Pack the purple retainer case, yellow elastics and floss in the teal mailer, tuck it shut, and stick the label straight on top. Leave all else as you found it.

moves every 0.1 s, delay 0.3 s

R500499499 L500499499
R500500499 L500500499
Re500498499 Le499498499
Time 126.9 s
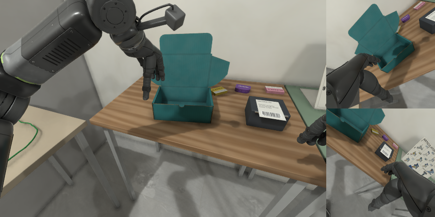C535 R561561287500600500532500595096t515488623i521606624m504606625r487607622l472604602e621533227 L487547343500600500468500405096t515512623i521394624m504394625r487393622l472396602e408534309 E519525

Re500495497 L499500499e497495498
R499499499e500491495 L499499499e496491496
Re500491495 Le496491496
Re500489495 Le496489495
Re500488494 Le496488495
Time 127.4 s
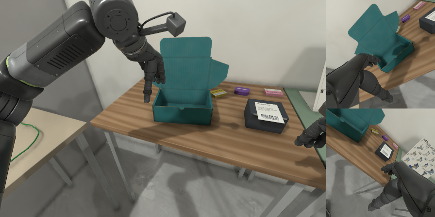C535 R561564288500600500532500595096t515488623i521606624m504606625r487607622l472604602e621535228 L487550345500600500468500405096t515512623i521394624m504394625r487393622l472396602e408536309 E519525

Re500487494 Le496488495
Re500488495 L500500499e496488495
Re499489496 L500498499e496489495
R500499499e500492497 Le497491497
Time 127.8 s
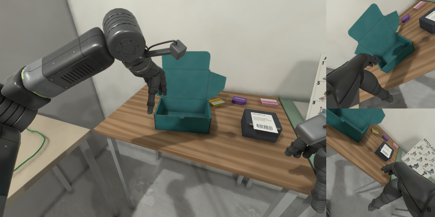C533 R563573293500600500532500595096t515488623i521606624m504606625r487607622l472604602e623539230 L489559350500600500468500405096t515512623i521394624m504394625r487393622l472396602e408540312 E519525

R500498499e499494498
hold
hold
hold
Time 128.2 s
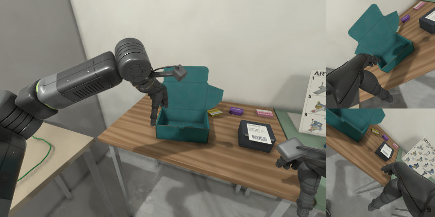C531 R565582298500600500532500595096t515488623i521606624m504606625r487607622l472604602e624543233 L491568355500600500468500405096t515512623i521394624m504394625r487393622l472396602e409544316 E519525

L499497498
B501499503
B503497510
B505494519
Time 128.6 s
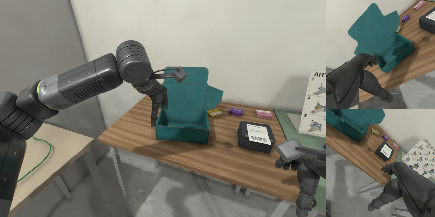C531 R565582298500600500532500595096t515488623i521606624m504606625r487607622l472604602e624543233 L491569355500600500468500405096t515512623i521394624m504394625r487393622l472396602e409544315 E519525

B508491529
B511488538
B513485546
B515483554
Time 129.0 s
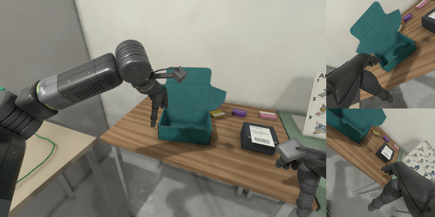C531 R565582298500600500532500595096t515488623i521606624m504606625r487607622l472604602e625543233 L491568355500600500468500405096t515512623i521394624m504394625r487393622l472396602e409544316 E519525

B517481561
B519480565
B520478571
B522477576
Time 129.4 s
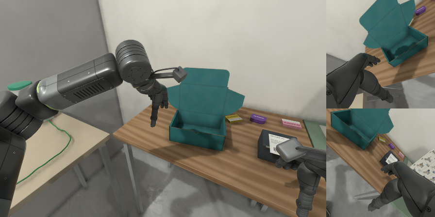C531 R565582298500600500532500595096t515488623i521606624m504606625r487607622l472604602e624543233 L491568355500600500468500405096t515512623i521394624m504394625r487393622l472396602e409544316 E519525

B523476579
B524475581
B524475582
B524475583
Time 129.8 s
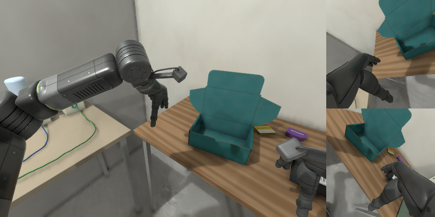C531 R565582298500600500532500595096t515488623i521606624m504606625r487607622l472604602e624543233 L491568355500600500468500405096t515512623i521394624m504394625r487393622l472396602e409544316 E519525

B524475582
B523476578
B522477576
B520478571
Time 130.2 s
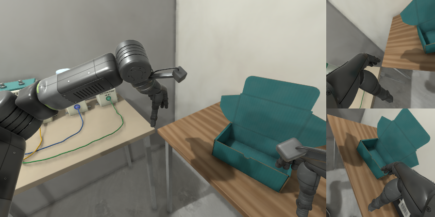C531 R565582298500600500532500595096t515488623i521606624m504606625r487607622l472604602e624543233 L491568355500600500468500405096t515512623i521394624m504394625r487393622l472396602e408544316 E519525

B518480565
B517482560
B515484553
B513485545
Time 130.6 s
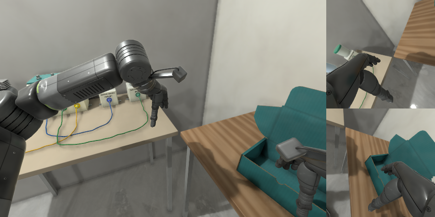C531 R565582298500600500532500595096t515488623i521606624m504606625r487607622l472604602e624543233 L491568355500600500468500405096t515512623i521394624m504394625r487393622l472396602e408544315 E519525

B510488537
B508491528
B505494519
B503497510
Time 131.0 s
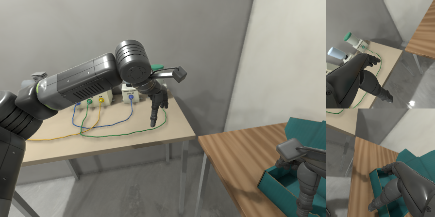C531 R565582298500600500532500595096t515488623i521606624m504606625r487607622l472604602e624543232 L491568354500600500468500405096t515512623i521394624m504394625r487393622l472396602e408544315 E519525

hold
hold
hold
hold
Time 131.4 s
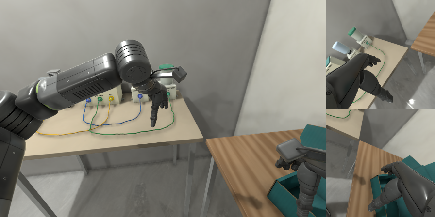C531 R565582298500600500532500595096t515488623i521606624m504606625r487607622l472604602e624543232 L490568354500600500468500405096t515512623i521394624m504394625r487393622l472396602e408544315 E519525

hold
E491500
E467501
E434502
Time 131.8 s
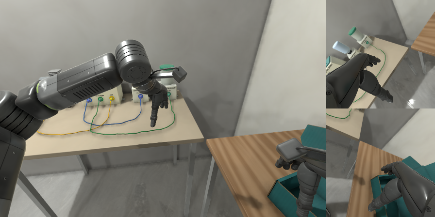C531 R565582298500600500532500595096t515488623i521606624m504606625r487607622l472604602e624543233 L491568355500600500468500405096t515512623i521394624m504394625r487393622l472396602e409544315 E519525

E401503
E377504
E370504
E377504
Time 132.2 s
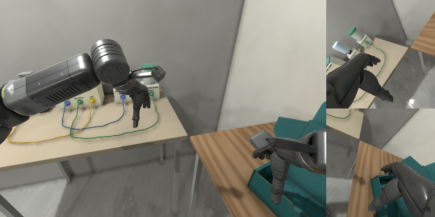C531 R552582308500600500516500599096t515488623i521606624m504606625r487607622l472604602e621543253 L470568352500600500484500401096t515512623i521394624m504394625r487393622l472396602e395544300 E509526

E401504
E435502
hold
hold
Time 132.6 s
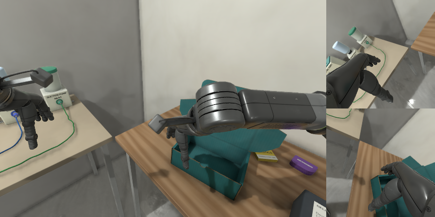C532 R502582325500600500464500593096t515488623i521606624m504606625r487607622l472604602e590543313 L409568321500600500536500407096t515512623i521394624m504394625r487393622l472396602e371544239 E479527

hold
hold
hold
hold
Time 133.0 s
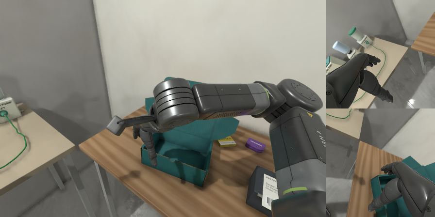C532 R486582325500600500449500586096t515488623i521606624m504606625r487607622l472604602e574543327 L395568306500600500551500414096t515512623i521394624m504394625r487393622l472396602e371544218 E469527

R509500499500497500500t500501501i500499501m500498500r500498500l500499501
R520500498500493500500i500499500m500499500r500495500l500497502
R536502497500488500500t500513503i500492502m500494500r500496500
R549503497500483500500t500503501i500497501m500496500
R556504497500481500500
R557503497500480500500
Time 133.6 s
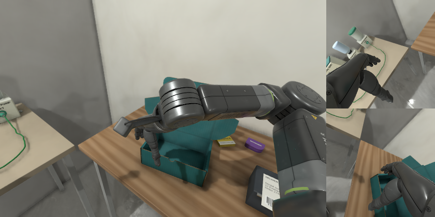C532 R490582325500600500445500584096t515489623i521604625m504605625r488604622l472603603e579544326 L394568306500600500551500414096t515512623i521394624m504394625r487393622l472396602e371544218 E469527

R557504497500480500500
R557504497500480500500
R557504497500480500500e536523435
R556503497500480500500e525522443
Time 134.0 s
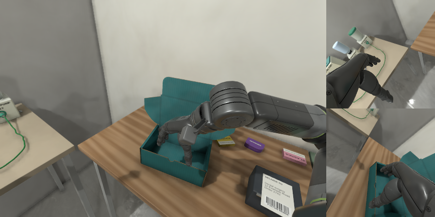C532 R510584324500600500426500567093t515493624i521601626m504601625r488602622l472601604e605555307 L394568306500600500551500414096t515512623i521394624m504394625r487393622l472396602e370544218 E469527

R557504497500479499500e516521451
R557504498500479499500e509518461
R556504498500479499500e505515470
R556504499500480499500e504511475
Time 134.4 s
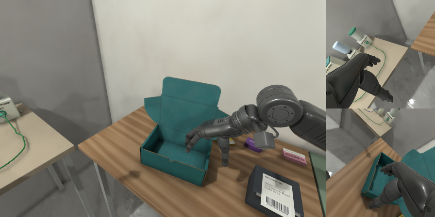C532 R534586323499600500410500543094t515493624i521601626m504601625r488602622l472601604e621564280 L394568306500600500551500414096t515512623i521394624m504394625r487393622l472396602e370544218 E469527

R556504503500481499500e502507484
R556503509500483499500e500503496
R553502518500488498500e499499507
R548502527500493498500
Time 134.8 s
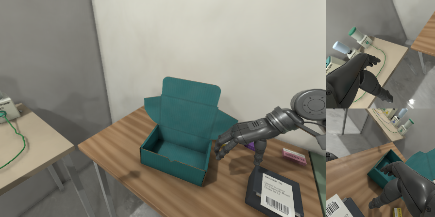C532 R558588322499600500401499515094t515493624i521601626m504601625r488602622l472601604e624571265 L394568306500600500551500414096t515512623i521394624m504394625r487393622l472396602e370544218 E469527

R538502538500501498500
R527502545499509498500
R514503544499515498500
R504503541500518498500
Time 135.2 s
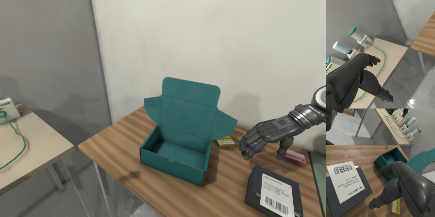C532 R580589329498600500400498498094t515493624i521601626m504601625r488602622l472601604e624572266 L394568306500600500551500414096t515512623i521394624m504394625r487393622l472396602e370544218 E469527

R496503537501519498500
R492503535501520498500
R491504533500521499500
R490504532500521499500
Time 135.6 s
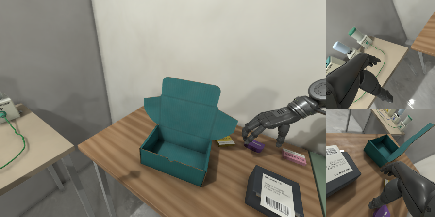C532 R588591346499600499401499516094t515493624i521601626m504601625r488602622l472601604e622567275 L394568306500600500551500414096t515512623i521394624m504394625r487393622l472396602e370544218 E469527

R490504531500520499500e496497514
R489503531501519499500e496497514
R491503526501517499500e496497512
R492501520501514500500e497496509
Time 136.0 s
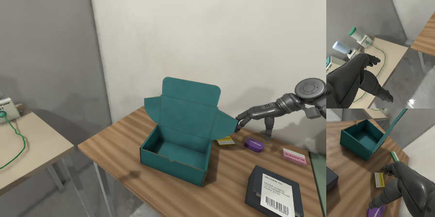C532 R586593360499600499410500544094t515493624i521601626m504601625r487602622l472601604e621565280 L394568306500600500551500414096t515512623i521394624m504394625r487393622l472396602e370544218 E469527

R496501511500508500500e499498506
Re500499502
hold
hold
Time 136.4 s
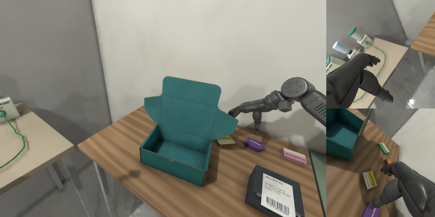C532 R583594371500600500423500564094t515493624i521601626m504601625r488602622l472601604e619563284 L394568306500600500551500414096t515512623i521394624m504394625r487393622l472396602e370544218 E469527

hold
hold
R498497499
hold
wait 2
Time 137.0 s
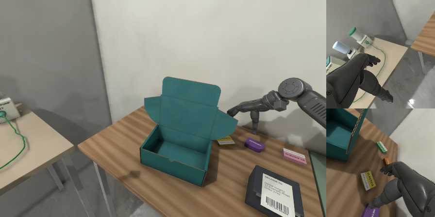C532 R582595372500600500425500566094t515493624i521601626m504601625r488602622l472601604e619563285 L394568306500600500551500414096t515512623i521394624m504394625r487393622l472396602e370544218 E469527

R498502499501495500500
R496506500501490500500
R494510501500485500500
R493513502500482500500
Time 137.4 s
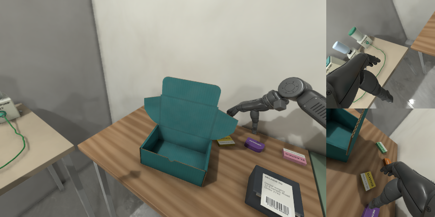C532 R582594372500600500424500565094t515493624i521601626m504601625r488602622l472601604e619563285 L394568306500600500551500414096t515512623i521394624m504394625r487393622l472396602e370544218 E469527

R492514502500480499500
R492513502500480499500
R492513501500480500500
R493513501500481500500
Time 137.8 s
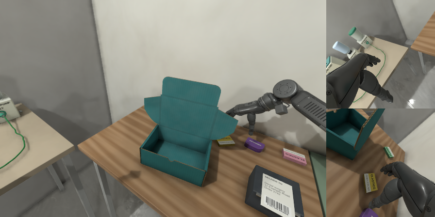C532 R580599373500600500411500546094t515493624i521601626m504601625r488602622l472601604e617562289 L394568306500600500551500414096t515512623i521394624m504394625r487393622l472396602e370544218 E469527

R493513501500481500500
R493513502500480500500
R493514502500480500500
R493514502501481500500
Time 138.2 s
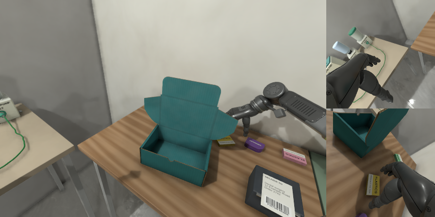C532 R577605374500600500402500519094t515493624i521601626m504601625r488602622l472601604e614560296 L394568306500600500551500414096t515512623i521394624m504394625r487393622l472396602e370544218 E469527

R495518500501486500500
R497520499500492500500
R499518499500497500500
R499513499
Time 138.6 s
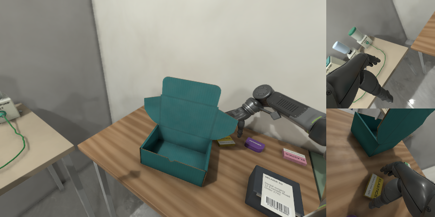C532 R574612375500600501400500491094t515493624i521601626m504601625r488602622l472601604e608559304 L394568306500600500551500414096t515512623i521394624m504394625r487393622l472396602e370544218 E469527

R500506499
hold
hold
hold
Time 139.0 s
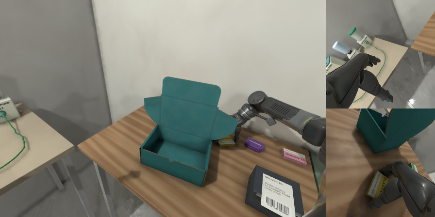C532 R573619375500600500401500487094t515493624i521601626m504601625r488602622l472601604e606560306 L394568306500600500551500414096t515512623i521394624m504394625r487393622l472396602e370544218 E469527

Rt500506500i500495500m500494500r500495500l500496502
Rt500511500i500489500m500489500r500489500l501491504
Rt500511500i500489500m500488500r500488500l501491504
Rt500501500i500501500m500499500r500494500l500495502
Rt500506500i500499500m500499500r500496500l500496501
Rt500514501i500495501m500497500
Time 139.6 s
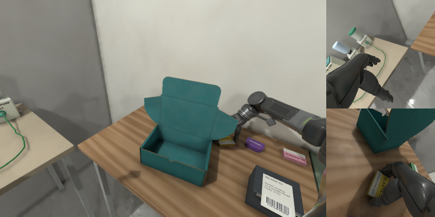C532 R574619375500600500401500487077t515501625i521592626m504593625r488594622l472595607e606560306 L394568306500600500551500414096t515512623i521394624m504394625r487393622l472396602e370544218 E469527

Rt500518500i500491500m500495500
hold
Rt500516500i500492500m500494500r500497500l499502499
Rt500516499i500491500
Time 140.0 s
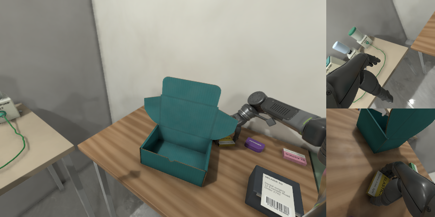C532 R574619375500600500401500487072t516504625i521591626m504591625r487591622l473586610e606560306 L394568306500600500551500414096t515512623i521394624m504394625r487393622l472396602e370544218 E469527

hold
hold
hold
R499491499
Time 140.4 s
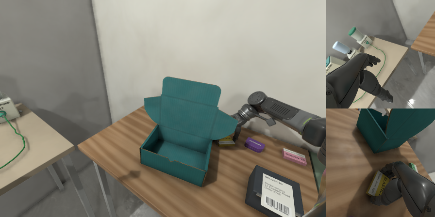C532 R574619375500600500401500487071t516505625i521590626m504591625r487590622l473585610e606560306 L394568306500600500551500414096t515512623i521394624m504394625r487393622l472396602e370544218 E469527

R499481499
R499465499500502500500
R500453497500504500500
R503447492500505500500
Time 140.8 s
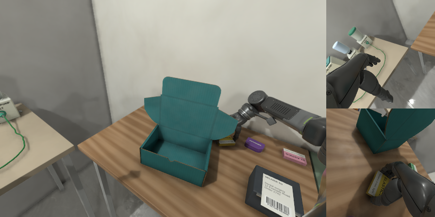C532 R573616375500600501401500487071t516505625i521590625m504590625r487590622l473585610e606560306 L394568306500600500551500414096t515512623i521394624m504394625r487393622l472396602e370544218 E469527

R507448484500506500500
R513460470500507500500
R518475458500508500500
R522488450500507500500t499516500r501497500
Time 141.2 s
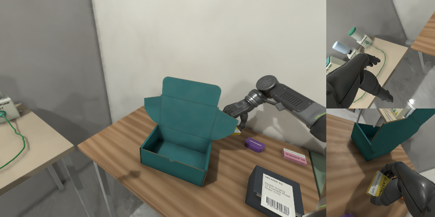C532 R574599373500600501400500493071t516505625i521590625m504590625r487590622l473585610e608559304 L394568306500600500551500414096t515512623i521394624m504394625r487393622l472396602e370544218 E469527

R522495448500506500500
R517498446499506500500
R508499446499506500500
R494499447499506500500
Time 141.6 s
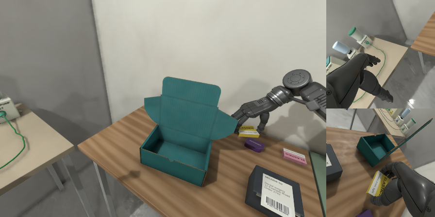C532 R582590356500600501400500503071t516504625i521590625m504590625r488590622l473585610e617561289 L394568306500600500551500414096t515512623i521394624m504394625r487393622l472396602e370544218 E469527

R480499451499507500500
R464499463499507500500
R453499477500506501500
R446499493500506501500
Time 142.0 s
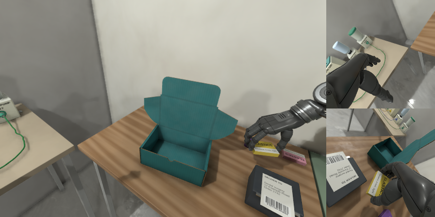C532 R582590332501600501401501514071t515504625i521590625m504590625r488590622l473585610e625567262 L394568306500600500551500414096t515512623i521394624m504394625r487393622l472396602e370544218 E469527

R445499507499506501500
R445499517499506500500
R447500522500506500500
R448499524501506501500
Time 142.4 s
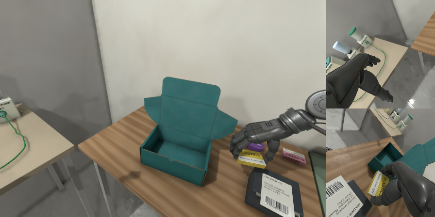C532 R565590326500600501402500522071t515504625i521590625m504590625r488590622l473585610e625567260 L394568306500600500551500414096t515512623i521394624m504394625r487393622l472396602e370544219 E469527

R448499524501506501500
R447500524500506500500
R450503523500506500500
R459518519501504501500
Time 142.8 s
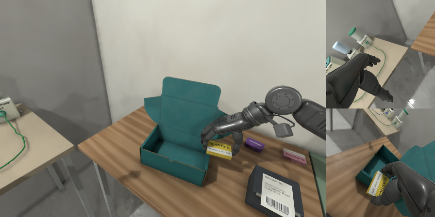C532 R543590335500600500405500530071t515504625i521590625m504590625r488590622l473585610e622562277 L394568306500600500551500414096t515512623i521394624m504394625r487393622l472396602e370544218 E469527

R472535513501503501500
R486546506
R496550502
R501542499
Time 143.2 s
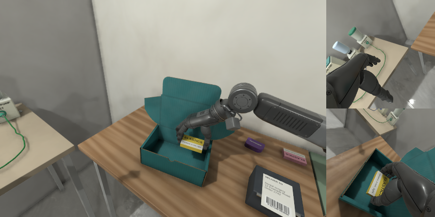C532 R525595343500600500407500537071t515504625i521590625m504590625r488590622l473585610e614559296 L394568306500600500551500414096t515512623i521394624m504394625r487393622l472396602e371544218 E469527

R501530499
R500519499
R500512499
R500505500
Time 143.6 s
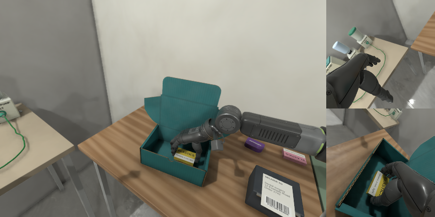C532 R522614345500600500407500538071t515504625i521590625m504590625r488590622l473586610e612560298 L394568306500600500551500414096t515512623i521394624m504394625r487393622l472396602e370544218 E469527

hold
R500499499
hold
hold
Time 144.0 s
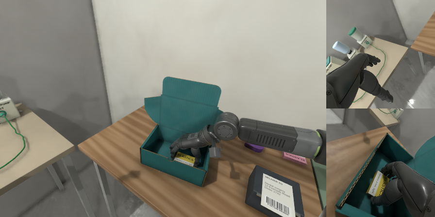C532 R522619345500600500407500538071t515504625i521590625m504590625r488590622l473586610e612561299 L394568306500600500551500414096t515512623i521394624m504394625r487393622l472396602e370544218 E469527

hold
R500498499t500508500i500496500m500498499r500498500l500501500
Rt500501500i500499500m500499500r500499500l500499500
R499497499t500499500i500501500m500501500r500501500l500501500
R499496499t500499500i500502500m500502500r500502500l500502499
R500490499t500499500i500503500m500503500r500503500
R500481499t500498500i500503500m500503500r500503500l500503499
R500465499t500494500i500506500m500506500r500507500l500507498
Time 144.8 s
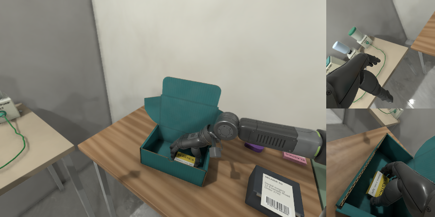C532 R522618345500600500408500538074t516502624i521591625m504591625r488591622l473586610e612560299 L394568306500600500551500414096t515512623i521394624m504394625r487393622l472396602e370544218 E469527

R500452498l500507497
R505445496500502499500t500496500l499508497
R512450491500504499500
R527467481500508500500l499505498
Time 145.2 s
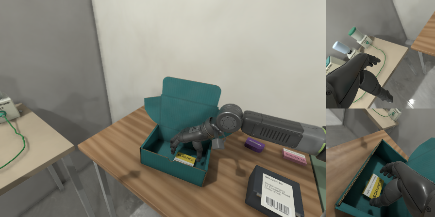C532 R522608345500600500408500538084t516498625i521597625m504597625r488597622l473593608e612560298 L394568306500600500551500414096t515512623i521394624m504394625r487393622l472396602e370544218 E469527

R541484471500512500500
R548495466500515500500e527504436
R548498466500515500500e522509432
R548499469499515500500
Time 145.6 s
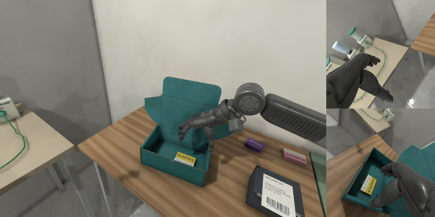C532 R531591339500600501411500546089t515495624i521599625m504598625r487599622l472599605e616559292 L394568306500600500551500414096t515512623i521394624m504394625r487393622l472396602e371544218 E469527

R547499472499516500500
R544500482499518500500
R540499493500519499500
R536499504500519499500e498501472
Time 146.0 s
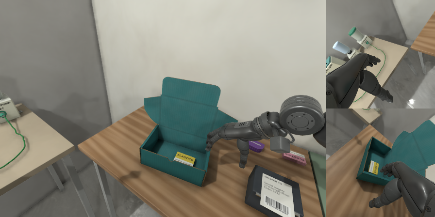C532 R551591326500600501423500564089t515495624i521599625m504598625r488599622l472599605e625561265 L394568306500600500551500414096t515512623i521394624m504394625r487393622l472396602e370544218 E469527

R532500513499519499500e499499487
R527500521499520500500e500495500
R524500526500520500500e501492506
R522500529500520499500e502492513
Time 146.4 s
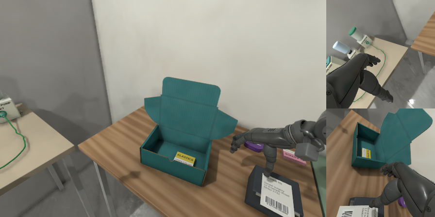C532 R567590325500600501444499583089t515495624i521599625m504598625r488599622l472599605e625562245 L394568306500600500551500414096t515512623i521394624m504394625r487393622l472396602e370544219 E469527

R522500529500520499500
R521499531500520500500
R521499530501520500500
R521499530501520499500
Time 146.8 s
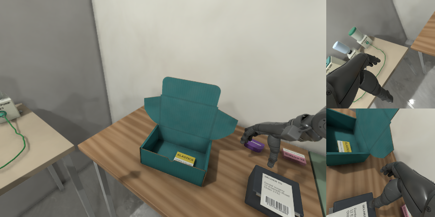C532 R578591335500600500470500595089t515495624i521599625m504598625r488599622l472599605e625560246 L394568306500600500551500414096t515512623i521394624m504394625r487393622l472396602e370544218 E469527

R521499530500520499500
R521499530500520499500e499498525
R521500530500520499500e498500526
R520500529501520499500e497500526
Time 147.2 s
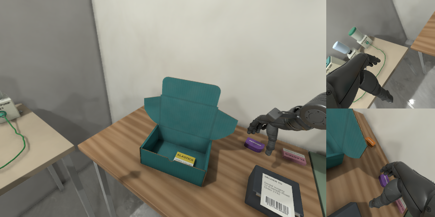C532 R587591348500600500499500600089t515495624i521599625m504598625r488599622l472599605e625557254 L394568306500600500551500414096t515512623i521394624m504394625r487393622l472396602e370544218 E469527

R519502527501520500500
R517505524500519500500
R515509521500519499500
R512514517500520499500
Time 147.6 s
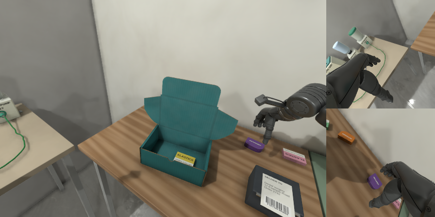C532 R598592362500600500531500595089t515495624i521599625m504598625r488599622l472599605e624556268 L394568306500600500551500414096t515512623i521394624m504394625r487393622l472396602e370544218 E469527

R510518514501520499500
R506519508501517499500
R502517503500512500500
R500510500500507500500
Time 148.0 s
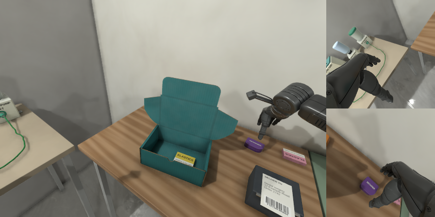C532 R603597369500600499554501584089t515495624i521599625m504598625r488599622l472599605e622555275 L394568306500600500551500414096t515512623i521394624m504394625r487393622l472396602e370544218 E469527

hold
hold
hold
R500504499t500505500i500495500m500495500r500495500l500496502
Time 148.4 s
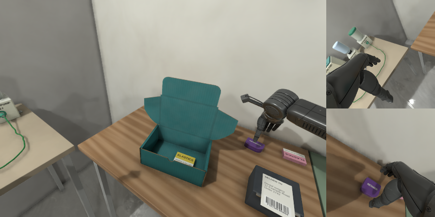C532 R604603371500600500566500575089t515495624i521599625m504598625r488599622l472599605e621556280 L394568306500600500551500414096t515512623i521394624m504394625r487393622l472396602e370544218 E469527

R500512499
R500522499i500495500m500495500r500495500l501496502
R499528500t499504500i500496500m500496500r500496500l501496501
R499526499i500498500m500499500
R499520499t500509500i500496500m500498500r500498500
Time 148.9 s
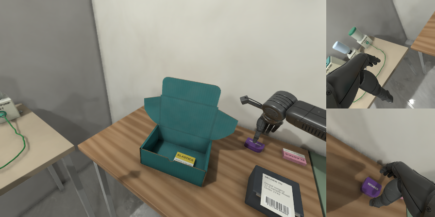C532 R604605371500600500566500575081t516499625i521594625m504595625r488595622l472596607e621555280 L394568306500600500551500414096t515512623i521394624m504394625r487393622l472396602e370544218 E469527

R500514499t500501500i500499500m500499500
R500509499t500506500i500496500m500497500
R500504499t500497500i500501500m500499500l500498501
R499501499i500501500
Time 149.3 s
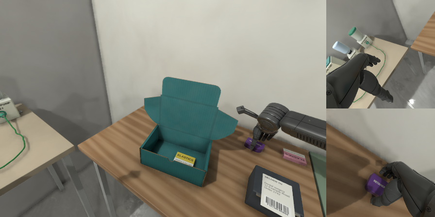C532 R604616370500600500566500575072t515504625i521591625m504592625r488591622l473592608e621555280 L394568306500600500551500414096t515512623i521394624m504394625r487393622l472396602e370544218 E469527

hold
hold
Rt500501500i500497500m500497500r500497500l500496501
Rt500507500i500492500m500492500r500492500l500490501
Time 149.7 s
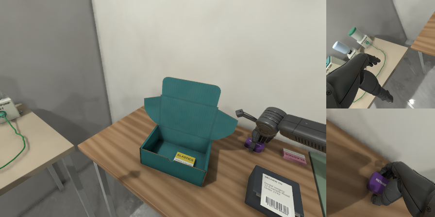C532 R605619370500600500566500575070t515505625i521590625m504590625r488591622l473591608e621555281 L394568306500600500551500414096t515512623i521394624m504394625r487393622l472396602e370544218 E469527

Rt500511500i500488500m500488500r500488500l500494500
Rt500510500i500489500m500489500r500489500l500497500
Rt500508500i500495500m500495500r500495500l500497500
Rt500501500i500499500m500500499r500495500l500494500
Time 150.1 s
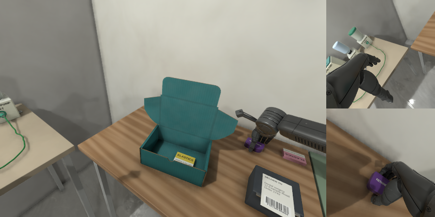C532 R604619370500600500566500575062t515508625i521584625m504584625r488585622l473583610e621555281 L394568306500600500551500414096t515512623i521394624m504394625r487393622l472396602e370544218 E469527

Rt500508499i500497499m500499499
Rt500515498i500493499m500497499r500498500
Rt500517498i499492499m500496500r500498500
Rt500518497i499490499m500494499l500498500
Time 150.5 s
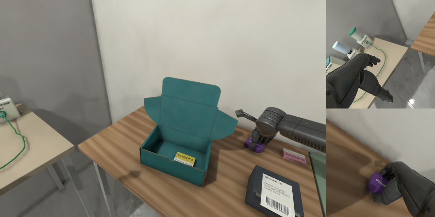C532 R604619370500600500566500575052t515512625i521578626m504579625r488577622l473578609e621555281 L394568306500600500551500414096t515512623i521394624m504394625r487393622l472396602e370544218 E469527

Ri500489499m500493499l500497500
Rr500497499
hold
R499497500
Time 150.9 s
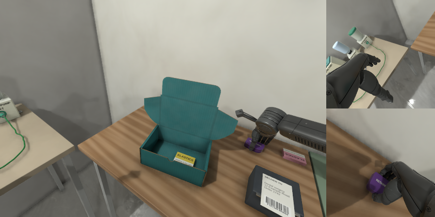C532 R604619370500600500566500575049t516514624i521578625m504578625r487577622l473575609e621555281 L394568306500600500551500414096t515512623i521394624m504394625r487393622l472396602e370544218 E469527

R499490500
R499481499500499500500e502503495
R500470499500492500500
R500462499500485500500
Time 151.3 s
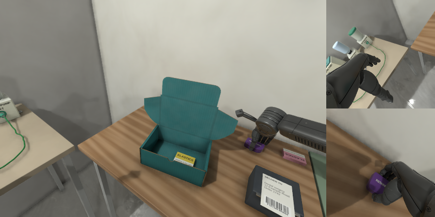C532 R604619371500600500566500575049t516513624i521577625m504577625r487577621l473574609e621555281 L394568306500600500551500414096t515512623i521394624m504394625r487393622l472396602e370544218 E469527

R499460498500482500500
R497463496500481500500
R494467493500480500500
R491473489500480501500
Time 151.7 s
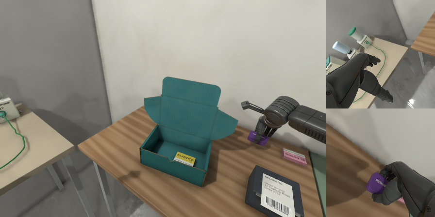C532 R604606370500600500555500584049t516513624i521577626m504577625r487577621l473574609e622555277 L394568306500600500551500414096t515512623i521394624m504394625r487393622l472396602e370544218 E469527

R487478485500480501500
R484483481500480500500t499519497e504504482
R480489476500480500500
R477494473500480500500
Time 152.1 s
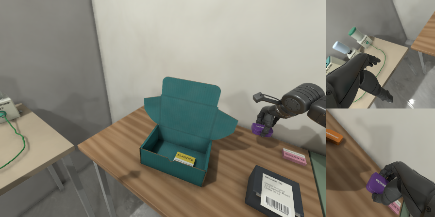C532 R602594367500600500529500596049t516513624i521577626m504577625r487577621l473574609e623554271 L394568306500600500551500414096t515512623i521394624m504394625r487393622l472396602e370544218 E469527

R475497471500480500500
R474498469500480500500
R474499468500481500500
R474498469500480501500e501508481
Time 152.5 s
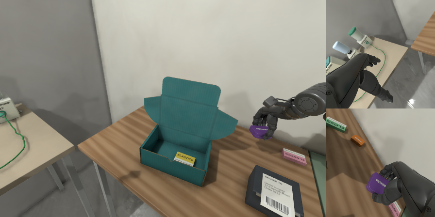C532 R593590357500600500500500600049t515513624i521577626m504577625r487577621l473574609e625555263 L394568306500600500551500414096t515512623i521394624m504394625r487393622l472396602e370544218 E469527

R474498469499480501500e501510483
R474499469499480500500
R473500469499480500500
R471499470500481500500
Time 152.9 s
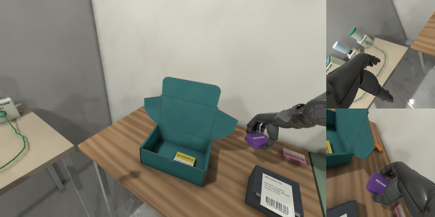C532 R583589344500600501472499596049t515513624i521577626m504577625r487577621l473574609e626557254 L394568306500600500551500414096t515512623i521394624m504394625r487393622l472396602e370544218 E469527

R464498472500482500500e500506498
R456498476500484500500e500504510
R448499489499492500500e501496529
R444500503499501501500e498490548
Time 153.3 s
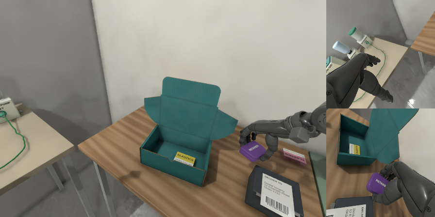C532 R571590332500600501446500584049t515513624i521577626m504577625r487577621l473574609e625559249 L394568306500600500551500414096t515512623i521394624m504394625r487393622l472396602e370544218 E469527

R443500515499508501500e493491566
R445500522500513501500e485495576
R446499525500515500500
R446499526500516500500
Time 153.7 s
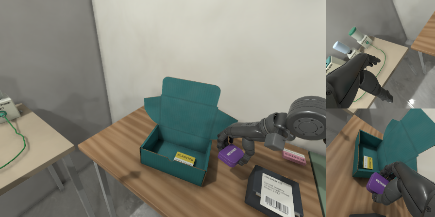C532 R550589329500600500440500580049t515513624i521577626m504577625r487577621l473574609e625558260 L394568306500600500551500414096t515512623i521394624m504394625r487393622l472396602e370544219 E469527

R446499526500516500500
R446499525501516500500
R446499524501516500500
R448502523501516500500
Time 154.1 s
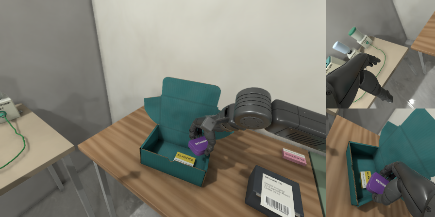C532 R528590339500600499458501591049t515513624i521577626m504577625r487577621l473574609e616558293 L394568306500600500551500414096t515512623i521394624m504394625r487393622l472396602e370544218 E469527

R455514519500513500500e449506537
R465529515500510500500
R481543508501506500500
R494551502
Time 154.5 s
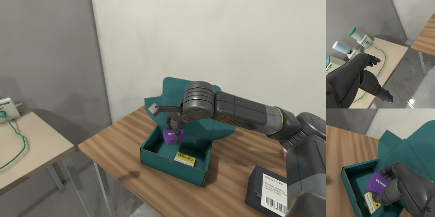C532 R506591349500600500480501598049t515513624i521577626m504577625r487577621l473574609e591562320 L394568306500600500551500414096t515512623i521394624m504394625r487393622l472396602e371544218 E469527

R501544498
R501533498
R500521499
R500513499
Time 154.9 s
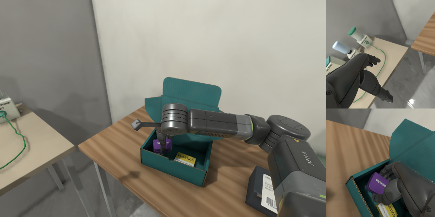C532 R499609353501600500487500599049t515513624i521577626m504577625r487577621l473574609e581568326 L394568306500600500551500414096t515512623i521394624m504394625r487393622l472396602e371544218 E469527

R500505499t499518498r501498500
hold
hold
hold
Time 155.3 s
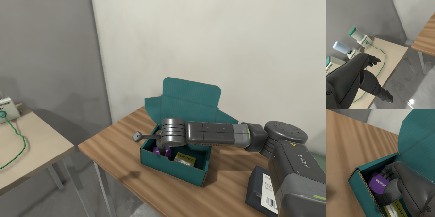C532 R499618353500600500486500599049t515513624i521577626m504577625r487577621l473574609e582572325 L394568306500600500551500414096t515512623i521394624m504394625r487393622l472396602e371544218 E469527

R500499499
R501499499
R501500499
hold
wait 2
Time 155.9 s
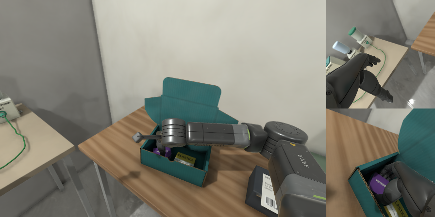C532 R499618353500600500487500599049t514513624i521577626m504577625r488577622l473574609e582572325 L394568306500600500551500414096t515512623i521394624m504394625r487393622l472396602e371544218 E469527

R500498499t500509499i500496499m500497499r500499500 L497504505500503500500
R500497499t499500500i500499500m500499500r500499500 L494511512500507500500
Rt500499500i500501500m500501500r500501500l500501500 L489521522500512500500
R500496499t500499500i500502500m500502500r500502500l500502500 L484529531500516500500
R500492499t500499500i500503500m500503500r500503500l500503500 L481534537501519500500
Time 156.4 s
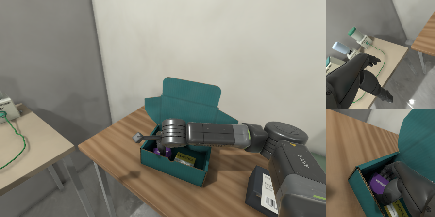C532 R499618353500600500487500599050t514512624i521577625m504577625r488578622l473574609e582572325 L393570308500600500549500413096t515512623i521394624m504394625r487393622l472396602e370546219 E469527

R500486499t500498500i500503500m500503500r500503500l500504500 L481535538501520500500
R501473499t500493500i500509500m500508500r500509500l500513500 L482535537501520500500
R501460499t501493500i500510500m500509500r500510500l500513500e499483503 L483533535501518500500
R500452498t501496500i500507500 L486525527501514501500
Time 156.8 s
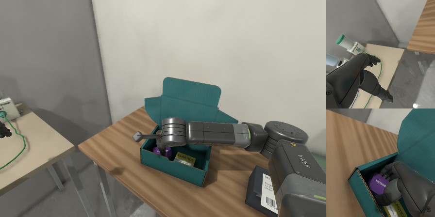C532 R499617353500600500487500599054t514510624i521579625m504579625r488579622l473575609e582572325 L388580319500600499530499405096t515512623i521394624m504394625r487393622l472396602e371552223 E469527

R500451495500499500500l500504499 L491516517501510501500
R499457483500494500500 L496507508
R498465470500489500500
R498474462500486500500
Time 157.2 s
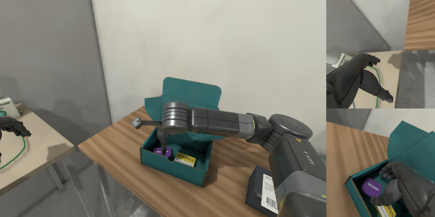C532 R500602352500600500487500599070t515504625i521589626m504588625r488589622l472590609e582566326 L381594333500600499505499400096t515512623i521394624m504394625r487393622l472396602e375559232 E469527

R498482461500485500500
R498489469500488500500
R498493479499492500500
R499496489
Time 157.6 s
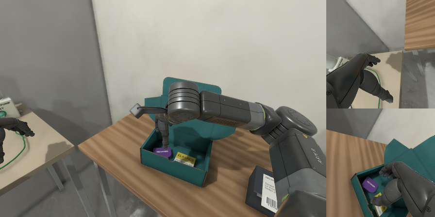C532 R499588342500600500474500596071t515504625i521590626m504589625r488590622l472592608e582561326 L380596335500600500501500400096t515512623i521394624m504394625r487393622l472396602e376561234 E469527

hold
R500499499500500500500
hold
hold
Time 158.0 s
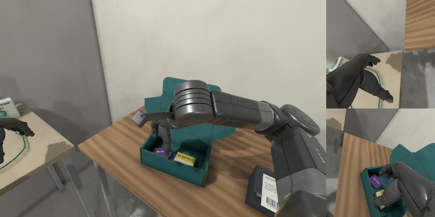C532 R498584333500600500462500592071t515504625i521590626m504589625r488590622l472592608e582559326 L380596335500600500501500400096t515512623i521394624m504394625r487393622l472396602e376561234 E469527

hold
L500498498
L500497498
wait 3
B501501498
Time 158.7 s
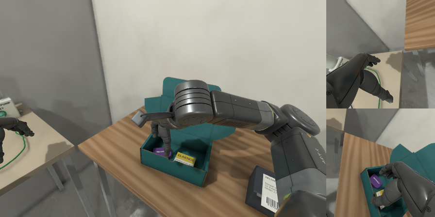C532 R498585333500600500462500592071t515504625i521590626m504589625r488590622l472592608e582559326 L380595335500600500501500400096t515512623i521394624m504394625r487393622l472396602e376561234 E469527

B502503492
B505506483
B508509474
B511513466
B514516457
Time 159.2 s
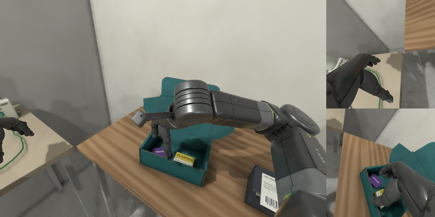C532 R498585333500600500462500592071t515504625i521590626m504589625r488590622l472592608e581559326 L380595335500600500501500400096t515512623i521394624m504394625r487393622l472396602e375560233 E469527

B516518450
B518520443
B520523437
B522525431
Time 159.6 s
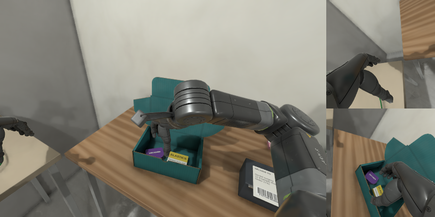C532 R498585333500600500462500592071t515504625i521590626m504589625r488590622l472592608e582560326 L380595335500600500501500400096t515512623i521394624m504394625r487393622l472396602e375561235 E469527

B524526426
B526527423
B527528420
B527529418
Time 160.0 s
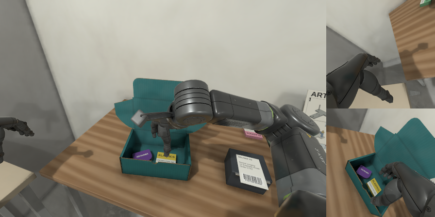C532 R498584333500600500462500592071t515504625i521590626m504589625r488590622l472592608e582560326 L380595335500600500501500400096t515512623i521394624m504394625r487393622l472396602e375561235 E469527

B527529416
B527529417
R501498499 B527529418
B526528421
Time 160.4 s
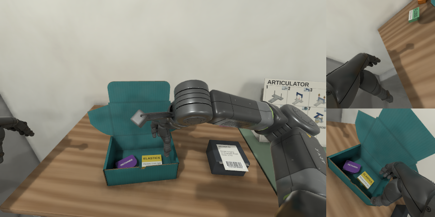C532 R498585333500600500462500592071t515504625i521590626m504589625r488590622l472592608e581559328 L380595335500600500501500400096t515512623i521394624m504394625r487393622l472396602e377561230 E469527

B525527424
B524525429
B522524433
B520522438
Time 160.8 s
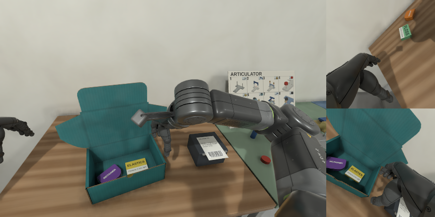C532 R498584333500600500462500592071t515504625i521590626m504589625r488590622l472592608e581559328 L380595335500600500501500400096t515512623i521394624m504394625r487393622l472396602e377560231 E469527

B518520444
B515517452
B512514460
B510511468
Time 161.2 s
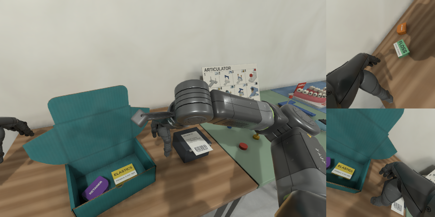C532 R498584333500600500462500592071t515504625i521590626m504589625r488590622l472592608e581559327 L380595335500600500501500400096t515512623i521394624m504394625r487393622l472396602e377560231 E469527

B508509476
B504506485
hold
hold
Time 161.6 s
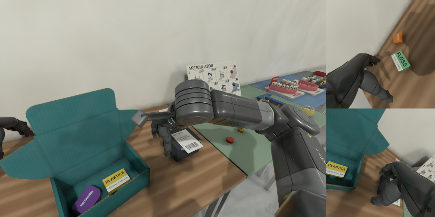C532 R498584333500600500462500592071t515504625i521590626m504589625r488590622l472592608e582559326 L380595335500600500501500400096t515512623i521394624m504394625r487393622l472396602e376560233 E469527

hold
hold
hold
hold
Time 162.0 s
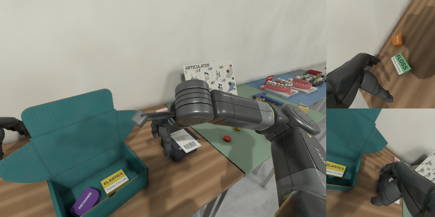C532 R498584333500600500462500592071t515504625i521590626m504589625r488590622l472592608e582559326 L380595335500600500501500400096t515512623i521394624m504394625r487393622l472396602e375560234 E469527

hold
hold
hold
R500498499 L500497499
R500497499e497504503 Le499504502
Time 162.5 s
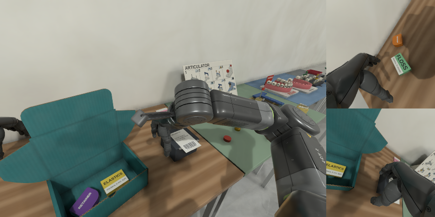C532 R498584333500600500462500592071t515504625i521590626m504589625r488590622l472592608e582559326 L380595335500600500501500400096t515512623i521394624m504394625r487393622l472396602e376560234 E469527

Re495508505 Le497508502
Re494512507 Le496511503
Re493512507 Le496510503
Re493512507 Le496512503
R501499498e493511507 L501498498e496512504
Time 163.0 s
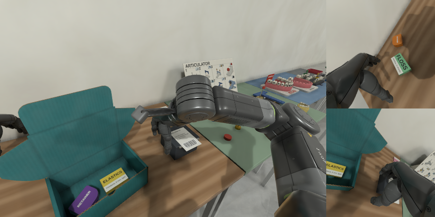C532 R499581332500600500462500592071t515504625i521590626m504589625r488590622l472592608e582558326 L381593334500600500501500400096t515512623i521394624m504394625r487393622l472396602e376559234 E469527

Re494510506 Le496510504
R500500499e495508505 L500500499e497507503
Re497504503 Le499504502
R500499499
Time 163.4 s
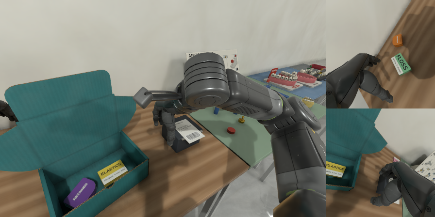C534 R502573327500600500462500592071t515504625i521590626m504589625r488590622l472592608e582554324 L383584330500600500501500400096t515512623i521394624m504394625r487393622l472396602e376555231 E469527

L501498499
hold
hold
L501501500
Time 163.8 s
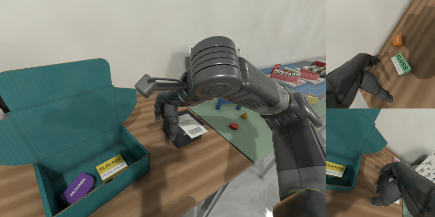C535 R503568325500600500462500592071t515504625i521590626m504589625r488590622l472592608e582552323 L385579328500600500501500400096t515512623i521394624m504394625r487393622l472396602e377553229 E469527

L505504503
L510510507500501500500
L519519515500502500500
L526527522500503500500
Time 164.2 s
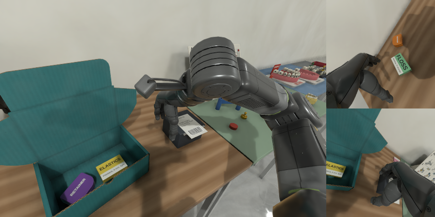C535 R503569325500600500462500592071t515504625i521590626m504589625r488590622l472592608e582552323 L385580328500600500501500400096t515512623i521394624m504394625r487393622l472396602e377553229 E469527

L531532525500503500500
L529532524500503500500
L519530515
L508525505501501500500e503509504
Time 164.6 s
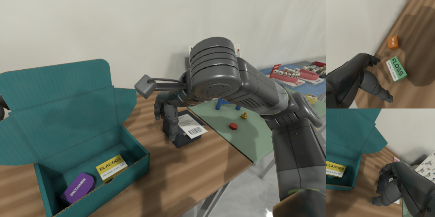C535 R503569325500600500462500592071t515504625i521590626m504589625r488590622l472592608e582552323 L392587334500600500498500400096t515512623i521394624m504394625r487393622l472396602e380557235 E469527

L501519500e500507499
L499513498
L500506499
L500501499
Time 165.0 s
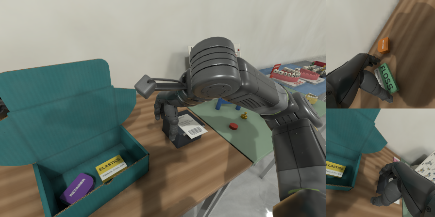C535 R503569325500600500462500592071t515504625i521590626m504589625r488590622l472592608e582552323 L400600341500600499495499400096t515512623i521394624m504394625r487393622l472396602e384562241 E469527

hold
hold
Lt500498501i500502501m500503500r500503500l500502501
Lt500492501i500508501m500508500r500508500l500506503
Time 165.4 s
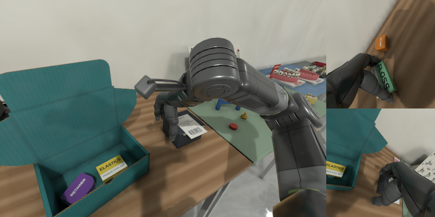C535 R503569325500600500462500592071t515504625i521590626m504589625r488590622l472592608e582552323 L400604342500600500495500400096t515512623i521394624m504394625r487393622l472396602e384564241 E469527

L500499499t500495501i500506501m500500501r500506500l500504502
Lt500493502i500504501m500503500r500507500l500505503
Lt500487503i500505502m500504500
Lt500481503i500509502m500507500
hold
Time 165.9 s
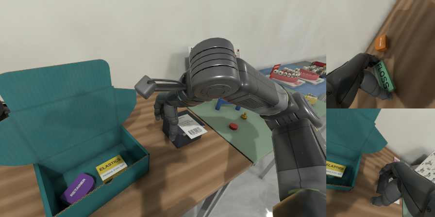C535 R503569325500600500462500592071t515504625i521590626m504589625r488590622l472592608e582552323 L400604342500600500495500400093t515507624i521400625m504397626r488400622l472400605e384564241 E469527

Lt500484502i500510502r500503501
Lm500504500r500504501
hold
Lr500503500
L500498499
L500491499
L500480499
L500464499500502500500
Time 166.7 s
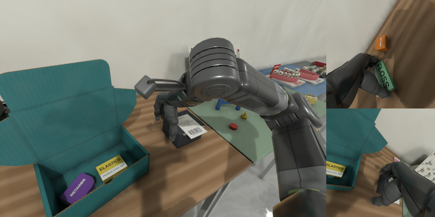C535 R503569325500600500462500592071t515504625i521590626m504589625r488590622l472592608e582552323 L400604342500600500495500400088t515504625i521401626m504401625r487402622l472404606e384564241 E469527

L500451497500504500500
L500446489500505500500
L498449479500506500500
L496462464500507500500e484485474
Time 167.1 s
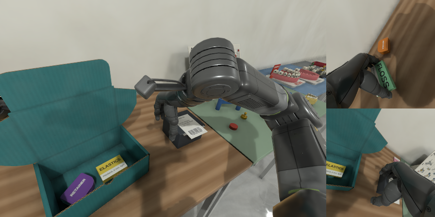C535 R503569325500600500462500592071t515504625i521590626m504589625r488590622l472592608e582552323 L400594341500600500493500400088t515504625i521401626m504401625r487402621l472404606e384558242 E469527

L495476451500507500500
L494489444500506500500
L494495441500505499500
L495500441499505499500
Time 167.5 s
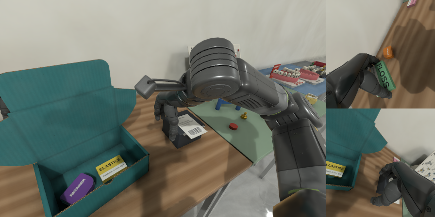C535 R503569325500600500462500592071t515504625i521590626m504589625r488590622l472592608e582552323 L399577333500600500485500401088t515504625i521401626m504401625r487402621l472404606e381552236 E469527

L495500441499506499500i499509502r501504501
L495499441499506500500e488504447
L495499441499505500500e492502446
L499499442499505499500e496502447
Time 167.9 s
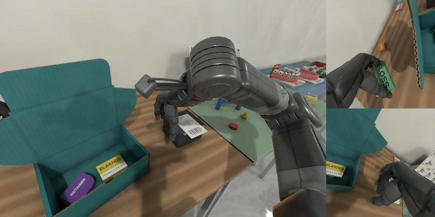C535 R503569325500600500462500592071t515504625i521590626m504589625r488590622l472592608e582552323 L397574310500600501478501403088t515504625i521401626m504401625r487402621l472404606e372554217 E469527

L506499443499505499500t499486502r500502500
L520501450
L535501460
L548502473499499500500
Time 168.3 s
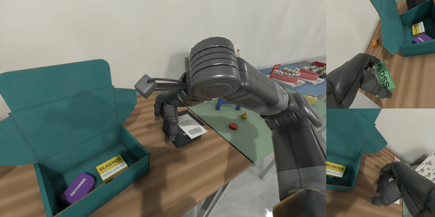C535 R503569326500600500462500592071t515504625i521590626m504589625r488590622l472592608e582552323 L396574286500600500470500405088t515504625i521400626m504401625r488402622l472404606e368556195 E469527

L555503485500497500500
L557503497500496499500
L557502505500496499500e498490541
L555501515499497500500e501485557
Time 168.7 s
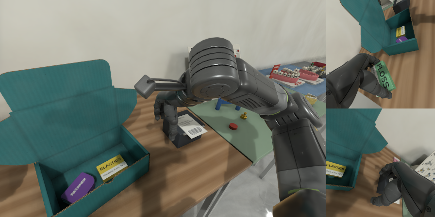C535 R503569326500600500462500592071t515504625i521590626m504589625r488590622l472592608e582552324 L408575269499600500468500405088t515504625i521401626m504401625r487402622l472404606e369556182 E469527

L552499524500497500500e507484567
L546499534e513488569
L540498540500498499500e519490566
L536498544e524490561
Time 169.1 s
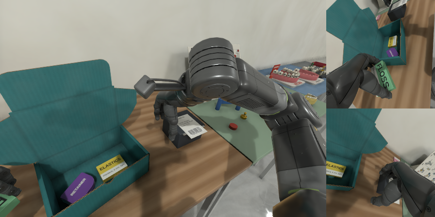C535 R503569326500600500462500592071t515504625i521590626m504589625r488590622l472592608e582552324 L431576271499600500473500404088t515504625i521400626m504401625r487402622l472404606e368552198 E469527

L535497545501498500500e527489555
L535497544
L535499544501499500500
L532507542501499500500
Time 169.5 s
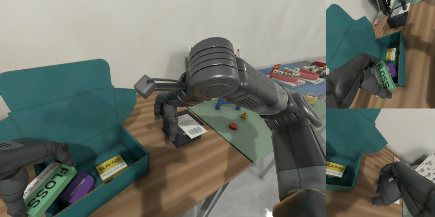C535 R503569326500600500462500592071t515504625i521590626m504589625r488590622l472592608e581552323 L449575287500600499476499403088t515504625i521400626m504401625r487402622l472404606e376547226 E469527

L527518537
L516535523501499499500
L505546509t500486502r500504501e503525507
L499543500e497523500
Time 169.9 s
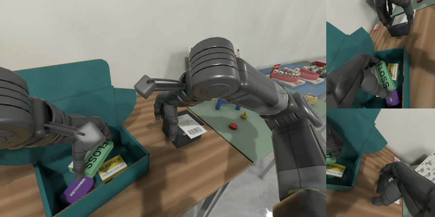C535 R503569325500600500462500592071t515504625i521590626m504589625r488590622l472592608e581552323 L463576306499600499478499403088t515504625i521400626m504401625r487402622l472404606e389544246 E469527

L498532498
L499520498500500500500r500502500
L500513499
L500506499
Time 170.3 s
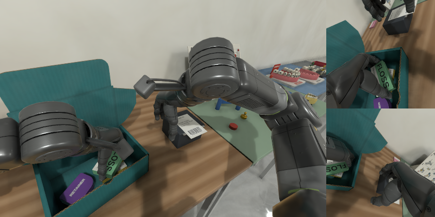C535 R503569325500600500462500592071t515504625i521590626m504589625r488590622l472592608e581552323 L468593312500600500478500402088t515504625i521401626m504402626r487402622l472404606e392553251 E469527

hold
hold
R497493498501499500500t500505500i500495500m500494500r500495500l500495501e499494500 Lt500493501i500505501m500502500r500502500
R493486498502498501500t500511500i500490500m500489500r500489500l500489501e498485499 L499499499t500501500i500501500m500501500r500501500
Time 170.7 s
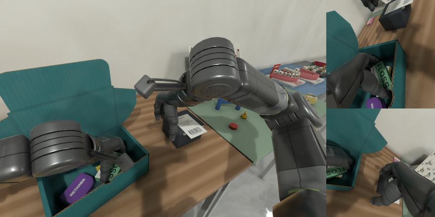C535 R503569325500600500462500592071t515504625i521590626m504589625r488590622l472592608e581552323 L468599312500600500478500402088t515504625i520401626m504402625r487402622l472404606e392557251 E469527

R490478498503498501500t500511500i500489500m500488500r500488500l500488500e496477499 L499498499i500499500m500499500r500499500l500499500
R488473498504497501500t500510500i500489500m500488500r500488500l500490500e494474499 L500496498t500501500i500498500m500498500r500498500l500498499
R486470497504497502500t500510500i500489500m500493500r500490500l500495500e492474498 L500491498i500498500m500497500r500497500l500498499e502500502
R486469497504497502500t500509500i500494500m500495500r500495500l500495500e490478499 L500483499t500501500i500499500m500497500r500497500l500497498e501490500
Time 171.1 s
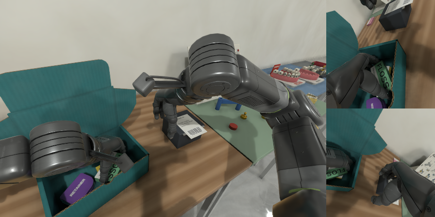C535 R501567325499600501461499592060t515509625i521584626m504583625r488585622l472585610e581550323 L468600312500600500478500402090t515506625i521400626m504401625r487402622l472404606e392557251 E469527

R487469497504497502500t500503500i500496500m500496500r500496500l500496500e491477497 L500468499t500502499m500496500r500496500l500496498e502479500
R487470498504496502500m500499500r500498500e491479497 L499455498t500503499i500498499m500495500r500495500l500494497e502473499
R486471498504496502500t500504499i500496499m500498500e489482498 L495449494500503500500t500503499i500497499l499494497e498474494
R486471498504497502500t500502500i500499500m500499500 L489452488500506500500l499495497
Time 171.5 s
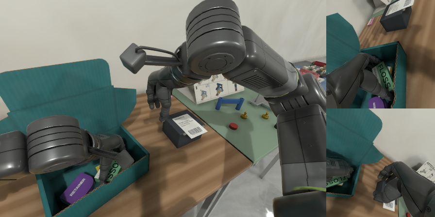C535 R495553325497600507456492590034t515522625i521571626m504571625r488572622l472574609e576536322 L468595312500600500478500402095t515508624i521397625m504398626r487398622l472403606e392553251 E469527

R486471497505497502500t500504500i500498500 L479466478500512500500t500502500
R486470497505497502500t500499500i500501500 L471480470500516500500
R486470497504497502500t500499500 L467488466500519500500l500498499
R486470498504497502500t500499500e491481494 L467490466500519500500
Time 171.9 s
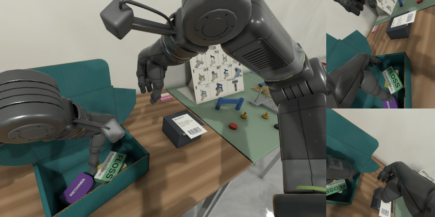C535 R490543325494599511453487587029t515524624i521568625m504569625r488570622l472572609e573531322 L466577310500600500474500403096t515511623i521396625m504394626r487394622l472397603e391545248 E469527

R487470498504496502500e494478491 L468491467500519500500
R488471498504497502500e493481492 L470491468500518500500
R490476498504497502500 L476492474499515500500
R492483498 L483495482499510500500
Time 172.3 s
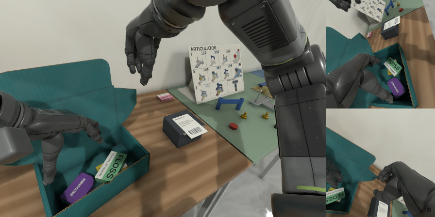C535 R484529325490598518449480584030t515524624i521569625m504569625r488570622l472572609e567522320 L452570295500600500448500414096t515512623i521395624m504394626r487394622l472396603e378549230 E469527

R496490499 L492497492499505500500
hold
hold
hold
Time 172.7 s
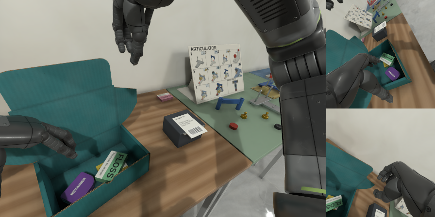C535 R480521325488597521446476581030t515524624i521569625m504569625r488570622l472572609e565518318 L443568287500600500434500425096t515512623i521395624m504394626r487394622l472396602e374551222 E469527

R501499499
L500499499
B498498502
B491490509
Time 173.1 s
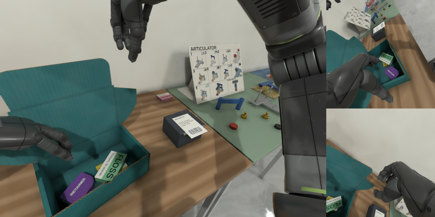C535 R480520325488597521446475581030t515524624i521569625m504569625r488570622l472572609e564517318 L442568286500600500433500426096t515512623i521395624m504394626r487394622l472396602e373552221 E469527

B481480518
B472470526
B465462532
B460457537
B458455540
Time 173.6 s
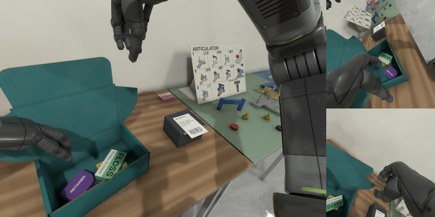C535 R480520324488597521446476581030t515524624i521569625m504569625r488570622l472572609e567517317 L443568286501600499433500426096t515512623i521395624m504394626r487394622l472396602e376551221 E469527

B460456539
B463459536
B469466529
B477474522
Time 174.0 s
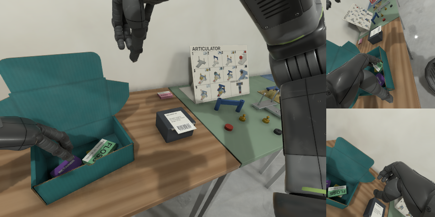C535 R480520324487597522447475581030t515524624i521569625m504569625r488570622l472572609e564517318 L443567286500600500433500426096t515512623i521395624m504394626r487394622l472396602e373552222 E469527

B486485514
hold
hold
hold
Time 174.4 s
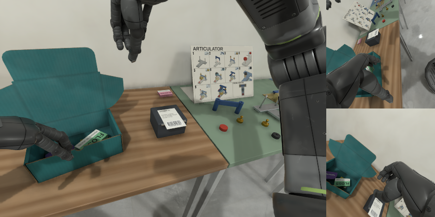C535 R480520325487597521447475581030t515524624i521569625m504569625r488570622l472572609e562518319 L442567286499600500433499426096t515512623i521395624m504394626r487394622l472396602e372552221 E469527

hold
hold
hold
hold
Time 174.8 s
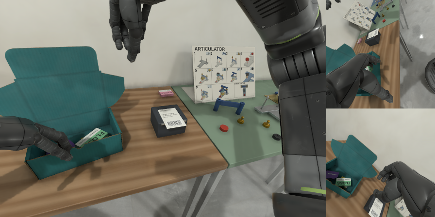C535 R480520325488597521446476581030t515524624i521569625m504569625r488570622l472572609e564517318 L442568286500600499433500426096t515512623i521395624m504394626r487394622l472396602e374552221 E469527

hold
hold
hold
R495499501 L495501504500502500500t500497501i500501501m500501500r500501500l500501500
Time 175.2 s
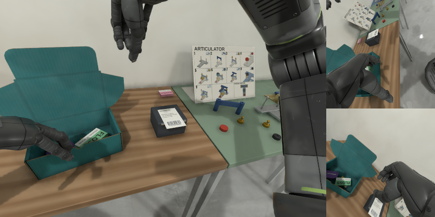C535 R480520325488597521446475581030t515524624i521569625m504569625r488570622l472572609e564517318 L442567286500600500433500426096t515512623i521395624m504394626r487394622l472396602e373552222 E469527

R487499504 L489504510500504500500t500492501i500506501m500507500r500506500l500505503
R473501509 L478509521500507500500t500487501i500512501m500512500r500512500l500508504
R463501513 L469513529500510500500t500488500i500513500m500511500r500512500
R456501516 L464515534501512500500t500489500i500511500m500511500r500512500l501507503
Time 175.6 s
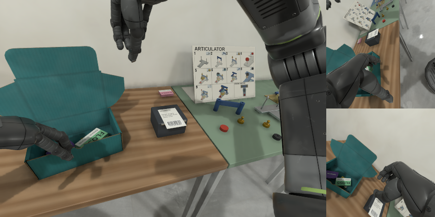C535 R479520325488597521446475581030t515524624i521569625m504569625r488570622l472572609e563517318 L442568287500600500432500427096t515511623i521395625m504394626r487394622l472396603e373552222 E469527

R454501517 L463515534501512500500t500488500i500511500m500512500r500512500l501507503
R454501516e462496498 L465514533501512500500t500487500i500512500m500512500r500512500l500511502
R455501516e462497496 L468513531501511501500t500488500i500511500m500512500r500512500l500514501
R455501517501500501500e460499495 L475510524501509501500t500491500m500512500r500510500l500512500
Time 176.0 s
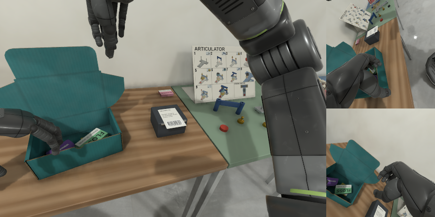C535 R465521330488597521446476581030t515524624i521569625m504569625r488570622l472572609e552516320 L430573298500600499423500436072t515496624i521411625m504408626r487408622l472405607e375558225 E469527

R455501519e460501494 L484506516501506501500t500498500i500502500m500501500r500506500l500507500
R459500522 L493502507t500502500i500502500m500502500r500502500l500501500
R466499524 Lt500501500i500501500r500501500l500502500
R478500522501500501500 Lt500494499i500504499m500504499
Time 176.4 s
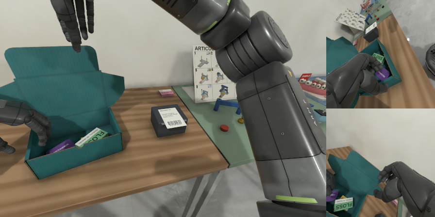C535 R446521338488597521446476581030t515524624i521569625m504569625r488570622l472572609e535515318 L417579311500600500414500449043t515482625i521424626m504424626r487424622l473421609e379560232 E469527

R489499517 Lt500498500i500502500m500503500
R497499509 Lt500497500i500502500m500502500
Lt500491499i500505500m500503500
Lt500499500i501500500m500501500
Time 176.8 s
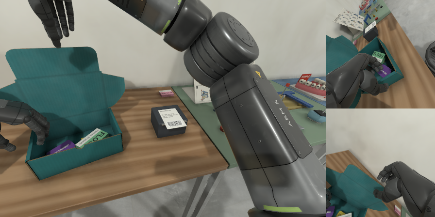C535 R431522348488597521446476581030t515524624i521569625m504569625r488570622l472572609e521516315 L415580313500600500413500451040t515481624i520426625m504426625r487426622l473424609e380561234 E469527

Lt500502500
Lm500499500
Li500499500
L501499500
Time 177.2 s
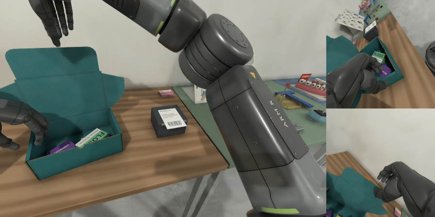C535 R429522350488597522446475581030t515524624i521569625m504569625r488570622l472572609e520517315 L415580313500600501413500451030t515474624i521430625m504429625r487427622l473425609e379561234 E469527

R503498499 L502499501
hold
hold
hold
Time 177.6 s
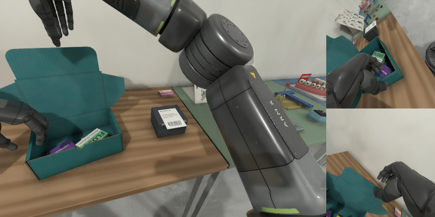C535 R429522350488597522446475581030t515524624i521569625m504569625r488570622l472572609e520517315 L415580313500600501413500451036t515478624i521428625m504428625r487427622l473425609e380561234 E469527

R501503501t500503500i500498500m500497500r500497500l500497500 L501502499t500498500i500502500m500503500r500503500l500503500
R500508502t500505500i500496500m500495500r500495500l500495500 L501507498499500500500t500495500i500505500m500505500r500505500l500505500
R499515504499500499500t500505500i500496500m500495500r500495500l500495500 L501515498m500505500r500506500l500505500
R498519505t500505500i500496500m500495500r500495500l500494500 L501519499t500496500i500505500m500505500r500506500l500505500
R498517504t500504500i500496500m500495500r500495500l500494500 L501517499t500497500i500505500m500505500r500506500l500505500
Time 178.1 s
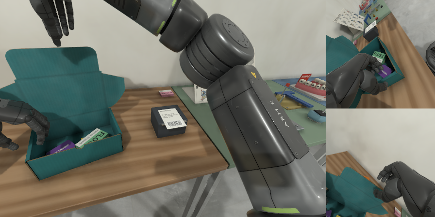C535 R430523350487597522446475581029t515525624i521569625m504568625r488569622l472571610e520517315 L415580313500600501413500451035t515478624i521428625m504429625r487427622l473426609e380561234 E469527

R500511502t500504500i500496500m500495500r500495500l500494500 L501511499t500497500i500505500m500505500r500506500l500505500
R501506501t500504500i500495500m500495500r500495500l501494500 L501506499t500496500i500505500m500505500r500506500l500505500
R501505501t500504500i500495500m500495500r500495500l501494500 L501504499t500496500i500505500m500505500r500506500l500505500
R501503500t500504500i500495500m500495500r500495500l500494500 L501503499t500496500i500505500m500505500r500506500l500505500e499499499
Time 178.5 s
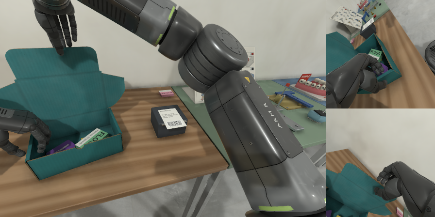C535 R429530352489597521446476581016t515531624i521563625m504562625r488562622l472564610e520521317 L415588313500600499413500451023t515473624i521434625m504435625r487435622l472432609e379565233 E469527

R501502500t500505500i500495500m500495500r500494500l500495500e500500500 L501502500t500496500i500505500m500505500r500506500l500505500
Rt500505500i500495500m500495500r500495500e500498499 L501500500t500496500i500505500m500505500r500506500l500505500
R502499498501501501500i500495500 L501500499t499500500i500505500m500506500r500501499l500505500
R504500494504501503500t500504498i499499499m500499499r500496499l500497499 Li500506500m500501500l500505500
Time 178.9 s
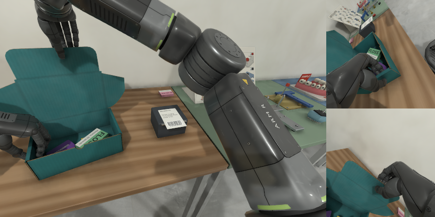C535 R428533353488597521446476581005t515536624i521557625m504555625r488556622l472556610e521522318 L415590313500600500413500451012t515468624i521441625m504442626r487443622l472439609e379566232 E469527

R507501489509500505500t500510496i499497498m500498498r500498499 Lt500494499i500502499m500501499r501502499l500505500
R510503485514500507500t501516494i499495497m501497498r500498499l501499499 L501501500t501487497i499503498m500502498r501501500
R512505481516500509500r500498499l501499500 L501502500t502482495i499504497m500503498r501502499l501501500
R512507481517500510500i500494498 Li499505497l501502499
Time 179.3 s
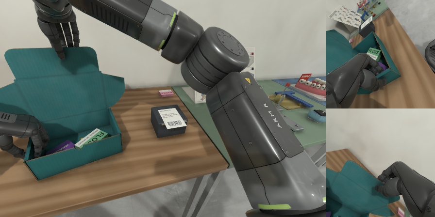C535 R429533352487596524447473581000t515537625i521553626m504552626r488551622l472553610e523522319 L415590313500600500413500451008t515469625i521446626m504446626r487445622l472445609e379565232 E469527

R511509483517500510500t501514495m500496498 Li500505498
R509513485517501510500r501497499e513506505 L501502500m501504499
R508516487517501510500l501497499
R507519489516500509500
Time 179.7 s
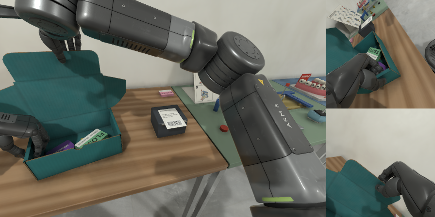C535 R432534346475586544452450572000t515539624i521554625m504552625r487552622l472554610e532523322 L414591313500600500413500451005t515467625i521446625m504446625r488446621l472446610e379566232 E469527

R506523491516500509500
R505527494516501510500
R503528496516501510500t501511496i499492497r501495498e492519507
R502528498517501510500
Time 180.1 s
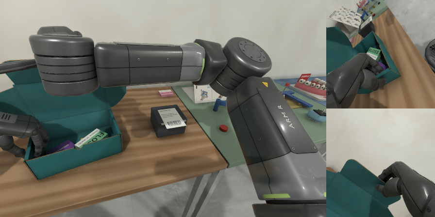C535 R435536340464568564460427555000t515540624i521554625m504553625r487552622l472554610e537526325 L414591313500600500413500451005t515466625i521446625m504446626r488446621l472447610e378566233 E469527

R501528499517501509500
R500527501515501508500
R500522502511500507500t501513495i500494497r500497499
R500515502506500504500e493510501
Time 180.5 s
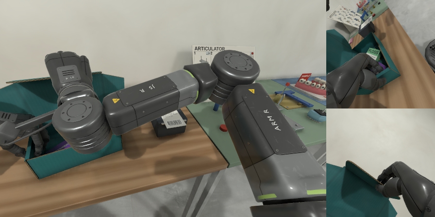C535 R437545338456544578472410535000t515540624i521554625m504553625r488551622l473551609e535533327 L415590313500600500413500451005t515466625i521446625m504446626r488446621l472447609e379565233 E469527

hold
hold
hold
R500498502494501496500t500507498i499497499m500497499r500498499 L500501499t501493498i500503499m500502499r500501500l501501500
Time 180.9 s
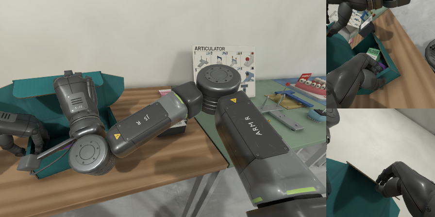C535 R437552338452525584482403518001t516538624i522554625m504554625r487551622l473551609e531540328 L415590313500600500413500451005t515466625i521446625m504446626r488446621l472447609e379565233 E469527

R500490502489501493500t500499500i500499500m500499500r500499500 Lt499500500i500501500m500501500r500501500l500500501
R500481502485500491500i500501500m500501500r500501500l500501500 L501500499t500501500i500499500m500499500r500499500l500499500
R500475503483500490500t500499500i500502500m500502500r500502500l500502500e511478495 L501499499t500501500i500498500m500498500r500498500l500498500
R500470502483500490500t500498500i500503500m500503500r500503500l500503500e510474493 Lt500502500i500497500m500497500r500497500l498495500e500500499
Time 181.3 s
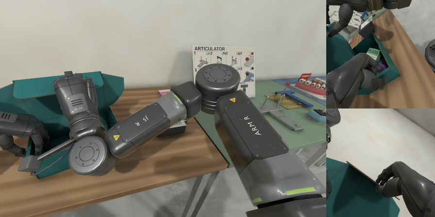C535 R437551338453527584481404520002t516538624i521555625m504554625r487551622l473551609e531540328 L415590313500600500413500451005t515466625i521446625m504446626r488446621l472447610e379565233 E469527

R501469499483500491500t500497500i500503500m500504500r500503500l500504500e508475492 L500497499t500502500i500497500m500497500r500497500l500497500
R507467490483500492500t500492500i500508500m500509500r501512500l499511500e508475491 L501492499t500507500i500491500m500490500r500491500l500490500
R516468483483500493500t500489500i500511500m500512500r500517500l499514500 L501485499t500508500i500489500m500488500r500488500l501486499
R528479490483499497500r500512499 L500474498500498498500t500505500r500490500l500489499
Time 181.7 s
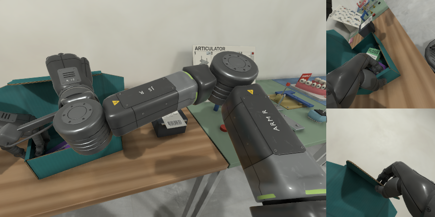C535 R437543338458550575469414540005t516536625i521557625m504556625r487554622l473553609e536531326 L415590313500600500413500451010t515468625i522443625m504444626r488444621l472444610e379565232 E469527

R537491505482498503500t499495500l500509500 L497465498500495497500l500493499
R542501517481497507500e551518506 L493469499499491494500
R544504521482497509500e556522503 L489478498498487491500
R544505521483497509500e555525499 L486484496498485490500
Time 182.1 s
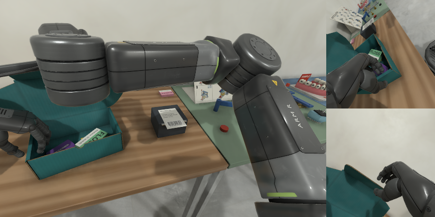C535 R443533334463571560461429559027t516526625i521567625m504568625r487569622l472567609e542523324 L415585313501600500413501450028t515476625i522433625m504432626r488432621l472431609e379563233 E469527

R543505520482497509500e555526495 L485485495498484490500i499499500
R543505520482497508500 L485486495498484490500m500500499
R542505520483498509500 L485486495498484489500
R538508522483498509500 L485487495498484489500
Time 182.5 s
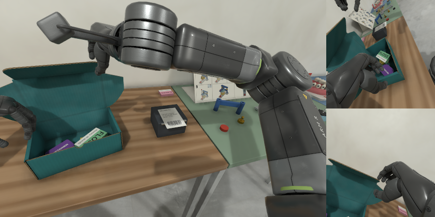C535 R460534340452579539466443575030t515524625i521569625m504569625r487570622l472572609e565532324 L410574312512599499423509436030t515476625i522431625m504431626r488430621l472428609e377560229 E469527

R530510524483497508500 L485486495498485490500
R519512527482497508500 L485486495498485490500
R509516529482498509500 L486486495498484489500
R498520531483498509500 L485487495498484489500e494498482
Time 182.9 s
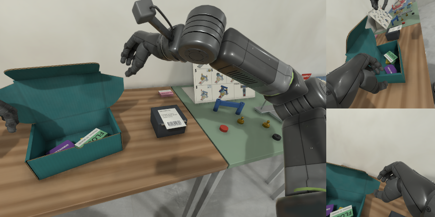C535 R476537349441579516469459586030t515524625i521569625m504569625r487570622l472572609e584543320 L404569310528596500442517420030t515476625i521431625m504431625r488430621l472428609e374561223 E469527

R489523532483497508500e491510507 L486487495498484490500
R484525534483497508500e483509511 L486487495498484490500
R483524533483498509500e480510512 L487487497498485489500
R486520527487499507500 L487490499498485489500
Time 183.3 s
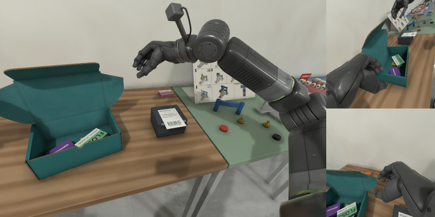C535 R480544360431572494470478593030t515524625i521569625m504569625r487570622l472572609e589549319 L399563309541591505465521409030t515476625i521431625m504431625r488430621l472428609e371561216 E469527

R491513519491499505500 L488491500498484490500
R496506508 L488492501498484490500
R499501501499500501500 L489493503499484490500
L490494505499484490500
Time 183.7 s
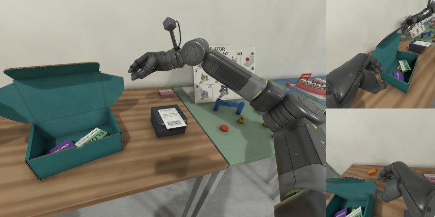C535 R473553373424560476467497594030t515524625i521569625m504569625r487570622l472572609e582553323 L394558308553584513490522403030t515476625i521431625m504431625r488430621l472428609e370560210 E469527

L490496507498485490500
L491497510498485489500
L491498511498484489500
L492499512498484490500
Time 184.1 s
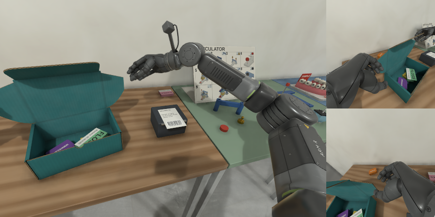C535 R472555375423557473467500594030t515524625i521569625m504569625r487570622l472572609e580554324 L389555310560576525516519403030t515476625i521431625m504431625r488430621l472428609e369560206 E469527

L493500513498484490500
L494500515498484490500
L494500515498485490500e501496504
L494501513499487491500e501496504
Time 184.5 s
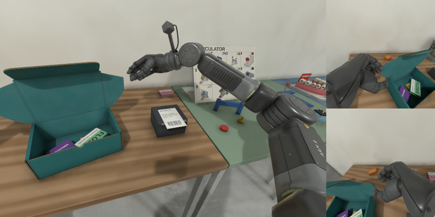C535 R472555375423558473467500594030t515524625i521569625m504569625r487570622l472572609e580554324 L385554316565567537540512409030t515476625i521431625m504431625r488430621l472428609e369560205 E469527

L495501510499489493500e501497504
L498500505e500498503
L500499502500498499500
hold
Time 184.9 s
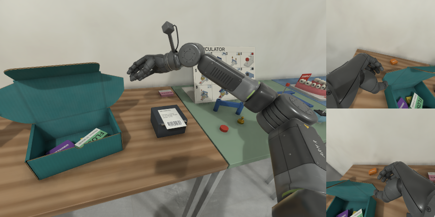C535 R472555375423557473467500594030t515524625i521569625m504569625r487570622l472572609e580554324 L382555323565559549559502419030t515476625i521431625m504431625r488430621l472428609e369559206 E469527

hold
hold
hold
L500500498
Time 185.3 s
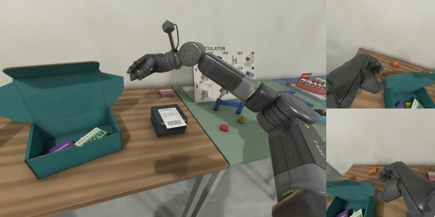C535 R472555375423558473467500594030t515524625i521569625m504569625r487570622l472572609e580554324 L382555324564557552563500422030t515476625i521431625m504431625r488430621l472428609e369558206 E469527

R499499499
R499499498 L500499498
R500499498
hold
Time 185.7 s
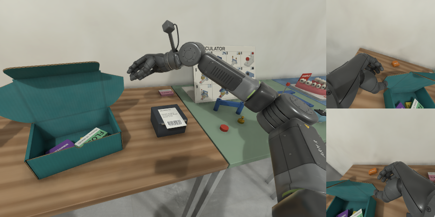C535 R472555375423558473467500594030t515524625i521569625m504569625r487570622l472572609e580554324 L382555324564557552563500422030t515476625i521431625m504431625r488430621l472428609e369558206 E469527

hold
R496501499t500507500i500497501m500495500r500495500l500495500 L503501500500499500500t500493499i500505500m500504500r500505500l500506500
R491504498501499501500 L506504502501498501500
R485509496t500506500i500495500m500495500r500495500l500495500 L510509507t500494500i500506500m500504500r500505500l501505500
R481512494501499501500t500505500i500493500m500495500r500495500l500495500 L514512510501499501500t500497500i500506500m500504500r500505500l501505500
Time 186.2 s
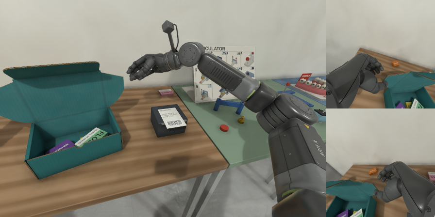C535 R472555375423558473467500594030t515524625i521569625m504569625r487570622l472572609e580554324 L382555324564557552563500422030t515476625i521431625m504431625r488430621l472428609e369558206 E469527

R483510494t500505500i500493500m500495500r500495500l500495500 L514511510t500497500i500506500m500504500r500505500l500505500
R488507495t500505500i500494500m500495500r500495500l500495500 L510507507t500496500i500506500m500505500r500505500l500504500
R493503496t500505500i500493500m500495500r500495500l500495500 L506504503t500496500i500506500m500505500r500505500l500504500
R496502497t500505500i500493500m500495500r500495500l500495500 L504502502t500496500i500506500m500505500r500505500l500504500
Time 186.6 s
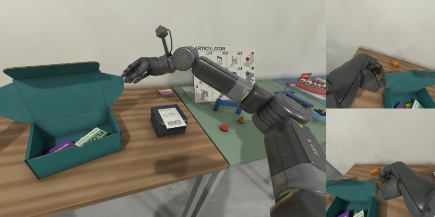C535 R466558374423557472466499594016t515532625i521563626m504563625r487563622l472565609e577556325 L385558327562557553565501424017t515469624i521438626m504436625r488437621l473435609e370559207 E469527

R498501498t500505500i499493500m500495500r500495500l500495500 L503501501t500496500i500506500m500505500r500505500l500504500
R498501497500501500500t500506500m500495500r500495500l500495500 L503501501501499500500t500496500i500505499m500505500r500505500l500504500
R499501495500504500500t500504498i499496498m500499499r500492500l500492500 L504500498501496500500t500496500m500505500r500499500l500504500
R501501492500508500500t501509496i500495498m500499498l500494500 L506500495500492500500t500499500m500502500r500501500l500505500
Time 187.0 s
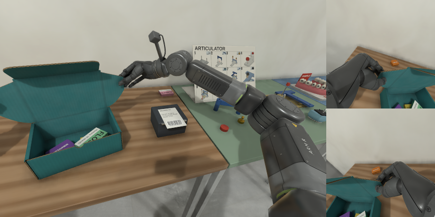C535 R463561373422557472466498594003t515538625i522555626m504556625r487557622l472559609e575556326 L388561329562557554565502424006t515464624i521445626m504442625r488443622l473441609e370560209 E469527

R502501489500513500500t502514494i500494497m500498498r500496500 L508501492499487500500t500495498i500504499m500500499l500507500
R502501486500516500500t502516494r500499500e506492497 L510501491500484499500t501490496i500507498m500501498r500502499
R502501485500518500500t501514495i500496498r501498499e503493498 L512500491500483499500t501487495i500508497r500503499
R501501485500518500500e499496500 L513500491500482499500t501488496m500502499
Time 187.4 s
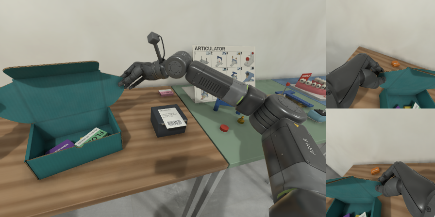C535 R463561372421557477471498596000t515537625i521551626m504554625r487550622l472550609e577556325 L389561329558557558569502428001t515463625i521448626m504446626r488445622l473446609e370560208 E469527

R499501483499518501500 L515500492500482500500
R497500481499518501500 L517500493501482500500
R496500480500518501500 L519500494501482499500
R494500479500518501500 L521499494501482499500e505495523
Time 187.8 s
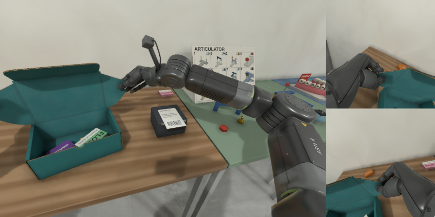C535 R464562368418557497495498600000t515538625i521550625m504553624r487550623l472550609e579554325 L392562326543557570584502447000t515461624i522449626m504446625r487445622l473451609e369559207 E469527

R491499477500517501500 L524499496500482499500
R489499476500517500500 L526498498500483500500
R485499477500516500500e459492510 L527498502500485500500
R482499479500514501500e455490507 L527498505501486500500
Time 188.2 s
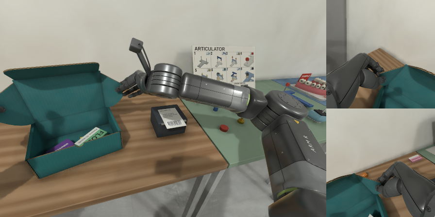C535 R463562361419556519522499598000t515538624i522551626m504553624r487549622l472550609e574553327 L397562323524556579596501470000t515461624i522448626m504446624r487447621l473451609e371558213 E469527

R483499483500511500500 L524498506501489500500
R486499486500508500500 L520498505500492500500t499490496i498511496
R490500491 L513499503
R494499494500500500500t497514495i499492497r500499499 L508499502500500500500
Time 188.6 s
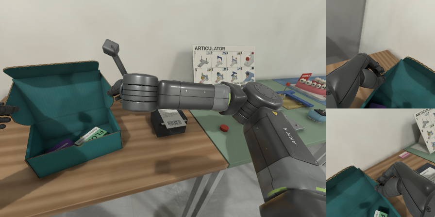C535 R459562354425556536543499590000t517537625i522552626m504552624r488548622l472550609e558550330 L406562323505556583600501493000t517462624i522446627m504448624r487448621l473451609e376556228 E469527

hold
hold
R501499502499494500500t497511497i499494498 L497499500499505499500t498492498i500510497
R505499508499490499500t499504499i500498500 L491498498499509499500t499497499i500503499
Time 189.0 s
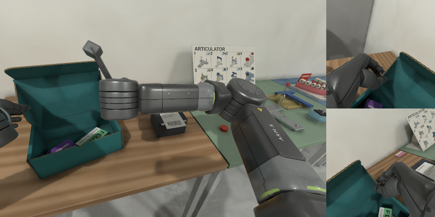C535 R456562351429555543552499586002t518536625i522554627m504552624r488547621l472549609e550549331 L410562325497556583600501502002t518462624i521444627m504448624r488448621l473451609e380555236 E469527

R509499513498486499500t501500500i500501500m500501500r500501500l500501500 L485499497498512499500t500501500i500499500m500499500r500499500l500499500
R510499515498484499500t501499500i500502501m500502500r500502500l500502500 L482499496498514499500i499498500m500498500r500498500l500498500e484502467
R512499518499484499500t500498500i500503501m500503500r500503500l500503500 L478499497499516499500t500502500i500498500m500497500r500497500l500497500e484502462
R514499518500483499500t500498499i500505501m500503500r500503500l500503500 L477498496500517500500t500503500i500497500m500497500r500497500l500497500
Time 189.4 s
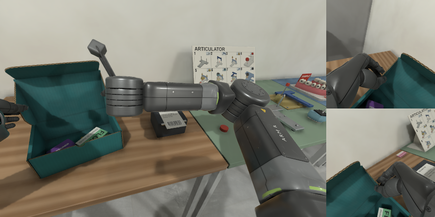C535 R457562353427556539547499588002t517536625i521554627m504552624r488546621l472549609e554549330 L408562325501556583600501498002t518462624i521444627m504448624r488448621l473451609e378555232 E469527

R520498511500482499500t499495499i500507499m500506500r500508501l500505500 L480498488499518500500t500506500i500493499m500494500r500493500l500495500
R525498504500481499500t498491499i500513499m500511501r500513501l499515500 L484498479498519500500t499511500i500489499m500489501r500491500l499486500
R526497501500481498500t498487500i500515498m500515501r500517501l499516500 L486497477498519501500t498515500i500486499m500485501r500487500l499482501
R522497504500481497500t498484500i500516499m500518501r500518500l501516501e530499486 L486497482498519502500t498517500i500485499m500482501r500485501l499479501
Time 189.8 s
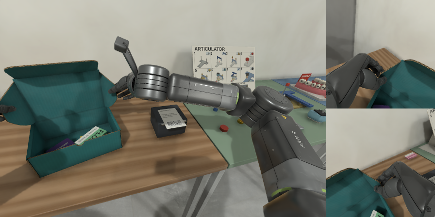C535 R461562360421558520525500597007t518534625i521557627m504555624r488549620l473552609e569552328 L400562324520558579597500476007t518465624i521441627m504445624r488445621l473448609e372557218 E469527

R512497513500481497500t499488500i500512499m500514501r500512500l500515500e516498492 L483498496498519502500r500488501
R502497523500481498500t499494500i500507500r500512500l500512500e500499500 L479498509498519501500t499506500m500493500r500489500l501489499
R496497528501481498500l500507499 L478497516498519501500
R495497526501480497500 L479497517498519502500m500499500
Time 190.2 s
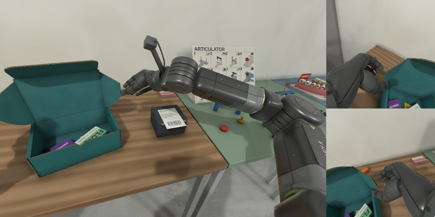C535 R470562361420561498498501600037t516520625i521573626m504572625r488568622l472570610e584553322 L395561316539561569587500451038t516480624i521426626m504428625r487431621l472429610e368558201 E469527

R492495519502480497500 L486495516499520503500r500499500l500499500
R489495513502481497500i500499500 L493495515499519503500
R485496506502481498500 L501496516499519503500
R483497502502481498500 L506496516499519503500
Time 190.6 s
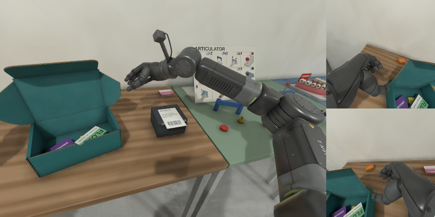C535 R470561370426563477471501596051t515514625i521580626m504580626r488579622l473581609e581553323 L387561320555563554571499429050t515486624i521421625m504421625r487420621l473418609e369558202 E469527

R481497499503481497500 L510497516499519504500
R481496499503481497500 L510497516499519504500
R480496497503481497500 L511496516499519503500
R481496495502482498500 L513496515499518503500
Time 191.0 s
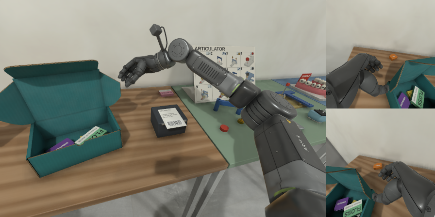C535 R465560374437566459446500584050t515514625i521579626m504580626r488580622l473582609e568554328 L386560327566566536548500412050t515486624i521421625m504421625r487420621l473418609e371558215 E469527

R483495490501485499500 L517495509499515503500
R487495484501488499500 L520495504500512502500
R489495481501490500500 L522495501500510500500e509494514
R489496481501491500500 L522496501500509500500
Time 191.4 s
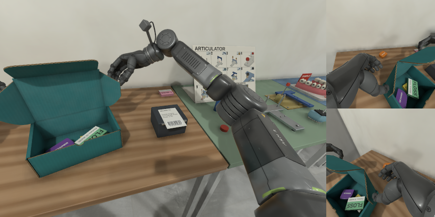C535 R457559372453570446425500566050t515514625i521579626m504580626r488580622l473582609e551553331 L391559333570570516523500403050t515486624i521421625m504421625r487420621l473418609e378556230 E469527

R488498483500493500500 L521497502500507500500t501499500
R487500484501495500500t501500500e491498499 L520500503501505501500
R491503483503497502500 L519503499503503502500
R497506480506499504500 L518507493506501503500
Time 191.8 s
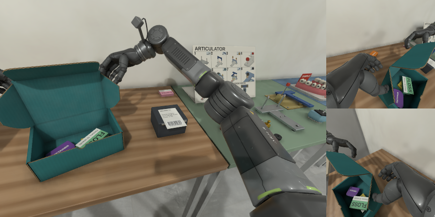C535 R452557366462571440416500554050t514514625i521579626m504580626r488580622l473582609e543551331 L399557334571571505507500400050t514486624i521421625m504421625r487420621l473418609e382554237 E469527

R505512479509500505500 L515512486509500505500
R510515478511500507500 L514516481511500507500
R511519479512500508500 L513518480513500507500
R511521481513500508500 L511521481513500507500
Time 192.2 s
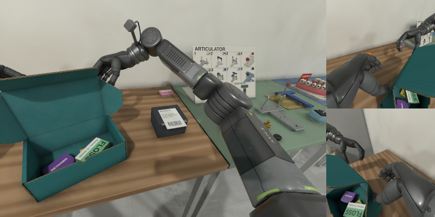C535 R448559359464572441413496549050t515514625i521579626m504580626r488580622l473582609e545553331 L407559334569572504501504400050t515486624i521421625m504421625r487420621l473418609e381556236 E469527

R511523483513500508500e534517493 L509523482513500508500t500501500
R511523485513500508500 L508523484513500508500e492517472
R510520489511500507500 L506520486512500506500e494513475
R508515492509500505500 L503515489509500505500
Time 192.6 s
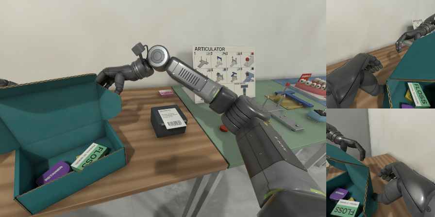C535 R452567351456577455414478547050t515514625i521579626m504580626r488580622l473582609e561562330 L412567327561577517500521402049t515485624i521421625m504421625r487420621l473418609e374565223 E469527

R505508496505500503500 L500509493505500503500
hold
R500499500 L500499500
hold
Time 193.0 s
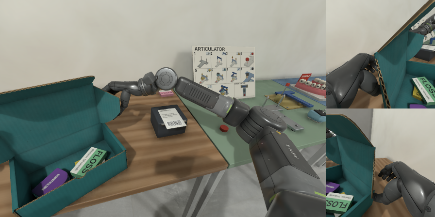C535 R455576347448579468417463542050t515514625i521579626m504580626r488580622l473582609e572567327 L414576322553579531498537407050t515486624i521421625m504421625r487420621l473418609e371571212 E469527

hold
hold
hold
L500498499
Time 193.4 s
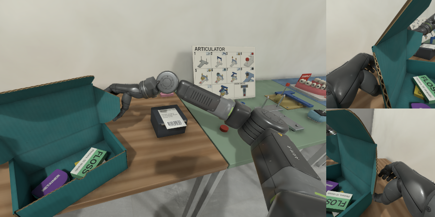C535 R456577347447579469418461541050t515514625i521579626m504580626r488580622l473582609e572568326 L414577322552579532497539408050t515486624i521421625m504421625r487420621l473418609e371572211 E469527

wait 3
R503497505499502499500t500506500i500495500m500494500r500495500l500495500 L494496498500497499500t500494500i500505500m500505500r500505500l500505500
R506494510497505499500t500510500 L486493496499494498500t500490500i500510500m500510500r500510500l500510500
R511489512494510498500t500505500i500494500m500494500r500495500l500495500 L479489490497489496500t500496500i500502500m500501500r500506500l500506500
R515485508492513497500t500504500i500494500m500494500r500495500l500495500 L477486485496486495500i500501500m500501500r500501500l499500500
R517482503491515497500i500497499m500499499r500495500l500495500 L480485480496484494500t500497500i500503500m500503500r500502500l500502500
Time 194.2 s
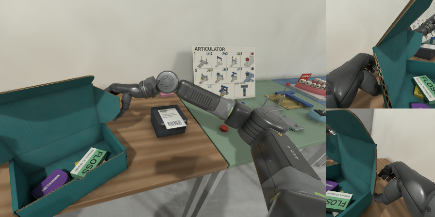C535 R457576349447579469418462543044t515517625i521576626m504576626r488577622l473579609e573567326 L412576322552579533500538408044t515483624i521424625m504424625r487423621l473421609e371571210 E469527

R517482499491515496500t500507499i500496499m500498499 L485486476495483494500t500496499i500503500m500503500r500503500l500503500
R518482499490515496500t500501500i500499500m500499500 L487487475495483494500t500499500i500501500r500502500l500502500
R518482499490514497500t500503499i500497500m500498500 L487487476495483494500t500499500i500501500r500501500l500501500
R517482499490514497500t500499500i500500501 L488487475495483494500t500495500i500503500m500501500
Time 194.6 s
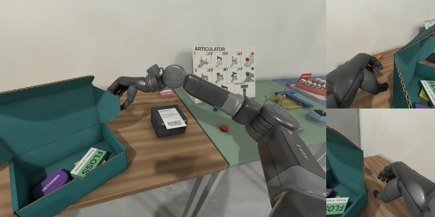C535 R461571352445578470425470559033t515522625i521570626m504571625r488572622l473573609e577563325 L404572317551577538519533408037t515479624i521427625m504427625r487427621l472425609e369568203 E469527

R517481498491514496500t500499500i500501500 L490487474495483494500t500499500i500501500m500501500l500501500
R517480497491515496500i500501500 L494486472495483494500t500495499i500502500m500502500
R515481495491515496500 L499486471495484494500t500501500i500500501
R508481488491514496500 L503485469495484494500i500500501
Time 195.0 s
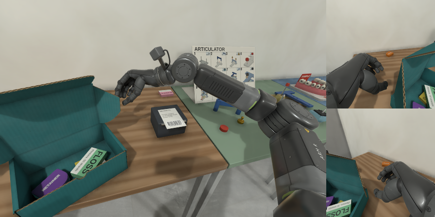C535 R468564352442576471439483577028t515526624i521568625m504570625r488570622l473572609e583557323 L398566307547576545544524413031t515476624i521430625m504429625r487430621l473428609e368563192 E469527

R501482481491513497500e497483500 L505486468495484494500i500499500
R496485480493510498500 L506485468495483494500i500500499
R495490484496506498500 L508485470495483493500
R497495491498503499500 L514486480495484493500e499488506
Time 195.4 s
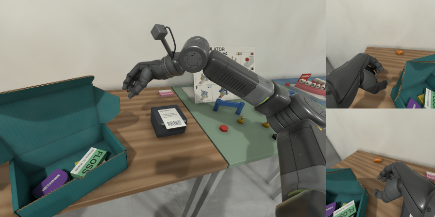C535 R474557350441576473456497590030t515525624i521569625m504569625r488570622l473572609e584552322 L396561296542575551565514425028t515474624i521431626m504431625r487430621l473428609e369559183 E469527

L520488491495485494500e498485524
L521490499496487495500
L518492503497489496500
L511494502498494498500
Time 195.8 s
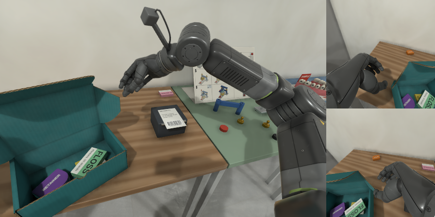C535 R472552344440576475466505594030t515525624i521569625m504569625r488570622l473572609e582547323 L399555284536575556582502443029t515475624i521431625m504431625r487430621l473428609e369555180 E469527

hold
hold
L500499499500500500500
hold
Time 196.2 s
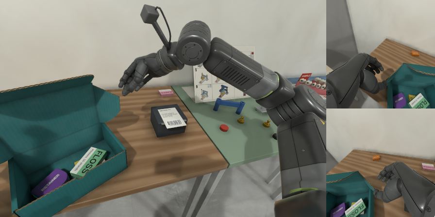C535 R472552343439575474466505594030t515525624i521569625m504569625r488570622l473572609e582547322 L406552284531575558590495457029t515475624i521431625m504431625r487430621l473428609e368550191 E469527

Rt500502500i500497500m500498500r500497500l500497500 L501500500t500498500i500502500m500502500r500503500l500503500
R497502499t500504500i500495500m500496500r500495500l500495500 L502502503t500496500i500504500m500505500r500505500l500505500
R493505498t500504500i500495500m500496500r500495500l500495500 L503506506500501500500r500505500l500505500
R488511496t500504500i500495500m500496500r500495500l500495500 L504512511t500496500i500504500m500505500r500505500l500505500
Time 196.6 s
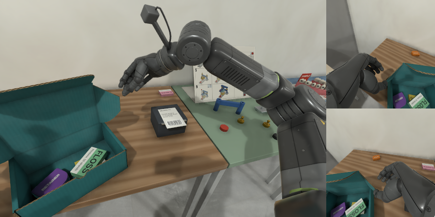C535 R473552343439575474466505594030t515525624i521569625m504569625r488570622l473572609e582547322 L406552284531576557590495457029t515475624i521431625m504431625r487430621l473428609e369550192 E469527

R485515495t500503500i500495500m500496500r500495500l500495500 L506516514t500497500i500504500m500505500r500505500l500505500
R487514495t500503500i500494500m500496500r500495500l500495500 L507514512t500497500i500504500m500505500r500505500l500505500
R492510496t500503500i500494500m500496500r500495500l500495500 L505509507t500497500i500504500m500505500r500505500l500505500
R496505496t500504500i500494500m500496500r500495500l500495500 L503505503t500496500i500504500m500505500r500505500l500505500
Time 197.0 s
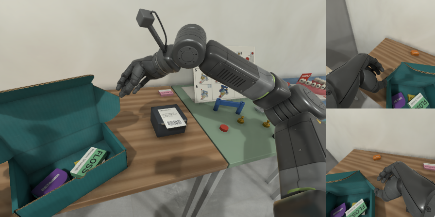C535 R470555343440575474466505594020t515529624i521563626m504565625r488564622l473566609e580547323 L407555287532576557590495456020t515471624i521435625m504436625r487436621l473434609e368551194 E469527

R498503497t500504500i500494499m500496500r500495500l500495500 L503503502t500496500i500504500m500505500r500505500l500505500
R498501498t500504500i500495500m500496500r500495500l500495500 L502501501t500496500i500505500m500505500r500505500l500506500
R499501499500500499500t500504500i500500499m500495500r500495500l500495500 L501501501t500496500i500505500m500505500r500505500l500505500
R499501499t499499500i500501500m500495500 L501501501t499496500i500499500
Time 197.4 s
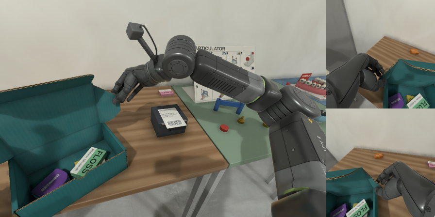C535 R466560341439575474466505594010t515533624i521556626m504560625r488558622l473559609e578549324 L409560291532576557590495456011t515467624i521440625m504443625r487442622l473440609e368552197 E469527

R499502498m500495500 Lt500499500i500501500m500500499r500504500l500503500
Rt500504499i500497499m500501500r500497500l500497500 L501501500t500495498i500503499m500500499
R500499499500501501500t501509497i500494498m500501499 L501500501t501491497i500507498m500502499
R500499500500505501500t501512497i499493498m500500499 L502500505500498500500t501490496m500503499
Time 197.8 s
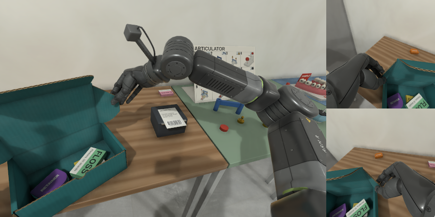C535 R465560341440576474466505594004t515535625i521555625m504554625r488552622l473553609e577549325 L410560292532576557590495456002t515463625i521444626m504448626r487448622l473447609e368553198 E469527

R499499501501509501500 L502500511501496500500i499507498
R498499501501514501500i499492497e495492501 L503500517501493500500t500491497m500503499r500501500l500501500
R497500501501517501500i500490496 L504500521501491501500i499508497
R496500501501518501500i500491497 L505501524502491501500
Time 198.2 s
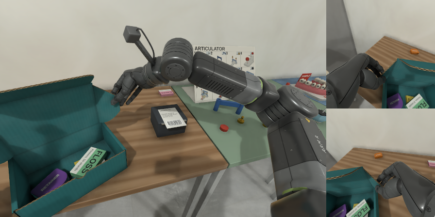C535 R465561341439575476469505595002t515537624i521555626m504553624r487549622l473551609e577549325 L410561293531576558590495457000t516461624i521444625m504448625r487451622l473449610e369553200 E469527

R494501501501519501500 L505501525502491501500
R493500501501519502500 L504501525502491500500
R491500501501518502500 L505501525502491500500
R490500502501518501500 L505501525502492501500e511495529
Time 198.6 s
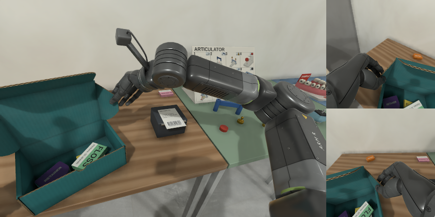C535 R463561344434575492491503600001t516538624i521555626m504552624r488549622l473551609e573547326 L410561301523575562595497468000t516462624i520444625m504449625r487452622l473450610e370552211 E469527

R490500503502518501500 L505501525502492501500
R489499503502517502500 L505501525503492500500
R488499502501516502500t498508497e468490502 L506500524503492500500
R489499502501514502500 L505500522502494500500
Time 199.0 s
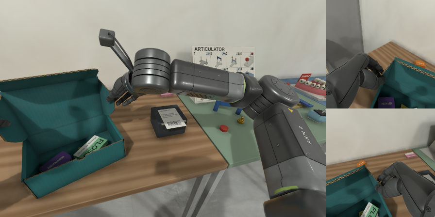C535 R461562346433573512519502598002t517538624i521557627m504552624r488549622l473551609e564544328 L410561311513573567598499482001t517462624i520443626m504449625r487452622l473450610e374550224 E469527

R491499501501511501500 L505500518502496500500t497491497i500509497m500502499
R493499500501506501500 L505500511501498500500
Rt497507498
hold
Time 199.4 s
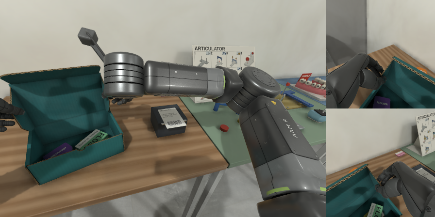C535 R458561349437571530543500590002t517538624i521558627m504552624r488549622l473551609e552540329 L411561321504572570600500494001t517462624i520443626m504448625r487452622l473450610e380549234 E469527

hold
R500503493504498503500 L506503497505502502500
R503508488508498505500 L509508492509502504500t496492498
R505512485509498506500 L511512489510502506500e495509494
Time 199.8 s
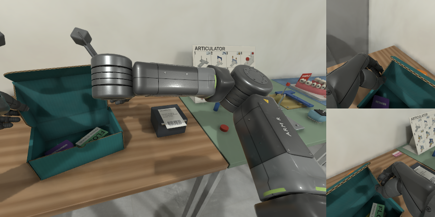C535 R456561350438571535549500587002t517538624i521559627m504552624r488549622l473551609e548540329 L411561323501571570600500498001t517461624i520442626m504448625r487452622l473450610e382549237 E469527

R505514484509498506500t496506498 L512514488510502506500
R505516484508498505500 L512516488508502505500
R505518486506498504500 L511517488506502503500
R504518487504498503500 L510518490504502502500
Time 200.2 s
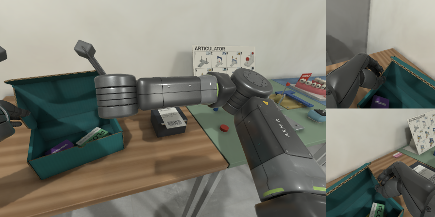C535 R458564347435564540549495587003t517538624i521559627m504552624r488549622l473551609e550542330 L413564321497564577600506498002t516462624i520442626m504448625r487452622l473450610e381551235 E469527

R504518488e501507501 L510518491
R503517490 L509517493
R502515492t500509497 L507515494500502499500
R500510494 L505510496
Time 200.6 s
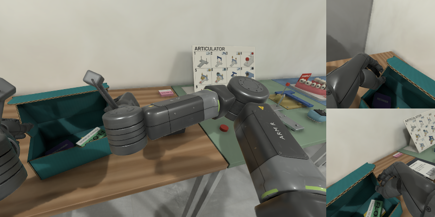C535 R461570342431556546549489587004t514537624i522559627m504552624r488549622l473551609e551548331 L416570316494556583599512499002t514462624i521441626m504447625r487452622l473450610e379556235 E469527

R499504497
hold
hold
R500500499500499499500t500504499i499493498 L501500499t500495498i500506498m500501499
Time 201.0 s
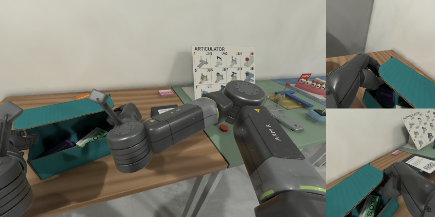C535 R462576340430555546549489587005t514536624i522559627m504552624r488549622l473551609e551550331 L417575314494555583599512499003t514462624i521441626m504448625r487452622l473450610e379559235 E469527

R501500500t500499500i500499500 L500500499t500501500i500501500m500501500
R502499500i500501500m500501500r500501500l500501500 L499500498i500499500m500499500r500499500l500499500
R503499500t500498500i500502500m500502500r500502500l500502500 L499499498t500501500i500498500m500498500r500498500l500498500
R504497499500498500500t500498500i500502500m500503500r500503500l500503500 L499497496499502500500t500502500i500498500m500497500r500497500l500497500e497495494
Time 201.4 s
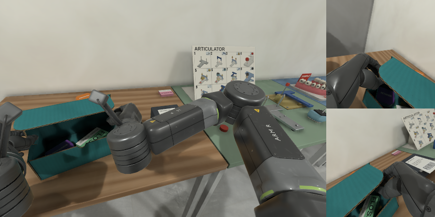C535 R462576340431555546549489586005t514535624i522559627m504552624r488549622l473551609e551550331 L417575314494555583599512499003t514463624i521441626m504448625r487452622l473450610e379559234 E469527

R505496498500497499500t500497500i500502499m500504500r500504500l500504500 L500496494499503501500t500503500i500498500m500497500r500496500l500496500
R507495494500495498500t500493500i499508498m500510501r500511500l500513500 L502495491499504501500t500508500i500493499m500490500r500489500l499488500
R509495490500494497500t501488500i499515498m500514501r500515500l499517500 L504495488498505501500t501512500i500488498m500487500r500479501l499483500
R514492489501491496500t501487500i499515497m500515501r500517500l500518500 L503493483497507502500t501514500i500484498m500486500r500484500l500482500
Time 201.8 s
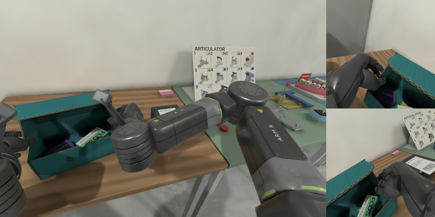C535 R464576340430555545547489587011t514533625i522563628m504555624r488551622l473553609e553550331 L417575312496556583599512496008t514465624i521438627m504445625r487449622l473447609e378559232 E469527

R518490489501488495500t501492500i500506499m500511501l500513500 L502491478496510503500i500491499m500489500r500491499l500488500
R523489496501487495500t500497500i500499500m500506500r500509500 L494488477496512503500t500505500i500498500r500494499l500493500
R524489503500487495500i500496501e554496482 L486487479496512503500i500503501r500495500e484489451
R520490505500488495500 L485490484496510502500i500503501e488493456
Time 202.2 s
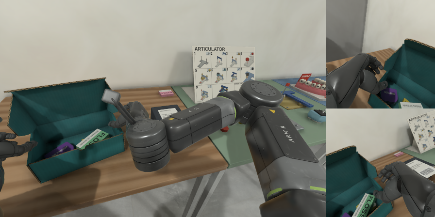C535 R468574336428559538537486592039t515521625i521578625m504571625r487569622l473573609e560549330 L418573307502559581598514487036t515478625i521423625m504431625r487430622l472428610e376557228 E469527

R514492504501491496500 L489493489497507501500e493498469
R507496502 L494497495i500501500e497500485
R503498501500499500500 L498498498500501501500i500501500
hold
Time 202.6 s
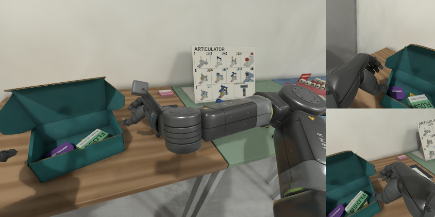C535 R476570337427564525519483597041t515519625i521575625m504575625r487575622l473577609e580547324 L414569299512564576594517471041t515481625i521425626m504426625r487425621l472424610e370554211 E469527

L500499499
R500499500500499500500t500504500i500497500m500497500r500497500l500498500 L499499500500500499500t500496500i500503500m500503500r500503500l500501500
R500497506498496498500t500506500i500495500m500495500r500495500l500496500 L493497502498503499500t500494500i500506500m500505500r500505500l500503500
R501495515497493497500t500506500i500495500r500495500l500496500 L487495505496507498500r500505500
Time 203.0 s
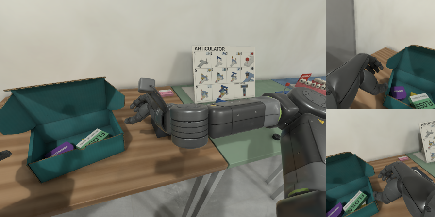C535 R478569337427564524516483597040t515519625i521574625m504575625r487575622l473577609e584548321 L413569299513564575594517469040t515481625i521426626m504426625r487425622l472423610e369554207 E469527

R501492524495489496500t500502500i500499500m501500500r500496500l500495500 L480493508494512497500i500502500m500501500r500504500l500505500
R498490529494485495500t500506499i500497500m500499500 L476492513493514497500t501493498i500504499m501502499r500502500
R487489527494486496500t500501500i500498500m500498500l500499500 L482490522494513497500t500498500i500502500m501500500
R477491522496489497500t500503500m500499500l500499500 L492491529495510497500t500496499i500503499m500501500e501493513
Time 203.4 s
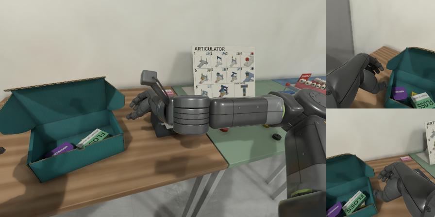C535 R478569341428567516509486599030t515525625i521569626m504570625r487570622l473573609e587548320 L409568300519567572592514462030t515476625i521431626m504431625r487430622l472426610e369554203 E469527

R476494515497492497500t500498500m500498500 L499494528496507498500t500493499i500504499m500502500
R482495510498495498500 L500496521497505499500t500502500i500498500m500501500
R491496503 L501496510i500497501
hold
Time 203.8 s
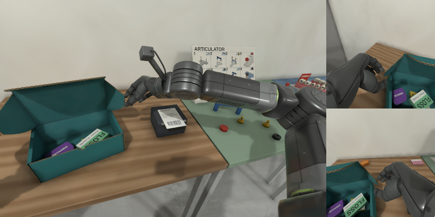C535 R471565351431572497490494599026t515528624i521568625m504569625r488569622l473570609e587547320 L404565310534572561584506446024t515471624i521434625m504431625r487432621l472429610e369552200 E469527

hold
hold
hold
hold
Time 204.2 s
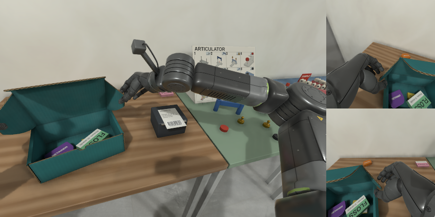C535 R468564352432573494487495599027t515526624i521568625m504568625r488569622l473570609e582545322 L404564314536573558582504444026t515474624i521432625m504432625r487432621l472429610e369551205 E469527

R500500500 L501500499
L501500499
hold
hold
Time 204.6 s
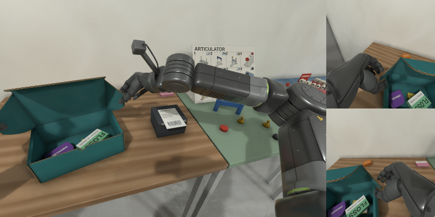C535 R468565353431573494487495599027t515526624i521568625m504568625r488569622l473570609e582545322 L404564314536573558583504444027t515474624i521432625m504432625r487432621l472429610e369551205 E469527

R499499499t500502500i500497500m500498500r500497500l500497500 L500499500t500499501i500503500m500502501r500503500l500503500
R498499499t500505500i500495500m500495500r500495500l500495500 L501499501t500496501i500505500m500504501r500505500l500506500
R498499499i500494500r500495500l500495500 Li500505500m500505500r500505500
R498499498t500504500i500494500m500495500r500495500l500495500 L502499501t500494500i500505500m500506500r500505500l500506499
Rt500504500i500494500m500495500r500495500l500495500 Lt500494500i500505500m500506500r500505500l500507499
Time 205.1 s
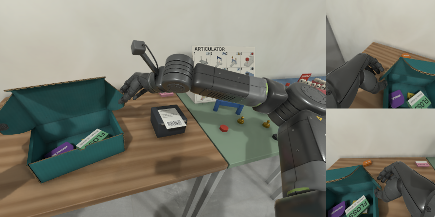C535 R467565353431573494487495599025t515527624i521566626m504566625r487567622l473568609e582545322 L404565314536573558583504444025t515474624i521434626m504433626r487433622l472431610e369551205 E469527

R499499498t500504500i500494500m500495500r500495500l500495500 L501499501t500494500i500506500m500506500r500505500l500506500
R499499499t500504500i500494500m500495500r500495500l500495500 Lt500494500i500506500m500506500r500505500l500505500
Rt500504500i500499499m500495500r500495500l500495500 Lt500494500i500501500m500506500r500505500l500505500
Rt500499500m500495500r500494500l500495500 Lt500499499m500506499r500505500l500505500
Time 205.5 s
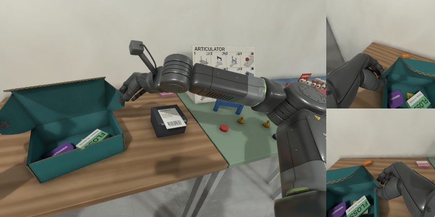C535 R467565352431573495487495599012t515532624i521559626m504560625r487560622l473562609e581545323 L405565315536573558583504444011t515467625i521440626m504441626r487440622l472440609e369551206 E469527

R500499498i500500499m500495500r500495500l500495500 L502499499t500495498i500505498m500501499r500506500l500505500
R499499496500505500500t500503499i500496499m500500499r500495500l500496500e495494501 L505499499501495500500t500491497i500508498m500501498r500505500
R497499493500510501500t501509498i500494499m500501499 L508499499502490500500t501487496i500509497m500502498
R494499489500514503500t501513496i500492498m500500499 L512499499503486499500t501489496
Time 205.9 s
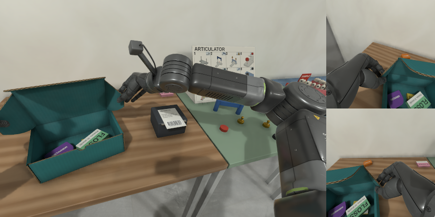C535 R466565353431573495487495599007t515534624i521558625m504554625r487553622l473555609e581545323 L404565315536573559583504444005t515464625i521442626m504446626r487446622l472446609e369551206 E469527

R493499488500517503500 L515500500503483499500t501491497i499509497
R491499487501519504500t500508498i499491497 L517500502503481499500t500492497i499509497
R490499487501519504500m500499499 L517500503503481499500e513491537
R489500487501518504500t499506498 L517500504503482499500
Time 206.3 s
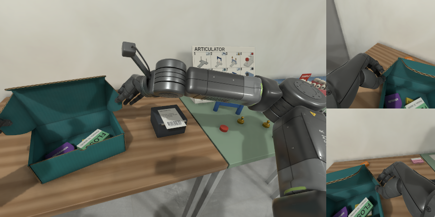C535 R465565351430571506503495600003t516538623i521558626m504553624r487550622l473552609e578543324 L407565315527571566591505458001t516460624i521443626m504446625r487450622l472448609e370551210 E469527

R488499488501517503500e461488506 L517499505504483499500
R489500489500515503500 L515499505503484499500
R490499491500512503500 L513499504503488499500
R493499493500507502500 L509499503502494499500
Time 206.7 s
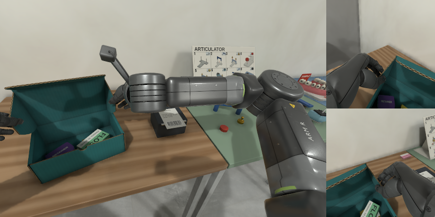C535 R461565347431567528534495594003t517538623i520559626m504553624r487550622l473552609e561539328 L413565317506567574599505488001t516460624i521441626m504446625r487450622l472448609e377547228 E469527

L506499501
Rt497506498 L504498500500501500500t497493498
hold
hold
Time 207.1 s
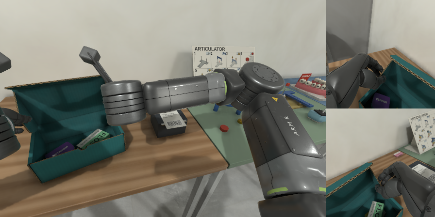C535 R459565345434565537546496589003t517538623i520560626m504553624r487549622l473552609e553538328 L415565318497565576600504501001t517460624i521441626m504446625r487450622l472448609e381547235 E469527

R498499497500497500500 L502499503
R499500497501496500500t496505498i500488496 L501500504501501500500
R500504494503496502500 L502504502503501502500
R501509491505497504500 L505508498506501503500
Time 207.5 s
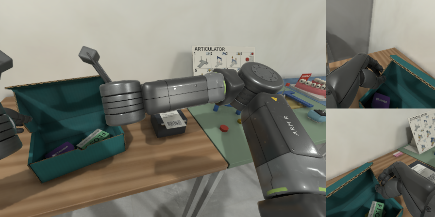C535 R459565345434565537546496589003t517538623i520560626m504553624r487549622l473552609e553537328 L415565318496566575600505501002t517460624i521441626m504446625r487450622l472448609e381547236 E469527

R503513488507497504500 L507512494507501504500e498509500
R503515488507498504500 L508515491507502504500e498508499
R503517488505498503500 L508517491506502503500t497492497i500512496m500501500
R503517488503498502500e499509502 L508517491504502502500
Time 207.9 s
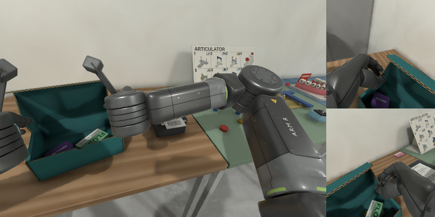C535 R460567343431561539544492589004t516537623i520560627m504553624r487549622l473552609e554539329 L415567318494561579600507502002t517460624i521441626m504447625r487450622l472448609e381548236 E469527

R502516490e498506501 L507516493
R501514492 L506514494
R500509494 L505509497
L503505499
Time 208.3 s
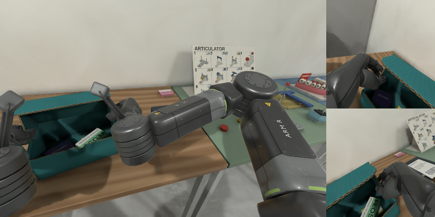C535 R462573339429555543544487589005t514536623i521560627m504552623r487549622l473552609e554543330 L417573315491555583599512503002t515461624i521440626m504447625r487450622l472448609e381552236 E469527

hold
hold
R498501498 L499501498t499493497
Rt501507499 L495501496t499494499i499511497
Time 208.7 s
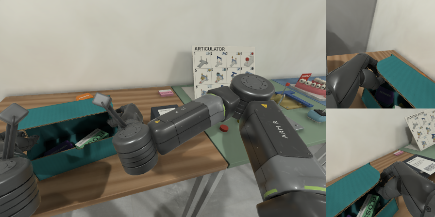C535 R463576338429555543544487589006t514536624i521560627m504552623r487549622l473552609e553545330 L418576314491554583599512503002t515461624i522441626m504448625r487450622l472448609e381554236 E469527

L493501495t499495499i499510497
L493500495t499495499i499509497m500499500
R499500498 L496500497t500496498i499508497
Ri499487495
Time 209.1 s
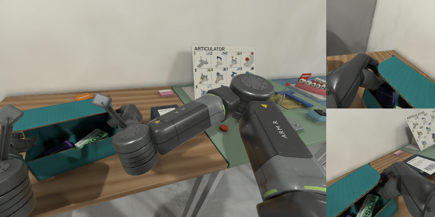C535 R462576338428555543544487589006t514535624i521560626m504552623r487549622l473552609e553545330 L416576313492555583599512502002t515462625i522442626m504448625r487450622l472448609e380554235 E469527

Li499507498
L501500499
Rt502508497i500488496 Li500506498
Rt501504499i500494498 Lt501496499
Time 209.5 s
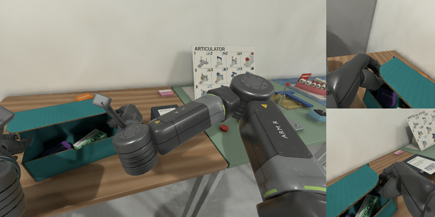C535 R462577338428555543543487589005t514536624i521559626m504552623r487549622l473552609e553545330 L415576312492555583599512502003t514463624i521443626m504447625r487450622l472448609e378554232 E469527

R500500500t499500500i499500500
Rt499499500i499501500m500501500r500501500l500501500
R501499500t500498500i500501500m500502500r500502500l500502500
R502498499t500497500i500502500m500503500r500503500l500503500
R503497498500498499500t500497500i500502499m500504500r500504500l500504500
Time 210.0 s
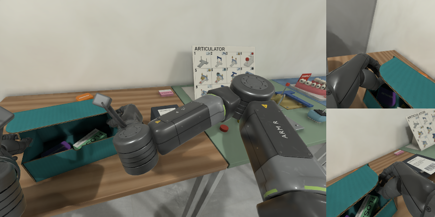C535 R462577338428555542543487589006t514535624i521560626m504552623r487550622l473552609e554545330 L415577312492555583599512501003t515463624i521443626m504447625r487450622l472448609e378554232 E469527

R505496495500497498500t501493500i500507499m500510501r500511500l500508500
R508494490500495496500t501488500i500513499m500515502r500520500l500515500
R510493486500494495500t501488500i500513499m500515501l499515500
R511492485500494495500i500506500m500510501r500512500l500510500
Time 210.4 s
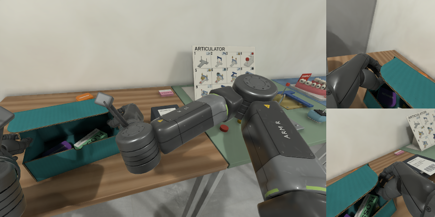C535 R463576338428556541541487590013t513532624i521563626m504556623r487554622l473556609e555545330 L415577312493555583599512501003t515463624i522443626m504447625r487450622l472448609e378554232 E469527

R508494489500495496500l500508500e511493497
R504497495e506495498
R501499498m500501500
hold
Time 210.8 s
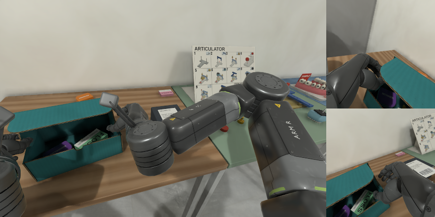C535 R467574332429561535533485593040t515520624i521575625m504573625r487573622l473572610e560543329 L415577312493555583599512501003t515463624i522443626m504447625r487450622l472448609e378554232 E469527

hold
hold
hold
R500498499
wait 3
R506494501499497498500
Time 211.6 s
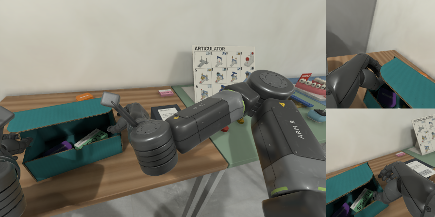C535 R468573332429562534532485594041t515519624i521575625m504574625r487575622l473577610e561541328 L415576312493555583599512501003t515463624i521444626m504447625r487450622l472448609e378554232 E469527

R511489503498493494500
R517484505497489491500
R518481506496487490500
R514477507495486490500
R507475507495486489500e523490487
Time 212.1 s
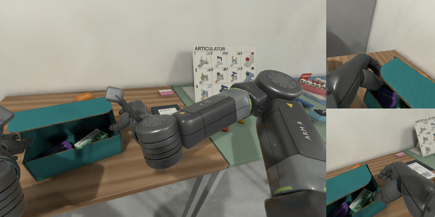C535 R470572332430565530527485595041t515519624i521575625m504574625r487575622l473577610e567540327 L415576312493555583599512501002t515463624i521444626m504447625r487450622l472448609e378554232 E469527

R501472507496485489500e511487490
R496471506496485489500e502485494
R492472505496486489500
R487474503496486489500
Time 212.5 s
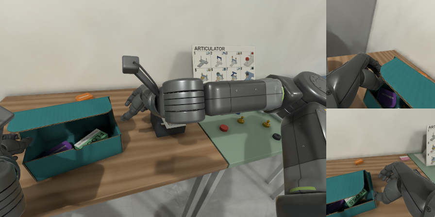C535 R475564335437576512506489599041t515519624i521575625m504574625r487575622l473577610e581538321 L415576312493555583599512501002t515463624i521444626m504447625r487450622l472448609e378554232 E469527

R477481498495486489500 Lt501495499
R467489492496486489500
R459495488496486489500
R455498486496486489500
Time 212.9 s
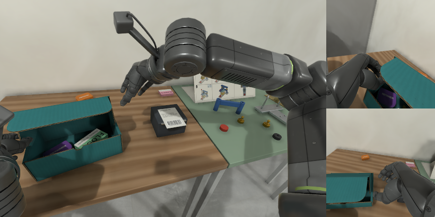C535 R473553337449586495484496599041t515519624i521575625m504574625r487575622l473577610e578531320 L415576312492555583599512501002t515463624i521444626m504447625r487450622l472448609e378554232 E469527

R452500485496487490500e445486503
R451504484496488490500
R458511485497491493500
R468518488498494496500
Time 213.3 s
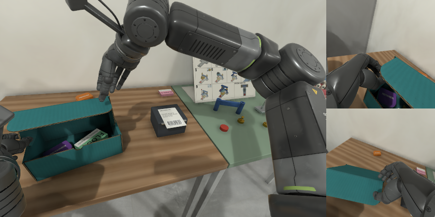C535 R458550332466592480464507593041t515519624i521575625m504574625r487575622l473577610e560525323 L415576312492555583599512501002t516462624i521444626m504447625r487450622l472448609e378554232 E469527

R483518493499497498500
R495514497499499499500
R501509499t501501500
hold
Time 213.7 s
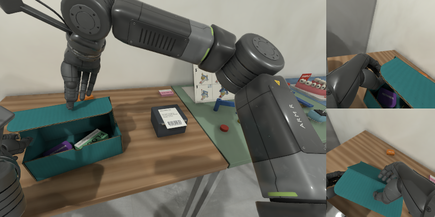C535 R441555326480594471453517587041t515519624i521575625m504574625r487575622l473577610e540524323 L415576312493555583599512501002t516462624i521444626m504447625r487450622l472448609e379554232 E469527

R502502499t500503500
hold
Rt500504500
Lt501496499i499504499
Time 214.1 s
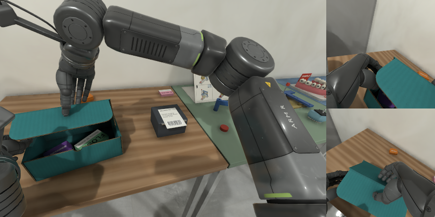C535 R439558326481594471452517586043t515517625i521575625m504575625r487575622l473577610e538525324 L415577311493555583599512501002t515462624i521444625m504447625r487450622l472448609e378554232 E469527

Rt500505499 L500499499t501498499i500502499
Lt500501500i501500500
L500500499i500499500m500499500r500499500l500499500
L500500499t500501500i500498500m500498500r500498500l500498500
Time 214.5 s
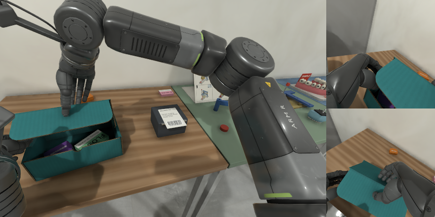C535 R439558326481594470452518586042t515518625i521575625m504575625r487575622l473577610e538525324 L415577312493555583599512501002t515463624i521444626m504447625r487450622l472448609e378554232 E469527

Rt499503500 L500500498500501500500t500502500i500497500m500497500r500497500l500497500
L500499496499503501500t500504500i500495500m500495500r500495500l500495500
L501499492499506501500t500509500i500491500m500489501r500489500l500487500e494496487
Rm500499501 L503498489499509502500t500513500i500487500m500486501r500479501l500482500e491495481
L503497486499512502500t500516500i500484500m500483501r500478500l499481500e490496474
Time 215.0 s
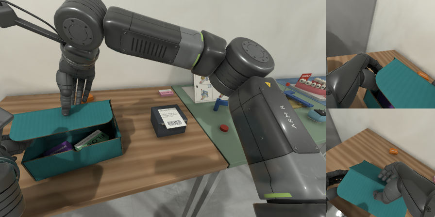C535 R439559326481594470452518586040t516520624i521575625m504575625r487575622l473577610e538525324 L415577311493555583599512501006t515465625i521442625m504445624r487449622l472447609e378555231 E469527

L502496484498515502500t500515500i500485500m500484500l500485500
Rt499501500 L496496484495516499500r500490499l501491500
L488496487493515497500l501494500
L482495491491514495500l500496500
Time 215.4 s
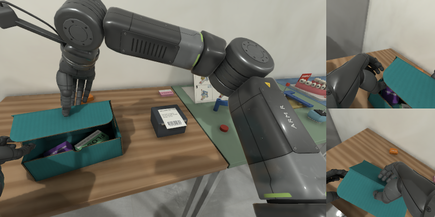C535 R439559326481594470452518586039t515520624i521575625m504574626r487575622l473577610e538525324 L416577308502556583598514488035t515478625i521428626m504429626r487428622l472428609e374553224 E469527

Rm500500499 L480495494491514495500
L480495504492514496500
Rt499500499 L480496517493514497500
L480497529494515497500e501493502
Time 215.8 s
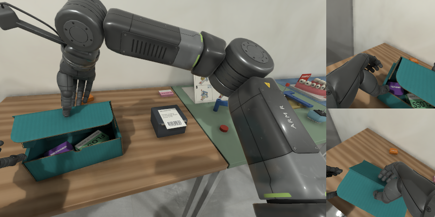C535 R439559326481594470452518586039t515520625i521575625m504574626r487575622l473577610e538525324 L412576302521563575594508466054t515488625i521419625m504419625r487419621l473417609e369552204 E469527

L480497535495515498500e501494512
Rt499500500m500501500 L484497531496512499500e501497516
L489498522497509499500e501499514
L495498512e501498509
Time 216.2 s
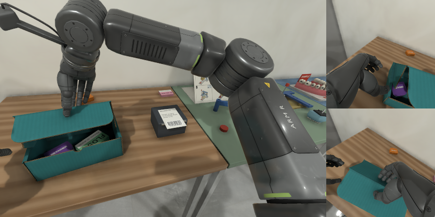C535 R439559326481594470452518586039t515520624i521575625m504574625r487575622l473577610e538526324 L404575308539569561585499447055t515488625i521419625m504419625r487418621l473416609e369551197 E469527

hold
hold
Rt500500501 L502500499500500500500
hold
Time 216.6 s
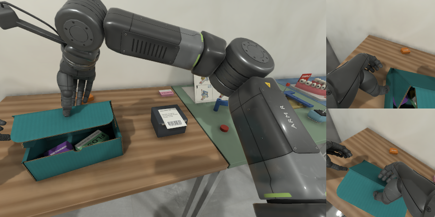C535 R439559326481594470452518586040t515519624i521575625m504575625r487575622l473577610e538525324 L399574317548571552577494436055t515488625i521418625m504419625r487418621l473416609e369549201 E469527

Rt500498501i500501500m500501500r500502500l500502500 L501499500
R502502499499503500500t500492500i500507500m500507500r500507500l500507500 L499499505499502500500
R502505498498506499500t500485499i500511500m500511500r500512500l500511500 L497500513498504500500
R503505497t500485499 L494501526497507500500
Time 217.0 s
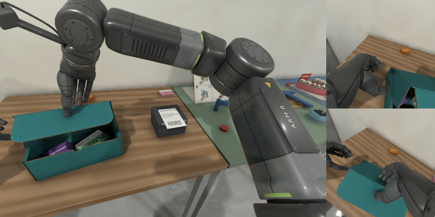C535 R439559326481594470452518586040t515520625i521575625m504575625r487575622l473577610e538525324 L399575317548570552577494436055t515488625i521418625m504419625r487418621l473416609e369550202 E469527

R503504495501502501500t500489499m500505500l500504499 L490502539497511499500
R504503494503501502500t500494499 L488503549496513498500
R504504494505500503500t500498500l499502499 L490503553495514498500
R505504494506500503500e508496499 L506503548495513499500
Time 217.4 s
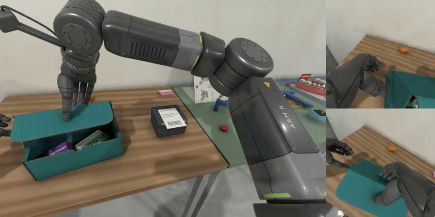C535 R440561325481593470457520588063t515507624i521585625m504585625r487586622l473588610e538525324 L397575323551572547573492432055t515488625i521418625m504419625r487418621l473416609e370549207 E469527

R505505494507500503500t499502501 L526505540497511499500
R504505493509500504500t499504500 L542505532498509499500e525500542
R504506493511500505500t499504500 L548505526498507499500
R503506496511500505500t499505500l499504499 L548503523498507500500
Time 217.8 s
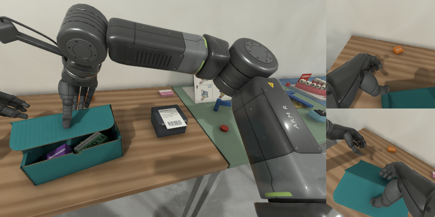C535 R441563323477594475457513589070t516501624i521586625m504586625r487587622l473586610e541525324 L395577343562573531558485420055t515488625i521418625m504419625r487418621l473416609e378552229 E469527

R502505498508500504500 L545504522497506500500
R500503499505500503500t499504500 L537504518498505499500
R500501499502500501500l500501500 L525503512499503499500
Rt499503500l500499500 L513501505500502500500
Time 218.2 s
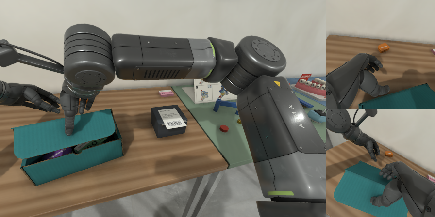C535 R441565322471595489457498590067t515504624i521586625m504586625r487587622l473587610e543524324 L413580355566573520547481414055t515488625i521418625m504419625r487418621l473416609e387552245 E469527

Rt499502501
hold
hold
hold
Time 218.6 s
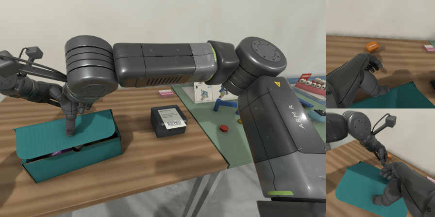C535 R441566321469595493457493590063t515507624i521586625m504586625r487587622l472589609e544524324 L424581360567572515542479412055t515488625i521418625m504419625r487418621l473416609e395553253 E469527

hold
L500498499
hold
Rt500500499
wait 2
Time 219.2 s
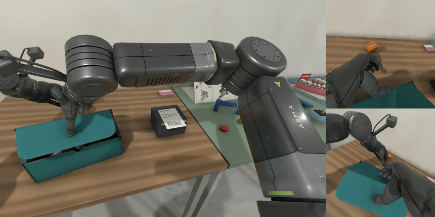C535 R441566321469595493457493590063t514508624i521586625m504586625r487587622l472589609e544524324 L424581360567573515542479412055t515488625i521418625m504419625r487418621l473416609e395553253 E469527

hold
R499503503502497501500 L501502495500499500500
R497507507503496502500 L501505492500498500500
R495511511503497502500 L500507491500497500500e491499492
R494511513t500500501 L500506492500497500500
R493511514500500500500 L500505494
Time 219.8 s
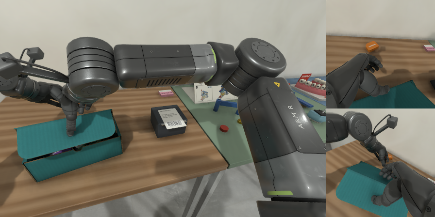C535 R441568323468595493454491589063t515507624i521586625m504586625r487587622l472589609e544526325 L424582359567573516543479412055t515488625i521418625m504419625r487418621l473416609e393553251 E469527

R494512512499500499500t500504501 Lt496502500
R498513504504500502500t500507500e498503501 Lt494504500
R503513496511500505500t500507500i500498500m500499500l500495500 Lt493504500
R505511491512500506500t500511501i500496500m500497500l500494500 Lt492505500
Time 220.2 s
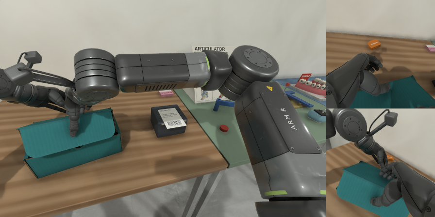C535 R438572328468595494453490588070t515501624i521586625m504586625r487587622l472589609e543529326 L424583357567572518546479414051t520485625i521418625m504419625r487418621l473416609e391552249 E469527

R505509491510500506500t499510501 Lt491506499
R503505494t499508501m500496500 Lt491506499
Lt491506499
Lt491505500
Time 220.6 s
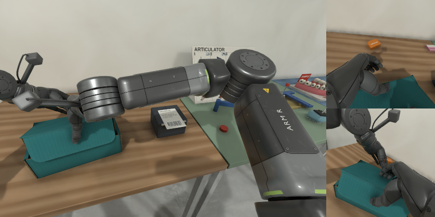C535 R439577327462593505454476586068t516502624i521583625m504588625r487588622l472583609e544531327 L424584357567572518546479414051t519485625i521418625m504419625r487418621l473416609e391553249 E469527

Rt498507500m500496500r500498500 Lt491505500
L500502499
L497500504498501500500
R501499500 L493500510497501499500t492505499
R500496501498501499500t499507500 L490506514
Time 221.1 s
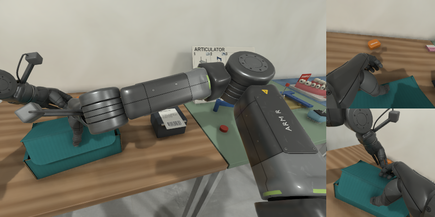C535 R439578326461592508455473585067t516503625i521582625m504587625r488588622l472583609e544532327 L424584358567572518546479414054t516487624i521418625m504419625r487418621l473416609e391552249 E469527

R500492502496501498500t499507500i500499500m500495499l500499500 L489514514t498500500
R499489502495500497500 L494518505500500500500
R499487503494500497500t500508500i500499500m500495500l500499500 L499520497t497494500
R497487505492500496500t500508500i500499500l500499500 L502516495t494492500
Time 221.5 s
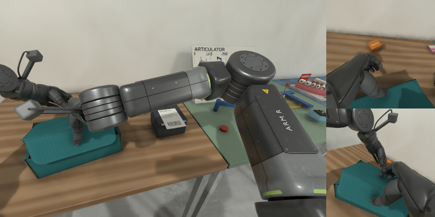C535 R439577326461592507455475586067t515503624i521582625m504587625r488588622l472583609e544531327 L421585362568572515545476414061t511494624i521418625m504419625r487418621l473416609e395553254 E469527

R497488506492500496500 L504514497t491491500
R497490507493500496500t501506500m500499500e496493497 Lt487491499
R497492506494500497500t501504500i500501500 Lt485490499
R497495506496500498500 L504512500t484489499
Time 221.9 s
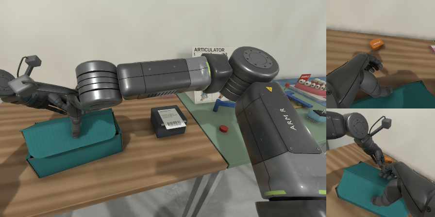C535 R439572328467594498454486588063t515504624i521581625m504584625r488586622l472582609e544529327 L419588363569570515545475414060t522494624i521418625m504419625r487418621l473416609e396556256 E469527

R497499505498501500500t500504500i500502500 Lt483488499
R497502506498501500500i500505500m500503500r500501500l500506500 Lt482488498
R496504507498500499500t500506501l501505501 Lt480487498
R497503507498500499500t501507501 Lt480486498
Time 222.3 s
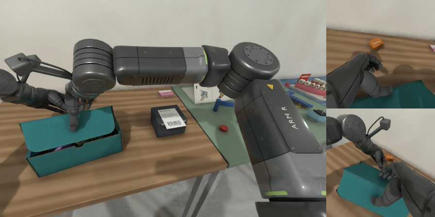C535 R438569330470595491453494588065t515503624i521581625m504584625r488586622l472581609e542527326 L419588362570570515544474414059t522492624i521418625m504419625r487418621l473416609e396556256 E469527

R498502505t501509501l500502500 Lt479486498
Rt501511500 Lt479485497
Rt501512500 Lt478485497
R500500501500500500500t501512500 L500500501500500500500t478485496
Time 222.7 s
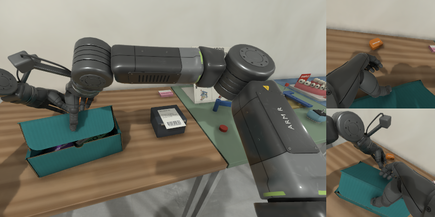C535 R436570332471595487454498589070t514501624i521586625m504586625r487587622l473587610e541528326 L419587362570570515544474414057t520491624i521418625m504419625r487418621l473416609e396556256 E469527

Rt501511500l500501500 Lt477485496
Rr500499500
Rm499498500 Lt486491497
Rm499497500r500497500 Lt487492497
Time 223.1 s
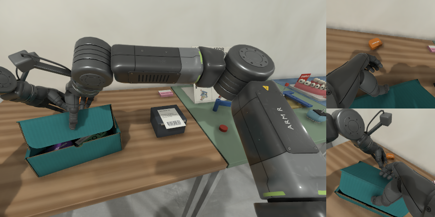C535 R436570332471595487453498588066t515506624i521586625m505588625r488589622l473589609e541528326 L420585362572568514543472415051t512484624i521418625m504419625r487418621l473416609e397556256 E469527

R500501500t500509500 Lt488493498
R499502503500499500500m499496500r499496500 Lt489494498
R498504506 Lt490495498
R497506508499499499500m499496500r500496499 Lt490496498
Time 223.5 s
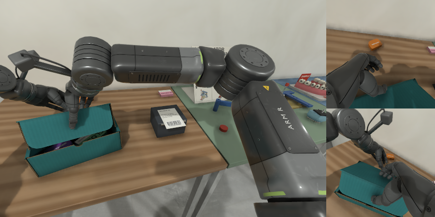C535 R436570332471595487453498588065t516507624i521586625m504589625r488589622l473588609e541528326 L420585362571569514544472415050t510484624i521418625m504419625r487418621l473416609e397555256 E469527

R497508508498499498500 Lt491498499
R496508507497500498500t499509500 L499508499t491499499
R497508506497500498500m500498500 Lt492500499
Rr499499501 Lt492501499
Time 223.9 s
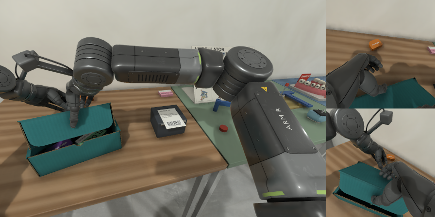C535 R435571334472595487451498587064t516507624i521586625m504586625r488586621l473588609e540529326 L419585363571569515544473415049t511482624i521418625m504419625r487418621l473416609e397555256 E469527

R500504501498500499500r499500501 Lt492502499
Rm500499501 Lt492502500
Rm500500501 Lt492503500
R501503500500500500500r500500501 Lt492503500
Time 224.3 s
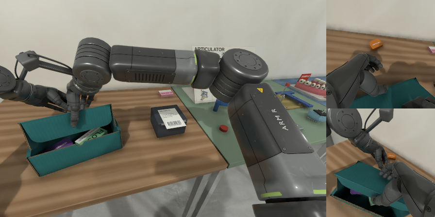C535 R435573336473595485451500587063t516507624i521586625m504585625r488585621l473588609e539531327 L419585362571569515544473414050t513484624i521418625m504419625r487418621l473416609e397556256 E469527

R502505498503500502500t498509500 Lt492504500
R503508495507500504500
R505511492512500506500 Lt493505499
R506511491514499508500
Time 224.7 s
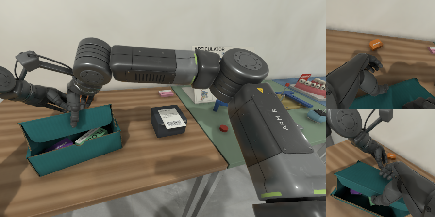C535 R435573335473595485451500587064t516507624i521586625m504586625r487587622l473588609e539531327 L419585362571569515544473414051t514485624i521418625m504419625r487418621l473416609e397556256 E469527

R506509491512499507500e508505502 Lt493505499
R505507492509500506500t498507500r500499499e506504502
R503504495t498506500m500498499e502503501 Lt493504500
Rt498505500e500501500
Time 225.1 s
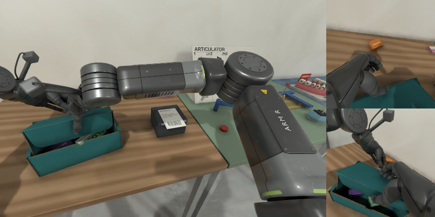C535 R437576333464593501451481585062t516510625i521586625m504587626r487587622l473588609e543532327 L419586362571569515544473414053t514487624i521418625m504419625r487418621l473416609e397556255 E469527

Rt498504500 Lt494503500
Rt498503500
Rm500499500
R501501499499499499500t498496500i500506500m500505500r500506500l499506498
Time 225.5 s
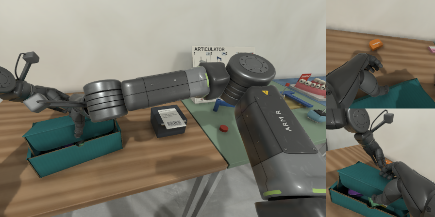C535 R438577331461592506452474584061t515510625i521586625m504587625r487587621l473588609e545532327 L419586362571569515544473414055t515488624i521418625m504419625r487418621l473416609e397556255 E469527

R502502497497499498500t499490500i500510500m500511500r500510500l500508497
R503502496495500497500t499490500m500512500r500512500l499508497 Lt494502500
R503501495493500496500t499493500r500507500l500504498
R503500495491500495500t500496500m500501500
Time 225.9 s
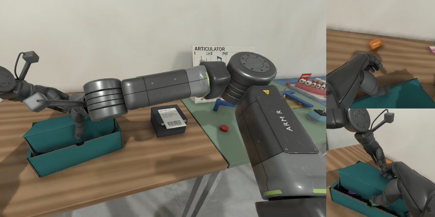C535 R438578331462592505451475584069t514506625i521590625m504589625r487590621l473592608e545532327 L419586362571569515544473414055t515488625i521418625m504419625r487418621l473416609e397556255 E469527

R502501494490499495500t501499500m500498500 Lt495499499
R502503494490500494500t502501500m500496501r500498500 Lt495498499
R502505495491500494500m500495501l500499501 Lt496496499
R502506495492500495500m500494501r500496501 Lt496494500
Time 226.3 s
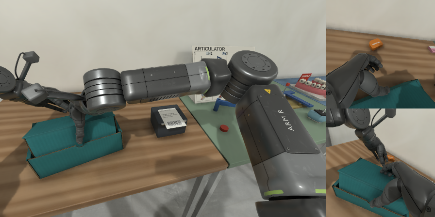C535 R439578329467594495451487586087t513496625i521596625m504600625r488600621l473597606e545531327 L420586362571569514544473414058t514492625i521418625m504419625r487418621l473416609e397556255 E469527

R502507496493500497500m500493500l499500500 Lt496492500
R501507497495500498500m499493500r500496501l500501500 Lt496491500
R500507498497500498500 Lt496490499
R500507498498500498500m500499500r499495501e497500500 Lt497489499
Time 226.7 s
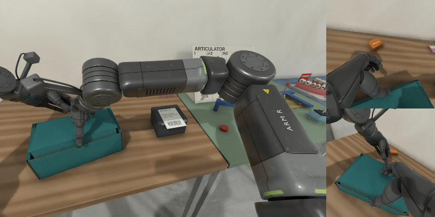C535 R440579327474595484450500587085t515497625i521596625m504598625r488599621l472597606e544531327 L420586362571569514544473414060t515494624i521418625m504419625r487418621l473416609e397556255 E469527

R500506498m500502500r499494501 Lt497489499
R500504499m500503500 Lt497488499
Rr499495501 Lt501498500
Rr499495501 Lt503504501
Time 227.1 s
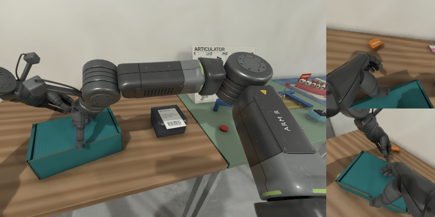C535 R440582327476595481450504587082t515497625i521596625m504593625r488599621l473596606e543532327 L420587362571569514544473414057t514490624i521418625m504419625r487418621l473416609e397556255 E469527

R501504497r498496501 Lt503505501
Ri500499500m500499500l500499501
R501498497500500500500t500506500i500493500m500493500r499492500l500494502 L498495497501503502500
R501489497503500502500t500511500i500488500m500488500r499488500l500489503 L495490495501507504500t500501500
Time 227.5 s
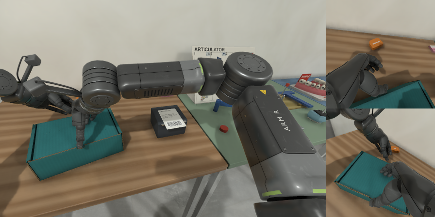C535 R440582327476595482450503587083t515497625i521596625m504596625r488597621l473596606e543532327 L419587362570570514544473414052t514486624i521418625m504419625r487418621l473416609e396556255 E469527

R505478499509499504500t500510500i500488500m500488500r500488500 L491483492502511507500
R512469502514499506500t500510500i500488500m500488500r500488500l500490501 L490479490503514509500
R523475508517500507500t500510500i500488500m500488500r500488500l500489500e528492496 L488479489504515510500
R534487515518500507500t500509500i500488500m500488500r500488500l500490500e541500497 L489480489503516509500
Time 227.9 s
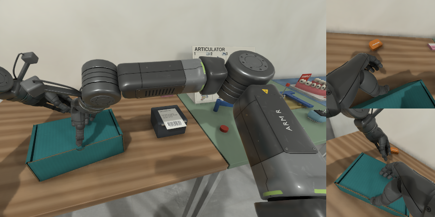C535 R441579326474595486450499587066t515505625i521586625m504587625r487587622l473588609e544531326 L418585361568572511539476411054t515487624i521418625m504419625r487418621l473416609e397556254 E469527

R542497520518499507500t500509500i500495500m500493500r500493500l499491500 L489483489503516510500
R545501522518499507500t500510500i500495500m500495500r500495500l500496500 L490485489503516510500
R546503523518500507500t500503499r500496500l500496500 L490489489503516510500
R546504522519500507500i500499500m500499500r500499500l500499500e555529489 L491491488503516510500
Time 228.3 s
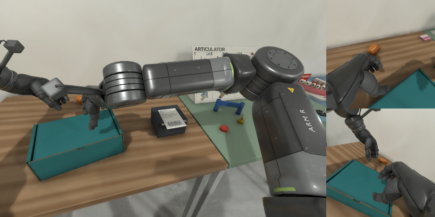C535 R451571332465593509451473583040t515517625i521571625m504572625r487572622l473575610e556528325 L412577356559581500521485404054t515488624i521418625m504419625r487418621l473416609e398551256 E469527

R546503522519499507500t500503500i500499500m500499500r500499500l500499500e556530483 L492493487503516510500
R545503522519499507500t501511498i500495499m500497499e554532477 L491495487504516510500e504495502
R546504523519500507500t500500501i500499500m500499500e552534472 L492498487503516510500e503496500
R544504523518500507500t499500500i500499500e546532468 L492499487503515509500
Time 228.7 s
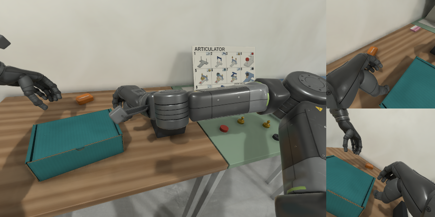C535 R470572343455583532454448572032t515522624i521569626m504569625r487569622l473571610e578539322 L407573352545589492501491400054t515488624i521418625m504419625r487418621l473416609e401547257 E469527

R544505523518500507500i500502500e541528465 L492497487503515509500
R542508521518500507500t500501500 L492498487503515509500
R535511517516499506500 L492498486503516510500
R525510512512499504500 L492499486503516510500
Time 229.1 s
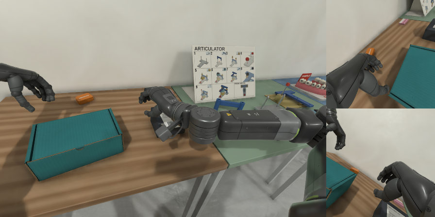C535 R488573354447567552461426555026t515526624i521566625m504567625r487568622l473570610e600552310 L403572347530595488479494402054t515488624i521418625m504419625r487418621l473416609e401544257 E469527

R513505507507500502500 L492499486503515510500
R504501502503500501500 L492499487503515509500
L492498486503516509500
R500498499 L493498486503516510500
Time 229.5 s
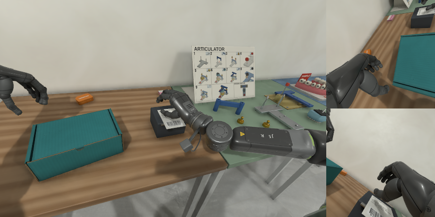C535 R501577361442551564466414539026t515526624i521568625m504567625r487568622l473570610e611559299 L399572342513598487458494409054t515488624i521418625m504419625r487418621l473416609e399543256 E469527

L493498487503514509500
L494498489503512507500
L496499493502508504500
hold
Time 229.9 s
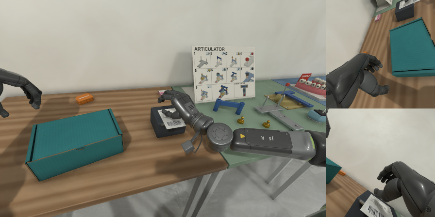C535 R502577362442550564467413538026t515526624i521568625m504567625r487568622l473570610e612559298 L396572337497599490440490421054t515488624i521418625m504419625r487418621l473416609e396543253 E469527

L500500498
hold
hold
hold
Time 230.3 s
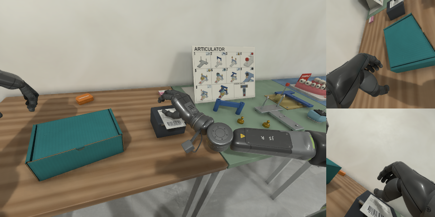C535 R502577362442550564467413538026t515526624i521568625m504567625r487568622l473570610e612559298 L394572335491599493433489426054t515488624i521418625m504419625r487418621l473416609e394543251 E469527

hold
R499498498 L499499498
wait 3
B496503495
B485511485
B473521471
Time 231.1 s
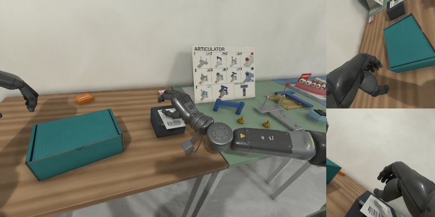C535 R502577361442550564467413538026t515527624i521568625m504567625r487568622l473570610e612559298 L394572335491599493433489426054t515488624i521418625m504419625r487418621l473416609e394543250 E469527

B465528463
B463530461
B468525467
B480515479
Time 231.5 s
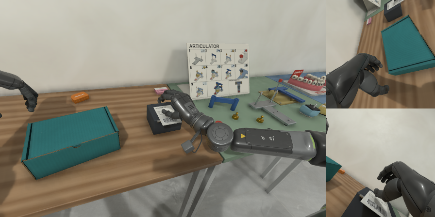C535 R502577360442551564467414538026t515527624i521568625m504567625r487568622l473570610e612559295 L394572334491599492433488427054t515488624i521418625m504419625r487418621l473416609e393543247 E469527

hold
hold
hold
hold
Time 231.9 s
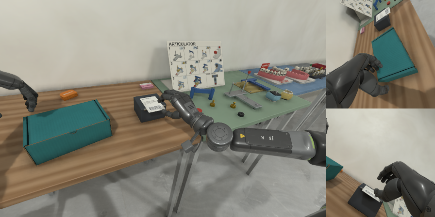C534 R502576362442550565467413537026t515527624i521568625m504567625r487568622l473570610e612560301 L394571336491599494433489426054t515488624i521418625m504419625r487418621l473416609e394544254 E469527

hold
hold
hold
hold
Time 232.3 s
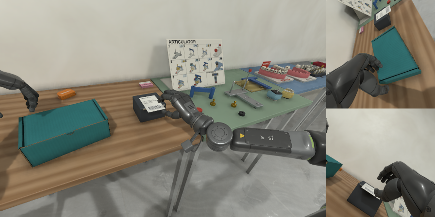C535 R502577361442550564467414538026t515527624i521568625m504567625r487568622l473570610e612559297 L394572335491599492433488426054t515488624i521418625m504419625r487418621l473416609e394543250 E469527

hold
hold
R498505500
R496513504
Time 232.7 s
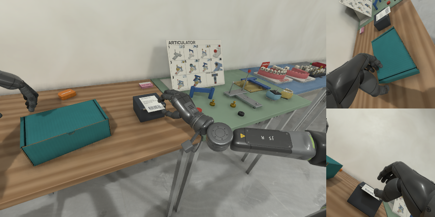C535 R502577362442550564467413538026t515527624i521568625m504567625r487568622l473570610e612559298 L394572335491599493433489426054t515488624i521418625m504419625r487418621l473416609e394543251 E469527

R493522509
R491525513500499500500
R490518515
R491507515
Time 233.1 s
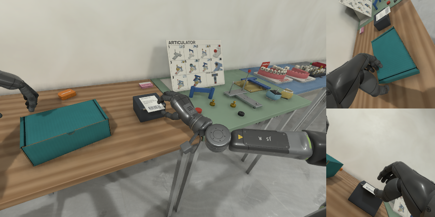C535 R501580363442550564467413537026t515527624i521568625m504567625r487568622l473570610e610560300 L394572335491599493433489426054t515488624i521418625m504419625r487418621l473416609e394543251 E469527

R492501513
R494500510
R496500505
hold
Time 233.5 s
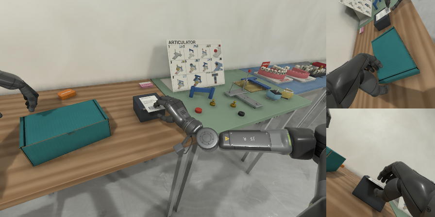C535 R498588369441550564467413537026t515527624i521568625m504567625r487568622l473570610e605561306 L394572335491599493433489426054t515488624i521418625m504419625r487418621l473416609e394543250 E469527

hold
hold
Rt500505500i500496500m500495500r500495500l500495500
hold
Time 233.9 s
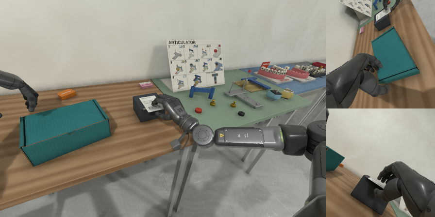C535 R496588372441550564467413537026t515527624i521568625m504567625r487568622l473570610e603561308 L394572335491599493433489426054t515488624i521418625m504419625r487418621l473416609e394543250 E469527

Rt500505500i500496500m500495500r500495500l500495500
Rt500504500i500496500m500495500r500495500l500494500
Rt500504500i500496500m500495500r500495500l500494500
Rt500504500i500496500m500495500r500495500l500494500
Rt500504500i500496500m500495500r500495500l500494500
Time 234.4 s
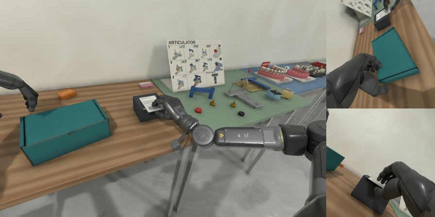C535 R496588372442550564467413537014t515532624i521563625m504561625r487562622l473564610e603561308 L394572335491599493433489426054t515488624i521418625m504419625r487418621l473416609e394543250 E469527

Rt500504500i500496500m500495500r500495500l500494500
Rt500504500i500496500m500494500r500494500l500495499
Rt500505500i500495500m500499499
Rt500506500i500495500l500499500
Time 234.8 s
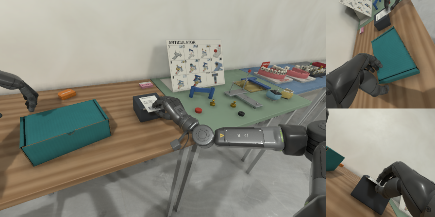C535 R496588372442550564467413537005t515537624i521558625m504555626r487556622l473557610e603561308 L394572335491599493433489426054t515488624i521418625m504419625r487418621l473416609e394543250 E469527

Rt500503499i500497500m500496499l500499500
Rt500507498i500498499m500495499r501498499l500497500
Rt501511496i500496498m501494499r501497499
Rt501514495i500495497m501495498
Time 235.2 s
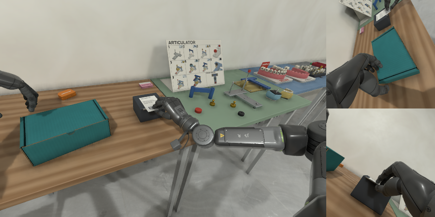C535 R496588372441550564467413537002t515538626i521555626m504555626r487552622l473553609e603561308 L394572335491599493433489426054t515488624i521418625m504419625r487418621l473416609e394543251 E469527

Rt501512495
R500499498t501510496i499494497m500494497r500497499
R501495495i499494498
R503488492
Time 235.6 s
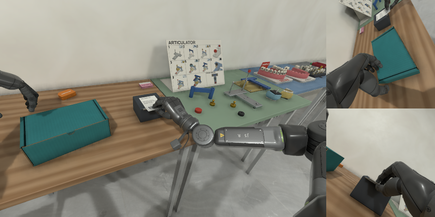C535 R496587372441549564467413537000t515541624i521554625m504554626r488552622l473550609e603561308 L394572335491599493433489426054t515488624i521418625m504419625r487418621l473416609e394543251 E469527

R505481488
R507475485
R506472487
R504467489
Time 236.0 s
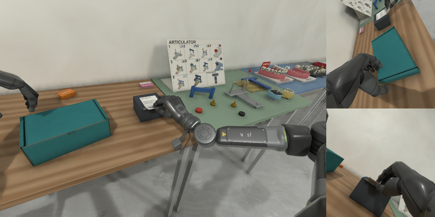C535 R497585370442550564466414537000t515542624i520554625m504552626r487550622l473550609e604560306 L394572335491599493433489426054t515488624i521418625m504419625r487418621l473416609e394543250 E469527

R503459491
R494458490
R479464487500499501500
R463477486500498501500e475486527
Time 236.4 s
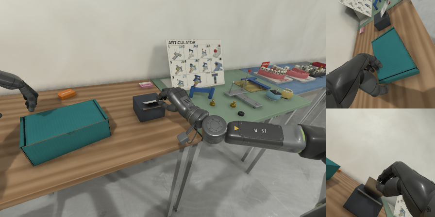C535 R499570366442550564467413537000t515542623i520554625m504552625r488549621l473550609e610558301 L394572335491599493433489426054t515488624i521418625m504419625r487418621l473416609e394543250 E469527

R453491486499498502500
R448498485499498502500
R447502484499498502500
R448501484500498502500e449493532
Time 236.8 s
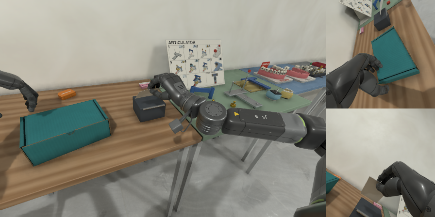C535 R489560361440550563467413537000t515542623i520554625m504552625r488549621l473550609e605555306 L394572335491599493433489426054t515488624i521418625m504419625r487418621l473416609e394543251 E469527

R448501484499498502500e448492528
R447501484499498502500e446495525
R448501484499498502500t500508498i500493498m501497499e445497520
R448503484499498502500e445499516
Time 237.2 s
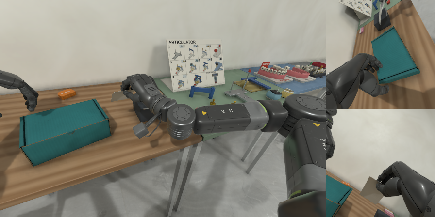C535 R467561355437549560468413537000t515542623i520554625m504552625r488549621l473550609e587551320 L394572335491599493433489426054t515488624i521418625m504419625r487418621l473416609e394543250 E469527

R448500484499498502500e443499511
R449501484499498502500e446503508
R451500485500498502500e449504504
R458501488500498502500e457504501
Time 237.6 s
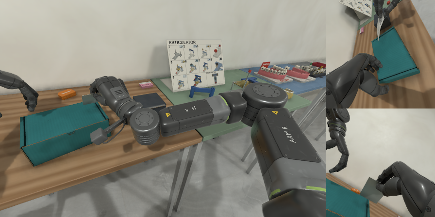C535 R445563349434548557470413538000t515542624i521553625m504552626r488549621l473550609e564550329 L394572335491599493433489426054t515488624i521418625m504419625r487418621l473416609e394543250 E469527

R471499491
R485500494499499501500
R495499497
hold
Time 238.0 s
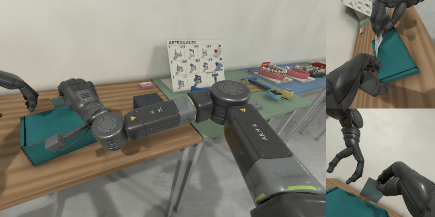C535 R426563344431547555471412538000t515542624i521553625m504552626r488549621l473550609e543551331 L394572335491599493433489426054t515488624i521418625m504419625r487418621l473416609e394543250 E469527

hold
hold
hold
hold
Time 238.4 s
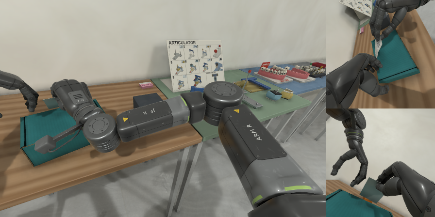C535 R423564343430547554471412539000t515542624i521553625m504552626r488549621l473550609e539551331 L394572335491599493433489426054t515488624i521418625m504419625r487418621l473416609e394543250 E469527

R502499500
hold
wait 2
R501505499502498498500
R501511499502497497500
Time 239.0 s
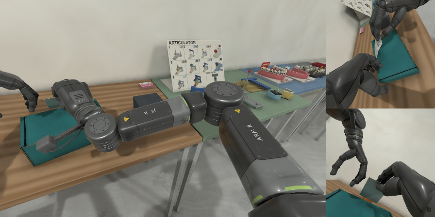C535 R423564343430547554471412539000t515542624i521553625m504552626r488549621l473550609e539551331 L394572335491599493433489426054t515488624i521418625m504419625r487418621l473416609e394543250 E469527

R503515498501498497500
R505516495499499498500e503504501 L502499499
R507516492498500498500 L506500501
R507515491497500498500 L512500505
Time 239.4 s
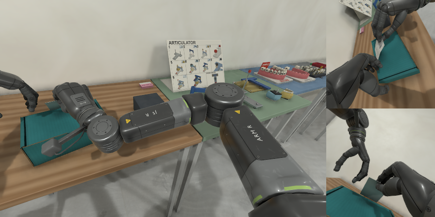C535 R423567343430548553467413536000t515542624i521553625m504552626r488549621l473550609e540552331 L394572335491599493433489426054t515488624i521418625m504419625r487418621l473416609e394543250 E469527

R506516491497500497500t501508497i499493497 L523502511
R506516492496500497500 L532506515500501501500
R505515495497500498500 L533514515
R503513496497500498500e499503500 L528520511
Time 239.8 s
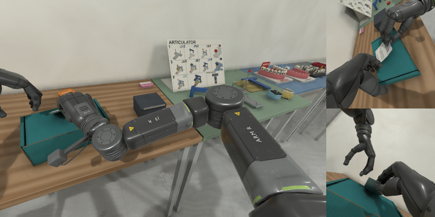C535 R426574340432552551465415539000t515542624i521553625m504552626r488549621l473550609e542554331 L398572337491599493433489426054t515488624i521418625m504419625r487418621l473416609e395543251 E469527

R501508497 L518520506
L508515501
L502511499
L500507499
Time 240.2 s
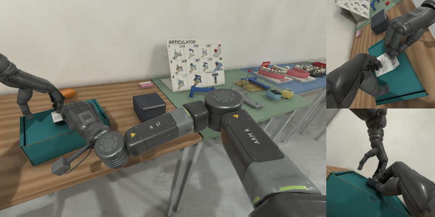C535 R427580338433556549462418543000t515542624i520553625m504552626r488549621l473550609e542557331 L410579342490599493433488427054t515488624i521418625m504419625r487418621l473416609e399546255 E469527

L499507499
hold
L498506498
Li499497501
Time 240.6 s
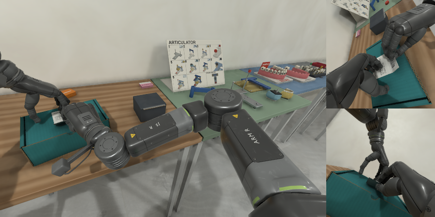C535 R427581338434557549462418543000t515541624i520553625m504552626r487549621l473550609e541557331 L411582343491599494433489427053t515488624i521420625m504419625r487418621l473416609e398549256 E469527

Rt501506498i500496498m500498499r500499499
R500497499t500502499i500499499m500499499r500499500
R500495500499500499500t500499500i500501500m500501500r500501500l500501500 Li499496500
R499493500497500498500t500499500i500501500m500502500r500502500l500502500
R499493500496500497500t500499500i500502500m500503500r500503500l500503500 Li500495500
R500493500496500497500t500499499i500503500m500503500r500503500l500503500
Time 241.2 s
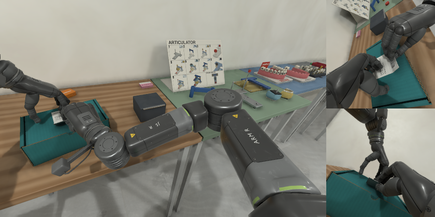C535 R427581338434557549462418543000t515541624i520553625m504552626r487549621l473550609e541557331 L411582343491599494432490427053t515488624i521421625m504419625r487418621l473416609e398549256 E469527

R501494499495500496500t501496499i500506500m500507500r500507500l500506500
R501494499494500496500t501490499i500511501m500511500r500510500l499511500 Li499495501
R502495497494500496500t500489499i500510501m500511500r500514500l499514500 Li499495501
R504495494496500496500t501491499l500511500
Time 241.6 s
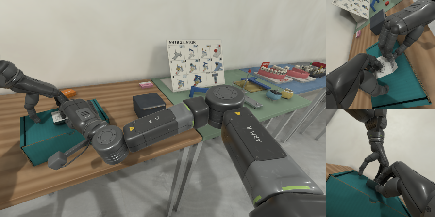C535 R427579339436562546458422547004t515536625i520555625m504555626r487552621l473553609e541554331 L411582343492599494432490427053t515488624i521420625m504419625r487418621l473416609e398549256 E469527

R507496490497500497500t501494499e503489499 Li499495501
R509496488497500497500i501501500
R511496489496500497500t502499500l500501500
R517494497494500496500t502501500 Li498498500
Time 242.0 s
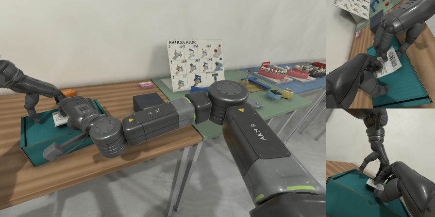C535 R427578338440568541454428553028t514524624i520566626m504567626r487566621l472567609e542550331 L411582343492599494432490427054t515488624i522419625m504419625r487418621l473416609e398549256 E469527

R525492508493500495500t502502500
R532489519492500494500t500502500e540483496
R535488525492500494500t499502500e542482493 Li498502500
R529489522494500495500t498503500e535486493 Li497505500
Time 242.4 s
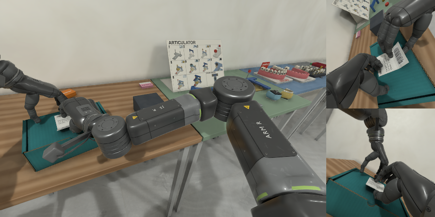C535 R432578335443573537451433557030t516522624i521567626m504568626r487568621l473569609e545547331 L411582343492600494432490427055t515488624i522416626m504419625r487418621l473416609e398549256 E469527

R520491514496500497500e523490494 Li497508500
R510496507t498503500 Li499508500
Rt498502500 Li500506500
R500500500 Li500505500
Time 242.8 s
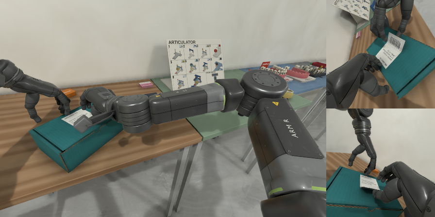C535 R444574343448580529447443563029t517523624i521567626m504568626r487568621l473570609e559541328 L411581343492600495432491427057t515488624i521412625m504419625r487418621l473416609e398549256 E469527

hold
Li501505500
hold
R499499498
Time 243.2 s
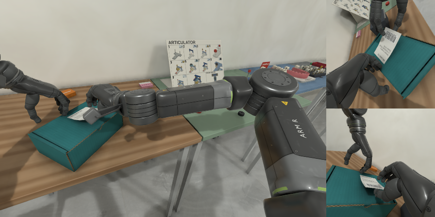C535 R447574345449582528446445564026t515526624i521567626m504568626r487568621l473570609e562540328 L411582344492600495433490427054t515488624i519418625m504419625r487418621l473416609e398549256 E469527

R498499498 Li502503500
Lm500498500
Rt500499500 Li502502501m500498501
Li501501501
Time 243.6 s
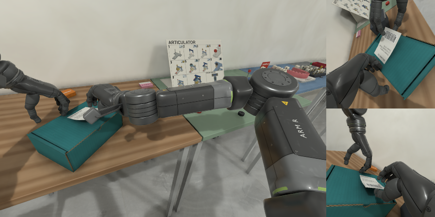C535 R447574345449582528446445564026t514527624i521567626m504568626r487568621l473570609e562540328 L411582344491599495433490427053t515488624i520420625m504420625r487418621l473416609e398549256 E469527

hold
R500499499502497502500t501500500i500494500m500494500r500496500l500495500 Li501500500
R501499497507493506500
R502500496510490509500i500494500m500494499r500496500l500495500 Lm499498500
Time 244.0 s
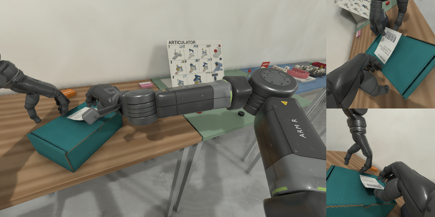C535 R446574345449582528446445564026t514526624i521567626m504568626r487568621l473570609e562540328 L411582344491599495433490427053t515488624i521421625m504419625r487418621l473416609e398549256 E469527

R503501495511489510500i500494500m500494499r500496500l500496500
R503502496511489510500i500494500m500494500r500496500l500496500 Li500500501
R503503496511489509500i500494500r500496500l500496500 Li500499501m500499500
R503503497511489509500i500493500m500495500r500496500l500496500 Lm501500500
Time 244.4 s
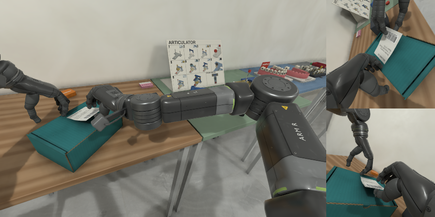C535 R446574344441576529445436554021t515526624i521561626m504562626r487564621l473565609e566545328 L411582344491599495433490427053t515488624i521420625m504419625r487418621l473416609e398549256 E469527

R503502498511489510500m500494499r500496500l500496500
R502503499508491508500t500502500i499497499m500499500r500494500l500494500 Li500498500m501501500
R502503498t500507499i499497498m500501499r500491500l500492500
R501501498502499501500t500510498i499497498m500501499e501502499 Lm500501500
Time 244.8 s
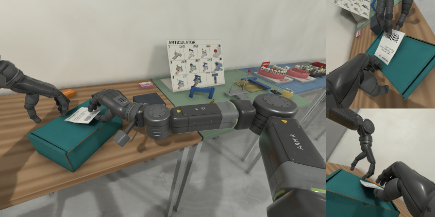C535 R447574343427562530448422535014t515526624i521554626m504555626r487559621l473560609e573558327 L411582343491599495433490427054t515488624i521420626m503417625r487418621l473416609e398549256 E469527

Ri500500499 Li500497500
Rt500506499i501500500m500497500r500497500l500497500
Rl500498500 Lm500501500
Ri500499500m500497500 Li500497501
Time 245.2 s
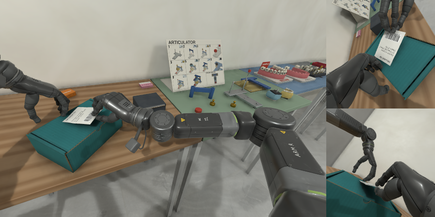C535 R448576343421555528451416524002t515532623i520545624m504554624r487550622l473551609e576565325 L411582343491599495433490427053t515488624i521420625m504418625r487418621l473416609e398549256 E469527

Rt501506499i499498499m500497500
Ri499497499 Li500496501
R498496500499501501500i500495498
R496491500497504501500i500494498 Li501496500
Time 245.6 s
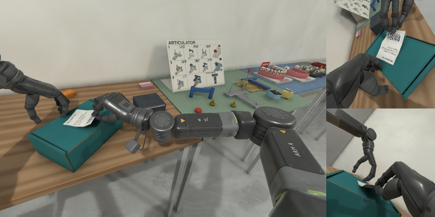C535 R448576343421554529451416524000t515534623i521545624m504551625r487547622l473549609e576565325 L411582344491599494433490427053t515488624i521420625m504418625r487418621l473416609e398549256 E469527

R493485500496507502500t500506498i499494497m500498499
R491481500495509502500m500497499
R488479499493511503500t501507498
R486479498493512503500t501508498i500497499 Li500495501
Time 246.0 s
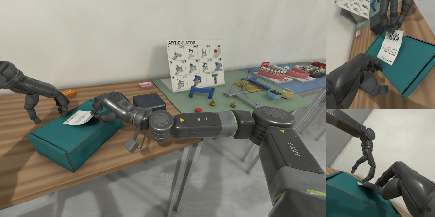C535 R447574343421554529453416527000t516535624i521546624m504550625r487547622l473549609e575564326 L410582344491599494433490427053t515488624i521420625m504419625r487418621l473416609e398549256 E469527

R485481497494511503500t501509498m500499499e472487507
R487485497495510502500
R491490498496507501500
hold
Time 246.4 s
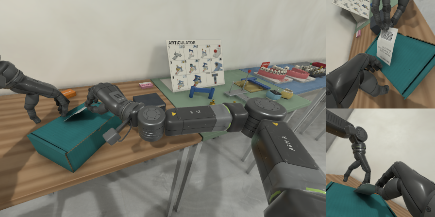C535 R443566344424554536461418541000t515534624i520544623m504549625r487547622l473549609e567559329 L410582344491599494433490427053t515488624i521419625m504419625r487418621l473416609e398549256 E469527

hold
R500499500
hold
R499502499502499499500 L499503498i501495500
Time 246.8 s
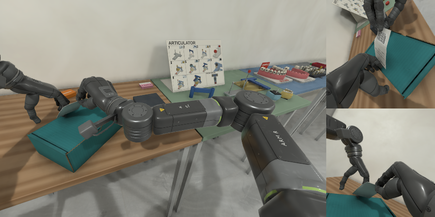C535 R439562343427555540467420549000t515535624i520545624m504549625r487547622l473549609e560556331 L411582344491599494433490427054t515488624i521419626m504419625r487418621l473416609e398549256 E469527

R498506499506496498500 L500499498
R500511499508495497500 L501493498500499501500
R504514497507495497500 L501488498501496499500
R508515494504497498500 L503486497502493497500i499502500
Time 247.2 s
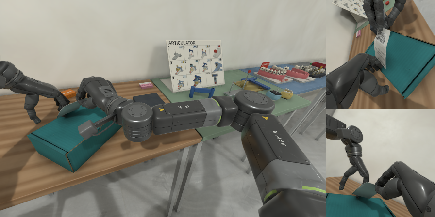C535 R439562343427555540466419548000t515535624i520546624m504549625r487547622l473549609e560556330 L410582343491599494433490427054t515488624i521419626m504419625r487418621l473416609e398549256 E469527

R510516493 L510490496503490496500i499504500e489497490
R510517495 L514495495504489495500
R508518495e507509498 L517501495504490495500
R506517496 L517504496503492496500
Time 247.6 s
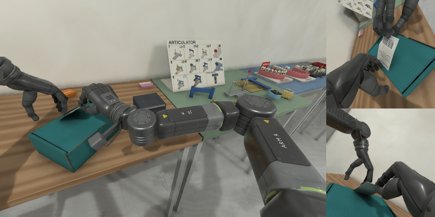C535 R440568342426554541460417539000t515535624i520546624m504549625r487547622l473549609e563560329 L411578343493600495437492423056t515488624i522415626m504419625r487418621l473416609e397548254 E469527

R505516497 L515504497502493496500
R504511498 L510503497502494497500
R502505498
L501499498
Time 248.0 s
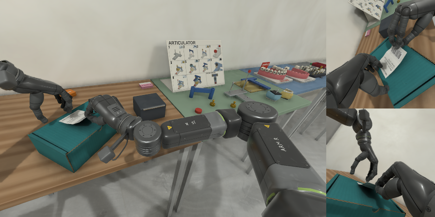C535 R444576341426554541460417538000t515535624i520546624m504549625r487547622l473549609e566564329 L418578342500600499448499415054t515488624i521418626m504419625r487418621l473416609e391549249 E469527

hold
hold
L500502499
L501505499
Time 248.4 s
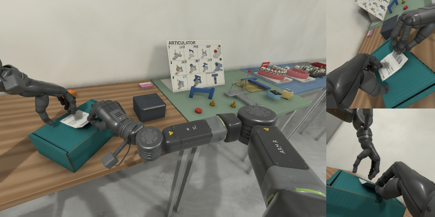C535 R445579340426554541460417538000t515535624i520545624m504549625r487547622l473549609e567566328 L421579341502600501452502412054t515488624i521418626m504419625r487418621l473416609e389550247 E469527

L501507498
L501508498500501500500
L500508498
L501506499
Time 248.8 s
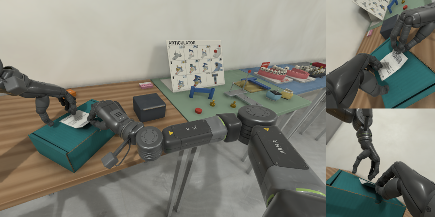C535 R445579340426554541460417538000t515535624i520545624m504549625r487547622l473549609e567566328 L421581342502600501452502412054t515488624i521418626m504419625r487418621l473416609e389551247 E469527

L500504499
hold
hold
L500505499498500500500
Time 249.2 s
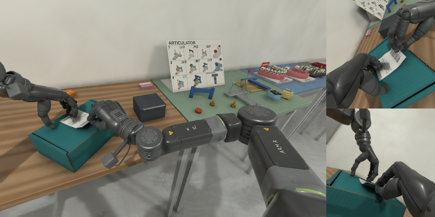C535 R445579340426554541460417538000t515535624i520546624m504549625r487547622l473549609e567566328 L421583341503600501452502413054t515488624i521419626m504419625r487418621l473416609e389553247 E469527

L500506499497500500500
L500506499497500500500m500499501
Lt501499500
hold
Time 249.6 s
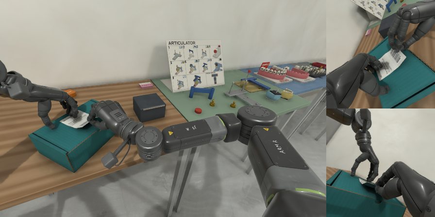C535 R445579341426554541460417538000t515535624i520545624m504549625r487547622l473549609e567566329 L421583342502600500452501412054t515488624i521419626m504419625r487418621l473416609e389552248 E469527

hold
Rt501504499i500497499m500499500 L500506498499500501500
R499499500t501500500i500501500m500499500 L500507498500500501500i500500499
R499498500500500499500t500499500m500501500r500501500l500501500 Lm501498502
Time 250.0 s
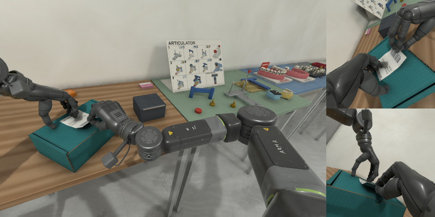C535 R445579341426554541460417538000t515535624i520545624m504549625r487547622l473549609e567566329 L421583342503600499452500412053t515488624i521419626m504420624r487418621l473416609e390552249 E469527

R498498500500499497500t500498500i500502501m500502500r500502500l500502500
R498497501498499495500t500498500i500504501m500503500r500503500l500503500 Lm501497502
R498496501497498493500t500498500i500505501m500504500r500504500l500504500
R497496501496497489500t500491500i500514502m500512500r500510500l499513501 Lt499500500
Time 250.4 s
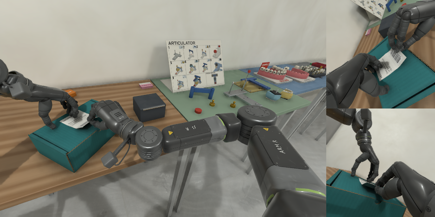C535 R445579341427554541460417538000t515533624i520545624m504549625r487548622l473549609e567566329 L421583342502600500452501412053t515488624i521419625m504420625r487418621l473416609e389552248 E469527

R496497501495497487500t500487500i500520502m500513500r500514500l499517500
R495497502494497485500t500487500i501517501m500512501l500513500 Lm500496502
R496499501493496483500t500490500i501510500r500509500l500507499e490458498
R496499501493496482500l500503500e489453496
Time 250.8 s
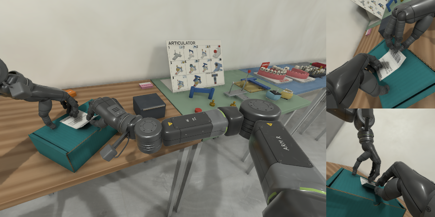C535 R444579341432563536450423540008t515530624i520549625m504556625r487553621l473555609e566560329 L421583342502600501452501412053t515488624i521419625m504420625r487418621l473416609e389552248 E469527

R497499500493496482500e486453494 Lm500495502
R498501499493496483500t500499500 Lt499500501i500500501
R498501500493496483500
R498501501493497482500t500504500 Lm499495502
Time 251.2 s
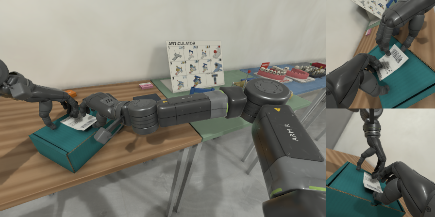C535 R442580342447580526432441543035t515517624i521566626m504567626r487567621l472569609e562544329 L421584342502600501452501412053t515488624i521419625m504420625r487418621l473416609e389553248 E469527

R497501501493497482500t500507500e475465487
R497501500493497483500t500508500e478480492
R499502499493496484500t500506500 Lt500501500
R501500498494496486500t500504500 Lm500495502
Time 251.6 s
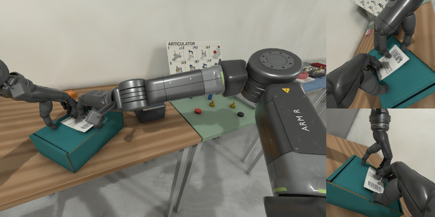C535 R442581342470594514417467544034t515518624i521567626m504568626r487567622l472570609e552523323 L421584342502600500452501412053t515487625i521419626m504419625r487418621l473416609e389553249 E469527

R503502496495497489500
R504501496496498492500 Lt500501499
R504500497498499495500 Lm500494502
R503499498 Lm500494501
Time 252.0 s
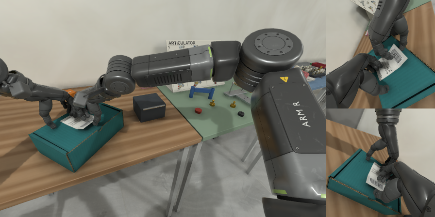C535 R443581342489599505410487542027t515525624i521567626m504568626r487567622l472570609e547520322 L421583342502600500452501412053t515487625i521419626m504419625r487418621l473416609e390552248 E469527

hold
hold
Lm499494502
hold
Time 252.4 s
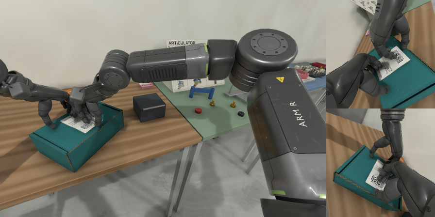C535 R444582340497600502409496540026t515526624i521567626m504568626r487567622l472570609e546521322 L421583342502600501452502412054t515488624i521419626m504419625r487418621l473416609e389552248 E469527

Lt500500501
R501500500
R501500501
hold
Lt501501500
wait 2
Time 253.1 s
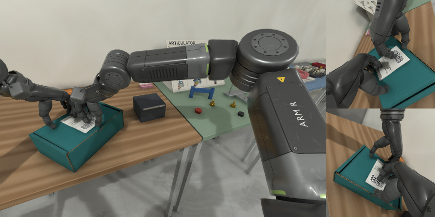C535 R445582341496600502409496540026t515526624i521567626m504568626r487567622l472570609e546521323 L421583342502600500452501412053t515487625i521419626m504419625r487418621l473416609e389552248 E469527

R501497505500501500500
R503494512500503501500
R504492524501505502500
R503492534502507504500e502502501
R500496540503508504500
R497500539503508504500
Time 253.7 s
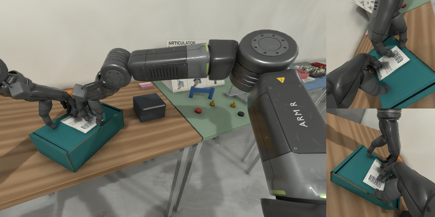C535 R445580344495600502410495543026t515526624i521567626m504568626r487567622l472570609e547521323 L421583342502600501452501413054t515487625i521419626m504419625r487418621l473416609e389552248 E469527

R497507528502506503500 L500506499496500502500
R498510516 L501505499494500504500t502501500
R500510506 L505505497495499503500t501500500
R501508501 L510506494497497501500t499500500m500494502
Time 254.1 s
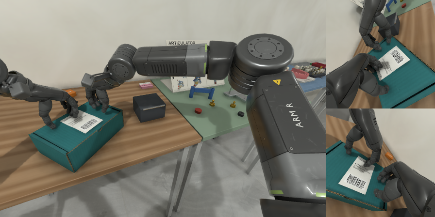C535 R445579359491599506415490551026t515526624i521567626m504568626r487567622l472570609e546523324 L421583342502600501452501412054t515488625i521419626m504419625r487418621l473416609e389552248 E469527

R500505498 L515506491498496500500
L517506490498496500500e498496498
Rt501501500 L519506491497496500500
Rt502501501 L519506491497496500500m502497502
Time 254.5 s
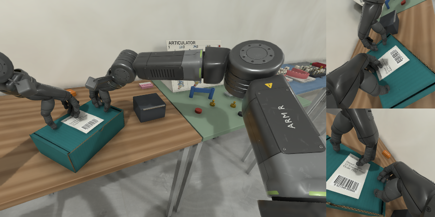C535 R445583363490599507416488553027t515525624i521567626m504568626r487567622l472570609e545526325 L423583341499600497453497412055t516488625i521419626m503418625r487418621l473416609e391551249 E469527

Rt503502501 L520506491498496500500
L520506490498497500500m502499501
R500504499 L520507489497497500500i501499500m502500501
Rt504502500 L519507490497496500500m502501501
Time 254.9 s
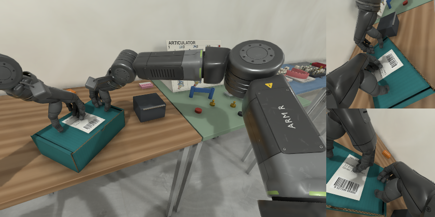C535 R445583363490599507416488553027t513525624i521567626m504568626r487567622l472570609e545526325 L430582338499600497460497409056t515488625i520419626m503415626r487418621l473416609e390548248 E469527

L517506491497496500500m502502501
Rt504502499 L515505492m502502500
Rt504502499 L509505494498499500500
L504505496m501501500
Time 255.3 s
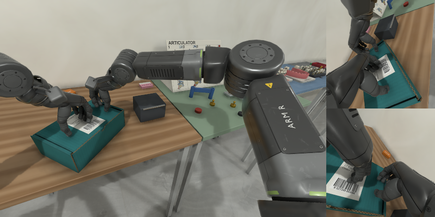C535 R445583363490599507416488553026t514526625i521567626m504568626r487567622l472570609e545526325 L437583335500600497465497406056t515488625i521418626m504415626r487418621l473416609e389547247 E469527

L501504497498500500500
Rt503502500
L501504498498500501500m500500501
L502504498500500505500
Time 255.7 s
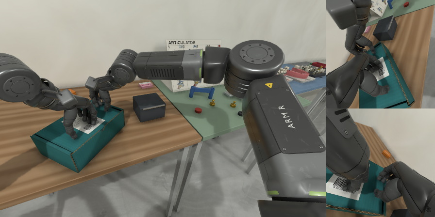C535 R445583363490599507416488553026t515526624i521567626m504568626r487567622l472570609e545526325 L441583333499600497468497405055t515488625i521418626m505418625r487418621l473416609e390546247 E469527

R499504499 L502504498501501508500
L502504498501501506500
hold
L500504498
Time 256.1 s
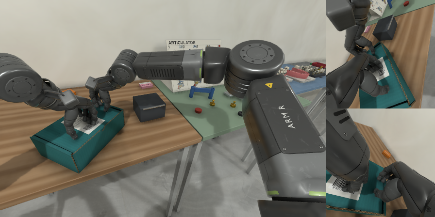C535 R445583363490599507416488553026t516526624i521567626m504568626r487567622l472570609e545526325 L441583333497600497468497405054t515488625i521418625m505419625r487418621l473416609e390546248 E469527

L500504498498500501500i500501500m499500500
Rt502502501
Lm499500500
Rt501501500 L499504498499500500500i501501500
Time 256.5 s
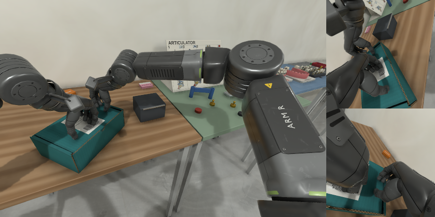C535 R445583363490599507416488553026t516526624i521567626m504568626r487567622l472570609e544526325 L441583333492600500468497405054t515488625i521418625m505419626r487418621l473416609e390545248 E469527

Rt501501500 L499503498501500498500
L498503497504501496500
L498502497506501494500
R500505498500501500500 L498502497506501494500e490508490
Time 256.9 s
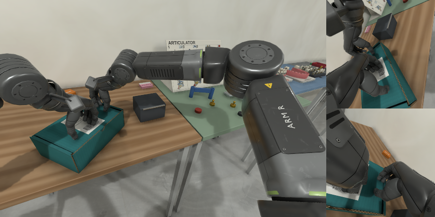C535 R445583363490599507416488553025t516527625i521567626m504568626r487567622l472570609e544526325 L441583333492600500468497405054t515488625i520418625m504419626r487418621l473416609e390545248 E469527

R498504498500503500500t500500499e496494497 L493503498504503496500
R496504497500506500500t500499500e492492496 L488504499501506498500t501500500
R493504496500509500500 L481504500500509499500i500499500
R493503495500511500500t500497501e488495497 L478504500500511500500
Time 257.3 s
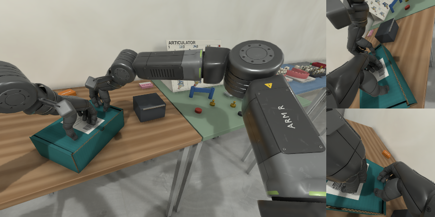C535 R445583363490599507417488554024t516528625i521567626m504568626r487567622l472570609e545526325 L441583333499600507467507406054t515488625i521419625m503419626r487418621l473416609e387547244 E469527

R492503495500511500500t500495501e487499499 L476504500501511500500t498500500
R492503494501511500500e486498498 L476504500501511500500
R492503494501512500500t500494502 L476504501501512500500t497501500
R492503493500512499500t500494502 L477504502500512500500
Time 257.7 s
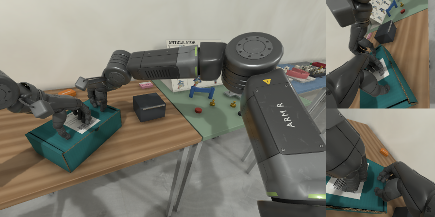C535 R443583362490599507423488563022t515530623i521567626m504568626r487567622l472570609e541522323 L435583333502600508457508410054t517487624i521419625m503419626r487418621l473416609e384550241 E469527

R491504493500511499500t501493502 L477504502500511500500t497501500
R491504493500511500500t501493501 L478504502501511500500
R492504494500510500500 L480504502501510500500
R493504495500508500500t501493501 L484504502500508500500t498501500
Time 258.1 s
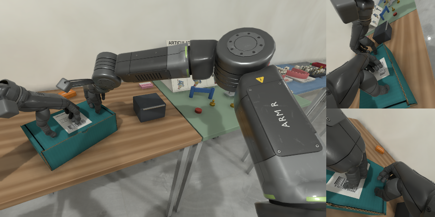C535 R439583360492599509435487575023t515529624i521567626m504568626r487567622l472570609e535521322 L426583333503600508443508418054t516487624i521418625m503419626r487418621l473416609e383554240 E469527

R496504496500505500500 L490504502500505500500
hold
hold
Rt502494501
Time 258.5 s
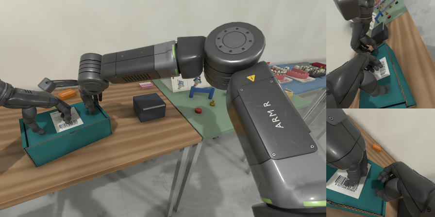C535 R436583359493599510446487583025t515527624i521567626m504568626r487567622l472570609e529519320 L418583334504600507432508427054t515487624i521418625m503419626r487418621l473416609e384555242 E469527

R501503498t501492501i500502500m500502500r500502500l500502500 Lt498504500i500498500m501497499r500497500l500497500
R501498498t502485500i500508500m500507500r500508500l500507500 L500498499t498511500i500492500m501492499r500492500l501496500
R501489499t502477499i500513499m500512499r500512500l501511500 L499490499t498518500i500487500m500487500r500487500l501492498
R505474501t500474498i500516500m500515500r501513500l501513500 L497476497t499520498i500488500m500488500r500488500l500492498
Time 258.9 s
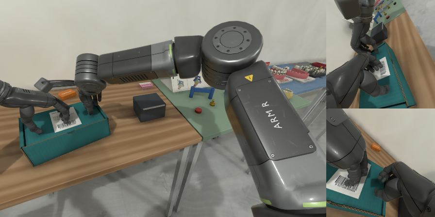C535 R435583358493599510447487584025t515527624i521567626m504568626r487568622l472570609e528519319 L417583335504600507431508428054t515488624i521418625m504418626r487418621l473416609e384556242 E469527

R513461502t499490499i500511500m500511500r500511500e513485494 L494464492t501508499l499493498e500481498
R528464505t498502500e525486496 L485466481t502499500m500497500l499495498e493483488
R540473509t499507501r500503500l499503500e535492500 L475475472e487491479
R544482513e539497502 L468484468e484497474
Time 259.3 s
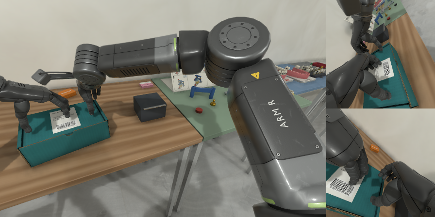C535 R437576358493599510447488584066t517502624i521582626m504582626r488581622l473584610e530517318 L416577333504600507431508428087t513507623i521405625m504405625r487404622l473406607e385554241 E469527

R541484513 L467485468
R531489509t500501500 L468487469
R521492505 L471489471
R510496501 L478492478
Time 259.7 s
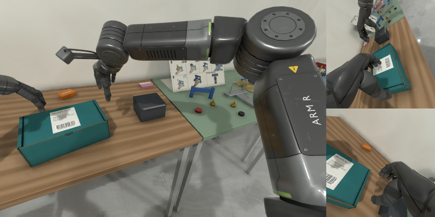C535 R452565363493599511447487584063t515507624i521585626m504585625r488586622l472588609e544512317 L405567323504600508431508428086t515504624i521404625m504403625r487403621l473405607e380549233 E469527

L486495486
L494497494
L499498498
R501500500
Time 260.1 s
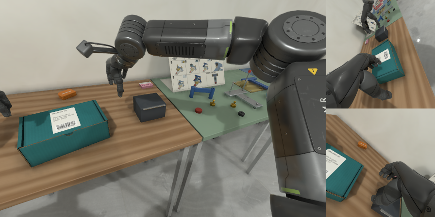C535 R460563365493599511447487584062t515508624i521585626m504585625r488586622l472588609e553513317 L394563312504600508431508428086t515504624i521404625m504403625r487403621l473405607e375549224 E469527

hold
L501499499
hold
R501499499
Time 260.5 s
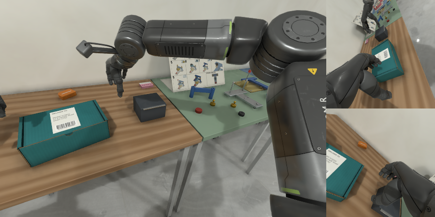C535 R460563365493599510447487584062t515508624i521585626m504585625r488586622l472588609e553513317 L393563311504600507431508428086t515504624i521404625m504403625r487403621l473405607e375549223 E469527

L502499500
hold
hold
R501499499
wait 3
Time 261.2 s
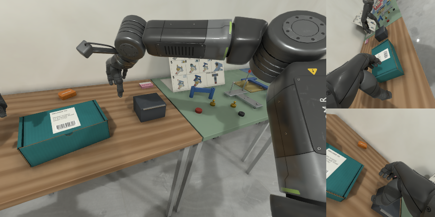C535 R460563365493599510447488584062t515508624i521585626m504585625r488586622l472588609e553513317 L393563312504600507431508428086t515504624i521404625m504403625r487403621l473405607e375549223 E469527

R501499499
hold
hold
hold
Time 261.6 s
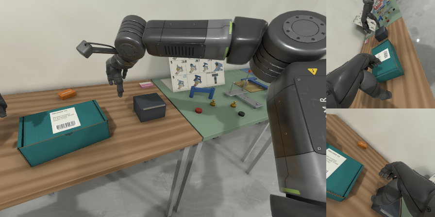C535 R460563365493599510447487584062t515508624i521585626m504585625r488586622l472588609e553513317 L393563312504600507431508428086t515504624i521404625m504403625r487403621l473405607e375549223 E469527

hold
hold
hold
hold
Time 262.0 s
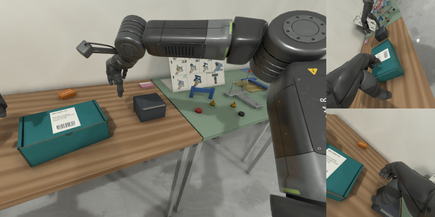C535 R460563365493599510447487584062t515508624i521585626m504585625r488586622l472588609e553513317 L393563312504600507431508428086t515504624i521404625m504403625r487403621l473405607e375549223 E469527

done
